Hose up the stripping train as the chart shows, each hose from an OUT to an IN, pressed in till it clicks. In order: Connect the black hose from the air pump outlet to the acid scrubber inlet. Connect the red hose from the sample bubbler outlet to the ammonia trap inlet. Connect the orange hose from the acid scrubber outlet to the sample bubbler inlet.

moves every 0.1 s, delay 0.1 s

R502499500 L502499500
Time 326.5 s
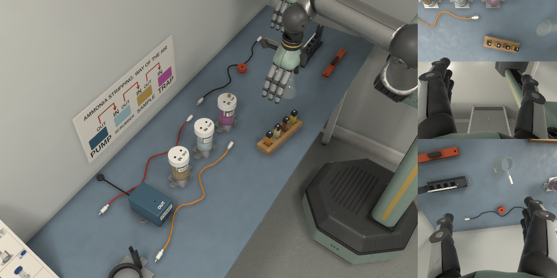C551 R578738597500600500439500421126t500425645i523574647m500574647r477574647e656663602 L560725489501600500562500579126t500576645i523426647m500426647r477426647e619650441

Li500498499r500498499
Li500490495r500490495
Li500486493r500486493
Li500480489r500480489
Li500485491r500485491
Li500487491r500487491
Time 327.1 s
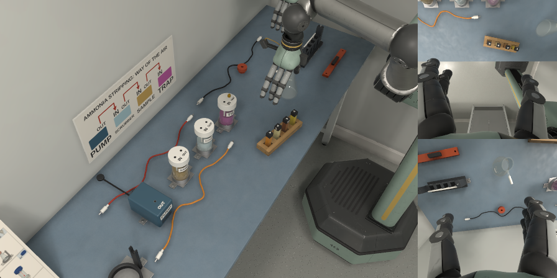C551 R578738597500600500439500421126t500425645i523574647m500574647r477574647e656663602 L560725489501600500562499579126t500576645i523406636m500426647r477406636e619650441

Li500491493r500491493
hold
hold
Ri500503499r500503499
Ri500511495r500511495
Ri500517491r500517491
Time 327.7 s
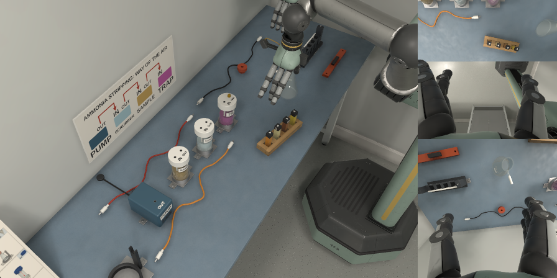C551 R578738597500600500439500421126t500425645i523577645m500574647r477577645e656663602 L560725489501600500562499579126t500576645i523398630m500426647r477398630e619650441

Ri500519489r500519489
Ri500516489r500516489
Ri500512491r500512491
Ri500508493r500508493
Ri500505496r500505496
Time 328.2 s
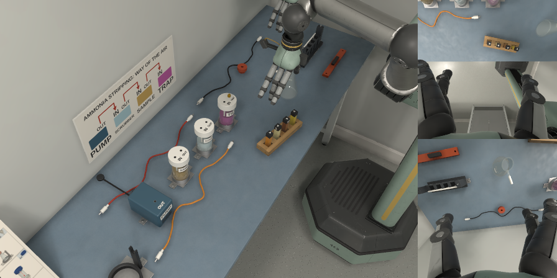C551 R578738597500600500439500421126t500424645i523599632m500574647r477599632e656663602 L560725489501600500562499579126t500576645i523398630m500426647r477398630e619650441

hold
B503504502
B511514506
B520526511
B528537515
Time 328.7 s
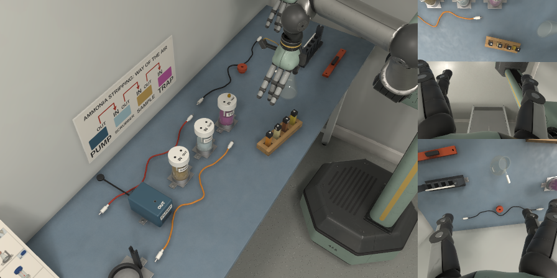C551 R574737595500600500440500420126t500424645i523603629m500574647r477603629e652663601 L558724487500600500561500579126t500576645i523398630m500426647r477398630e617650440

B532542517
B531541517
B527536515
B519525511
B509512506
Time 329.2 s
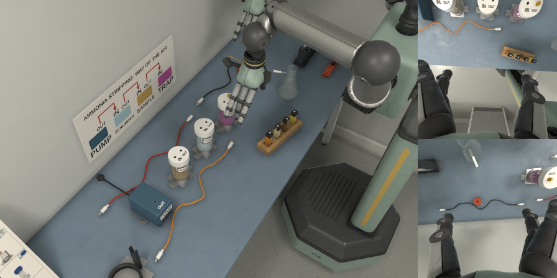C551 R542738579501600501445501417126t500424645i523603629m500574647r477603629e623663591 L532726470502600500556499583126t500576645i523398630m500426647r477398630e597650428

hold
L505497503
hold
hold
hold
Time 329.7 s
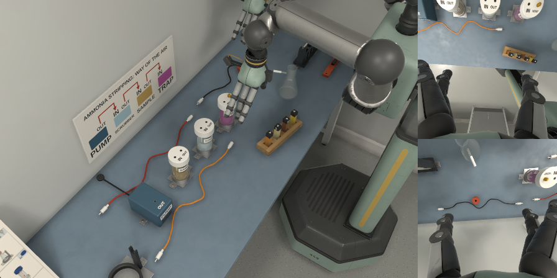C551 R543737578500600500445500416126t500424645i523603629m500574647r477603629e619662590 L533724470501600500555500583126t500576645i523398630m500426647r477398630e595650426

hold
hold
R504498502
hold
Rt500501500 Lt500499500m500501500
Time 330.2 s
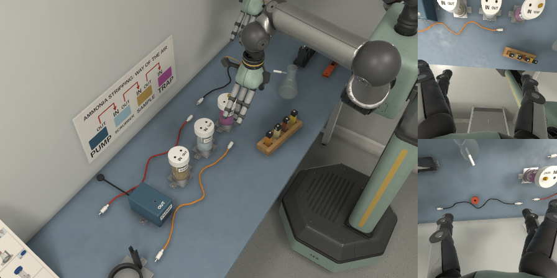C551 R541738578500600500445500416126t500424645i523603629m500574647r477603629e618663589 L532725469501600500555500583126t500576645i523398630m500426647r477398630e594650426

R502501503500502500500t500504500m500496500 L499503502503494499500t500496500m500504500
R503503507500504500500t500507500m500493500 L498508505506486498500t500493500m500508500
R505505512500507500500t500509500m500490500 L498513509509478497500t500491500m500510500e491516484
R507507514500509500500t500510500m500490500 L498517513512473495500t500489500m500510500e491521480
R508509517500510501500t500509500m500490500 L498519517514469493500t500491500m500510500
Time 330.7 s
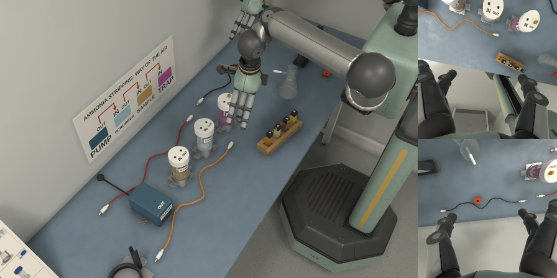C551 R542740582501600500439501421114t500433645i523603629m500564647r477603629e619663592 L531730472504599511533488594113t500567645i523398630m500436647r477398630e592655421

R508511518500511501500t500508499m500490499 L498520521515466490500t500492500m500510500
R508512518500511500500t500506499m500489499 L498520525514465487500t500494500m500511500
R508512517500511500500t500506500m500489500 L498519527514466485500t500494499m500511500
R508512519500512501500t500507500m500489498 L497518527513465483500t500493499m500511497
R509512519500512501500t500508500m500489494e505504517 L497517526512464481500t500493499m500511492
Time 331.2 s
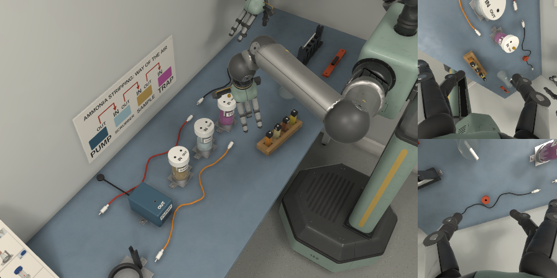C551 R546747592499600500422500437085t500444645i523603629m500546646r477603629e621667606 L529742488510590543459464584083t500555645i523398630m500454646r477398630e579682405

R509512519500511501500t500509500m500489489e506500512 L496517526511464481500t500492499m500511488
R508512519500511501500t500509498m500495493e505502512 L494519526509464480500t500491498m500505493
R508513520500512500500t500509495m500496493 L492521529507464479500t500491495m500504494
R509514521500512500500t500509492 L490522532506464480500t500491492
R509515524500512499500t500507492 L487523536504463480500t500494493
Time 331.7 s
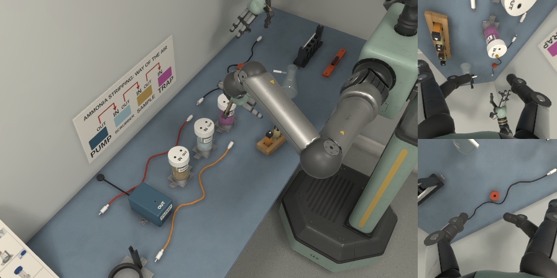C551 R550754603499600501410499456059t500457641i523603629m500534634r477603629e625669615 L524753504505578562407481531059t500543641i523398630m500466634r477398630e570707402

R510516526500513499500t500505493 L485523540501462481500t500495493e462564526
R508517526500513499500t500503494 L483522542500463482500t500496495e455568542
R509517525500512499500t500503495 L483517546499466483500t500497496e457550550
R509516525500512500500t500502502i500499501m500494498r500499501 L483515548498467481500t500497502i500501500m500507498r500501500e460527554
R511516525500513500500t500498503i500500501m500500499r500500501 L482512551497466480500t500501500i500499499m500499500r500499499e461506558
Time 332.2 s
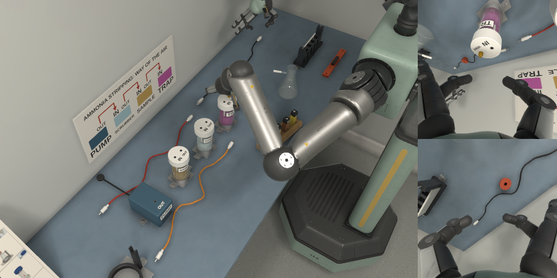C551 R553763615501600501403501476052t500464632i523603629m500534633r477603629e627674621 L515764525492579561405512472052t500536633i523399630m500467633r477399630e553732418

R511517527500514499500t500500501m500499500 L481513552495465479500t500500498i500497497m500498500r500497497e464494561
R510517526500513499500t500500497m500503501 L480514549494465479500t500500498i500496496r500496496e469485562
R509517525501513500500 L481516546494464479500e475477560
R510516524501513500500i500501499r500501499 L486517540493463480500i500496497r500496497e481473558
R510515524500513501500 L490518532491463482500e488471554
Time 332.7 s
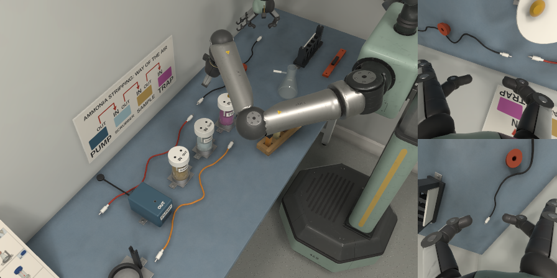C551 R558773630502600501400502502052t500464632i523601630m500534633r477601630e630680630 L504773552489589544453535419052t500535632i523400632m500466633r477400632e535728450

R510516524500514501500e502509508 L495520524491463484500i500497497r500497497e493470551
R510517525500515500500e503519513 L498520516490463485500i500499499r500499499e498472545
R509515525501516501500e504522515 L500521506490463486500e500475542
R510517526500516501500e505518512 L501520499490463487500e502478536
R510517525500516501500 L502520493490462488500e504481533
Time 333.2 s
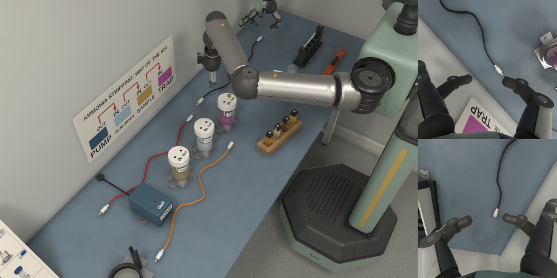C551 R562782643501600500405501530052t500464631i523601630m500534633r477601630e633688637 L501784560494598519527520406052t500535632i523397628m500466633r477397629e531712476

R509518523500515501500 L500518488490464491500e505484529
R509521520501514501500 L497517487491468494500e506486526
R508523516501511500500 L496517489493475496500e505493522
R506523510500507500500 L497517492495483498500e503500515
R504517504 L499514495498491500500e501503511
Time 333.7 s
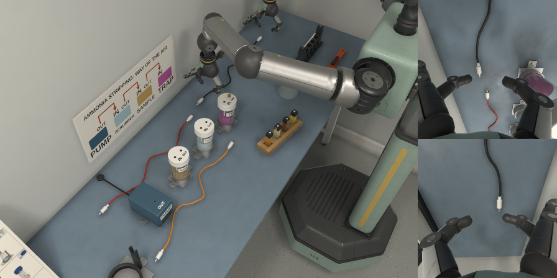C551 R566794655500600500415500553052t500464631i523601630m500534633r477601630e636696643 L499794554500600501576501436052t500535632i523397629m500466633r477397629e534704490

R502508501501501500500 L501508497499497500500e501502507
hold
L501499499
hold
R501499499
hold
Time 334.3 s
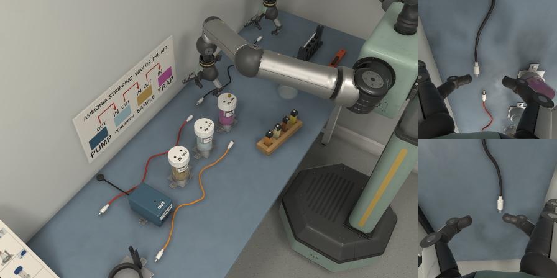C551 R567797656500600501416500554052t500464631i523601630m500534633r477601630e636699643 L499797553500600500580500439052t500535632i523397629m500466633r477397629e534704491

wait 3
L502499499
R502498499 L502498498
hold
hold
R501499499
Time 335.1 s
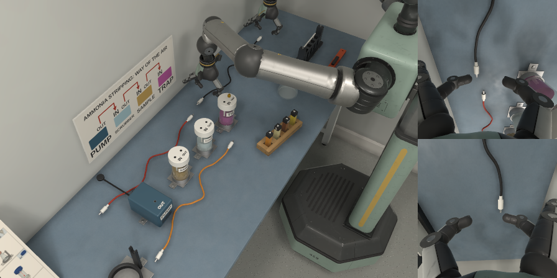C551 R567797655500600501416500554052t500464631i523601630m500534633r477601630e637699643 L499797553500600500579500439052t500535632i523397629m500466633r477397629e534704491

hold
R499502500t500503497m500497497 L500503499t500503504m500497504
R495509501t500505497m500495497 L498509499500499500500m500496506
R491515503t500505498 L495514500t500503504
R486517506499500501500m500496500 L492517500500499500500m500499502
R486518506m500496500e482523491 L492518500500499501500
R491519504t500503500e485523492 L495518500500499501500
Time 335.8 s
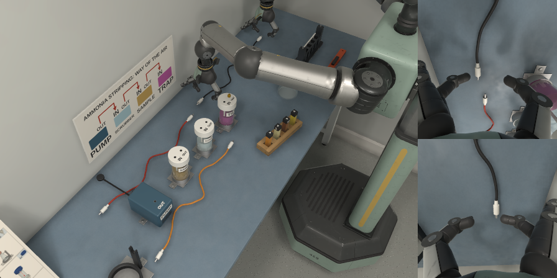C551 R562804658500600499416500554042t500469628i523601630m500528631r477601630e630706640 L496804553500600500580500440060t500539637i523397629m500462639r477397629e534709494

R497516501t500504500i500501499m500498499r500501499e490518495 L498516499t500501500
R500513500t500506499i500499501m500495498r500499501 L500513499
R501508499t500500501i500501499m500499500r500501499 L502510499t500497495m500503496
R502504499t500500501i500502498m500501501r500502498 L502509499t500494492m500505493
Rt500501500m500499501 L501505500t500492492m500507493
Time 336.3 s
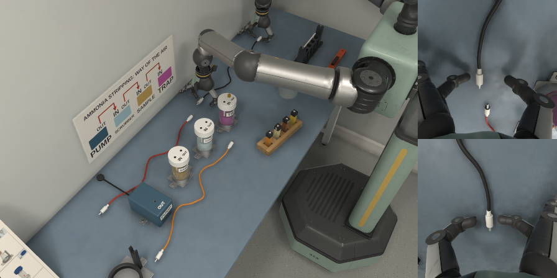C551 R560811658500600499416500554033t500474628i523600631m500524630r477600631e628711640 L495811553500600500581500441059t500539637i523397629m500463638r477397629e534713495

Rt500500499m500498500 L501502500t500491495m500508496
Rt500507497i500500499m500488495r500500499 L501500499t500493498m500510498
Rt500502500i500502498m500498500r500502498 Lt500495499m500506499
Rt500505499i500502498m500494498r500502498 Lt500496501m500506500
Rt500500501i500504496m500504502r500504496 Lt500496501m500503500
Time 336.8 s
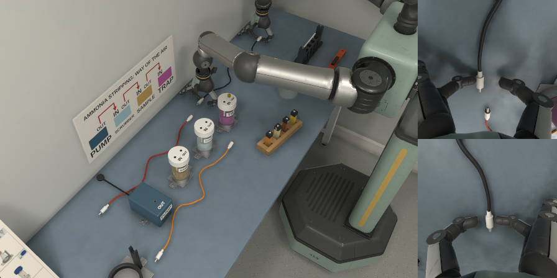C551 R560811658499600500416500554024t500476628i523598633m500518628r477598633e628711640 L495813553500600500581500441035t500528628i523397629m500475631r477397629e534714496

Rm500503502 Lt500494500i500501501m500503499r500501501
Rt500499501 Lt500491498i500505504m500509496r500505504
Lt500488495i500506505m500515492r500506505
Lt500491496i500506505r500506505
Ri500504496r500504496 Lt500505502i500497497m500493504r500497497
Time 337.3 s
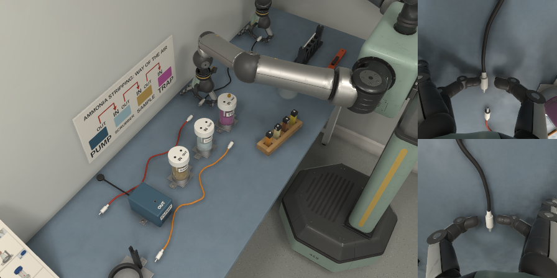C551 R560811658499600500416500554027t500477629i523598633m500521631r477598633e628711640 L495813553500600500581500441012t500517626i523401632m500488625r477401632e534714496

Lr500495496
hold
Lm500493503
Ri500506494r500504496 Lm500498500
R501499499
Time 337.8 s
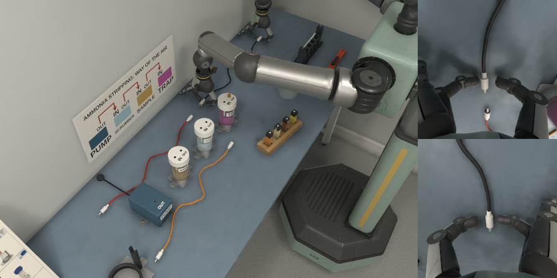C551 R560811658499600500416500554028t500476629i523598633m500521631r477598633e628711640 L495813553500600500581500441027t500523629i523398629m500478631r477397629e534714496

Ri500504496
Ri500504496
Rr500504496
Ri500504496
hold
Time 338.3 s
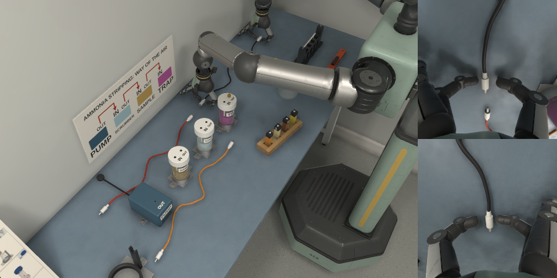C551 R560811658499600500416500554028t500476629i523598633m500521631r477597634e628711640 L495813553500600500581500441028t500524629i523398629m500478630r477397629e534714496

hold
Rr500504496
Ri500504496
hold
R501500500 L501501499
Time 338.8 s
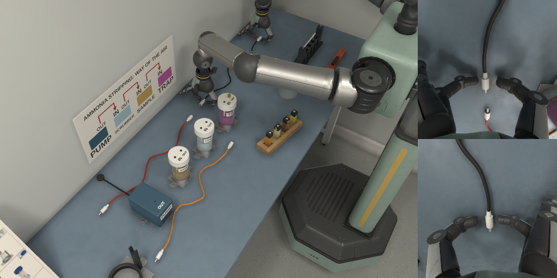C551 R560811658499600500416500554028t500476629i523598633m500521631r477597634e628711640 L495813553500600500581500441028t500524629i523398629m500478630r477397629e534714496

R502503500r500504497 L500504498
R502505500t500503500m500497500r500506495 L500505497t500496500m500502500
Rt500505500i500505496m500495500 Lt500494500m500505500
Rt500505500m500495500
Rt500504500m500495500 Lm500505500
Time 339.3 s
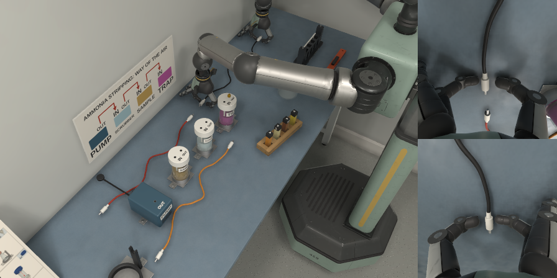C551 R560813659499600500416500554024t500478629i523599633m500519631r477601630e628712640 L494815553500600500581500441024t500521629i523398629m500480630r477397629e534715496

Rt500503500m500495500 L501500500t500498500m500505500
Rt500503500m500495500 Lt500498500m500505500
Rt500503500m500495500 L501500499t500497500m500505500
Rt500504500m500495500 Lt500497500m500505500
Rt500504500m500499500 L501501499t500496500m500505500
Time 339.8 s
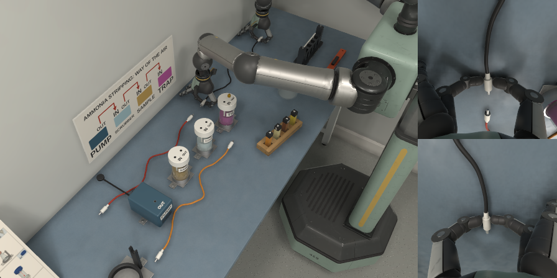C551 R560813659499600500416500554012t500483629i523602630m500512631r477603629e628712640 L494815553500600500581500441013t500517629i523398629m500487630r477397629e534715496

R501500499t500506496i500499500m500489493r500499501 L501502499t500495497i500501501m500510494r500501501
R501502499t500515489i500497502m500475481r500496503 Lt500486491i500503503m500523483r500504503
Rt500521482i500495504m500467468r500493506 Lt500479484i500505504m500531471r500507506
R501502499i500494505m500468470r500494505 Li500506505m500531472
Rt500522484i500493505m500467471r500494505 L501502499t500478485i500506505m500532473r500506505
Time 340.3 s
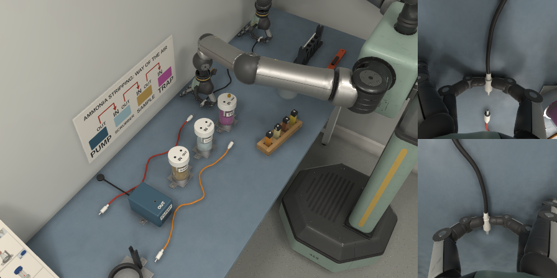C551 R560813659499600500416499554006t500486628i523598633m500509629r477600632e628713640 L494815553499600500581500441006t500514627i523400631m500491629r477399631e534715496

Rt500521485i500493505r500494505 Li500506505r500506505
Ri500492506m500466470r500494505 Li500506505r500507505
R503503498i500494505r500493505 Li500506505m500532472r500507505
Rr500492506
R504503498499500498500i500492506 L502503498
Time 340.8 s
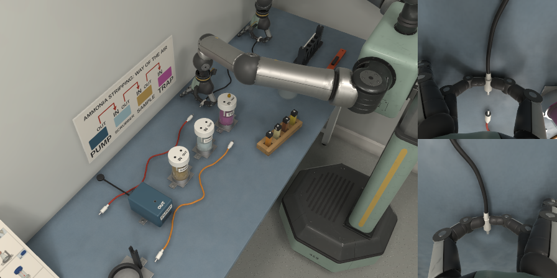C551 R559813659498600501416498554005t500487627i523597635m500510630r477597634e628713640 L494815553498600501581502441005t500514627i523402633m500491629r477402633e534715495

Li500506505r500506505
hold
R503499497 L502498498499499498500
R502488494497500498500 L502487498500499497500i500508506r500508506
R500478488495500499500 L502475496502498496500
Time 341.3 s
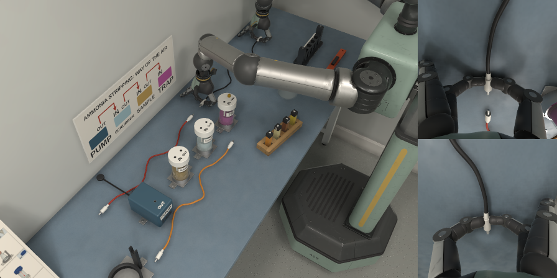C551 R559813659497600501416497555005t500487627i523594636m500510630r477594636e628712640 L494814553498600501581502441005t500514627i523405636m500491629r477404635e533715494

R496471477491501502500 L502465495505496496500
R492468467488501504500 L504461493508495495500
R489468459485501506500 L503461492511493494500
R487468456483501507500 L502463492514492493500
R486466456482502509500t500520486m500470473 L502464492516492493500
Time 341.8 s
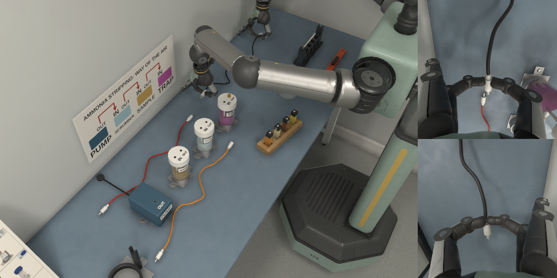C551 R555797642491598480417503556000t500489627i523589640m500506629r477590640e634707644 L495796551507598516586502450005t500514627i523411640m500491629r477410639e532708477

R487465461482503513500t500518488i500501499m500472476e522503514 L503465495519491494500e502502452
R488465468482504517500t500517490m500474480r500501499e533508520 L505468503523489496500e505509447
R489466477484507519500t500515491i500503498m500476482r500502499 L507470509525488498500e508515447
R491471488489509519500t500513492i500505496m500479485r500503498 L506474512524487499500
R494479497493510517500 L503480513520488500500
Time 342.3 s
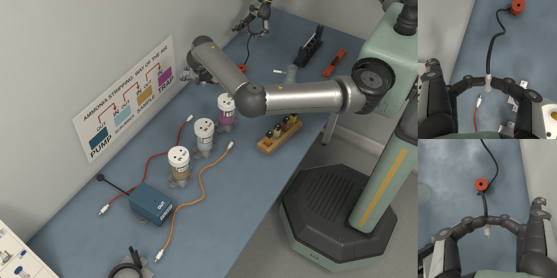C551 R547779624466583455420500560000t500489628i523587641m500506630r477589640e648710652 L497780552508586551594510468005t500514627i523411640m500491629r477410639e534711453

R497485501495509514500t500514491i500505496m500478484r500503498 L501484511516490501500
R499490502497507509500m500477483 L501488508511492501500
R500494501498504505500i500504497
Rt500512493i500502498m500481487r500498501 L501499500502499500500
Ri500502499r500497502
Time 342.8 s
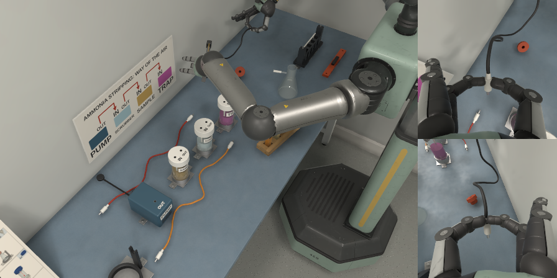C551 R545772624444570455430489571000t500489629i523588640m500506631r477593637e662716657 L498772558497570571598517487005t500514627i523411640m500491629r477410639e538717440

Ri500502499r500497502
Rt500512492r500496503
hold
R503500500m500480486r500498501 L502499500
Ri500499500r500501499
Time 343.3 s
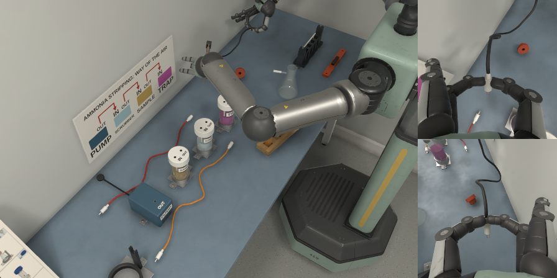C551 R545772624443569455430489571000t500489629i523589640m500506631r477588641e662717657 L498772558497570571598517487005t500514627i523411640m500491629r477410639e538717440

hold
hold
Ri500496502
Ri500494503
hold
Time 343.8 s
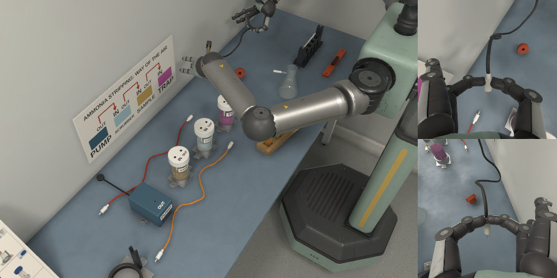C551 R545772624443569455430489571000t500489629i523587641m500506631r477585643e663717657 L498772558497570571598517487005t500514627i523411640m500491629r477410639e538717440

Ri500495503 B500501500
Ri500495502 B499505500
B496511500
B494519500
B492525500
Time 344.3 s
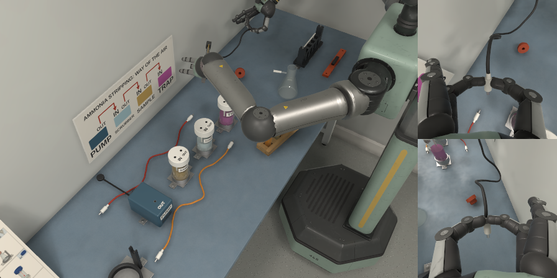C551 R544772622443569455430489571000t500489629i523578645m500506631r477585643e662717653 L497772555497570571598517487005t500514627i523411640m500491629r477410639e537717436

B490532500
B488538500
R500499498 B487542500
B485548500
B483552499
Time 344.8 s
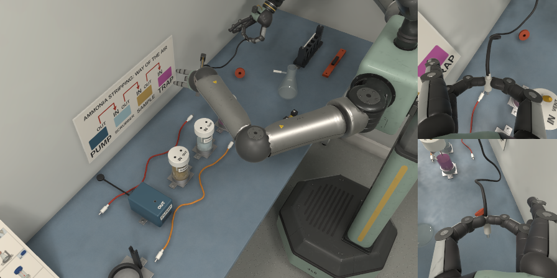C551 R539772604443569455430489571000t500489629i523578645m500506631r477585643e657717636 L492772537497570571598517487005t500514627i523411640m500491629r477410639e532717419

B482556499
B481559500
L501499499 B480563500
B479565500
B479567500
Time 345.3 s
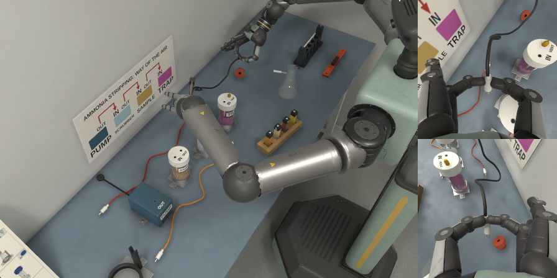C551 R530772572443569455431489571000t500489629i523578645m500507631r477585643e648717605 L483772506497570571598517487005t500514627i523411640m500491629r477410639e523717388

B479568500
B479569499
B478569499
B479565499
B479564500
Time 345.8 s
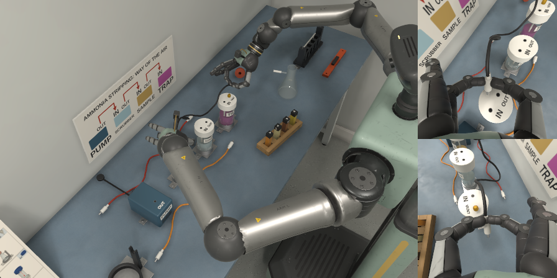C551 R520772534443569456431489571000t500489629i523578645m500507631r477585643e638717567 L472772468498570572598517487005t500514627i523411640m500491629r477410639e512717350

B480562500
Ri500501500 B481560500
B483556500
Ri500499500 B484552500
Rt500513492 B485548500
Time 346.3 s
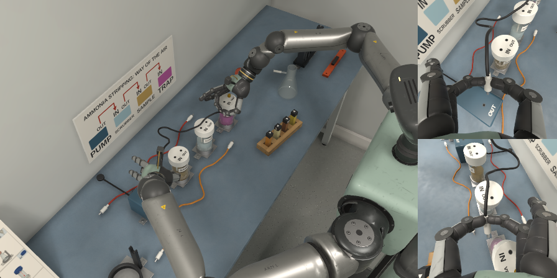C551 R510772500443569456431489571000t500489629i523579645m500507632r477585643e628717533 L463772434498570572598517487005t500514627i523411640m500491629r477410639e502717317

B486542499
B488535500
B491529500
B493524500
B494518499
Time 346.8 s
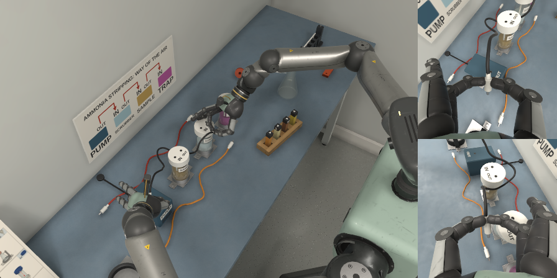C551 R504772478443569456431489571000t500489629i523577645m500507632r477585643e622717511 L457772412498570572598517487005t500514627i523411640m500491629r477410639e496717295

B496511500
hold
hold
hold
hold
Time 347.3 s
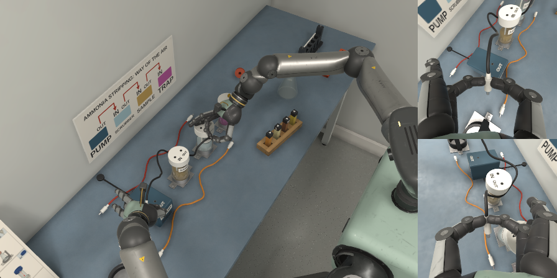C551 R502772473443569456431489571000t500489629i523577645m500507632r477585643e620717505 L455772407498570572598517487005t500514627i523411640m500491629r477410639e494717289

hold
hold
hold
hold
hold
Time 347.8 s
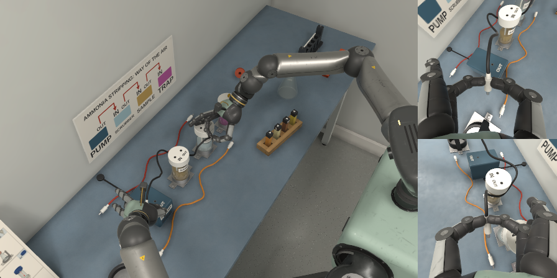C551 R502772473443569456431489571000t500489629i523577645m500507632r477585643e620717506 L455772407498570571598517487005t500514627i523411640m500491629r477410639e494717289

hold
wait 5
R498497501497503505500 L500501504506497501500
R494494504494506510500 L499502510512493502500
R491491508492509513500t500514491m500477483 L499500513516490503500
R489487511490512516500t500513492m500479485 L499497515520487503500
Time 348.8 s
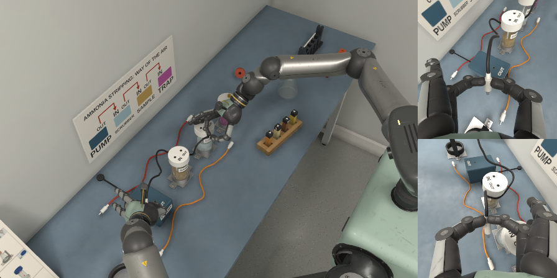C551 R501771474436563455435487575000t500489629i523577645m500507632r477585643e624720506 L455773409493564577598519493005t500514627i523411640m500491629r477410639e495720287

R487483513488514519500t500514491m500477483 L500493517524486502500m500532470r500501501
R485479514486516521500t500515490m500476481 L502490520528486501500
R485477514485516522500t500517487m500473477 L503491519528486500500
R486480512485515521500t500519485m500470473e507526496 L503495516527487499500
R492490515486513518500t500521483m500467469 L500504509523488498500
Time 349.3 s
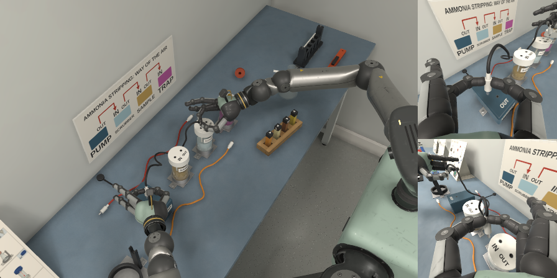C551 R492760481410526465461489591000t500489630i523577645m500507632r477585643e634733506 L454769420470525592595517526005t500514627i523411640m500491629r477412641e499733282

R497502516489511515500t500523481m500465465 L498515501518489498500e501530515
R501512512493508510500t500524479m500464462 L499520498512492498500e501524513
R502516505497504505500 L501518498506496500500
R501511501499502502500 L501512498
hold
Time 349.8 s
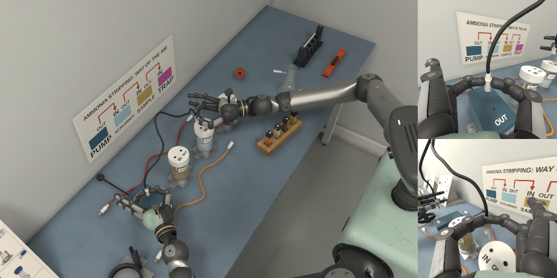C551 R490761488402500479479499598000t500489630i523577645m500507632r477585643e636745504 L453776422455501589589504545005t500514627i523411640m500491629r477413641e500746288

R501499499
hold
hold
hold
hold
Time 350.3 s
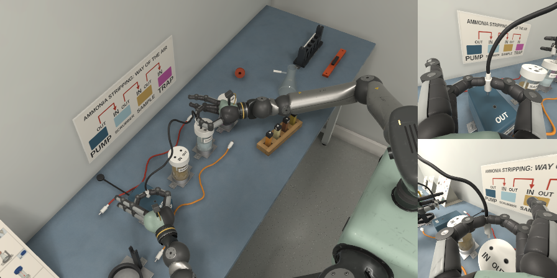C551 R490763488402500480480499598000t500489630i523577645m500507632r477585643e636746504 L454777422455500589589504545005t500514627i523411640m500491629r477413641e500747288

hold
R500498499 L500498500
hold
hold
hold
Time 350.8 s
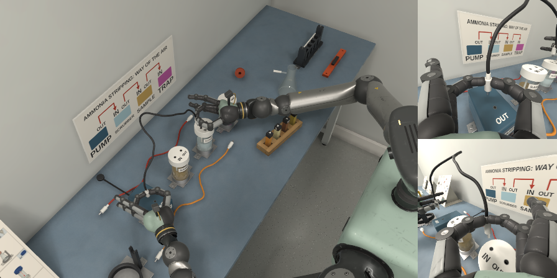C551 R490762488402500480480499598000t500489630i523577645m500507632r477585643e636746504 L453777422455500589589504545005t500514627i523411640m500491629r477413641e500747288

hold
hold
hold
hold
hold
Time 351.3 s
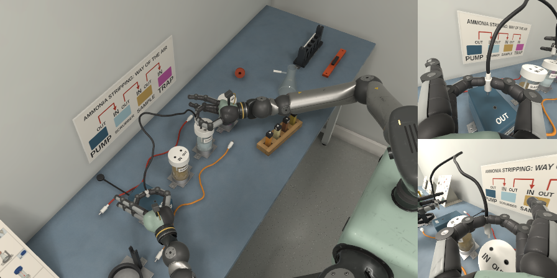C551 R490762488402500480480499598000t500489630i523577645m500507632r477585643e636746504 L453777422455500589589504545005t500514627i523411640m500491629r477413641e500747288

hold
hold
hold
hold
hold
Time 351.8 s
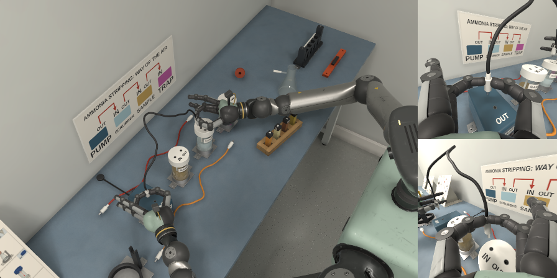C551 R490762488402500480480499598000t500489630i523577645m500507632r477585643e636746504 L453777422455500589589504545005t500514627i523411640m500491629r477413641e500747288

hold
hold
hold
hold
hold
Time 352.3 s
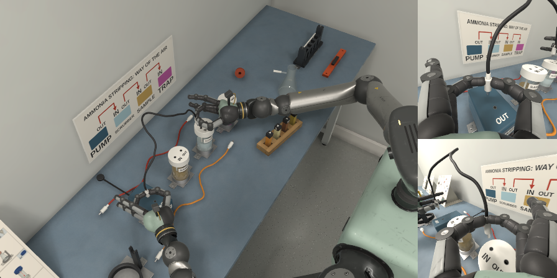C551 R490762488402500480480499598000t500489630i523577645m500507632r477585643e636746504 L453777422455500589589504545005t500514627i523411640m500491629r477413641e500747288

hold
hold
hold
hold
hold
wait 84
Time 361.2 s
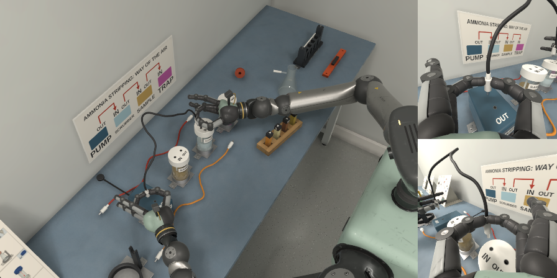C551 R490762488402500480480499598000t500489630i523577645m500507632r477586642e636746504 L453777422455500589589504545005t500514627i523411640m500491629r477413641e500747288

hold
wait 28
R508502503498500504500 L507509501501500500500
R514505506497500507500 L512519503502500501500
R513507506497500506500 L511522503
R507506503498500505500 L507518502501500502500
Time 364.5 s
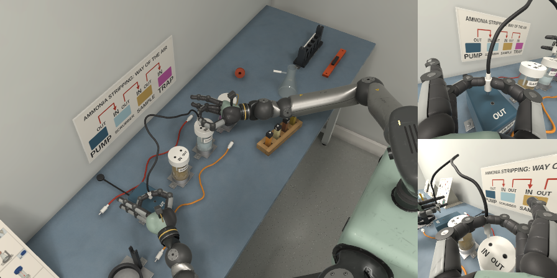C551 R492764489402495480480500598000t500489630i523577645m500507632r477587641e638748503 L456781422455499589589504545005t500514627i523411640m500491629r477413641e500750290

R502506499 L503514502
R498507498 L501510504
R496507498 L500506504
R497506498 L500505504
R499504499 L500506502
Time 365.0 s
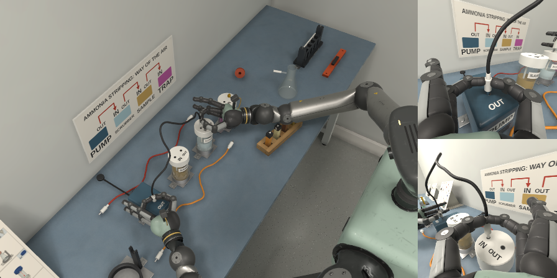C551 R493768490403490480480501598000t500489630i523577645m500507632r477587641e637751502 L457788424455497589589505545005t500514627i523411640m500491629r477413641e501756293

R500504499 L500507500e499502505
R500505499 L500509499e499502505
R499505499 L500511499
R499505499
L500508500
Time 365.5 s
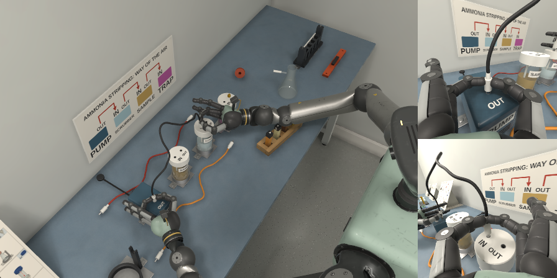C551 R493769490403489480480501598000t500489630i523577645m500507632r477587641e636752501 L457790425455496589589505545005t500514627i523411640m500491629r477413641e501757295

hold
hold
hold
hold
hold
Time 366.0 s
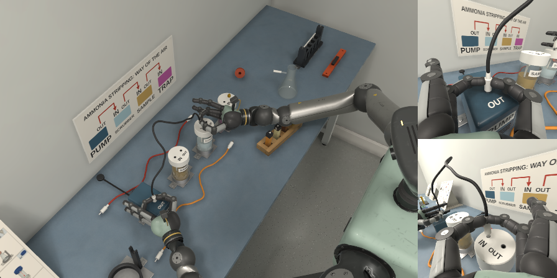C551 R493769490403490480480501598000t500489630i523577645m500507632r477587641e636753501 L457790425455496589589505545005t500514627i523411640m500490629r477413641e501757296

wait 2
Rt500525478
R500504499t500522482i500504499m500467468r500504497
R501503500t500510491i500511495m500483485r500508494
R501502500t500497498i500516491m500503496r500514489
R500501499t500492499i500521486m500510498
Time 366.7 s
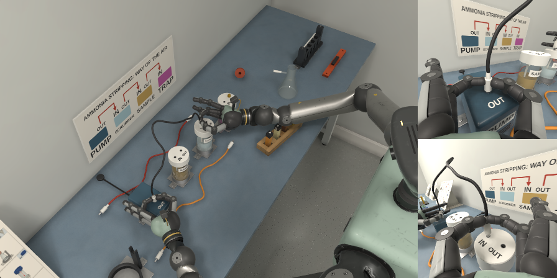C551 R493769490403490480480501598000t500489630i523584642m500507632r477589640e636752501 L457790425455496589589505545005t500514627i523411640m500491629r477413641e501757296

R500500499500500498500t500491500i500515489m500512499
R501498500500500496500t500492501i500509493
R500497500501500496500t500495500m500504501r500506495
R499498500502500496500t500504500m500498501e499491503
R500498499501500496500t500508500m500496500
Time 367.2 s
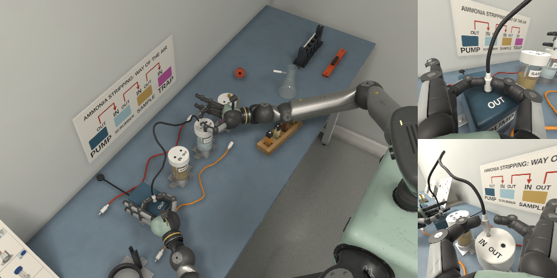C551 R493769490402495480480501598021t500480629i523602630m500518630r477599632e637750502 L457790425455496589589505545005t500514627i523411640m500491629r477413641e501757295

R500498499501500496500t500507500m500495500
R500500500501500497500m500495500
Rt500503500m500495500
Rm500495500
R500500499t500503500m500495500
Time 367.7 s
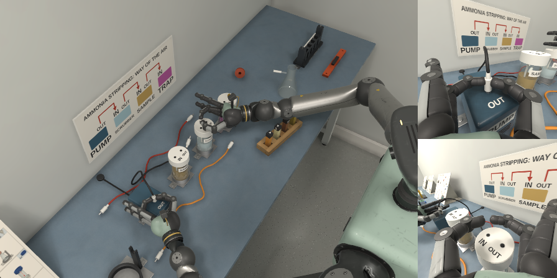C551 R493768490402500480480501598006t500487629i523602629m500511631r477602629e638747503 L457790425455496589589505545005t500514627i523411640m500490629r477413641e501757296

R500501499t500504500m500495500
R500503499t500504500m500495500 L501508498
R500506500t500504500 L501511498
R501508500t500502498m500496497 L501514497
R501509500t500505496i500495504m500491494r500495504 L501517497
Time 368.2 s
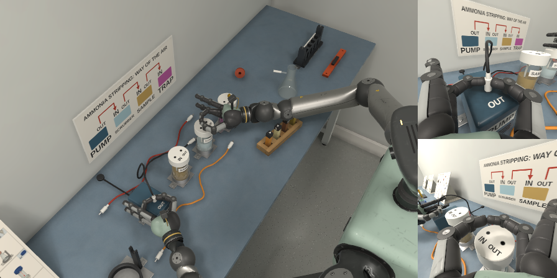C551 R493770490402500480480501598000t500491630i523602629m500506631r477602629e637748503 L457790425455496589589505545005t500514627i523411640m500490629r477413641e501757296

R501510500t500502498i500492507m500496497r500492507 L500519497
R500511500m500496499r500494505 L500521498
R500510500i500495504m500497499r500495504 L500522498
R499506499t500501499i500499501r500499501
Rm500497498
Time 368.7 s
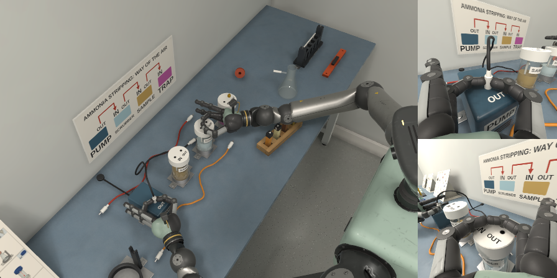C551 R494776490402500480480501598000t500491629i523595636m500505631r477595636e637751502 L457793425456496589589505545005t500513627i523411640m500491629r477413641e502758296

Rt500501499i500501499
hold
R499500500
Rt500501499
hold
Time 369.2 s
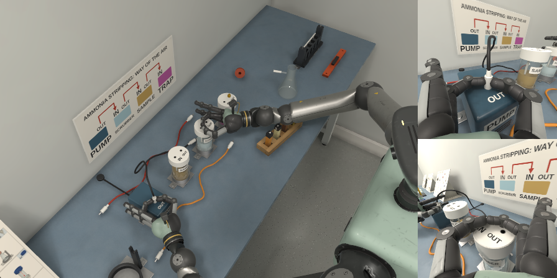C551 R494776490402500480480501598000t500491629i523592638m500505630r477595635e637751502 L457793425455496589589505545005t500513627i523411640m500491629r477413641e502758296

hold
Rr500501499
hold
Rm500498499
hold
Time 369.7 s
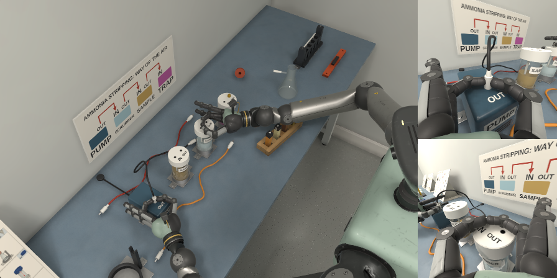C551 R494776490402500480480501598000t500491629i523592638m500505630r477594636e637751502 L457793425455496589589505545005t500513627i523411640m500491629r477413641e502758296

Rr500502498
hold
Rt500501499
hold
hold
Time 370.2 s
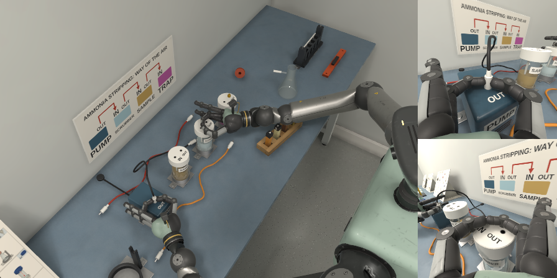C551 R494776490402500480480501598000t500491629i523592638m500505630r477591638e637751502 L457793425455496589589505545005t500513627i523411640m500491629r477413641e502758296

hold
hold
hold
hold
hold
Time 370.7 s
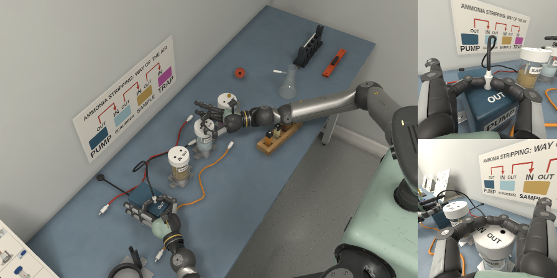C551 R494776490402500480480501598000t500490628i523592638m500505630r477591638e637751502 L457793425455496589589505545005t500513627i523411640m500491629r477413641e502758296

hold
hold
hold
hold
hold
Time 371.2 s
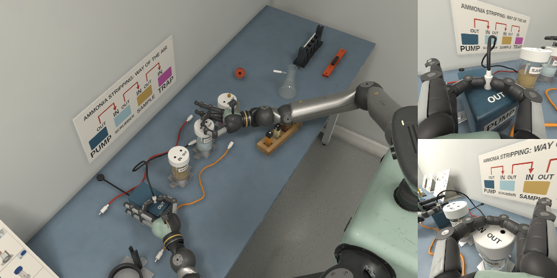C551 R494776490402500480480501598000t500490628i523592638m500505630r477591638e637751502 L457793425455496589589505545005t500513627i523411640m500491629r477413641e502758296

hold
hold
hold
hold
hold
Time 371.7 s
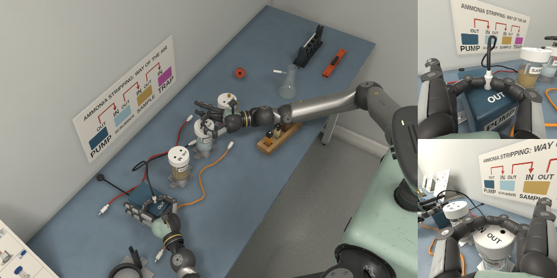C551 R494776490402500480480501598000t500490628i523592638m500505630r477591638e637751502 L457793425455496589589505545005t500513627i523411640m500491629r477413641e502758296

hold
hold
hold
hold
hold
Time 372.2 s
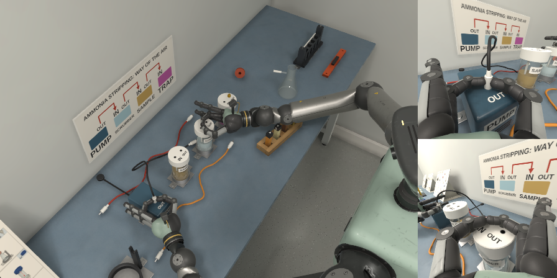C551 R494776490402500480480501598000t500490628i523592638m500505630r477591638e637751502 L457793425455496589589505545005t500513627i523411640m500491629r477413641e502758296

hold
hold
hold
hold
hold
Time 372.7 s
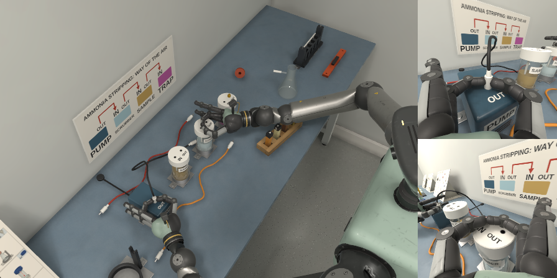C551 R494776490402500480480501598000t500490628i523592638m500505630r477591638e637751502 L457793425455496589589505545005t500513627i523411640m500491629r477413641e502758296

hold
hold
hold
hold
hold
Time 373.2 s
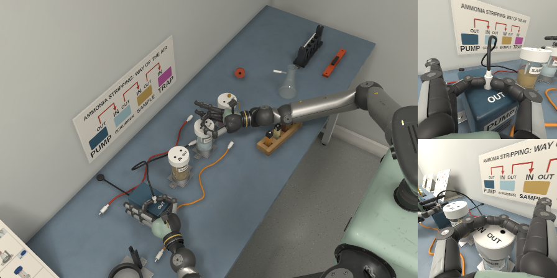C551 R494776490402500480480501598000t500490628i523592638m500505630r477591638e637751502 L457793425455496589589505545005t500513627i523411640m500491629r477413641e502758296

hold
hold
hold
hold
hold
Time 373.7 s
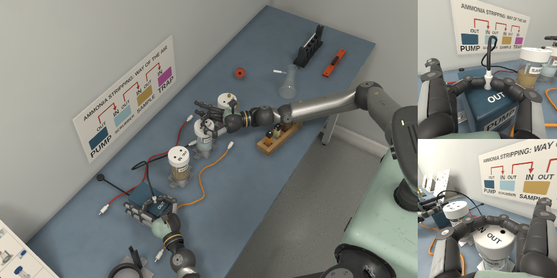C551 R494776490402500480480501598000t500490628i523592638m500505630r477591638e637751502 L457793425455496589589505545005t500513627i523411640m500491629r477413641e502758296

hold
hold
hold
hold
hold
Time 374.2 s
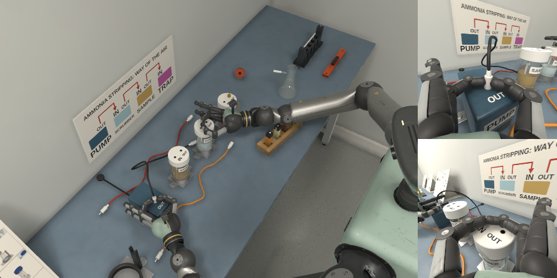C551 R494776490402500480480501598000t500490628i523592638m500505630r477591638e637751502 L457793425455496589589505545005t500513627i523411640m500491629r477413641e502758296

hold
hold
hold
hold
hold
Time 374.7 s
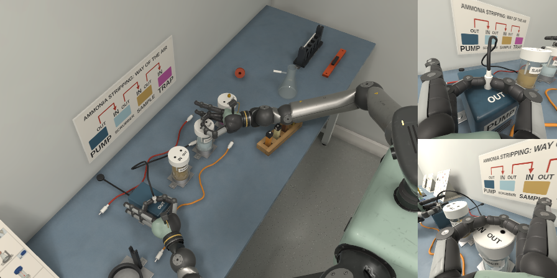C551 R494776490402500480480501598000t500490628i523592638m500505630r477591638e637751502 L457793425455496589589505545005t500513627i523411640m500491629r477413641e502758296

hold
hold
hold
hold
hold
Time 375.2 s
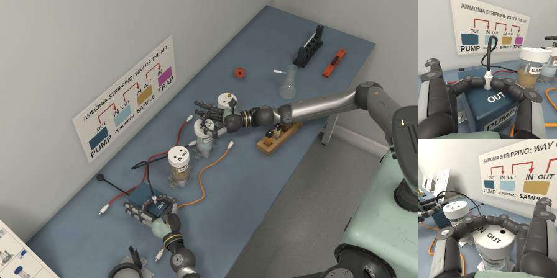C551 R494776490402500480480501598000t500490628i523592638m500505630r477591638e637751502 L457793425455496589589505545005t500513627i523411640m500491629r477413641e502758296

hold
R500500499t500500499i500504497m500500499r500504497 L500509498
R501499499t500494500m500507500 L501504499t500483489m500527479
Rt500487502i500510492m500515500r500510492 L501502499t500494497m500511495r500499500
R501498500t500486501i500508493m500517501r500508493 L500502499t500501500m500501500
R501497500i500507494m500512501 L500501500500500500500m500501500
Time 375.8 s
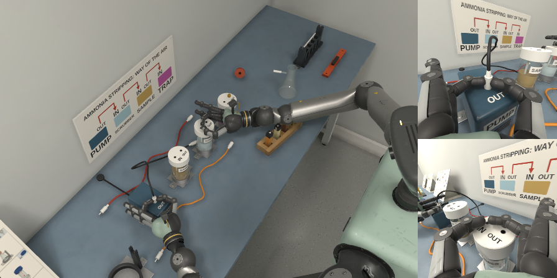C551 R494775490402500480480501598013t500483629i523598633m500514630r477595636e638751502 L457792425455497589589505545006t500514628i523411640m500490630r477413641e502758295

R503497500m500506500 L501500499t500500499m500500499
R512496501501499499500r500505496 L507497491499501500500t500500499m500500499
R522493502502498497500t500499500m500500499r500505496e517484506 L513493482497503501500t500502499m500498499
R524488497506494492500m500499500 L519485480491508503500t500506501i500496497m500492500r500496497
R521486493510490486500t500501500r500504496 L521480483484513504500t500509502i500491493m500489501r500491493e497457470
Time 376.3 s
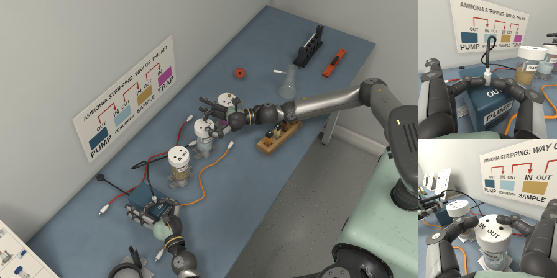C551 R500773490403505478478499597029t500476629i523603629m500523630r477599632e645743504 L461791420458501591591508541010t500516627i523411640m500488629r477412640e502752287

R517488492513489480500 L517482484477515504500t500507502r500489492
R514492495515489477500r500503497 L512488484473514503500t500504501i500494495r500490492
R514495499515490477500 L509494486471513502500i500495496r500494495
R514498501513492478500 L506499492472513501500i500491493r500497497
R512499503510495480500 L504499497475511499500i500490492r500497497
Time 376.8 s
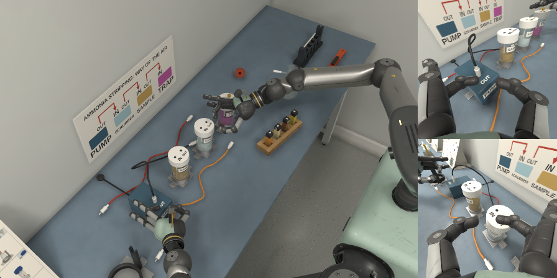C551 R508770488416542467459488590028t500476629i523603629m500522631r477600632e645729507 L468785412478536591596524513027t500524628i523407637m500478631r477401632e502733277

R509500504507496484500r500504496 L502498500478508498500r500497498
R506501502505497488500 L502498502482506498500i500496496
R504501502503499491500 L503497503486505498500r500496496
R503500501502500495500 L502497502492502499500
L501498500r500498498
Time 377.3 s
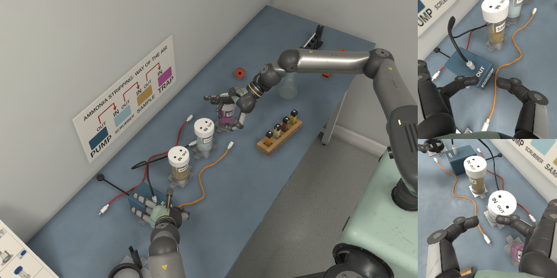C551 R512770490432567469450489586028t500476629i523603629m500522631r477600631e637721508 L470785412493567574597522490028t500524629i523398630m500478631r477399631e496724287

hold
R500499498
hold
hold
L501500500
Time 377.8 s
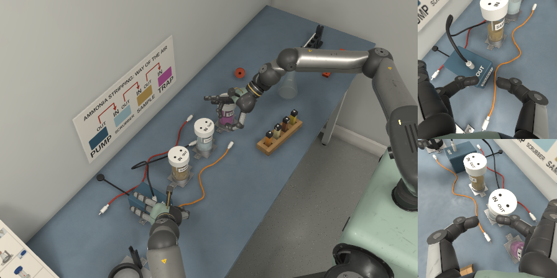C551 R512771490434568470450489586028t500476629i523603629m500522631r477600631e636720508 L470785412493569572597521489028t500524629i523397629m500478631r477397629e495724288

L501500500
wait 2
B504502500
B514509500
B527517500
B535523499
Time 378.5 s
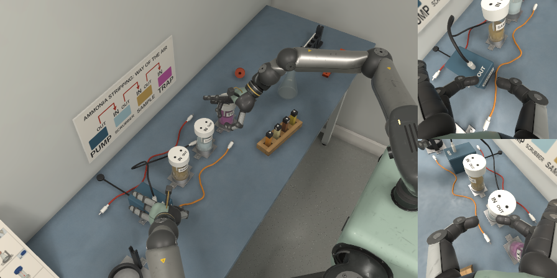C551 R511770490433568470450489586028t500476629i523603629m500522631r477600631e634720508 L468784412492569572597522489028t500524629i523397629m500478631r477397629e492724288

B536523499
B528518500
B515510500
R509495500 L508494499
hold
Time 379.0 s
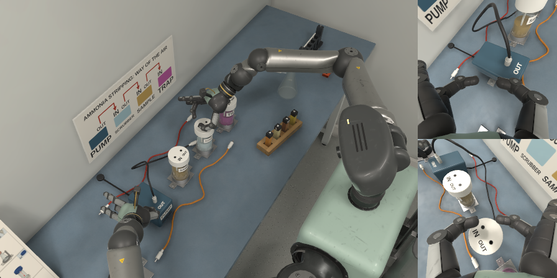C551 R489771490434569470450490586028t500476629i523603629m500522631r477600631e615720508 L447786413493569572597521489028t500524629i523397629m500478631r477397629e473724288

B499499500
B502501500
B504503500
B505504500
B506503500
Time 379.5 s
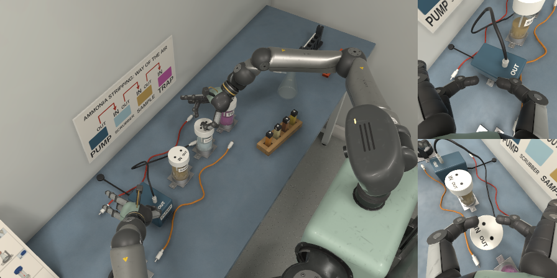C551 R491771490433568470450490586028t500476629i523603629m500522631r477600631e615720508 L448785413493569572597521489028t500524629i523397629m500478631r477397629e473724289

R503497499500500500500 B506503500
B506504500
B506504500
B507504500
B507505500
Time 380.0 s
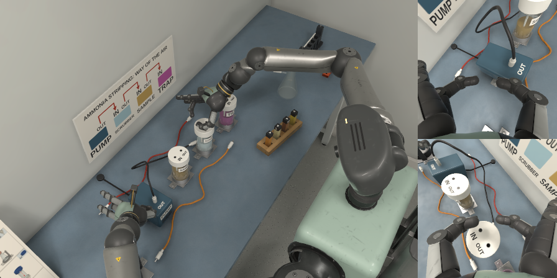C551 R487770490434568469450490586028t500476629i523603629m500522631r477600631e611720508 L444785413493569572597521489028t500524629i523397629m500478631r477397629e469724289

B508506500
B508505500
B509505500
B509506500
B509506500
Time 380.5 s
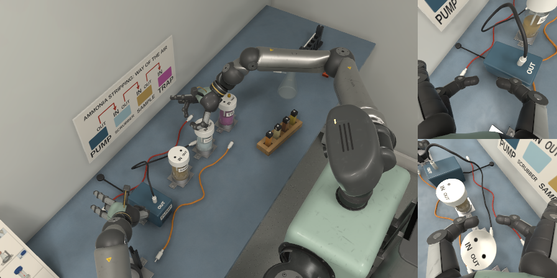C551 R481770490434568469450490586028t500476629i523603629m500522631r477600631e605720508 L438785413493569572597521489028t500524629i523397629m500478631r477397629e463724289

B508506500
R501499499 B509506500
B509506499
B509505500
B508505500
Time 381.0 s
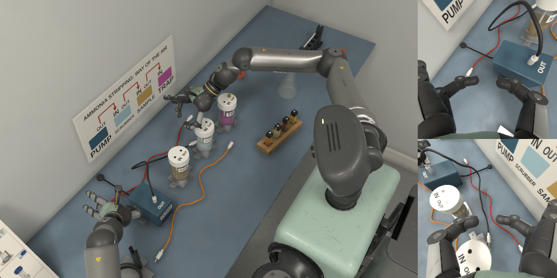C551 R476770490434568470450490586028t500476629i523603629m500522631r477600631e600720508 L433785413493569572597521489028t500524629i523397629m500478631r477397629e458724289

B508505500
B508505500
B508505500
B507505500
B507504500
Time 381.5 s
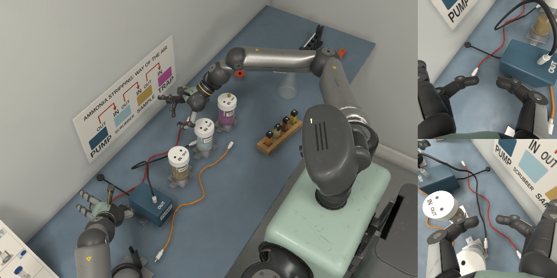C551 R471770491434568470450490586028t500476629i523603629m500522631r477600631e595720508 L428785413493569572597521489028t500524629i523397629m500478631r477397629e453724289

B506504500
B505504500
B505503500
B505503500
B503502500
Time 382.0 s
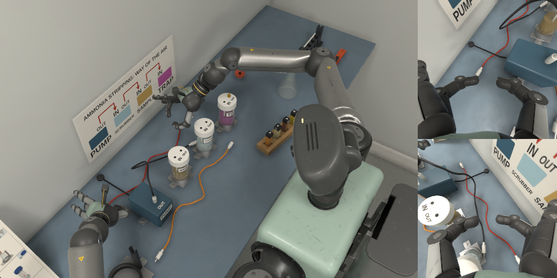C551 R467770491434568470450490586028t500476629i523603629m500522631r477600631e591720508 L424785413493569572597521489028t500524629i523397629m500478631r477397629e449724289

B502502499
B502501500
hold
hold
hold
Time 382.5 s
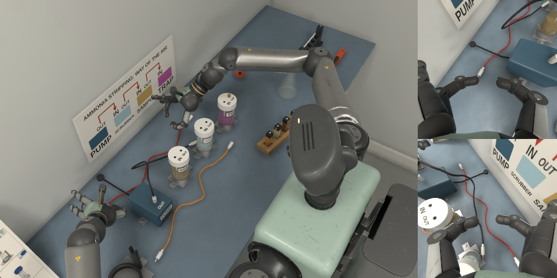C551 R465770491434568470450490586028t500476629i523603629m500522631r477600631e589720508 L422785413493569572597521489028t500524629i523397629m500478631r477397629e447724289

hold
hold
hold
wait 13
R502505499503500493500 L499502504493504501500
R503512499506499486500 L496504508484508501500
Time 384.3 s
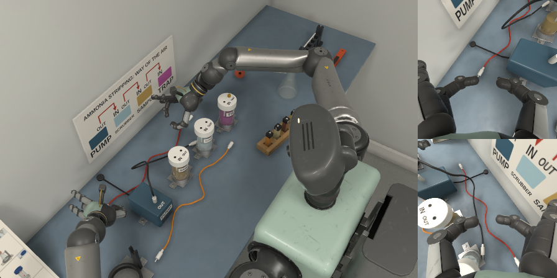C551 R466771491435569470450490586028t500476629i523603629m500522631r477600631e589720508 L422786413493570571597521488028t500524629i523397629m500478631r477397629e447724289

R503518499509498480500 L494506513477511501500
R506524501512498476500 L494508514473512501500
R507525501513497474500 L494509515471513501500
R508526500513496474500e440478479 L494510515470513502500
R507526499512497475500e439477473 L494511515472513503500e515473600
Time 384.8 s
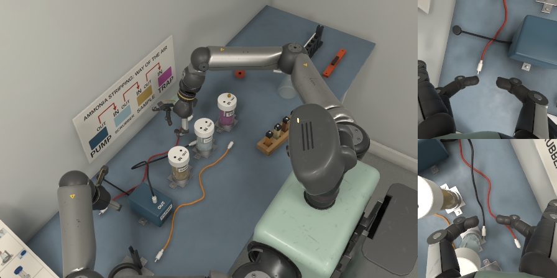C551 R469784492469594484443496582028t500476629i523603629m500522631r477600631e568713505 L418790420504594533591511459028t500524629i523397629m500478631r477397629e440714321

R507525500512498477500e441480467 L493512515475512504500e526479598
R506524500510498483500e453488471 L492513512482509504500e528493577
R503523500506499491500e472497481 L495516507491505504500e519503545
R502517499503500497500e485502490 L498514501e509506521
R501507498 L501506499499501501500e504504509
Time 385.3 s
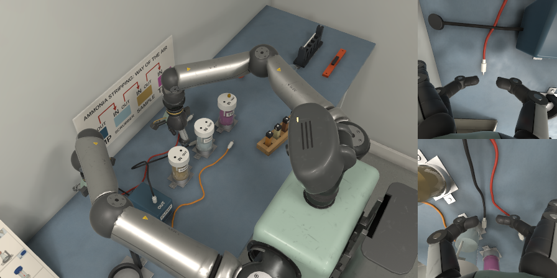C551 R472798493500600499440501580028t500476629i523603629m500522631r477600631e544705492 L414798425501600500583500444028t500524629i523397629m500478631r477397629e450706362

L501501499e503504507
Le503502506
hold
hold
R501499499
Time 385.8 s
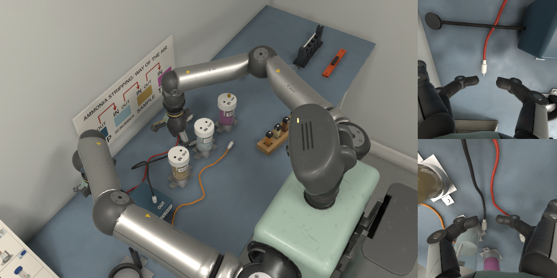C551 R472799493500600500440500580028t500476629i523603629m500522631r477600631e543705491 L413799425500600500582500443028t500524629i523397629m500478631r477397629e451706364

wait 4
L502499498
hold
hold
R501500499r500503498
R504508499t500504500m500496500
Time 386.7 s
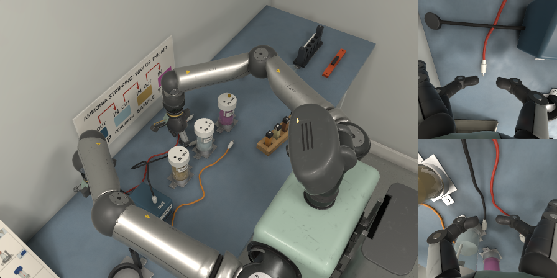C551 R472799493500600500440500580028t500476629i523603629m500522631r477600631e543705491 L414799425500600500582500443028t500524629i523397629m500478631r477397629e451706363

R506518498501499499500t500502499i500499500m500496498
R507523498501498499500t500510495i500497502m500484492r500498502
R507523498t500502500i500500499m500498500r500501499
R505519498t500502500i500501500m500497500r500499500 L501499498
R502514499t500508497i500498502m500489495r500498502
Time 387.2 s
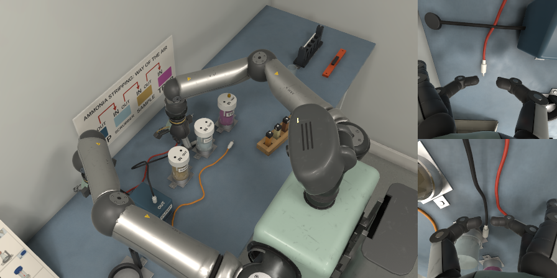C551 R474808492501600500439500579012t500482627i523601630m500512627r477602630e543710492 L413799425500600500582500443028t500524629i523397629m500478631r477397629e451706363

R501507499t500499501i500501500m500503502r500503497
Rr500504496
Rm500509505
Rr500504496
R500499500t500499501r500504496
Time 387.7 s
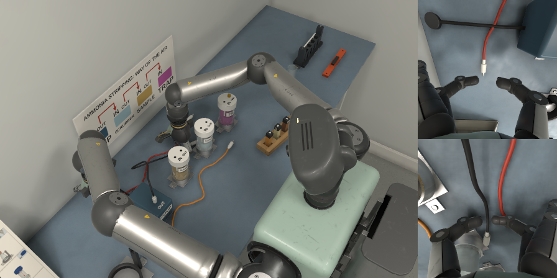C551 R475812492501600500439500579015t500482628i523603629m500515630r477599632e543712493 L414799425500600500582500443028t500524629i523397629m500478631r477397629e451706363

R500502500
R501504499t500503500m500498500r500503497
Rt500506500m500495500
hold
Rt500504500m500495500
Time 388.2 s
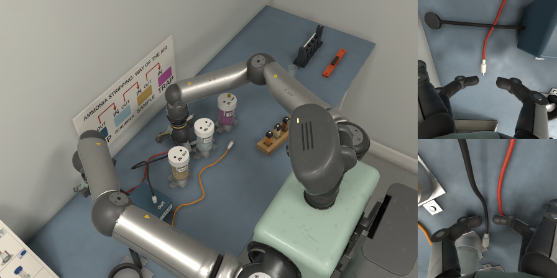C551 R474813492500600501439500579015t500483629i523603629m500516631r477599632e543713493 L414798425500600500582500443028t500524629i523397629m500478631r477397629e451706363

Rt500503500m500495500
Rt500503500m500495500
Rt500503500m500495500
Rt500504500m500495500
Rt500504500m500495500
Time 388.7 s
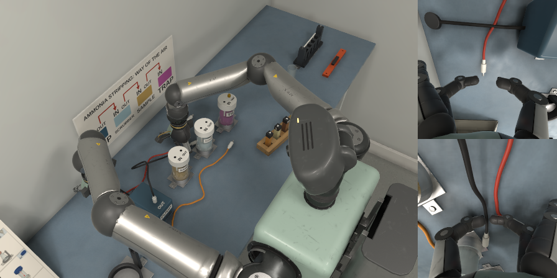C551 R474813492500600501439499579005t500488629i523603629m500511631r477599633e543713493 L414799425500600500582500443028t500524629i523397629m500478631r477397629e451706363

R502502498t500504500m500494500
Rt500504500m500499500
Rt500505499m500499499
Rt500505499
R502502499t500500499
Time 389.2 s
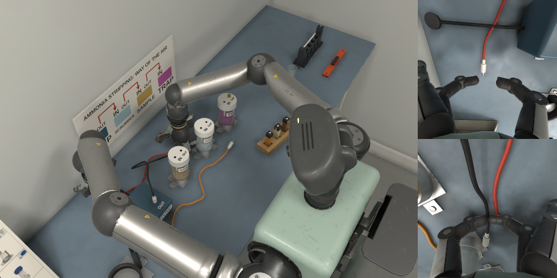C551 R474813492500600501439499579000t500492630i523603629m500510632r477599633e543713493 L414798425500600500582500443028t500524629i523397629m500478631r477397629e451706363

Rt500503497i500499501m500492496r500503498
Rt500506495i500495504m500486492r500499500
Rt500508494i500493506m500484490r500496503
Ri500494505r500494505
Ri500494505r500494505
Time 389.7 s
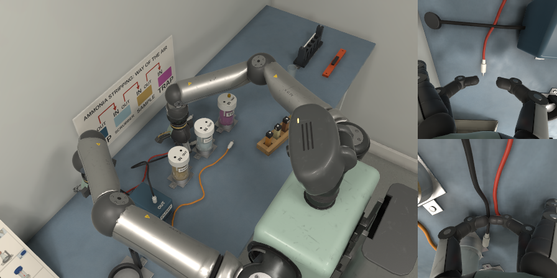C551 R474813492500600501439499579000t500493629i523599633m500510631r477598633e543713493 L414799425500600500582500443028t500524629i523397629m500478631r477397629e451706363

Ri500494505r500494505
Ri500493505r500493505
Ri500492506r500493505
hold
hold
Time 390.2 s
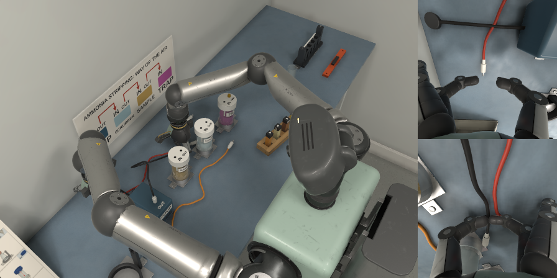C551 R474813492499600502439498579000t500493629i523595636m500510631r477594636e543713493 L414799425500600500582500443028t500524629i523397629m500478631r477397629e451706363

hold
hold
hold
hold
hold
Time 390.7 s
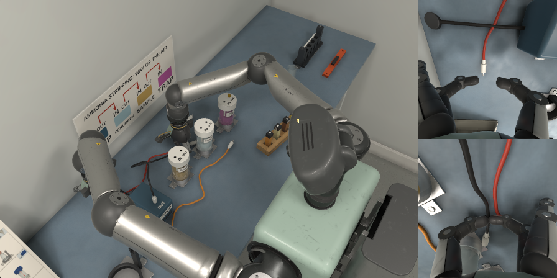C551 R474813492499600502439498579000t500493629i523594637m500510631r477593637e543713493 L414799425500600500582500443028t500524629i523397629m500478631r477397629e451706363

hold
hold
hold
R502503497498499498500
R500502494497497498500t500512491i500495503m500479485
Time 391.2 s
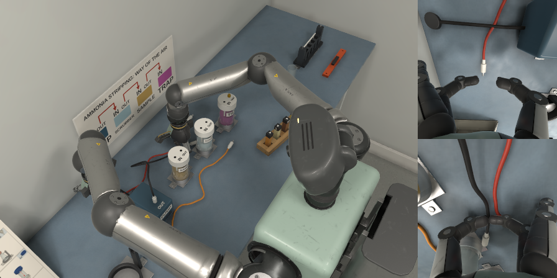C551 R474813492499600502439498579000t500493629i523594637m500510631r477593637e543713493 L414799425500600500582500443028t500524629i523397629m500478631r477397629e451706363

R497502490497495499500t500514489m500476482
R493502486497491499500
R490502483498488498500i500497502r500497502
R490503481498487498500m500476482
R492503481498487498500
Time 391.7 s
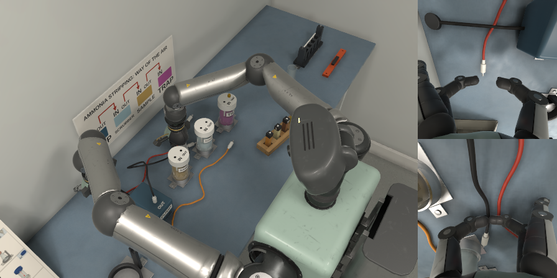C551 R471812488498600502431498573000t500493629i523590639m500510631r477591639e540712491 L414798425500600500582500443028t500524629i523397629m500478631r477397629e451706363

R495503484498490498500
R498504488498493497500
hold
R501503495497497498500
hold
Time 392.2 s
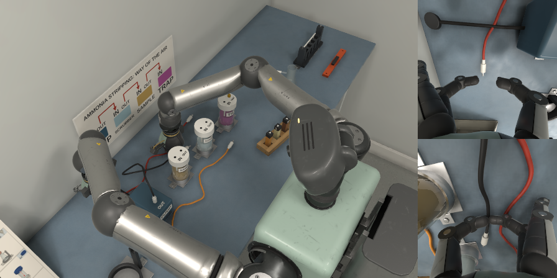C551 R468812483498600502422498563000t500493629i523590639m500509631r477590639e537712488 L414798425500600500582500443028t500524629i523397629m500478631r477397629e451706363

hold
hold
hold
hold
hold
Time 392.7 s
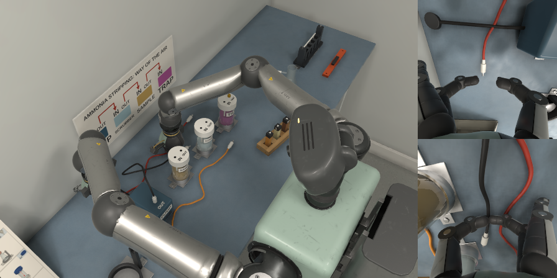C551 R468812483498600501422498563000t500493629i523590639m500509631r477590639e537712488 L414798425500600500582500443028t500524629i523397629m500478631r477397629e451706363

hold
hold
hold
hold
hold
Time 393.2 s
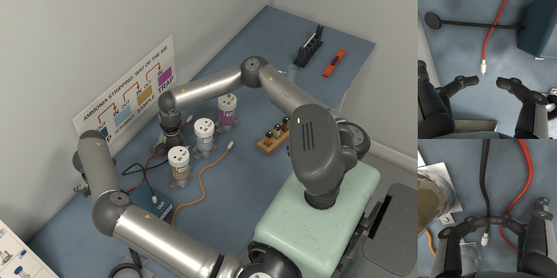C551 R468812483498600501422498563000t500493629i523590639m500509631r477590639e537712488 L414798425500600500582500443028t500524629i523397629m500478631r477397629e451706363

hold
hold
R498504492498497496500t500516487m500472478
R496504489t500519484i500500501m500469473r500501500
R497504490497497496500t500513489i500503498m500476481r500503498
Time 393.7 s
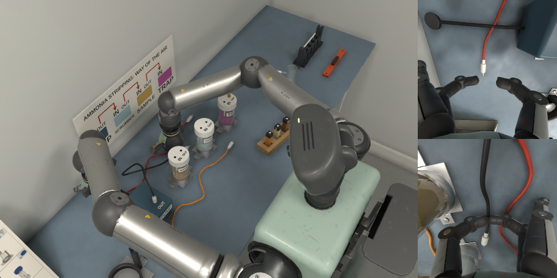C551 R467812482499600501422498562000t500493629i523590639m500509631r477590639e536712488 L414798425500600500582500443028t500524629i523397629m500478631r477397629e451706363

Rt500499496i500506496m500493493r500507495
R501504497t500489500i500509492m500507499
Rt500487500i500509492m500510500r500508493
Rt500488501i500506494m500511501
Rt500494501i500505495m500506501r500506494
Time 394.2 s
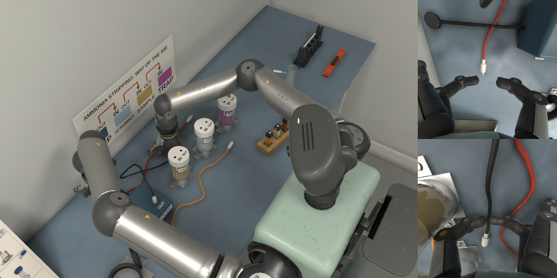C551 R466813480501600500421501561010t500486628i523599633m500513630r477598633e534713486 L414798425500600500582500443028t500524629i523397629m500478631r477397629e451706363

Ri500504496m500501500r500505495
R502499499
R502496500499501499500t500499500i500505495m500501500
R503491502500502499500
R508485508500507499500t500497500i500503497m500504500r500502498e504492503
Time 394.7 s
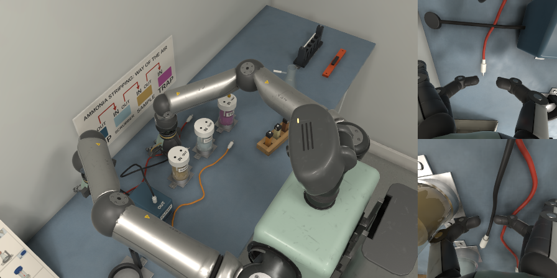C551 R466813480502600499421502561021t500479629i523601631m500518630r477602630e534713486 L413799425500600500582500443028t500524629i523397629m500478631r477397629e451706363

R514482514500511500500i500502498r500501499e512489509
R518487517500513500500i500501499
R516493514500511500500r500503497
R511496509500508500500r500503497
R506499504i500504497
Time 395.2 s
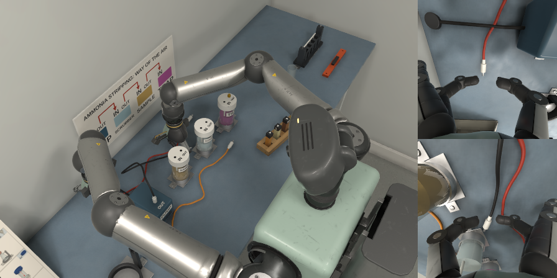C551 R473806487502600498433502574028t500477629i523600631m500522630r477601631e541709491 L414798425500600500582500443028t500524629i523397629m500478631r477397629e451706363

R503500501500501499500
R501499499i500502498
R501499498500500500500
R501499499
hold
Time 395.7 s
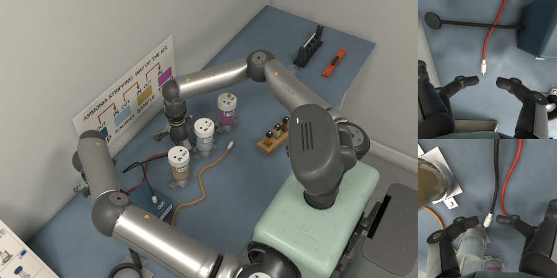C551 R474806488502600498436503577028t500476629i523603629m500522630r477601631e542709492 L413799425500600500582500443028t500524629i523397629m500478631r477397629e451706363

hold
hold
hold
hold
hold
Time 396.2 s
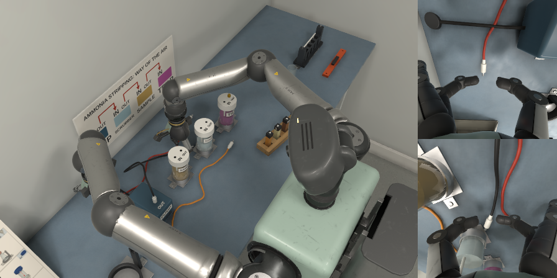C551 R474806488502600498436503577028t500476629i523603629m500522630r477601631e542709492 L414799425500600500582500443028t500524629i523397629m500478631r477397629e451706363

hold
hold
hold
hold
hold
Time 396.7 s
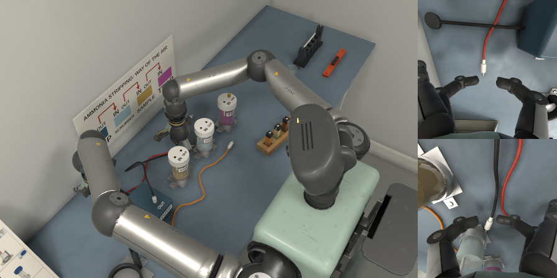C551 R474806488502600498436503576028t500476629i523603629m500522630r477601631e542709492 L414799425500600500582500443028t500524629i523397629m500478631r477397629e451706363

hold
hold
hold
hold
hold
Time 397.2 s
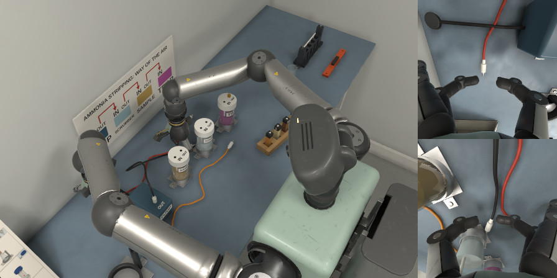C551 R474806488502600498436503576028t500476629i523603629m500522630r477601631e542709492 L414799425500600500582500443028t500524629i523397629m500478631r477397629e451706363

hold
hold
hold
hold
hold
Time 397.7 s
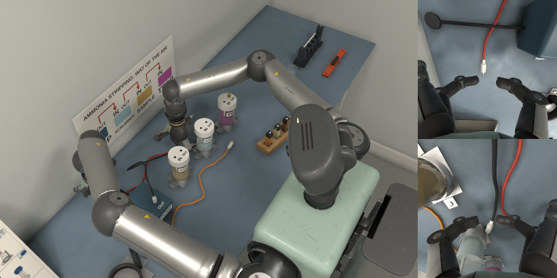C551 R474806488502600498436503576028t500476629i523603629m500522630r477601631e542709492 L414799425500600500582500443028t500524629i523397629m500478631r477397629e451706363

hold
hold
hold
hold
hold
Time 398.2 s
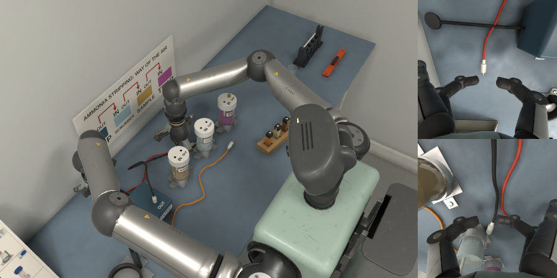C551 R474806488502600498436503576028t500476629i523603629m500522630r477601631e542709492 L414799425500600500582500443028t500524629i523397629m500478631r477397629e451706363

hold
hold
hold
hold
hold
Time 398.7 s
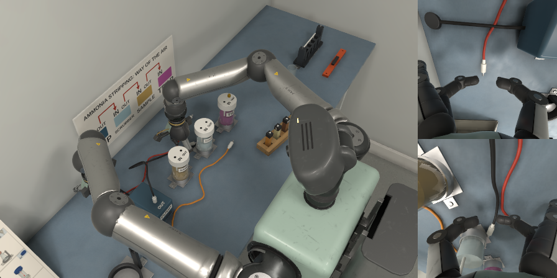C551 R474806488502600498436503576028t500476629i523603629m500522630r477601631e542709492 L414799425500600500582500443028t500524629i523397629m500478631r477397629e451706363

hold
hold
hold
hold
hold
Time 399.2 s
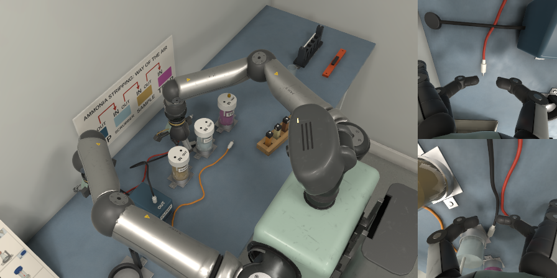C551 R474806488502600498436503576028t500476629i523603629m500522630r477601631e542709492 L414799425500600500582500443028t500524629i523397629m500478631r477397629e451706363

hold
hold
hold
hold
hold
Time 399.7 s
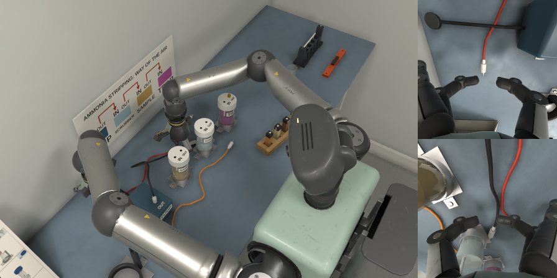C551 R474806488502600498436503576028t500476629i523603629m500522630r477601631e542709492 L414799425500600500582500443028t500524629i523397629m500478631r477397629e451706363

hold
hold
hold
hold
hold
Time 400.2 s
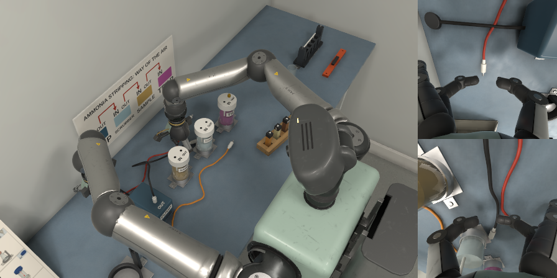C551 R474806488502600498436503576028t500476629i523603629m500522630r477601631e542709492 L414799425500600500582500443028t500524629i523397629m500478631r477397629e451706363

hold
hold
hold
hold
hold
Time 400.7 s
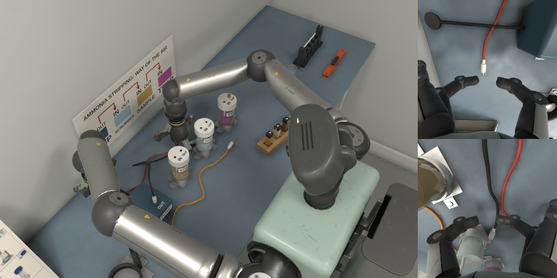C551 R474806488502600498436503576028t500476629i523603629m500522630r477601631e542709492 L414799425500600500582500443028t500524629i523397629m500478631r477397629e451706363

hold
R504499507503506498500t500497500m500503500
R507499516506512495500t500496500m500504500
R508499519507515494500t500496500
R508499518508515494500
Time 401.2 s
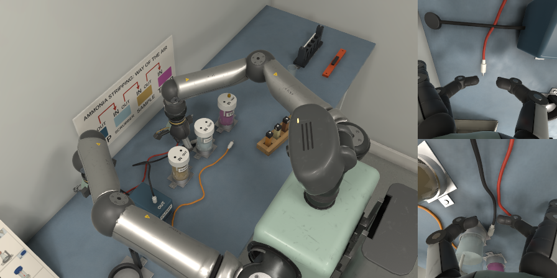C551 R476806493507600503445501584033t500474629i523603629m500525630r477601631e540709490 L414799425500600500582500443028t500524629i523397629m500478631r477397629e451706363

R508500518507513495500m500501500
R508502517506511495500
R509507512504507497500
R509510507
R508511504
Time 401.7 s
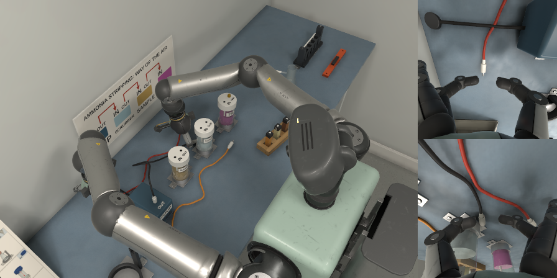C551 R479808502516598511462496593036t500472629i523603629m500526630r477601631e536711488 L413799425500600500582500443028t500524629i523397629m500478631r477397629e451706363

R507510502
R504506500
hold
hold
hold
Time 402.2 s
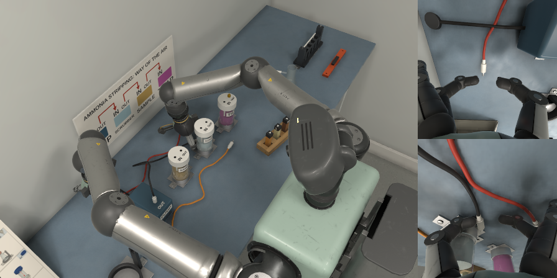C551 R482812503516598511463496593037t500472629i523603629m500526630r477601631e538714489 L413799425500600500582500443028t500524629i523397629m500478631r477397629e451706363

hold
R501500499
R501503499
R501504499t500504500m500497500r500502498
Rt500506500m500495500
hold
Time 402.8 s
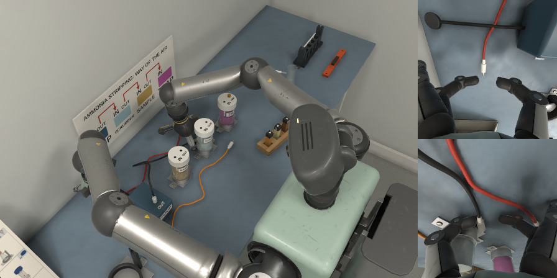C551 R482813503516598511463496593034t500474628i523603629m500525630r477601631e538714489 L414798425500600500582500443028t500524629i523397629m500478631r477397629e451706363

Rm500495500
Rm500495500
Rt500503500m500495500
Rt500503500m500495500
Rt500504500m500495500
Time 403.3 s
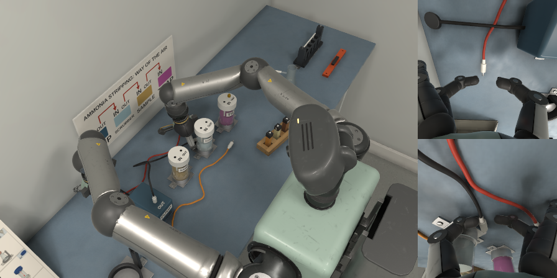C551 R482813503516598511462496593024t500477629i523603629m500518630r477601631e538714489 L414799425500600500582500443028t500524629i523397629m500478631r477397629e451706363

Rt500504500m500495500
Rt500504500m500495500
Rt500504500m500495500
Rt500504500m500495500
Rt500504500m500495500
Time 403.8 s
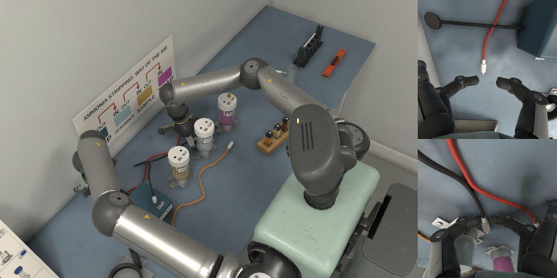C551 R482813503516598511462496593012t500482629i523603629m500511631r477601631e538714489 L414799425500600500582500443028t500524629i523397629m500478631r477397629e451706363

Rt500504500m500495500
Rt500499500m500499499
R502501499t500509495i500497503m500485490r500499500
Rt500518488i500494505m500473477r500497502
R502501499t500524483i500494505m500467468r500494505
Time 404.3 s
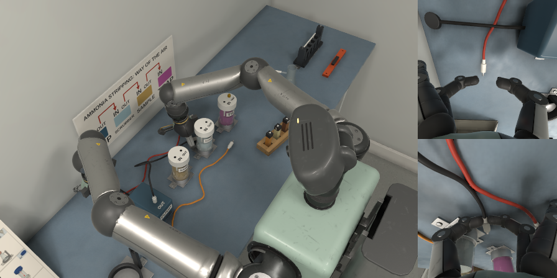C551 R482813503516598511462495593004t500485628i523602629m500506630r477601631e538714489 L414799425500600500582500443028t500524629i523397629m500478631r477397629e451706363

R502502499i500494505r500492506
Ri500494505r500493506
Rt500522484i500494505m500468469r500493505
Ri500493505r500493505
Rt500522483i500492506m500467468
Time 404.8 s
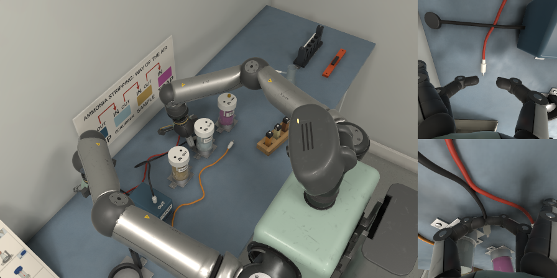C551 R481813503515598512462494592000t500488627i523598634m500505629r477595635e538714489 L414798425500600500582500443028t500524629i523397629m500478631r477397629e451706363

hold
hold
hold
R496488496t500522483i500492506m500466467r500493505
R490476493e486488487
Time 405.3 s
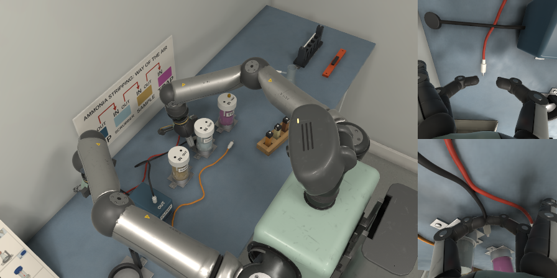C551 R481812503515598512462494592000t500488628i523593637m500505630r477592638e537714489 L414799425500600500582500443028t500524629i523397629m500478631r477397629e451706363

R485463492497500501500r500494504e487477486
R484456493495498504500e496478493
R484457499489493512500
R487463504483488521500
R494467503482488528500
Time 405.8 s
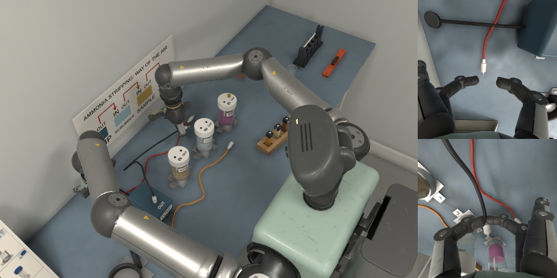C551 R472793501503600501456501590000t500488628i523589640m500505630r477586642e539704488 L413799425500600500582500443028t500524629i523397629m500478631r477397629e451706363

R500469499483490531500
R509471495487497531500
R516473492490503530500
R520475490491504532500
R521476489490501534500
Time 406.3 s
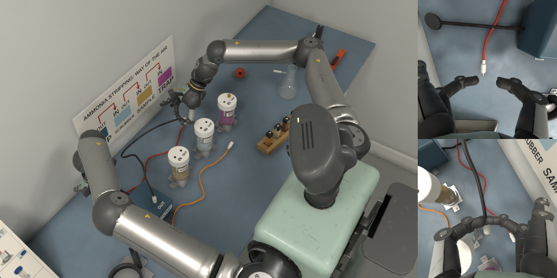C551 R474777498450583476449494586000t500488628i523589640m500505630r477586642e580709507 L414798425500600500582500443028t500524629i523397629m500478631r477397629e451706363

R522477490491498535500
R523478492493498536500
R523476490489504533500
R521474486482510529500
R519477486477512524500
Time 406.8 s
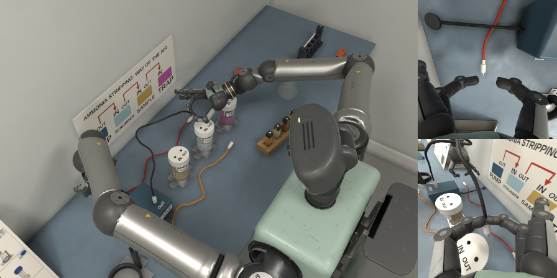C551 R485763493411534468460480590000t500488628i523589640m500505630r477586642e621722504 L414798425500600500582500443028t500524629i523397629m500478631r477397629e451706363

R519485489476511518500
R516499493481509513500
R511514496489506508500
R506515498494503504500
hold
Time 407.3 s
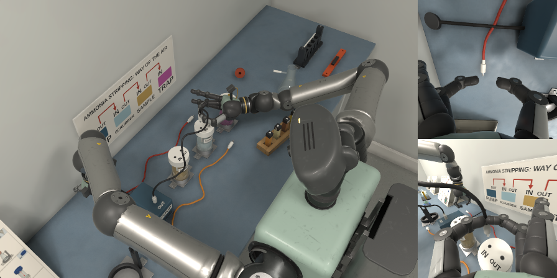C551 R493761490402501478478503598000t500488628i523589640m500505630r477586642e632725499 L414799425500600500582500443028t500524629i523397629m500478631r477397629e451706363

hold
hold
hold
hold
hold
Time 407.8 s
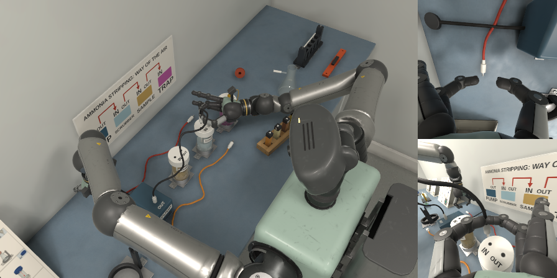C551 R493762490402500478478503598000t500488628i523589640m500505630r477586642e631725499 L414799425500600500582500443028t500524629i523397629m500478631r477397629e451706363

hold
R500499498
R499499497
hold
hold
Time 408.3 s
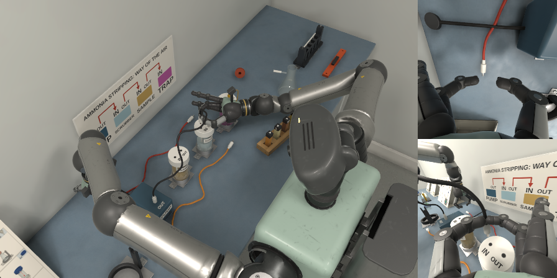C551 R492762490402500478478503597000t500488628i523589640m500505630r477586642e631726499 L414799425500600500582500443028t500524629i523397629m500478631r477397629e451706363

R501499499
hold
hold
R502503500500500501500
R504507501
R504509501500499502500
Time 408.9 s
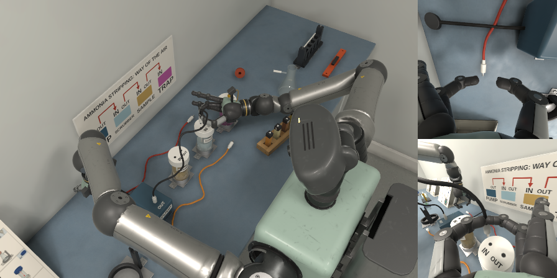C551 R493762490402500478478503598000t500488628i523589640m500505630r477586642e631726499 L414798425500600500582500443028t500524629i523397629m500478631r477397629e451706363

R502509500
R500508499
R498507498
R496506497
R496506497e490503504
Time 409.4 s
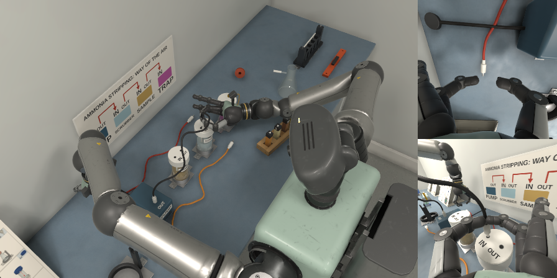C551 R493768490403498477477503597000t500488628i523589640m500505630r477586642e628728501 L414799425500600500582500443028t500524629i523397629m500478631r477397629e451706363

R497506497e491501504
R499506498
R500509499
R501510499
R501509499
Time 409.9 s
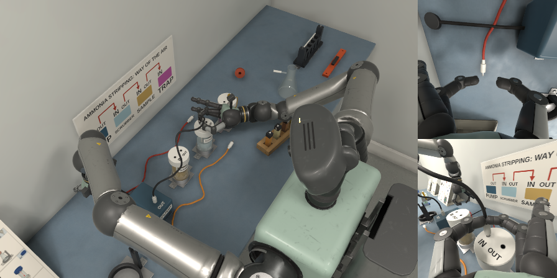C551 R492770490403497477477503597000t500488628i523589640m500505631r477586642e626729501 L414798425500600500582500443028t500524629i523397629m500478631r477397629e451706364

hold
hold
hold
hold
hold
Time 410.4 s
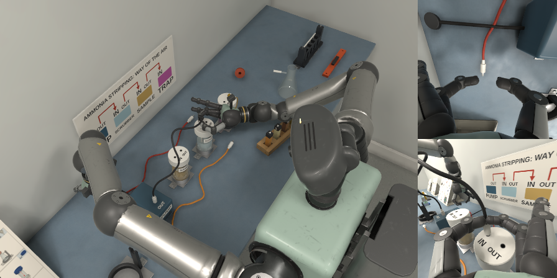C551 R492770490403497477477502597000t500488628i523589640m500505631r477586642e626729502 L414798425500600500582500443028t500524629i523397629m500478631r477397629e451706364

hold
hold
hold
R501510498
R502513498
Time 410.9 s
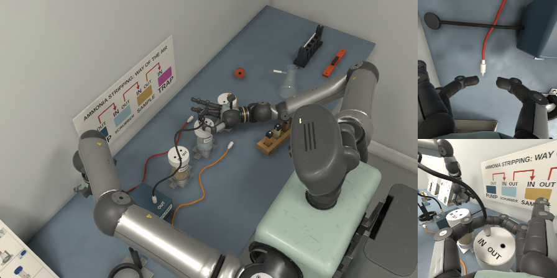C551 R492770490403497477477502597000t500488628i523589640m500505631r477586642e626729502 L414798425500600500582500443028t500524629i523397629m500478631r477397629e451706364

R502515498
R501516499
R501517499
R501518499
hold
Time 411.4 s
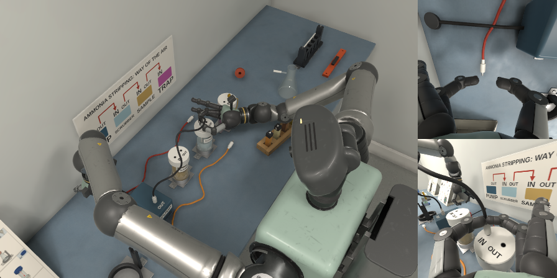C551 R492771490403496477477502597000t500488628i523589640m500505631r477586642e625729502 L414798425500600500582500443028t500524629i523397629m500478631r477397629e451706364

hold
hold
hold
hold
hold
R501508499
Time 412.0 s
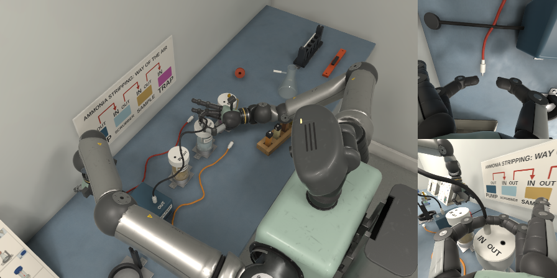C551 R492771490403496477477502597000t500488628i523589640m500505631r477586642e625730502 L414798425500600500582500443028t500524629i523397629m500478631r477397629e451706364

R501504499t500516489i500503497m500475478r500504497
R501502499t500501497i500505497m500497493r500508494
R501501499t500489501i500512491m500515500r500514489
R500500498t500487501m500518500r500513490
R503499499t500487502i500509493m500518501
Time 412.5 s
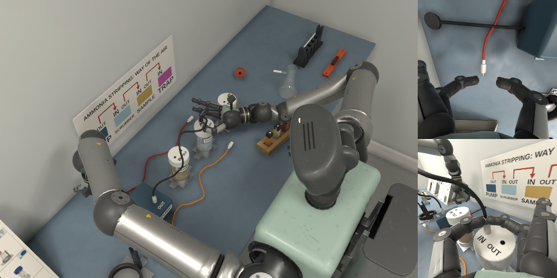C551 R492772490403498477477503597010t500484627i523596635m500511629r477596634e626729501 L414799425500600500582500443028t500524629i523397629m500478631r477397629e451706363

R513496502502499499500t500493502i500505496m500508501
R522493505504497497500t500498500m500502500
R520490506508493490500m500499500r500501499
R512490506512489483500t500501500
R504491509515487478500m500499500
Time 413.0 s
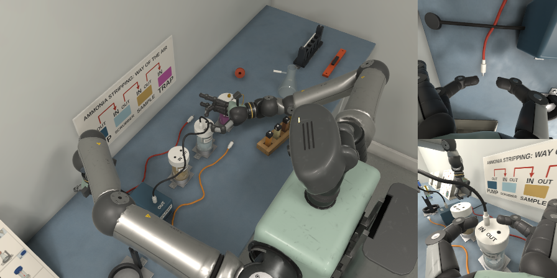C551 R499770492404507473472499596030t500475628i523602630m500523630r477602630e634724498 L414798425500600500582500443028t500524629i523397629m500478631r477397629e451706363

R498495513516487475500
R491500521516488473500
R485505528516488472500
R482509533517488471500e424486527
R480512535518488471500e410477520
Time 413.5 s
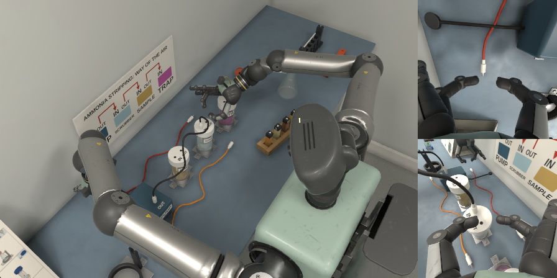C551 R497770502426556462448490585029t500476629i523602629m500522630r477603629e623721503 L414798425500600500582500443028t500524629i523397629m500478631r477397629e451706363

R480517532518488472500e405473510
R481524528518488472500e398471497
R482530525520488473500e400469484
R483533524522488475500e406473473
R485531521522490479500e418488468
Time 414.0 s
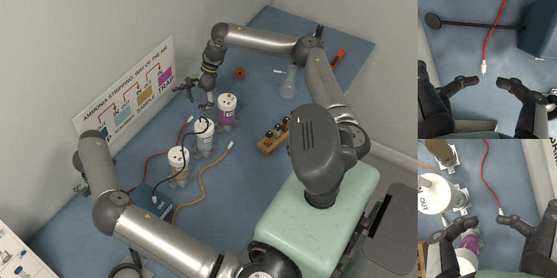C551 R487782520473593475427497568029t500476629i523602629m500522630r477603629e574706506 L414798425500600500582500443028t500524629i523397629m500478631r477397629e451706363

R487530516520491483500e433504469
R492529509514493489500e454513477
R496525504508496495500
R500516502
hold
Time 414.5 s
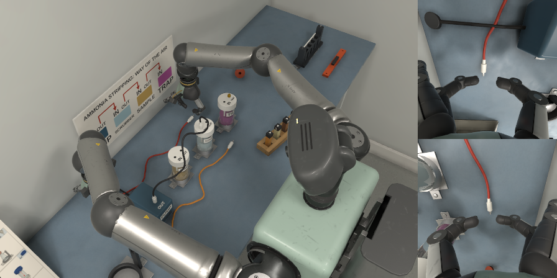C551 R481797528500600500418500557029t500476629i523602629m500522630r477603629e546706494 L413799425500600500582500443028t500524629i523397629m500478631r477397629e451706363

R501500499501500500500
hold
hold
R501500498
hold
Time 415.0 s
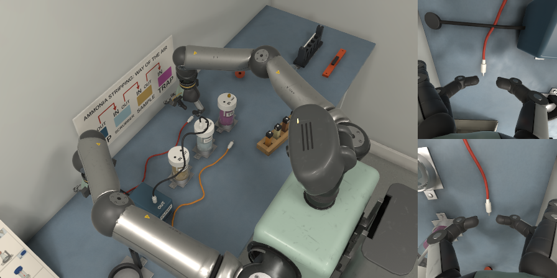C551 R481799529500600502418499557029t500476629i523602629m500522630r477603629e545707494 L414799425500600500582500443028t500524629i523397629m500478631r477397629e451706363

hold
hold
hold
R502499499
hold
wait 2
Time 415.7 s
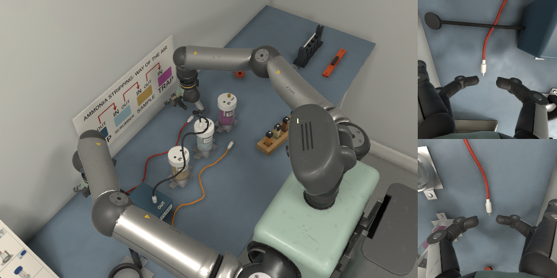C551 R482799529500600502418499557029t500476629i523602629m500522630r477603629e546707494 L414799425500600500582500443028t500524629i523397629m500478631r477397629e451706363

R500508498 L499510500
R499517499499499500500 L497521502
R499523500 L496527503
R499523500499499500500 L495526502
R500519499 L498522500
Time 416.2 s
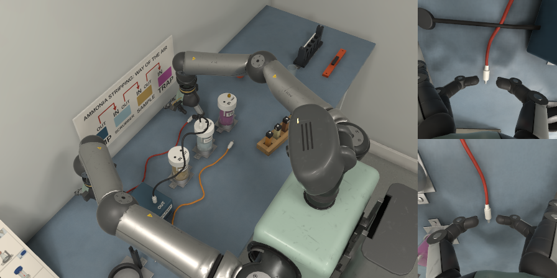C551 R481807529500600500417500556029t500476629i523602629m500522630r477603629e543711493 L412808427500600500582500443028t500524629i523397629m500478631r477397629e452712366

R501512498 L501515498
R502505498 L502507498
R502501498 L501502498
hold
hold
hold
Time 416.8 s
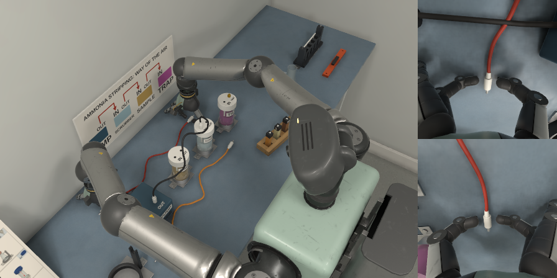C551 R480812529500600500417500556029t500476629i523602629m500522630r477603629e542716492 L411814427500600500582500443028t500524629i523397629m500478631r477397629e452717368

R501500498 L501500498
R501503498 L501503497
R501504498t500503500m500497500 L501505497t500496500m500503500
Rt500504500m500495500 Lt500495500m500505500
R501500499t500504500 L501502498
Rt500504500m500495500 Lm500504501
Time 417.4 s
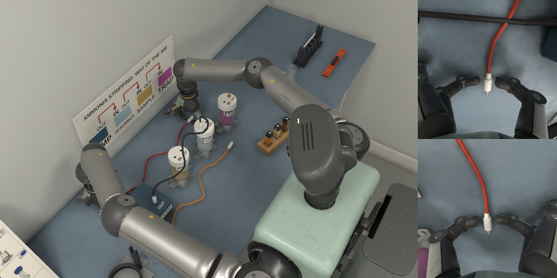C551 R480813529500600500417500556023t500478629i523602629m500519630r477603629e542717492 L411815426500600500582500443022t500521628i523397629m500481630r477397629e452717368

R501501499m500496500 Lt500497501m500504501
Rt500503500m500496500 L501503498m500504501
R502502499t500503500m500496500 Lt500497501m500504501
Rt500503501m500496501 Lt500497500m500505500
Rt500503501m500496501 Lt500496500m500505500
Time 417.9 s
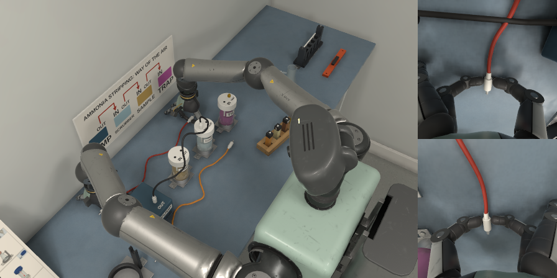C551 R481813529500600500417500556013t500483628i523603629m500513630r477603629e542717492 L411814426500600500582500443013t500517629i523397629m500487630r477397629e453718369

Rt500504501m500501501 Lt500501500m500500501
Rt500507496i500498501m500488493r500497502 Lt500493496i500503503m500513493r500503503
Rt500515489i500495504m500475481r500494505 Lt500484490i500505504m500525481r500506505
Rt500521484i500494505m500467470r500494505 L501502498t500478484i500506505m500532471r500506505
Rt500520485i500494505m500469472r500494505 Lt500479485i500506505m500530473r500506505
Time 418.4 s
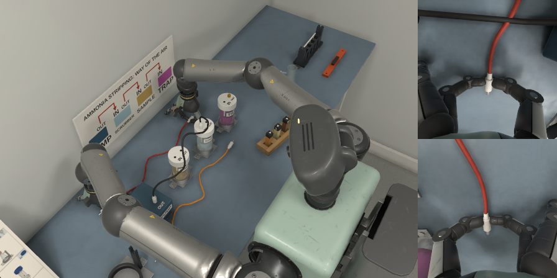C551 R480814529500600500417500555006t500486627i523601630m500510629r477601631e542717492 L411815426500600500582500443006t500515627i523399631m500491629r477399630e453718369

Rt500521485i500494505m500468472r500494505 Lt500477485i500506505m500531473r500506505
Ri500494505r500494505 Lt500478485i500506505r500506505
Ri500494505r500494505 Li500506505r500506505
Li500506505m500532472r500506505
hold
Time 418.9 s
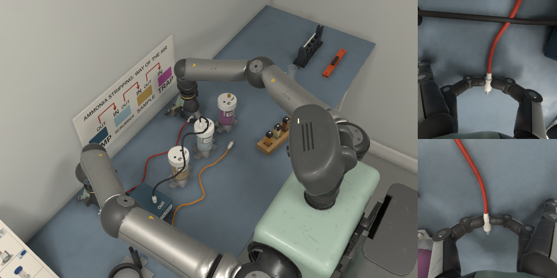C551 R480813529499600501417498555005t500487627i523599633m500510629r477598633e543717493 L410815427499600501582502443005t500514627i523402633m500491629r477401632e452717368

R503496497498500499500i500494505r500494505 L504495498500500498500
R504484496497501499500 L506482498501499496500i500508506r500508506
R505474493494502502500i500494505r500494505 L510468500504497494500i500507505r500508506
R506469489489504507500i500494504r500494504 L516456504509495491500
R507468489486506512500 L520448506514494488500
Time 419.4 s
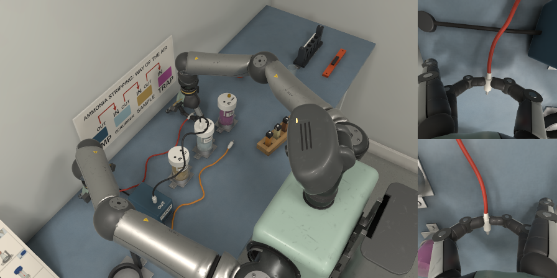C551 R481806527496600494418500557005t500487627i523592638m500510629r477592638e546713494 L414805428505600506584499446005t500514627i523410639m500491629r477409639e450713364

R507469491485507515500 L520444507518493487500i500503502e485485457
R506469495485508516500i500496502r500497502 L517441508520492488500e486489452
R503469497487508517500 L514441509520493490500e490494457
R500468499489507517500i500496502r500497501 L511440511519493492500e494495464
R498468500490507517500i500496502r500499500 L510440513518492494500
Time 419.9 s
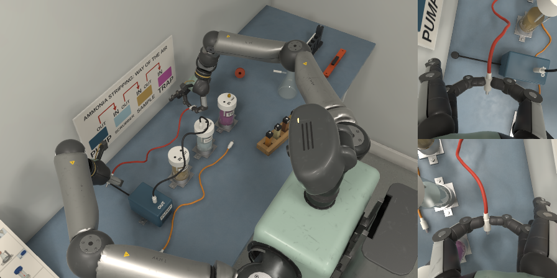C551 R483789524465590472427493569005t500487627i523585642m500510629r477587641e570711505 L423775434521589541590498457005t500514627i523413641m500491629r477411640e443706339

R496471501491508516500i500496502r500499501 L509445512517492496500
R495474502492508515500i500496502r500496502 L507451512515492497500
R494479501494506513500i500496502r500497502 L505461511512492497500
R494484501495505510500r500500499 L503469509510493497500
R496489501496504506500r500500499 L501479506507495497500
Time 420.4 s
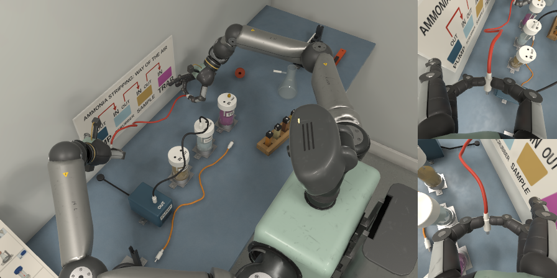C551 R479775525439572467440486579005t500487627i523580644m500510629r477583644e588715508 L427748442518573566596502471005t500514627i523413641m500491629r477411640e441706325

R499494500498502503500
Ri500499500r500496502 L501498499501499500500
Rr500495502
hold
hold
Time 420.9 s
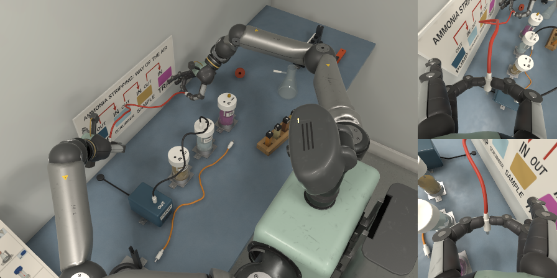C551 R478773525436569466443486581005t500487627i523578645m500510629r477579644e591717509 L427745443517570569597502475005t500514627i523413641m500491629r477411640e441707323

hold
L500500499
hold
R500499498 B494497500
B483492501
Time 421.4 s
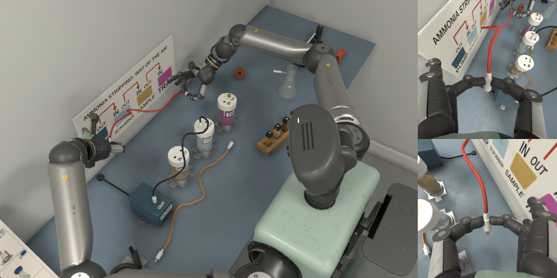C551 R479773525436569466443486581005t500487627i523578645m500510629r477577645e591717509 L427745444517570569597502475005t500514627i523413641m500491629r477411640e441707323

B470487502
B459482502
B451478501
B447476502
B445476502
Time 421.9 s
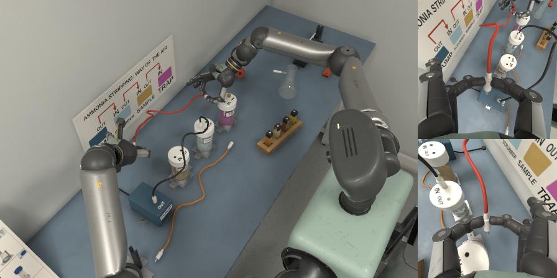C551 R500772521436569466442485580005t500487627i523578645m500510629r477577645e610717505 L449744439516570570597502475005t500514627i523413641m500491629r477411640e460707319

B448477503
B454479502
B463483502
B474488501
B486494500
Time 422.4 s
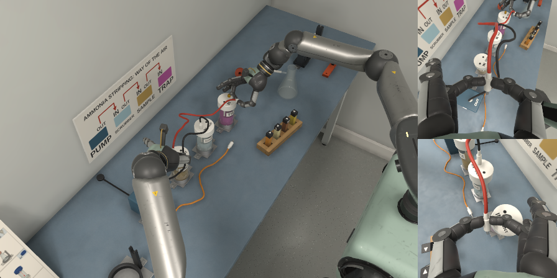C551 R526772516436568465441486580005t500487627i523578645m500510629r477577645e636717501 L476744433515570570597502476005t500514627i523413641m500491629r477411640e489707314

hold
hold
hold
hold
hold
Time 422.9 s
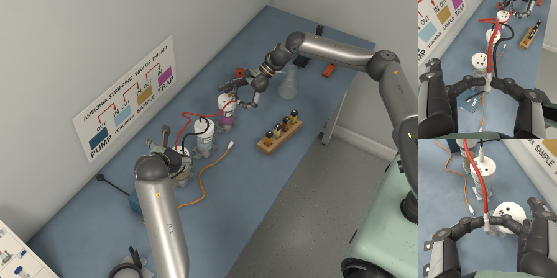C551 R527773515436569465441486580005t500487627i523578645m500510629r477577645e640717500 L477745433516570570597502476005t500514627i523413641m500491629r477411640e493707313

hold
hold
hold
hold
hold
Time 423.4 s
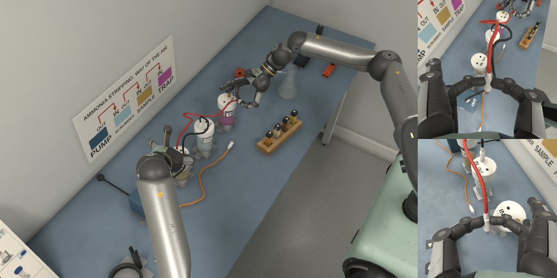C551 R527773515436569465441486580005t500487627i523578645m500510629r477577645e640717500 L477745433516570570597502476005t500514627i523413641m500491629r477411640e493707313

hold
R497494500497502505500 L501489507506498500500
R491490502493504510500 L500480517513496500500
R486486505489507515500 L498475526519493499500
R482483506487510519500 L496473533523491499500e497534502
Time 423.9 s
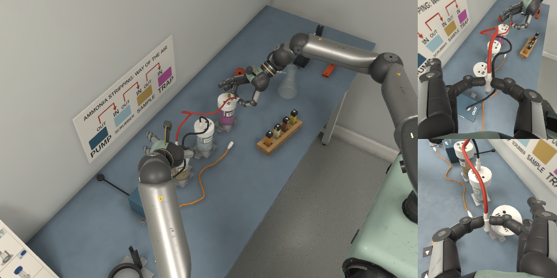C551 R524770516428559463446486583005t500487627i523578645m500510629r477577645e642719500 L477739439513560579598505481005t500514627i523413641m500491629r477411640e493709312

R479481505486512522500 L498472540527490498500e499546510
R476478505485514524500 L500474544531489498500e502556516
R480482506484515526500 L500481540532487496500e508567520
R487488507483514526500 L499493532530485494500e516576524
R496501505488510517500 L497518517519488495500e518563515
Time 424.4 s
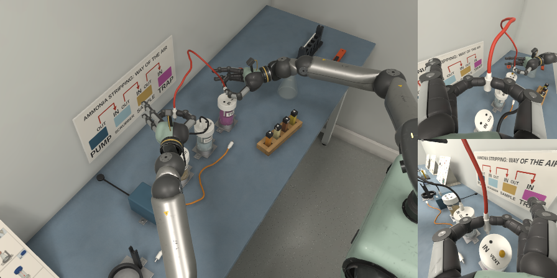C551 R512759521404509475474496597005t500487627i523578645m500510629r477577645e650739498 L476726463493508599600502506005t500514627i523413641m500491629r477411640e495742320

R500512502495505509500 L497543505509493497500e516546503
R501510499499502504500 L499553499e514534498
L500554498e513527498
R500499498 L501551499t500477484m500534471e511522500
L501543499e510518501
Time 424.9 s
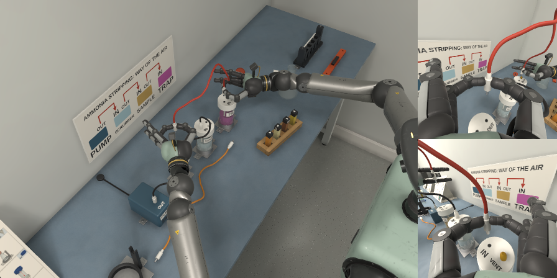C551 R512762522402500479479499598005t500487627i523578645m500510629r477577645e650744496 L475750465488501599599499512005t500514627i523413641m500491629r477411640e501758319

L501533499e508514502
L500525499t500477483m500535469e506510502
L500514499
hold
hold
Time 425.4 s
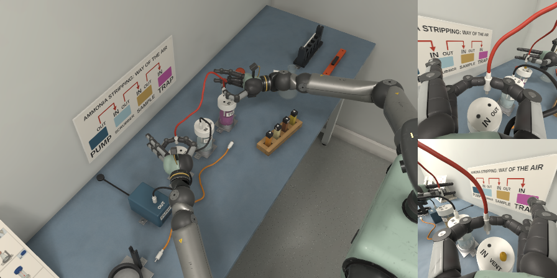C551 R512762522402500479479499598005t500487627i523578645m500510629r477577645e650744496 L476764465488500599599499512005t500513628i523413641m500490630r477411640e505765319

hold
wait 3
L500498498
R499498499
hold
R500499498
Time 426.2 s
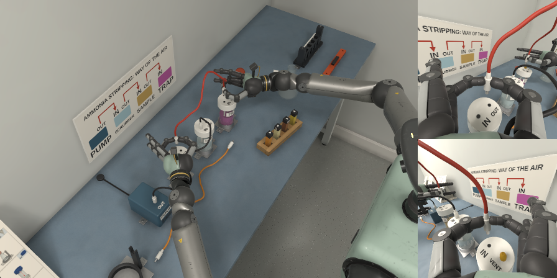C551 R512762522402500479479499598005t500487627i523578645m500510629r477577645e650744496 L476763465488500599599499512005t500513628i523413641m500490630r477411640e505765319

hold
R502500499 L501500499
R504504500499500501500 L503508498502500501500
R506510501498500501500 L506516498503500501500
R506512500498500501500e500514495 L505519499503500500500
R504511500 L503517499502500500500
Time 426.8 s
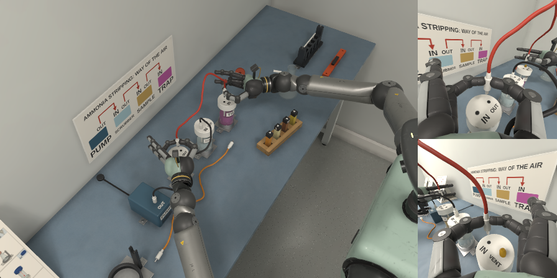C551 R513765522402499479479500598005t500487627i523578645m500510629r477577645e650745496 L477767465488498599599499512005t500513628i523413641m500490630r477411640e507768319

R500510498499500501500 L502513500
R496507497 L501508503
R496505497 L500505504
R497505497 L500506503
R498506497 L501506501
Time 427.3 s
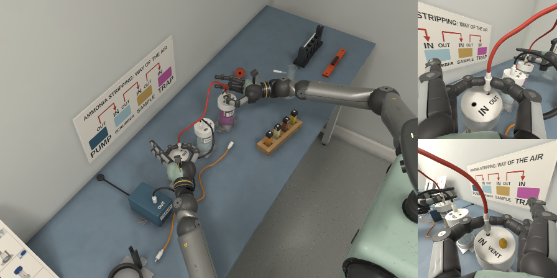C551 R513770522402497479479502598005t500487627i523578645m500510629r477577645e649750494 L478774467488496599599499512005t500513628i523413641m500490630r477411640e509771321

R499507498 L501508499
R500509498 L500512499
R500510499 L500514499
R499509499
L500514499
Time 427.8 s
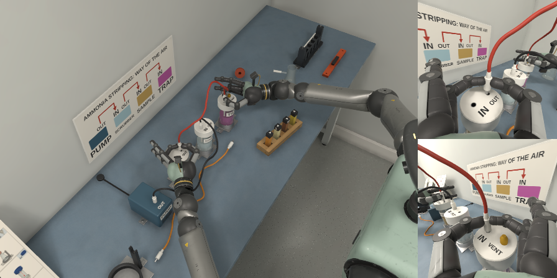C551 R513772522402497479479501598005t500487627i523578645m500510629r477577645e647752494 L478774467488495599599500512005t500513628i523413641m500490630r477411640e510771323

hold
hold
hold
hold
L500504499e498498499
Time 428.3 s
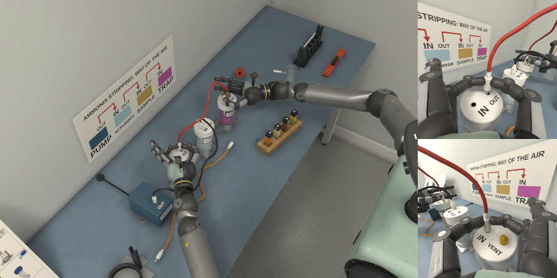C551 R513772522402497479479501598005t500487627i523578645m500510629r477577645e647752494 L478774467488495599599500512005t500513628i523413641m500490630r477411640e510772323

L500495499e496495497
L500489499e496495498
L500485498e497496499
L501490498e498497499
hold
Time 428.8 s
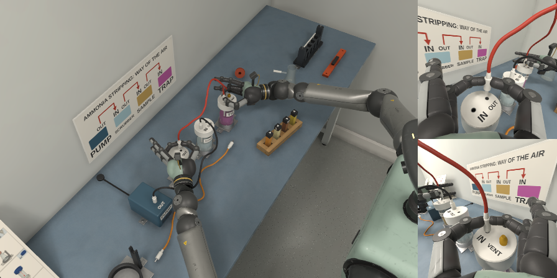C551 R512772522402497479479501598005t500487627i523578645m500510629r477577645e648752494 L478770467488497599599499512005t500513628i523413641m500490630r477411640e508770322

L500499500501500500500
hold
L500500499
hold
hold
hold
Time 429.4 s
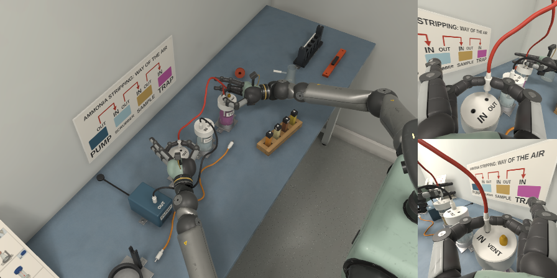C551 R512772522402497479479501598005t500487627i523578645m500510629r477577645e648752494 L478770467488496599599499512005t500513628i523413641m500490630r477411640e508769321

hold
hold
Rt500520486m500467471 L500501500
hold
hold
L499499499
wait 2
L500502497
L501503494499500500500
L501503494
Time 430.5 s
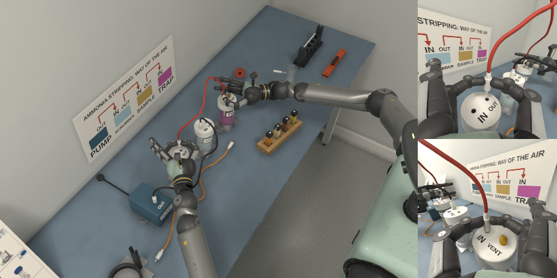C551 R512772522402497479479501598005t500487627i523578645m500510629r477577645e648752494 L478771467488496599599499512005t500513628i523413641m500490630r477411640e508770321

L500503497
L500504501
L501505504
L501506505
L500507504
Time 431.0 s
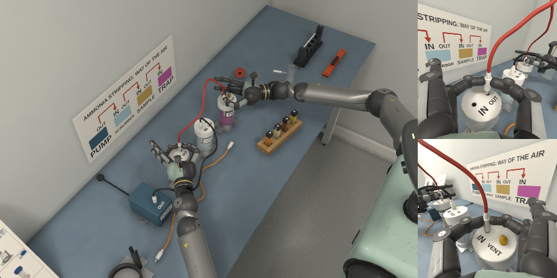C551 R512772522402497479479501598005t500487627i523578645m500510629r477577645e648752494 L478773466488497599599499512005t500513628i523413641m500490630r477411640e509770321

L499507502
L499507500
L499509500
L499511500
hold
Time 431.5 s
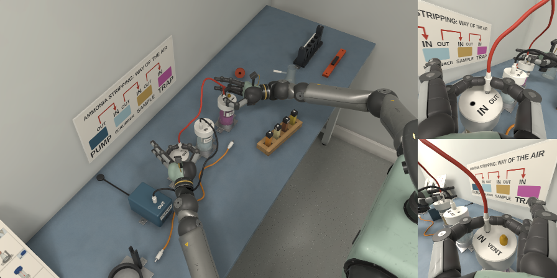C551 R513772522402497479479501598005t500487627i523578645m500510629r477577645e647752494 L478776467488496599599499512005t500513628i523413641m500490630r477411640e510771323

L499509499
hold
hold
R499510498 L499512499
R499514498 L499515499
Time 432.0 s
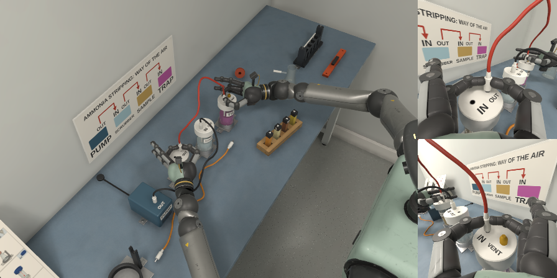C551 R513772522402497479479501598005t500487627i523578645m500510629r477577645e647752494 L478776467488496599599499512005t500513628i523413641m500490630r477411640e510772323

R500517498 L499518499
R499519498t500521484m500468471 L499520499
R499521499499500498500 L499521500
R499519499 L499520500
hold
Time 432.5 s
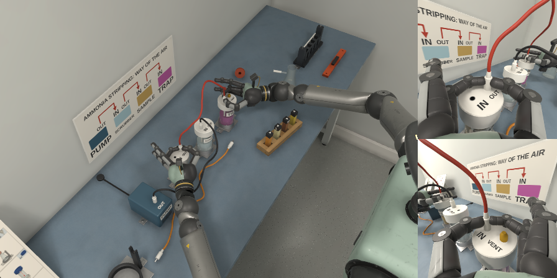C551 R513774522402496479479500598005t500487627i523578645m500510629r477577645e646753493 L478777467488495599599500512005t500513628i523413641m500490630r477411640e511773324

hold
hold
hold
hold
hold
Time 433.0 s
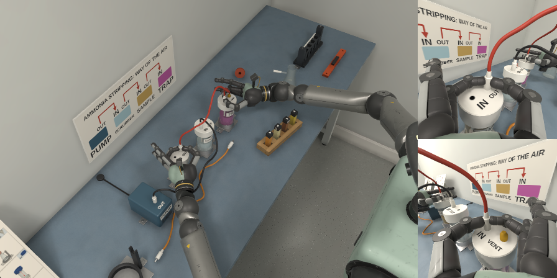C551 R513774522402496479479500598005t500487627i523578645m500510629r477577645e646753493 L478778467488495599599500512005t500513628i523413641m500491630r477411640e511773324

hold
R500511498 L499511500e499498498
R501504498t500516489m500473480 L499504499t500482488m500529478
R501502498t500506497m500489495 L499502499t500493496m500512494
R501501498t500499500m500499500 L499501499t500501500m500501500
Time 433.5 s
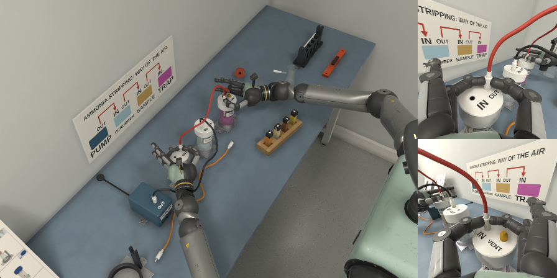C551 R513774522402497479479501598006t500487627i523578645m500510629r477577645e647752494 L478777467488497599599500512005t500513628i523413641m500491630r477411640e510772323

R501500498 L500501499m500501500
Rt500500499m500499499 L500500497t500500499m500500499
R500499498t500500499m500500499 L501500487m500500499
Rt500498499i500502499m500502499r500502499 L502497475t500501499m500498499
Rt500493500i500509495m500507500r500509495 L500481472t500505500i500495497m500492500r500496497
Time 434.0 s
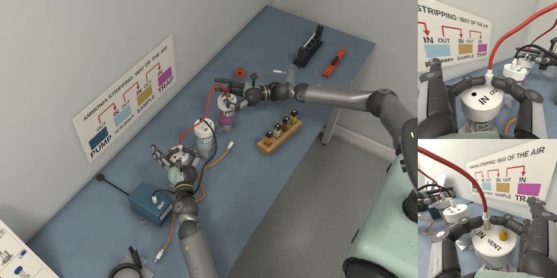C551 R513774522402498479479502598010t500484627i523578645m500512630r477577645e648752494 L478778464488497599599499512008t500516628i523413641m500490630r477411640e510772320

Rt500489502i500516491m500512500r500514493 L498463478t500509500i500492494m500489500r500491493e490486479
Rt500492502i500516490r500518490 L498451484t500508501i500489492e486479484
Rt500497501i500514490m500505501r500512492 L498444486t500504501i500490492r500494495
Ri500509493m500501501r500510492 L498441486i500492493
Ri500506495 L499441486r500496497
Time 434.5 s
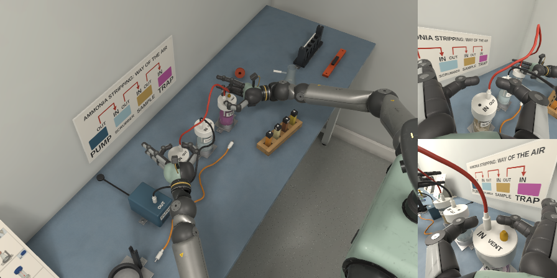C551 R513774522402498479479502598030t500476628i523597633m500523630r477596635e648752494 L477755454487497599599499513027t500524629i523401633m500479630r477406637e505764308

Ri500504497m500499500r500505496 L499442487i500496496r500495496e487474494
R502499499r500503498 L498442488i500496496r500490491e487471496
R507498500 L498444488r500492493e489472497
R514496500501499498500 L498453488498501502500
R526489493504497491500 L494476484490504507500r500497498
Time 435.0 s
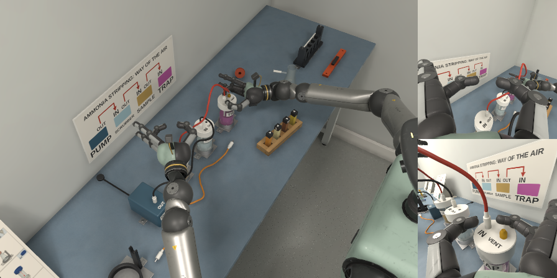C551 R516773522402499479479501598029t500476628i523603629m500522630r477603629e651750494 L475722447488498599599500512028t500524629i523402633m500478630r477400632e497747304

R536483483508494483500 L489504480482508512500i500496496r500496497
R537486474512493477500 L487526472477511514500i500494494r500498498
R531494467514492474500 L489540467475512512500
R528502463515493473500 L492546465473510508500r500499499
R527507462515495473500 L495547465471508505500i500496496r500497498
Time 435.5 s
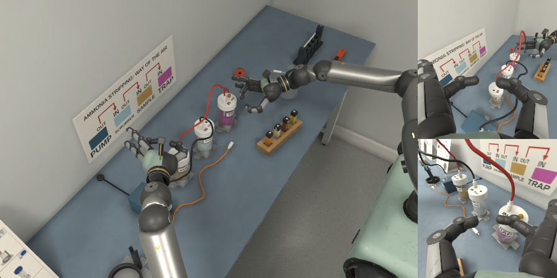C551 R532770510411537473468493594029t500476628i523602629m500522630r477603629e666733496 L470734434501533594597521492028t500524629i523401632m500478630r477399631e495734298

R524511463514497474500 L495546465471505503500e496471505
R520514467513497475500 L494545465471502502500r500499499
R518519472513497474500 L494545464471502503500
R516524477512497472500 L496546465471504503500
R508526478510493471500e438497509 L496547465471505502500i500496496e497475523
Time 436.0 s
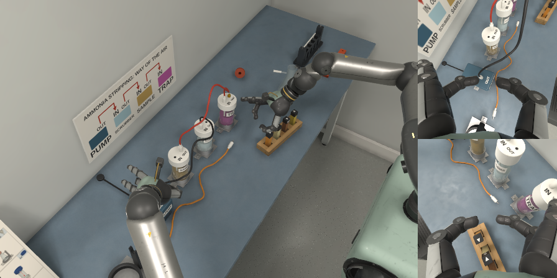C551 R545780493442580484458487590029t500476628i523602629m500522630r477603629e663726498 L466760413504577564595517473028t500524629i523401633m500478630r477397629e493721300

R496525478508489472500e423488506 L497546466471506503500e499465525
R480521480507484473500e409478497 L498545465472506504500e501464529
R468516484507480475500e398467485 L499547464472505504500i500496496e503467533
R464507498510482480500e408461474 L497547465474504505500e504475536
R466502511512486485500e423464468 L495545467477504505500e504486536
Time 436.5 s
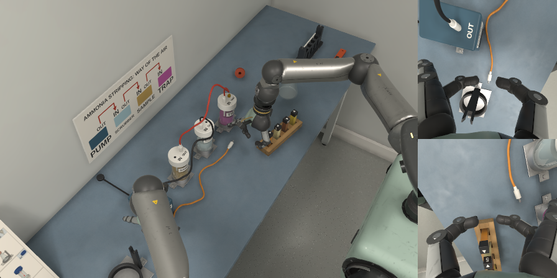C551 R538792485490599490433501574029t500476628i523602629m500522630r477603629e622718498 L464786393503599516591504459028t500524629i523402633m500478630r477398629e493705313

R477510514510492492500e449478474 L497534477486503504500i500496496e502499525
R486521510505497498500e473492484 L499520490494501502500
R488518509e479498487 L502510497
R485509510e477497485 L502503500
R489502506e485499490 Li500496496
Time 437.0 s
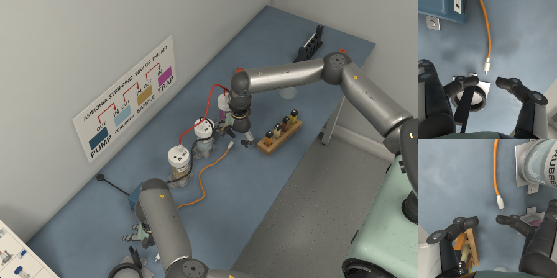C551 R527799492501600501425501567029t500476628i523602629m500522630r477603629e597707486 L462799384499600498589500455028t500524629i523402633m500478630r477398629e494702323

hold
hold
hold
Li500496496
hold
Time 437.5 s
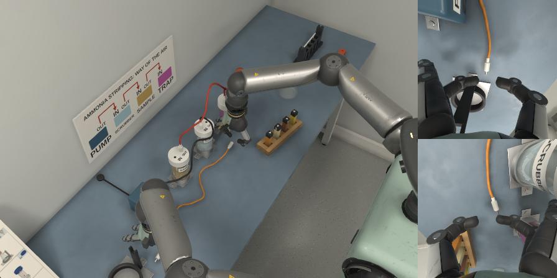C551 R525799493501600501425500567029t500476628i523602629m500522630r477603629e594706484 L462799384499600498589500455028t500524629i523402634m500478630r477398629e494702323

hold
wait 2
R502500500 L502498499i500496497
hold
L502499500
Li500496496
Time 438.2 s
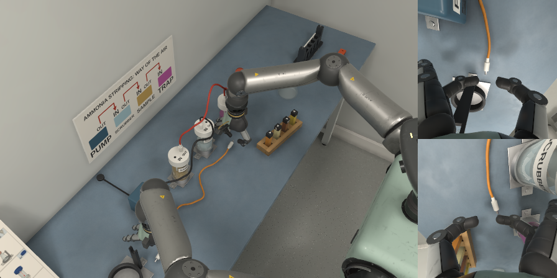C551 R525799493501600501425500567029t500476628i523602629m500522630r477603629e595706484 L463799384499600498589500455028t500524629i523401632m500478630r477398629e494702323

hold
R501501500 L501501499i500496497
R497508503 L501509501501501500500i500497498
R494517505500499500500 L501518502501502500500i500497497
R492522506 L500524503501502500500
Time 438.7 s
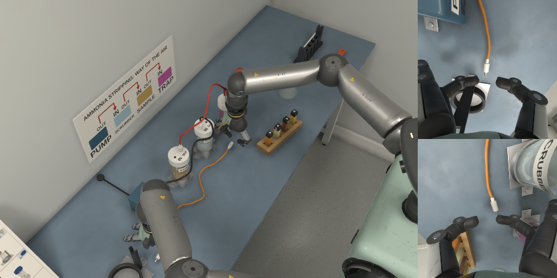C551 R523802494501600501425500566029t500476628i523602629m500522630r477603629e592709483 L463802385499600499589500454028t500524629i523398630m500478630r477398629e494705323

R493522506499499501500 L500525503502502500500i500498498
R496519503 L501521501
R500513500 L501514499
R502506499 L502507499500500500500
hold
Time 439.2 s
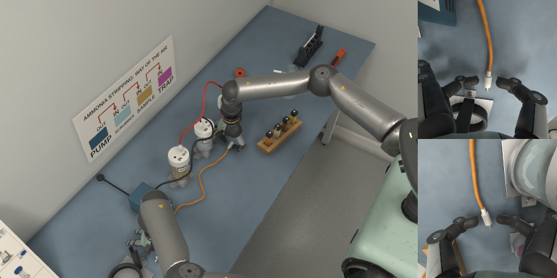C551 R521812496500600500424500565029t500476628i523602629m500522630r477603629e589714481 L462813386499600500588501452028t500524629i523399631m500478630r477398629e493710324

L501499500
hold
hold
R501500499
R501503499 L500502499
R501505499t500501500m500498500 L500505498t500498500i500499499m500502500
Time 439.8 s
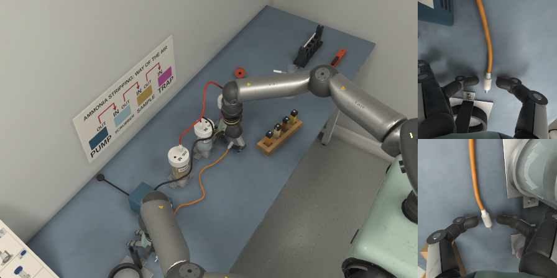C551 R521812496500600500424500565029t500476628i523602629m500522630r477603629e589715481 L463814386500600500588501452028t500524629i523399631m500478630r477398629e493711324

Rt500505500m500495500 Lt500495500m500505500
hold
R502502500m500496501 L501501500t500496500i500498498m500505500
Rt500503501m500496501 Lt500497500m500505500
Rm500496501 L501502500m500505500
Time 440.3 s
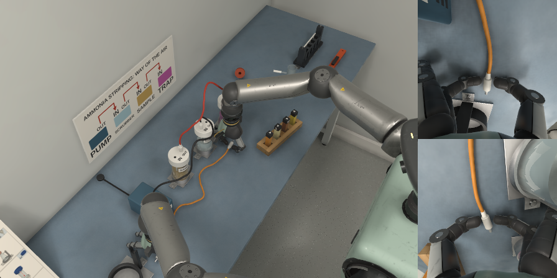C551 R520813496500600500424500565019t500480628i523602629m500517630r477603629e589716481 L463815385500600500588500452018t500519628i523400631m500484630r477398629e493712324

Rt500503501m500496501 Lt500497500m500505500
Rt500503500m500495500 Lt500497501m500504501
R501503500t500504500m500495500 L500502500t500497501m500504501
Rt500501500m500498500 Lt500497499i500498498m500506497r500501501
Rt500507496i500497502m500487493r500498501 L501503499t500488492i500501500m500520486r500504503
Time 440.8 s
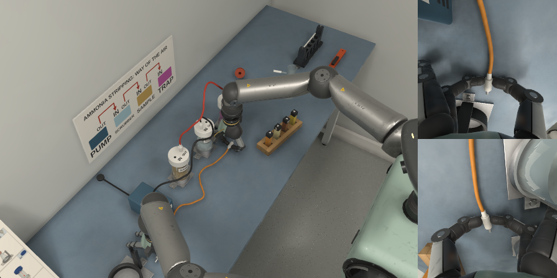C551 R520813496500600500424500566011t500483629i523602629m500512630r477603629e589716481 L462815385499600500588501452010t500516629i523400632m500489631r477398629e493712325

R502502499t500516489i500494505m500475481r500496504 Lt500480485i500503503m500529473r500506505
Rt500522484i500494505m500468471r500494505 Lt500479484i500506505m500531471r500506505
Rt500521485i500494505m500470473r500494505 Lt500478485i500507506m500532472r500506505
Rt500522485i500494505m500469473r500494505 Li500508506m500532473r500506505
Ri500494505r500494505 Lt500479486i500508506r500506505
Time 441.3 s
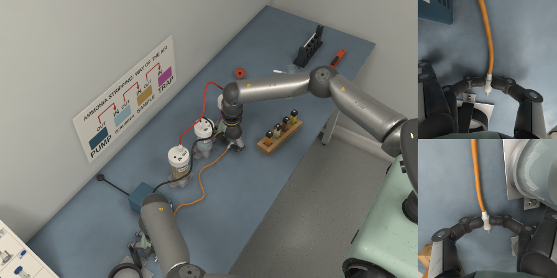C551 R520814497499600501424499565006t500486627i523600631m500509628r477600631e589716481 L462815386498600501588502452005t500514627i523402633m500491629r477401632e493712324

Ri500494505r500494505 Lm500532471r500506505
R503500498i500494505m500468472r500494505 L503500498r500507505
R505491497 L506489497r500509506
R509481494i500494505r500493505 L509475495
R513468491i500494505r500492506 L513460494i500506504r500507504
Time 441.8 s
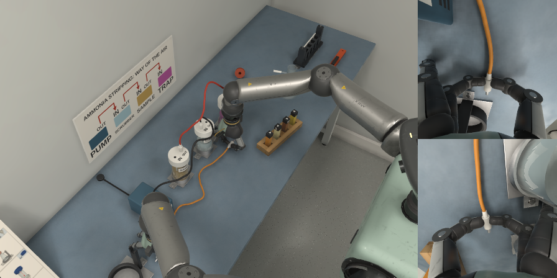C551 R521811496500600500424499565006t500486627i523596635m500510629r477596635e590715482 L463812385499600501588501452005t500514627i523408638m500491629r477408638e493711323

R517459488i500493505r500494504e514476507 L518452493r500507504
R519450485i500495503r500494504e518464505 L520446494i500504502r500507504e506465490
R521447483i500497502r500497502e519456501 L521445495i500503502r500507504e510458494
R521445482i500497502r500497502e519456498 L521444496i500503502r500506503e513457495
R521444482i500496502e519458495 L521444497i500503502e516457496
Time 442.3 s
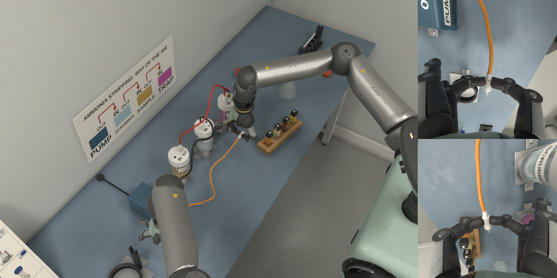C551 R531787488500600500424500565006t500486627i523589640m500510629r477588641e601698486 L473785382499600501588501452005t500514627i523413641m500491629r477418643e496694315

R520445482t500521485i500498501r500499500e519468496 L520445497i500501500r500503501e517460497
R518448482498500501500 L518447500501501499500e513474495
R512461487492502509500i500497501r500499500 L512457516511499495500i500501500
R505477494485503518500m500468471r500496502 L504469533521496491500i500503501
R498490501481504524500 L494479545528494489500i500504502
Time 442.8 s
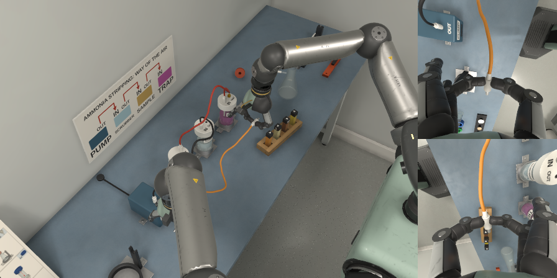C551 R539760479486598490426496567006t500487627i523583643m500510629r477585642e623685491 L481757389505598517589503455005t500514627i523417643m500491629r477422645e502680307

R493498506480506527500i500496502r500495502 L488486552531494489500i500504502
R490501507480507527500 L485489554531494490500i500504502
R490501507481507526500i500496502r500497501 L484489556531493490500e488535495
R492501507483505524500 L485489556530493490500
R493501507483504524500 L485489557531493490500
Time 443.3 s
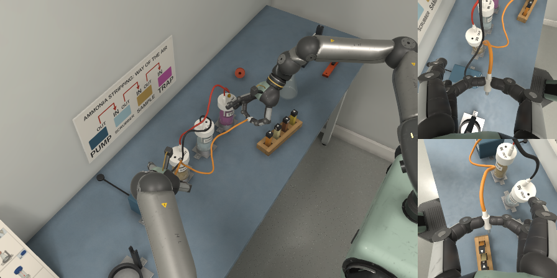C551 R534759482445575464436490576006t500487627i523579645m500510629r477579644e647703499 L475750418517576563594506467005t500514627i523422645m500491629r477422645e497694302

R493502508482505525500 L485491556531492490500e489556510
R493502508482507526500 L486493555531492490500
R493500505480511525500 L490495553531492490500e496564522
R493499502477514522500 L495496550530493491500e502569528
R493500502481512516500 L497503534523494493500e506559523
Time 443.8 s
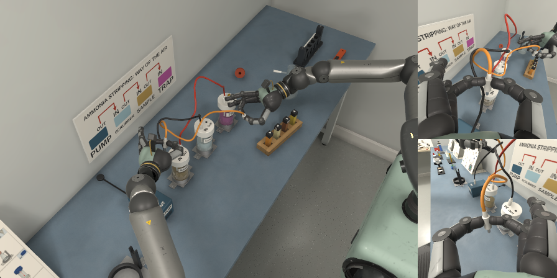C551 R529759485415529456452493588006t500487627i523578645m500510629r477579644e665719498 L469745449517528595598502482005t500514627i523422645m500491629r477422645e492721309

R492501503488508510500 L497510518514495496500e507541515
R490500501491505507500 L498511510509496498500e507531512
R490501500492505506500e489515502 L499512510508497498500e508529514
R490501501492505506500e492523500 L500512511508497498500e508527515
R482505504493504504500e484528500 L500516508506498498500e509525513
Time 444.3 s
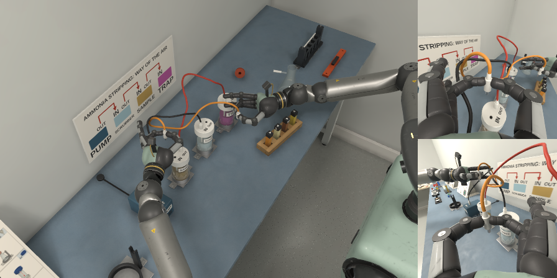C551 R523758486407505464464506593006t500487627i523578645m500510629r477579644e664727498 L468750460511504599599499489005t500514627i523422645m500491629r477422645e495743318

R464511510 L500520503e509521509
R452514513 L502524498t500478484m500534470e507516504
R452512513 L505526494e505513498
R461507512e459519497 L510521493
R472502512e469518495 L511511493
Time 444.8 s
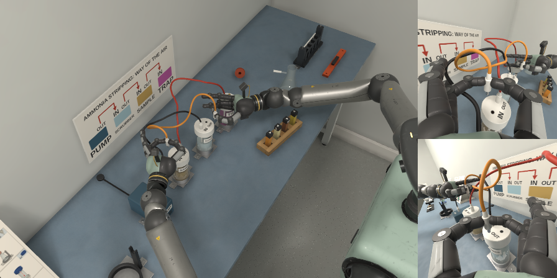C551 R500764494406501465466510593006t500487627i523578645m500510629r477579644e642741498 L470763460510500599599498490005t500514627i523422645m500491630r477422645e500755319

R483500510e480513495 L509503494
Re488505498
R499499500
hold
hold
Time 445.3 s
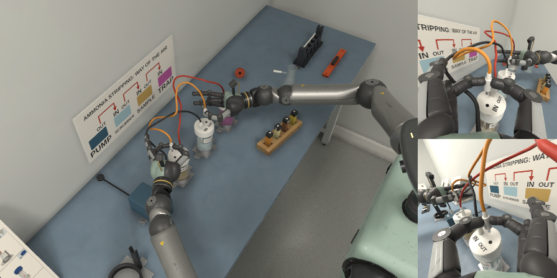C551 R496765497406501466466510594006t500487627i523578645m500510629r477579644e637744497 L472764459510500599599498490005t500514627i523422645m500491630r477422645e500756317

hold
R501499499500500501500
hold
L500499498
hold
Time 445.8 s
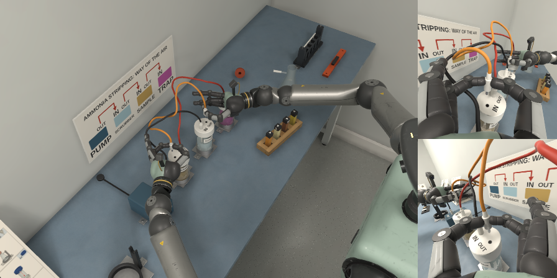C551 R496765497406500466466509594006t500487627i523578645m500510629r477579644e637744496 L472764459510500599599498490005t500514627i523422645m500491630r477422645e500756317

hold
hold
hold
R503504499499500500500 L502507497502500500500
R506509499498500501500 L503515496503500500500
R506510500 L503518497503500500500
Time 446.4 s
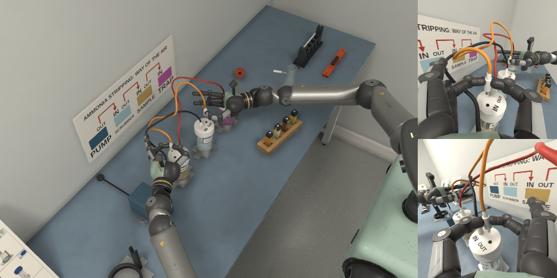C551 R496765497406500466466510594006t500487627i523578645m500510629r477579644e637744496 L472765459510499599599498490005t500514627i523422645m500491630r477422645e500757317

R504508499499500501500e499512496 L502514498
R500507498e496513495 L501511500
R497508496e493511496 L502509502
R496506496e492510496 L501507503
R497506496 L501506503
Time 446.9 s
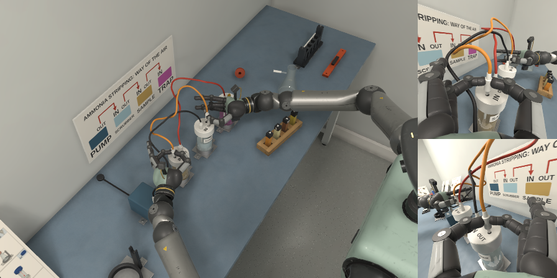C551 R497771497406498466466511593006t500487627i523578645m500510629r477579644e637750495 L473773459510497599599499490005t500514627i523422645m500491630r477422645e503761319

R499505497 L501505501
R500507497 L500507499
R499509498e495510496 L500509499
R499511498e496511495 L500511499
R500511498
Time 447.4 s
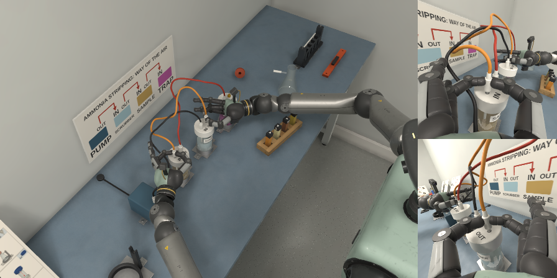C551 R496773496406497466466510593006t500487627i523578645m500510629r477579644e636753493 L474775460510497599599499490005t500514627i523422645m500491630r477422645e503762321

L500508499
hold
hold
R500511498 L499511499
R501515498 L498514499
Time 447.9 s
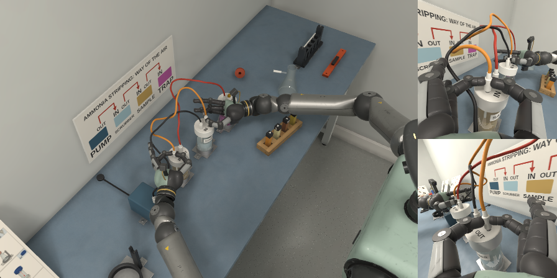C551 R496773496406497466466510593006t500487627i523578645m500510629r477579644e636754493 L473776460510496599599499490005t500514627i523422645m500491630r477422645e504762321

R501517498e497510496 L498517498
R500519498e497513494 L499519498
R499521498e497513494 L499521499
R500522498 L498519499
L498519499
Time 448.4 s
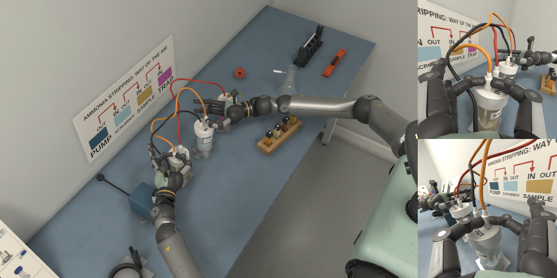C551 R496774496406496466466509594005t500487627i523578645m500510629r477579644e635757491 L474777460510495599599500490005t500514627i523422645m500491630r477422645e504763322

R500521498
hold
hold
R501514498
R501509498
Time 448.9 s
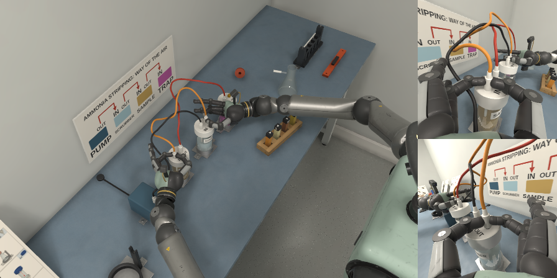C551 R496774496406496466466509594005t500487627i523578645m500510629r477579644e635757491 L474777460510495599599500490005t500514627i523422645m500491630r477422645e504763322

R500508498
R500510498
R500513498
R501516498
R501520498
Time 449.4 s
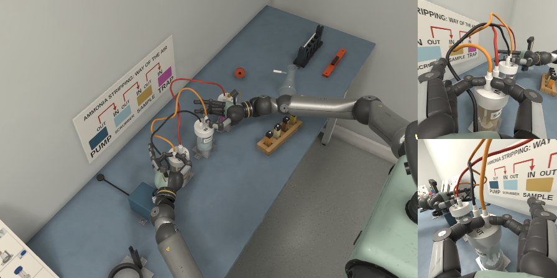C551 R497775497406497466466510594005t500487627i523578645m500510629r477579644e635757491 L474777460510495599599500490005t500514627i523422645m500491630r477422645e504763322

R500524498
R501524498
R501524498
hold
hold
R501513498 L499511499
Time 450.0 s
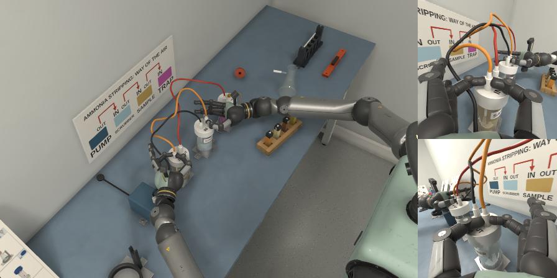C551 R497776497406496466466509594005t500487627i523578645m500510629r477579644e635758491 L474777460510495599599500490005t500514627i523422645m500491630r477422645e504763322

R501504499t500516489m500473479r500499501 L500504499t500477484
R501502499t500506497m500489495r500499500 L501502499t500484490i500494497m500525480r500494497
R501501498t500499500m500499500r500500499 L501501498t500498499i500486492m500505494r500484491
R500500498499500500500m500500501r500501500 Lt500508501i500477485m500489500r500482489
R502499498t500500499m500500499r500501500 L500499497t500510501m500486500r500483489
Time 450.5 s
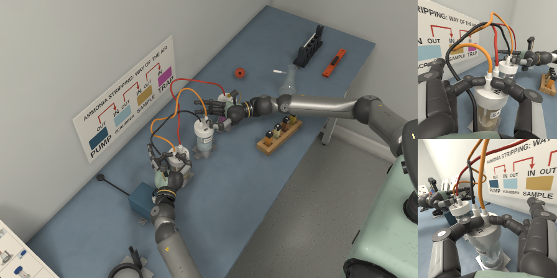C551 R497776497406498466466511593007t500485628i523578645m500510630r477578645e637757491 L474777460510497599599499490006t500514628i523416642m500490630r477416642e504763320

R512494497t500500499m500500499 L499494489501500500500t500511502i500489491m500486501r500488491
R523488494t500498499m500502499 L498487481t500506501m500493501
R533485483t500494501i500508496m500506499r500508496e534489505 L497484479t500502501m500499501e495492483
R538485475t500491501i500514492m500510500r500514492 L496479481e494489485
R532488475t500493502i500514492r500516491 L494466483t500499500m500501500r500498498e493485485
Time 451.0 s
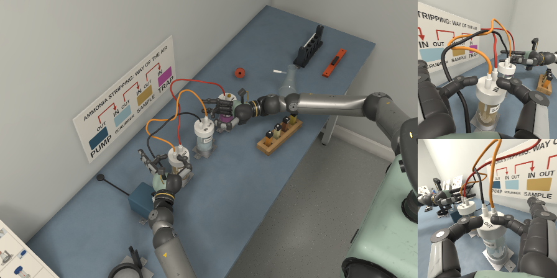C551 R506772494406498466466511593013t500483627i523580645m500514630r477581644e648754493 L472773454510497599600499490030t500524629i523398630m500477630r477399631e503761314

R525488479501499500500t500496501i500513491r500513491 L493452481e492480482
R523483482506497498500i500512491r500510492 L496448476501500501500e493479477
R524479484513493495500i500509493r500507494 L503454470501500502500
R524481491521489491500 L513468463501500503500
R522486499527486487500 L522484458502500503500
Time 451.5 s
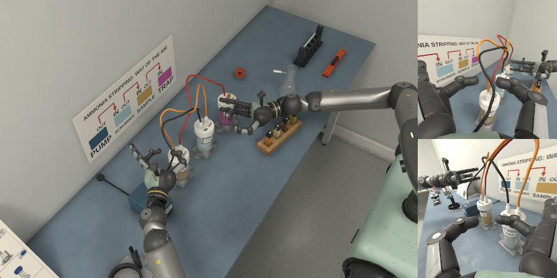C551 R521764483408505462462504593028t500477628i523600631m500522630r477600631e664743494 L470750442509496599600500491028t500524629i523398629m500478631r477399631e499752300

R523486503528486484500i500501499 L528491454502500503500
R525484503526488481500r500501499 L531491450501501504500e515487449
R526484501524490480500 L531491449502500505500e518482449
R527483501525490480500 L531491448503499506500
R527484500525489480500 L531489449501501503500
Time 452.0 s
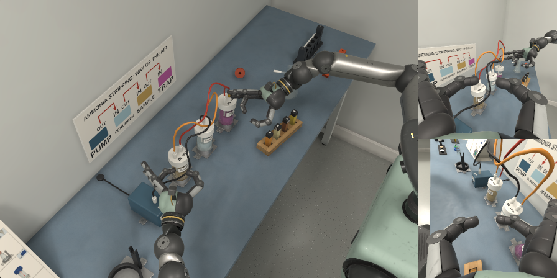C551 R534757483426551457440477576028t500476629i523602630m500522630r477602629e663727498 L484743417509494599599507492028t500523629i523398629m500478631r477399631e507745273

R525486500525489480500 L529487453499503500500
R520488499521492483500e469473504 L523488462498502497500
R516490499516494488500e481472501 L517489470498501494500
R515491499512496491500e491472499 L514491475498501493500
R517492496509497493500e498473497 L516492480499501495500
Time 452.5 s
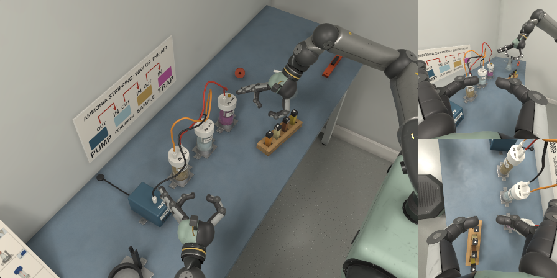C551 R548750484454586477420471553028t500476629i523602629m500522630r477602629e650711500 L498737392509496599600503491028t500523629i523398629m500478631r477399631e522725248

R517493495506498496500e506481497 L516493484500501497500
R511496496e504491498 L509496491
R503499498500500499500e499497500 L503499498
hold
L500500500
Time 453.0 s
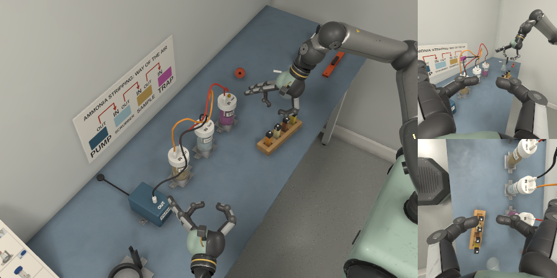C551 R554748483459590482418472549028t500476629i523602629m500522630r477602629e652706499 L503734387510496599599499490028t500523629i523398629m500478631r477399631e526720245

hold
R502499499
hold
hold
hold
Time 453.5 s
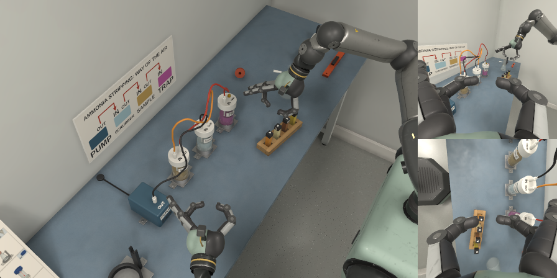C551 R554748483459590482417473549028t500476629i523602629m500522630r477602629e652706499 L503734387510496599599499490028t500523629i523398629m500478631r477399631e526720245

hold
hold
R500499499 L501500500
hold
hold
hold
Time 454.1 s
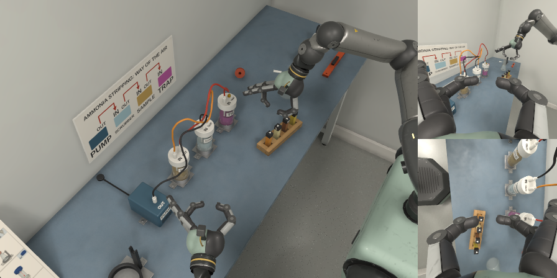C551 R553748483459590482417473549028t500476629i523602629m500522630r477602629e652706499 L503734387510496599599499490028t500523629i523398629m500478631r477399631e526720245

hold
B500498501
B501492503
B503483506
B504474509
L503499504499500500500 B505466512
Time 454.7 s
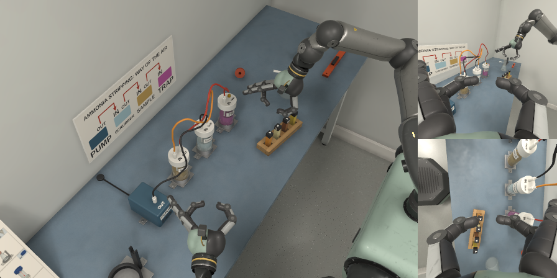C551 R553748484460590482417472548028t500476629i523602629m500522630r477602629e652706502 L504735388509496599600499491028t500523629i523398629m500478631r477399631e529720248

B507459515
L502499500 B508453517
B509448519
B510443521
B511437524
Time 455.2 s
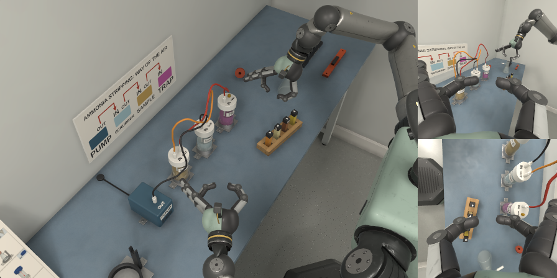C551 R555748503461590479414473544028t500476629i523602629m500522630r477602629e652706525 L512735404503497600600499497028t500523629i523398629m500478631r477399631e544720264

B511434525
B512433525
B512431525
B512431526
B512433525
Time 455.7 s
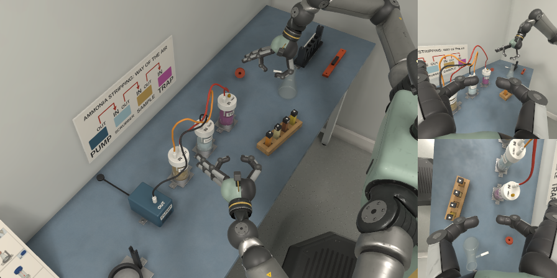C551 R555748529463590476411473535028t500476629i523602629m500522630r477602629e650706561 L521735427494497600600499506028t500523629i523398629m500478631r477399631e567720291

B512435524
B511438523
B510441522
B509447520
L501499499 B508453517
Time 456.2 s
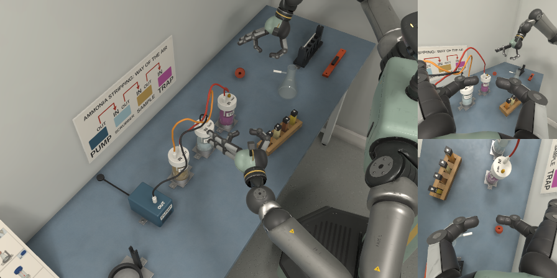C551 R552748556465590472408473527028t500476629i523602629m500522630r477602629e644706596 L528735450485497599599499515028t500523629i523398629m500478631r477399631e586720319

B507459515
B505467512
B504474510
R501498498 B502482507
B501491503
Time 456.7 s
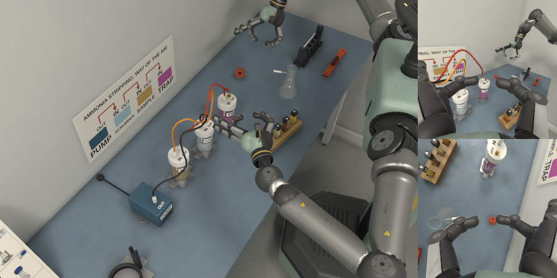C551 R550749571467590470406473522028t500476629i523602629m500522630r477602629e639706616 L531734465479497598598499521028t500523629i523398629m500478631r477399631e596720336

hold
hold
hold
hold
hold
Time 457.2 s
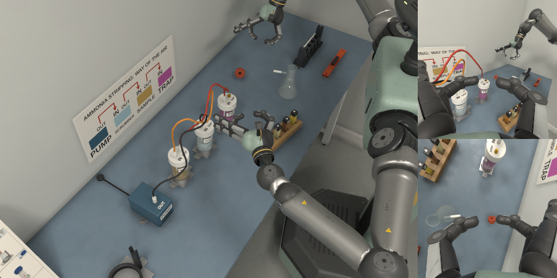C551 R550748572467590470406473521028t500476629i523602629m500522630r477602629e639706618 L532735466479497598598499521028t500523629i523398629m500478631r477399631e597720338

R495509500503500501500t500498500m500502500
R488519498507500501500t500494500m500505500e488494496
R484529501510500499500t500491501m500509501e485487494
R483535506513501498500t500489504m500511504e480484491
R481542509517501494500t500489507m500511508e465480484
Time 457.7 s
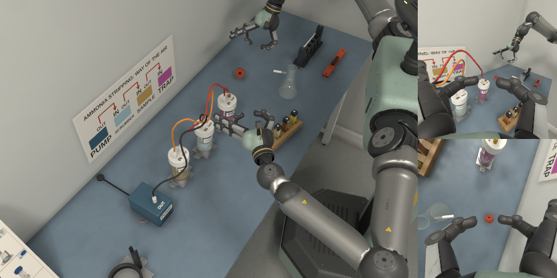C551 R544758573468593481406471518040t500471629i523602629m500528631r477602629e632701616 L532735466479497598598499521028t500523629i523398629m500478631r477399631e597720338

R478546509519501491500e450476474
R477545509520501491500t500496504m500504504e445476466
R479544511521502490500e443486461
R488534511522503488500e442490453
R495526510523503485500e441492443
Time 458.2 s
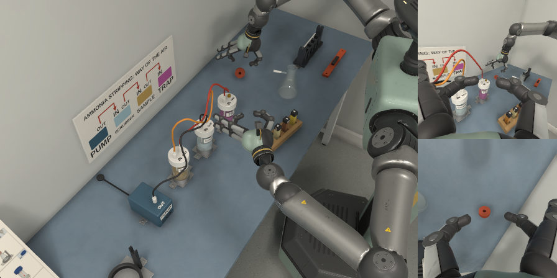C551 R533781579482598512403481513059t500461636i523602629m500538638r477602629e610692602 L531735466479497598598499521028t500523629i523398629m500478631r477399631e597720338

R498516508522503486500t500499500e448494440
R499514505519503488500e457502445
R501514505513502493500
R502516507508501496500
R503511507
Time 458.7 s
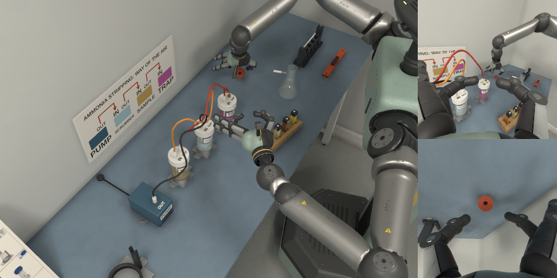C551 R532791584506588547401499514060t500460637i523602629m500538639r477602629e586691576 L531735465479496598598499521028t500523629i523398629m500478631r477399631e598720338

R502504503501500500500
hold
R501499499
hold
hold
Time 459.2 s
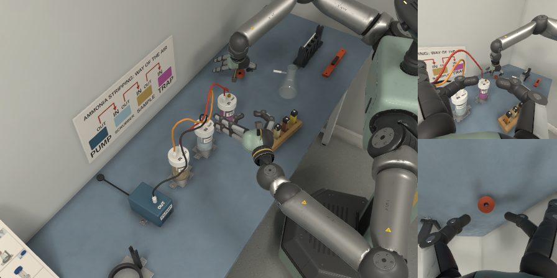C551 R532794586507587550401500515060t500460637i523602629m500538639r477602629e584694574 L532735466479497598598499521028t500523629i523398629m500478631r477399631e598720338

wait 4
R502500501
hold
hold
hold
R503508507499500500500
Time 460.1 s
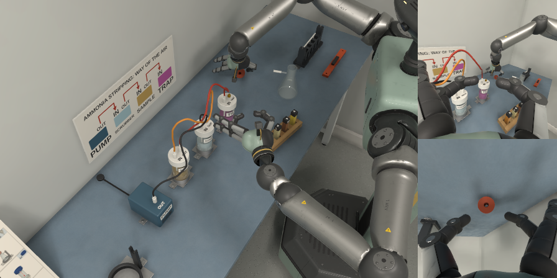C551 R532794586507587549401500515060t500460637i523602629m500538639r477602629e584694574 L532735466479497598598499521028t500523629i523398629m500478631r477399631e597720338

R504518513498499500500t500501499m500499500
R504523516497498500500m500499499
R504522514498498501500t500502498m500498498
R503518511499499501500t500502500m500496500r500499501
R503515508t500506499i500496503m500490499r500496503
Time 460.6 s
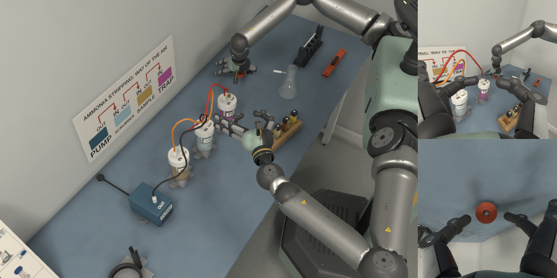C551 R533805593506588547401500513056t500462636i523602629m500536637r477602629e585700580 L532735466479497598598499521028t500523629i523398629m500478631r477399631e597720338

R502510506t500501500i500501500m500499500r500501500
R502506504t500503500i500498502m500494498r500498502
R501502502t500506499i500495504m500490496r500495504
Rt500497499i500501499m500504499r500501499
hold
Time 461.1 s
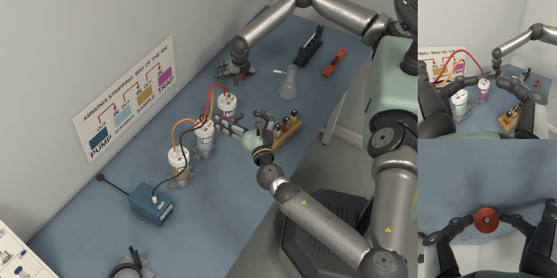C551 R534809594506588547401500512041t500468635i523598633m500526635r477598633e585702581 L532735466479497598598499521028t500523629i523398629m500478631r477399631e598720338

Rm500510501
Rm500505500
Rt500499500m500502500
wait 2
R502500502t500503496m500498498
R503501502t500504498i500499501m500495499r500499501
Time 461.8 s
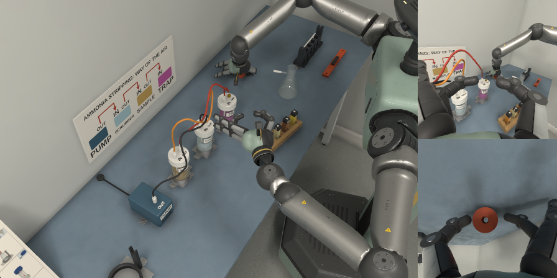C551 R534809594506588547401500512056t500463634i523602630m500536636r477602629e585702581 L532735466479497598598499521028t500523629i523398629m500478631r477399631e597720338

Rt500501498i500501500m500499498r500501500
R502500501t500503497m500497496
Rm500497496
Rm500496497
Rt500502499m500496499
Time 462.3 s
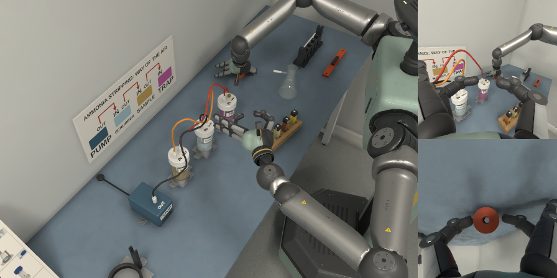C551 R534809595506588547401500512047t500467630i523602630m500531632r477602630e586702581 L532735466479497598598499521028t500523629i523398629m500478631r477399631e597720338

Rt500502500r500501499
Rt500502500
Rt500503500
R501497501498500500500t500505499i500500499m500496498r500500499e501495499
R501494502495500501500t500507498i500497502m500492497r500497502e505493505
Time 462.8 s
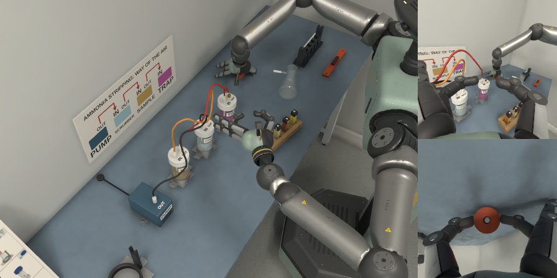C551 R534809595506588547401500512041t500469629i523601631m500528631r477601631e586702581 L532735466479497598598499521028t500523629i523398629m500478631r477399631e597720338

R502492503489500502500t500507498i500494505m500490496r500494505
R503493505482500502500i500494504m500491497r500494504e524500531
R504494508476500503500i500496503m500492498r500496503e532507539
R505496509472500503500t500504499i500497502m500494498r500497502e535516540
R505497509469501504500t500503499m500495499e532521534
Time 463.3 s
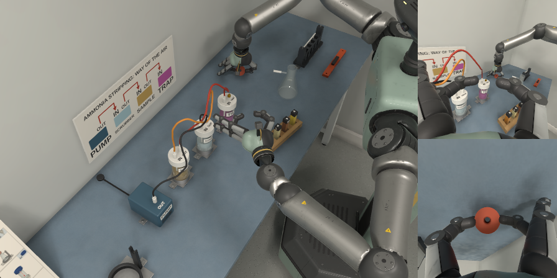C551 R535806596503597522401500512037t500472628i523590639m500526630r477590639e596701594 L532735466479497598598499521028t500523629i523398629m500478631r477399631e598720338

R504499509468501504500t500502499m500497499
R504501509469500504500i500504497m500498500r500504497
R504502508471500504500t500501500i500506496m500498500r500506496
R504502506475500503500i500508495m500499500r500508495
R503502504479500502500i500508494r500508494
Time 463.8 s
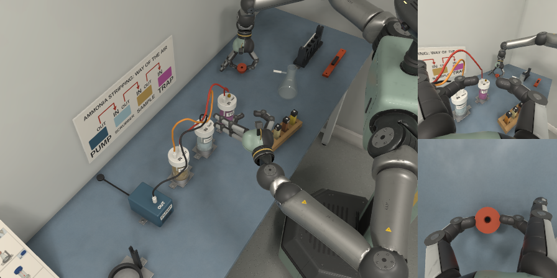C551 R536806600496592461401500512039t500472629i523590639m500528631r477590639e608713606 L532735466479497598598499521028t500523629i523398629m500478631r477399631e598720338

R502502502484500502500t500501500i500506495r500506495
R502501501490500502500i500505496r500505496
R502500501495500501500i500505496r500505496
Rm500497499
Rt500502499
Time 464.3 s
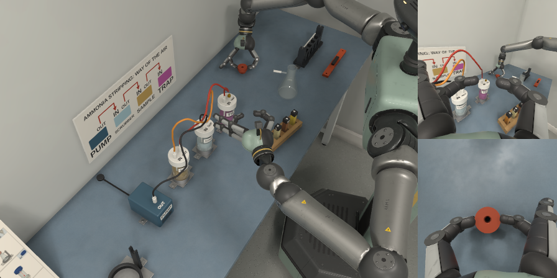C551 R537807601493581442401500512039t500471629i523596635m500528631r477596635e605718604 L532734466479497598598499521028t500523629i523398629m500478631r477399631e598720338

Ri500502498r500502499
Ri500501499m500496499
Rt500503499i500500499r500499500
Ri500501499m500495498r500498502
Ri500501499m500496498r500495503
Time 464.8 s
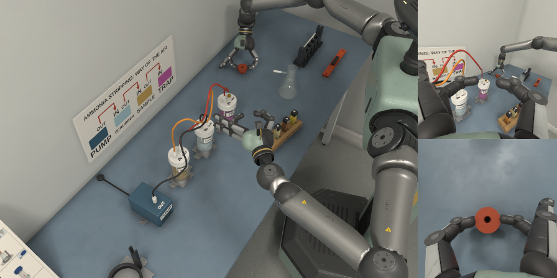C551 R537807601493581442401500512039t500471629i523594636m500528631r477597634e605718604 L532735466479497598598499521028t500523629i523398629m500478631r477399631e597720338

Rm500497499r500495504
Rt500502499r500497502
R501499499i500504497r500498501
Rr500499500
hold
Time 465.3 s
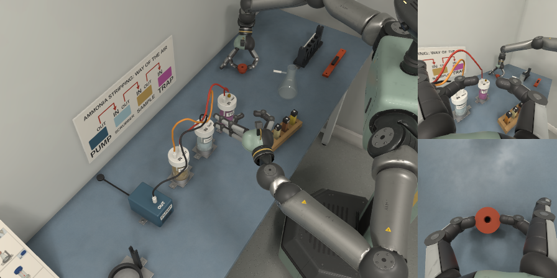C551 R537807601493581442401500512039t500472629i523592638m500528631r477591638e605718604 L532735466479497598598499521028t500523629i523398629m500478631r477399631e597720338

R502499499t500502500
hold
Rr500501500
Rr500501499
R501501499i500503498m500498499r500501499
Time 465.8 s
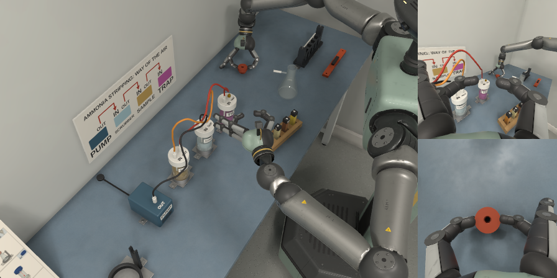C551 R537807601493581442401500512039t500471629i523594636m500528631r477592637e605718604 L532735466479497598598499521028t500523629i523398629m500478631r477399631e597720338

R501502499t500501500i500501499m500499500
Rt500500499i500499500m500499500r500500501
Rt500499500i500499501m500501500r500500501
Rt500499500i500498502r500499501
Rt500499500m500501500r500500499
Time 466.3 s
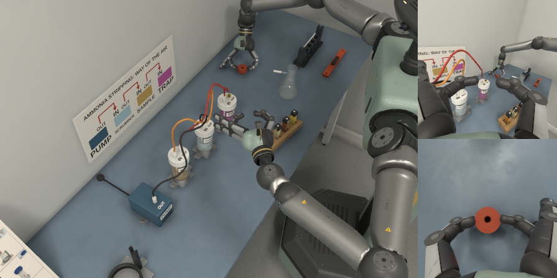C551 R537808600493581442401500512040t500471629i523594636m500529631r477593637e605719604 L532735466479497598598499521028t500523629i523398629m500478631r477399631e597720338

Rt500498500i500499500m500501500r500501499
Rt500494502i500501499m500505502r500501499
Rt500491507i500506495m500508507r500505496
Rt500493506i500508494m500506506r500507495
Ri500507494r500507494
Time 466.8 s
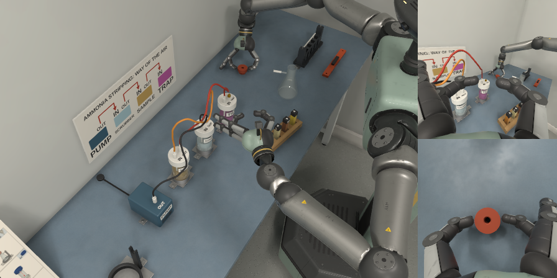C551 R537808600493581442401500512050t500466631i523595636m500534634r477594636e605719604 L532735466479497598598499521028t500523629i523398629m500478631r477399631e597720338

Rr500505496
Ri500502498r500502498
R501495500i500504496r500504496
R501488501i500504496
R501478502502500500500
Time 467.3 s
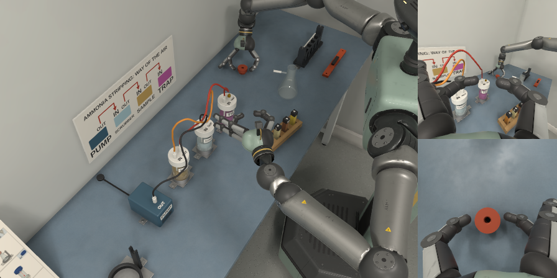C551 R537807600493581442401500512058t500461636i523599632m500537637r477599632e605718604 L532735466479497598598499521028t500523629i523398629m500478631r477399631e597720338

R501468501504500500500i500504496r500502498
R504461497507500499500i500504496
R508459492512500498500e519467508
R513457488515500498500
R519454486517500498500i500504496r500503498
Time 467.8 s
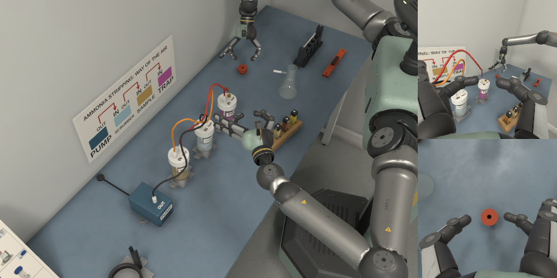C551 R538790600494588452401500512057t500462635i523599633m500537637r477598633e612706607 L532735466479497598598499521028t500523629i523398629m500478631r477399631e598720338

R522455485516500498500
R523458484515500498500r500504496e519466498
R522463486513500498500i500504496r500503497e515465494
R519469488511499498500e510471492
R513481492507499499500e504481493
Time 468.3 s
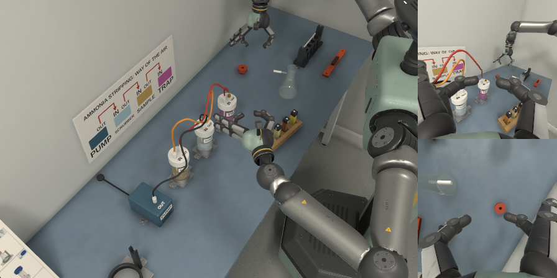C551 R550768593497598480401499513057t500462635i523598633m500537637r477601630e626688609 L532735466479497598598499521028t500523629i523398629m500478631r477399631e597720338

R506492496503500499500
Ri500504496
hold
hold
R501499500i500506494
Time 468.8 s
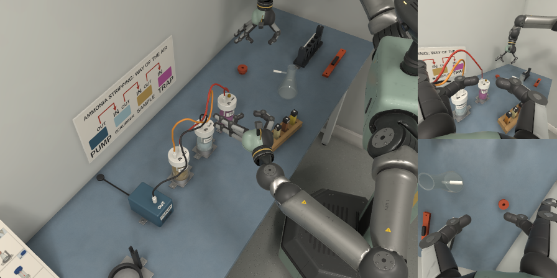C551 R553763591498599486401500513057t500462635i523598633m500537637r477602629e628683608 L532735466479497598598499521028t500523629i523398629m500478631r477399631e597720338

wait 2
Ri500504496
L503499494
L505499483
L507499475
L507499475
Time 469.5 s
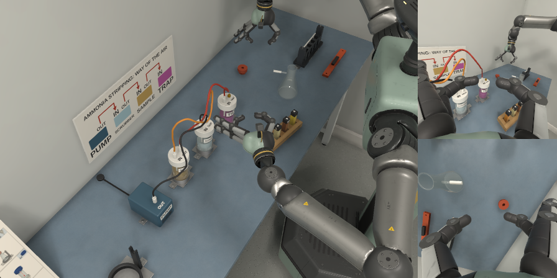C551 R553763591498599486401500513057t500462635i523599633m500537637r477602629e628683608 L532735463479497598598499521028t500523629i523398629m500478631r477399631e600717337

Ri500504496 L506500477
L506500477e519497496
L506499474e525505495
L507499472e526507495
Ri500504496 L506500478e520506497
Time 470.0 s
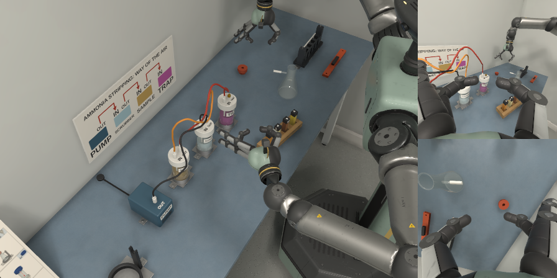C551 R553763591498599486401500513057t500462635i523598633m500537637r477602629e628683608 L535734449479496598598499521028t500523629i523398629m500478631r477399631e612710335

L504500487
L502500494
hold
Ri500504496
hold
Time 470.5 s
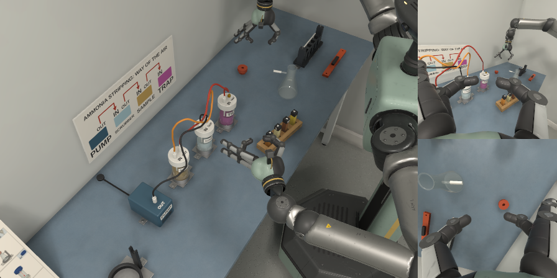C551 R553763591498599486401500513057t500462635i523598633m500537637r477602629e627683608 L537735442479496598598499521028t500523629i523398629m500478631r477399631e619712334

hold
hold
Ri500504496
hold
hold
L501499500
Ri500504496
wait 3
Ri500504497
hold
hold
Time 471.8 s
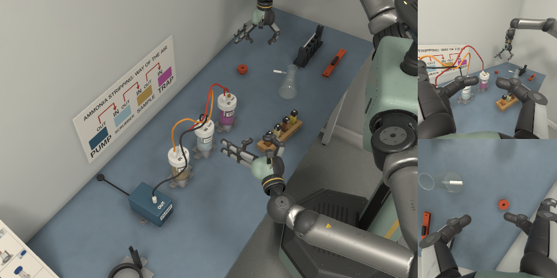C551 R553763591498599486401500513057t500462635i523597634m500537637r477602629e627683608 L537735442479496598598499521028t500523629i523398629m500478631r477399631e619712334

Ri500504496
hold
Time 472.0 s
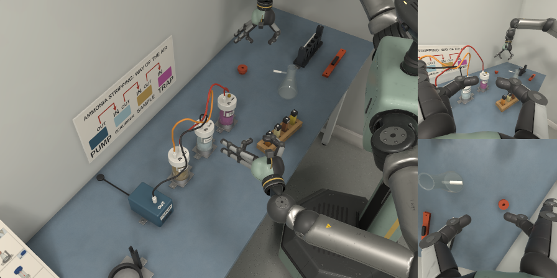C551 R553763591498599486401500513057t500462635i523599632m500537637r477602629e627683608 L537735442479496598598499521028t500523629i523398629m500478631r477399631e619712334

Ri500504497
Ri500503498
Ri500503497
hold
Ri500502498
done
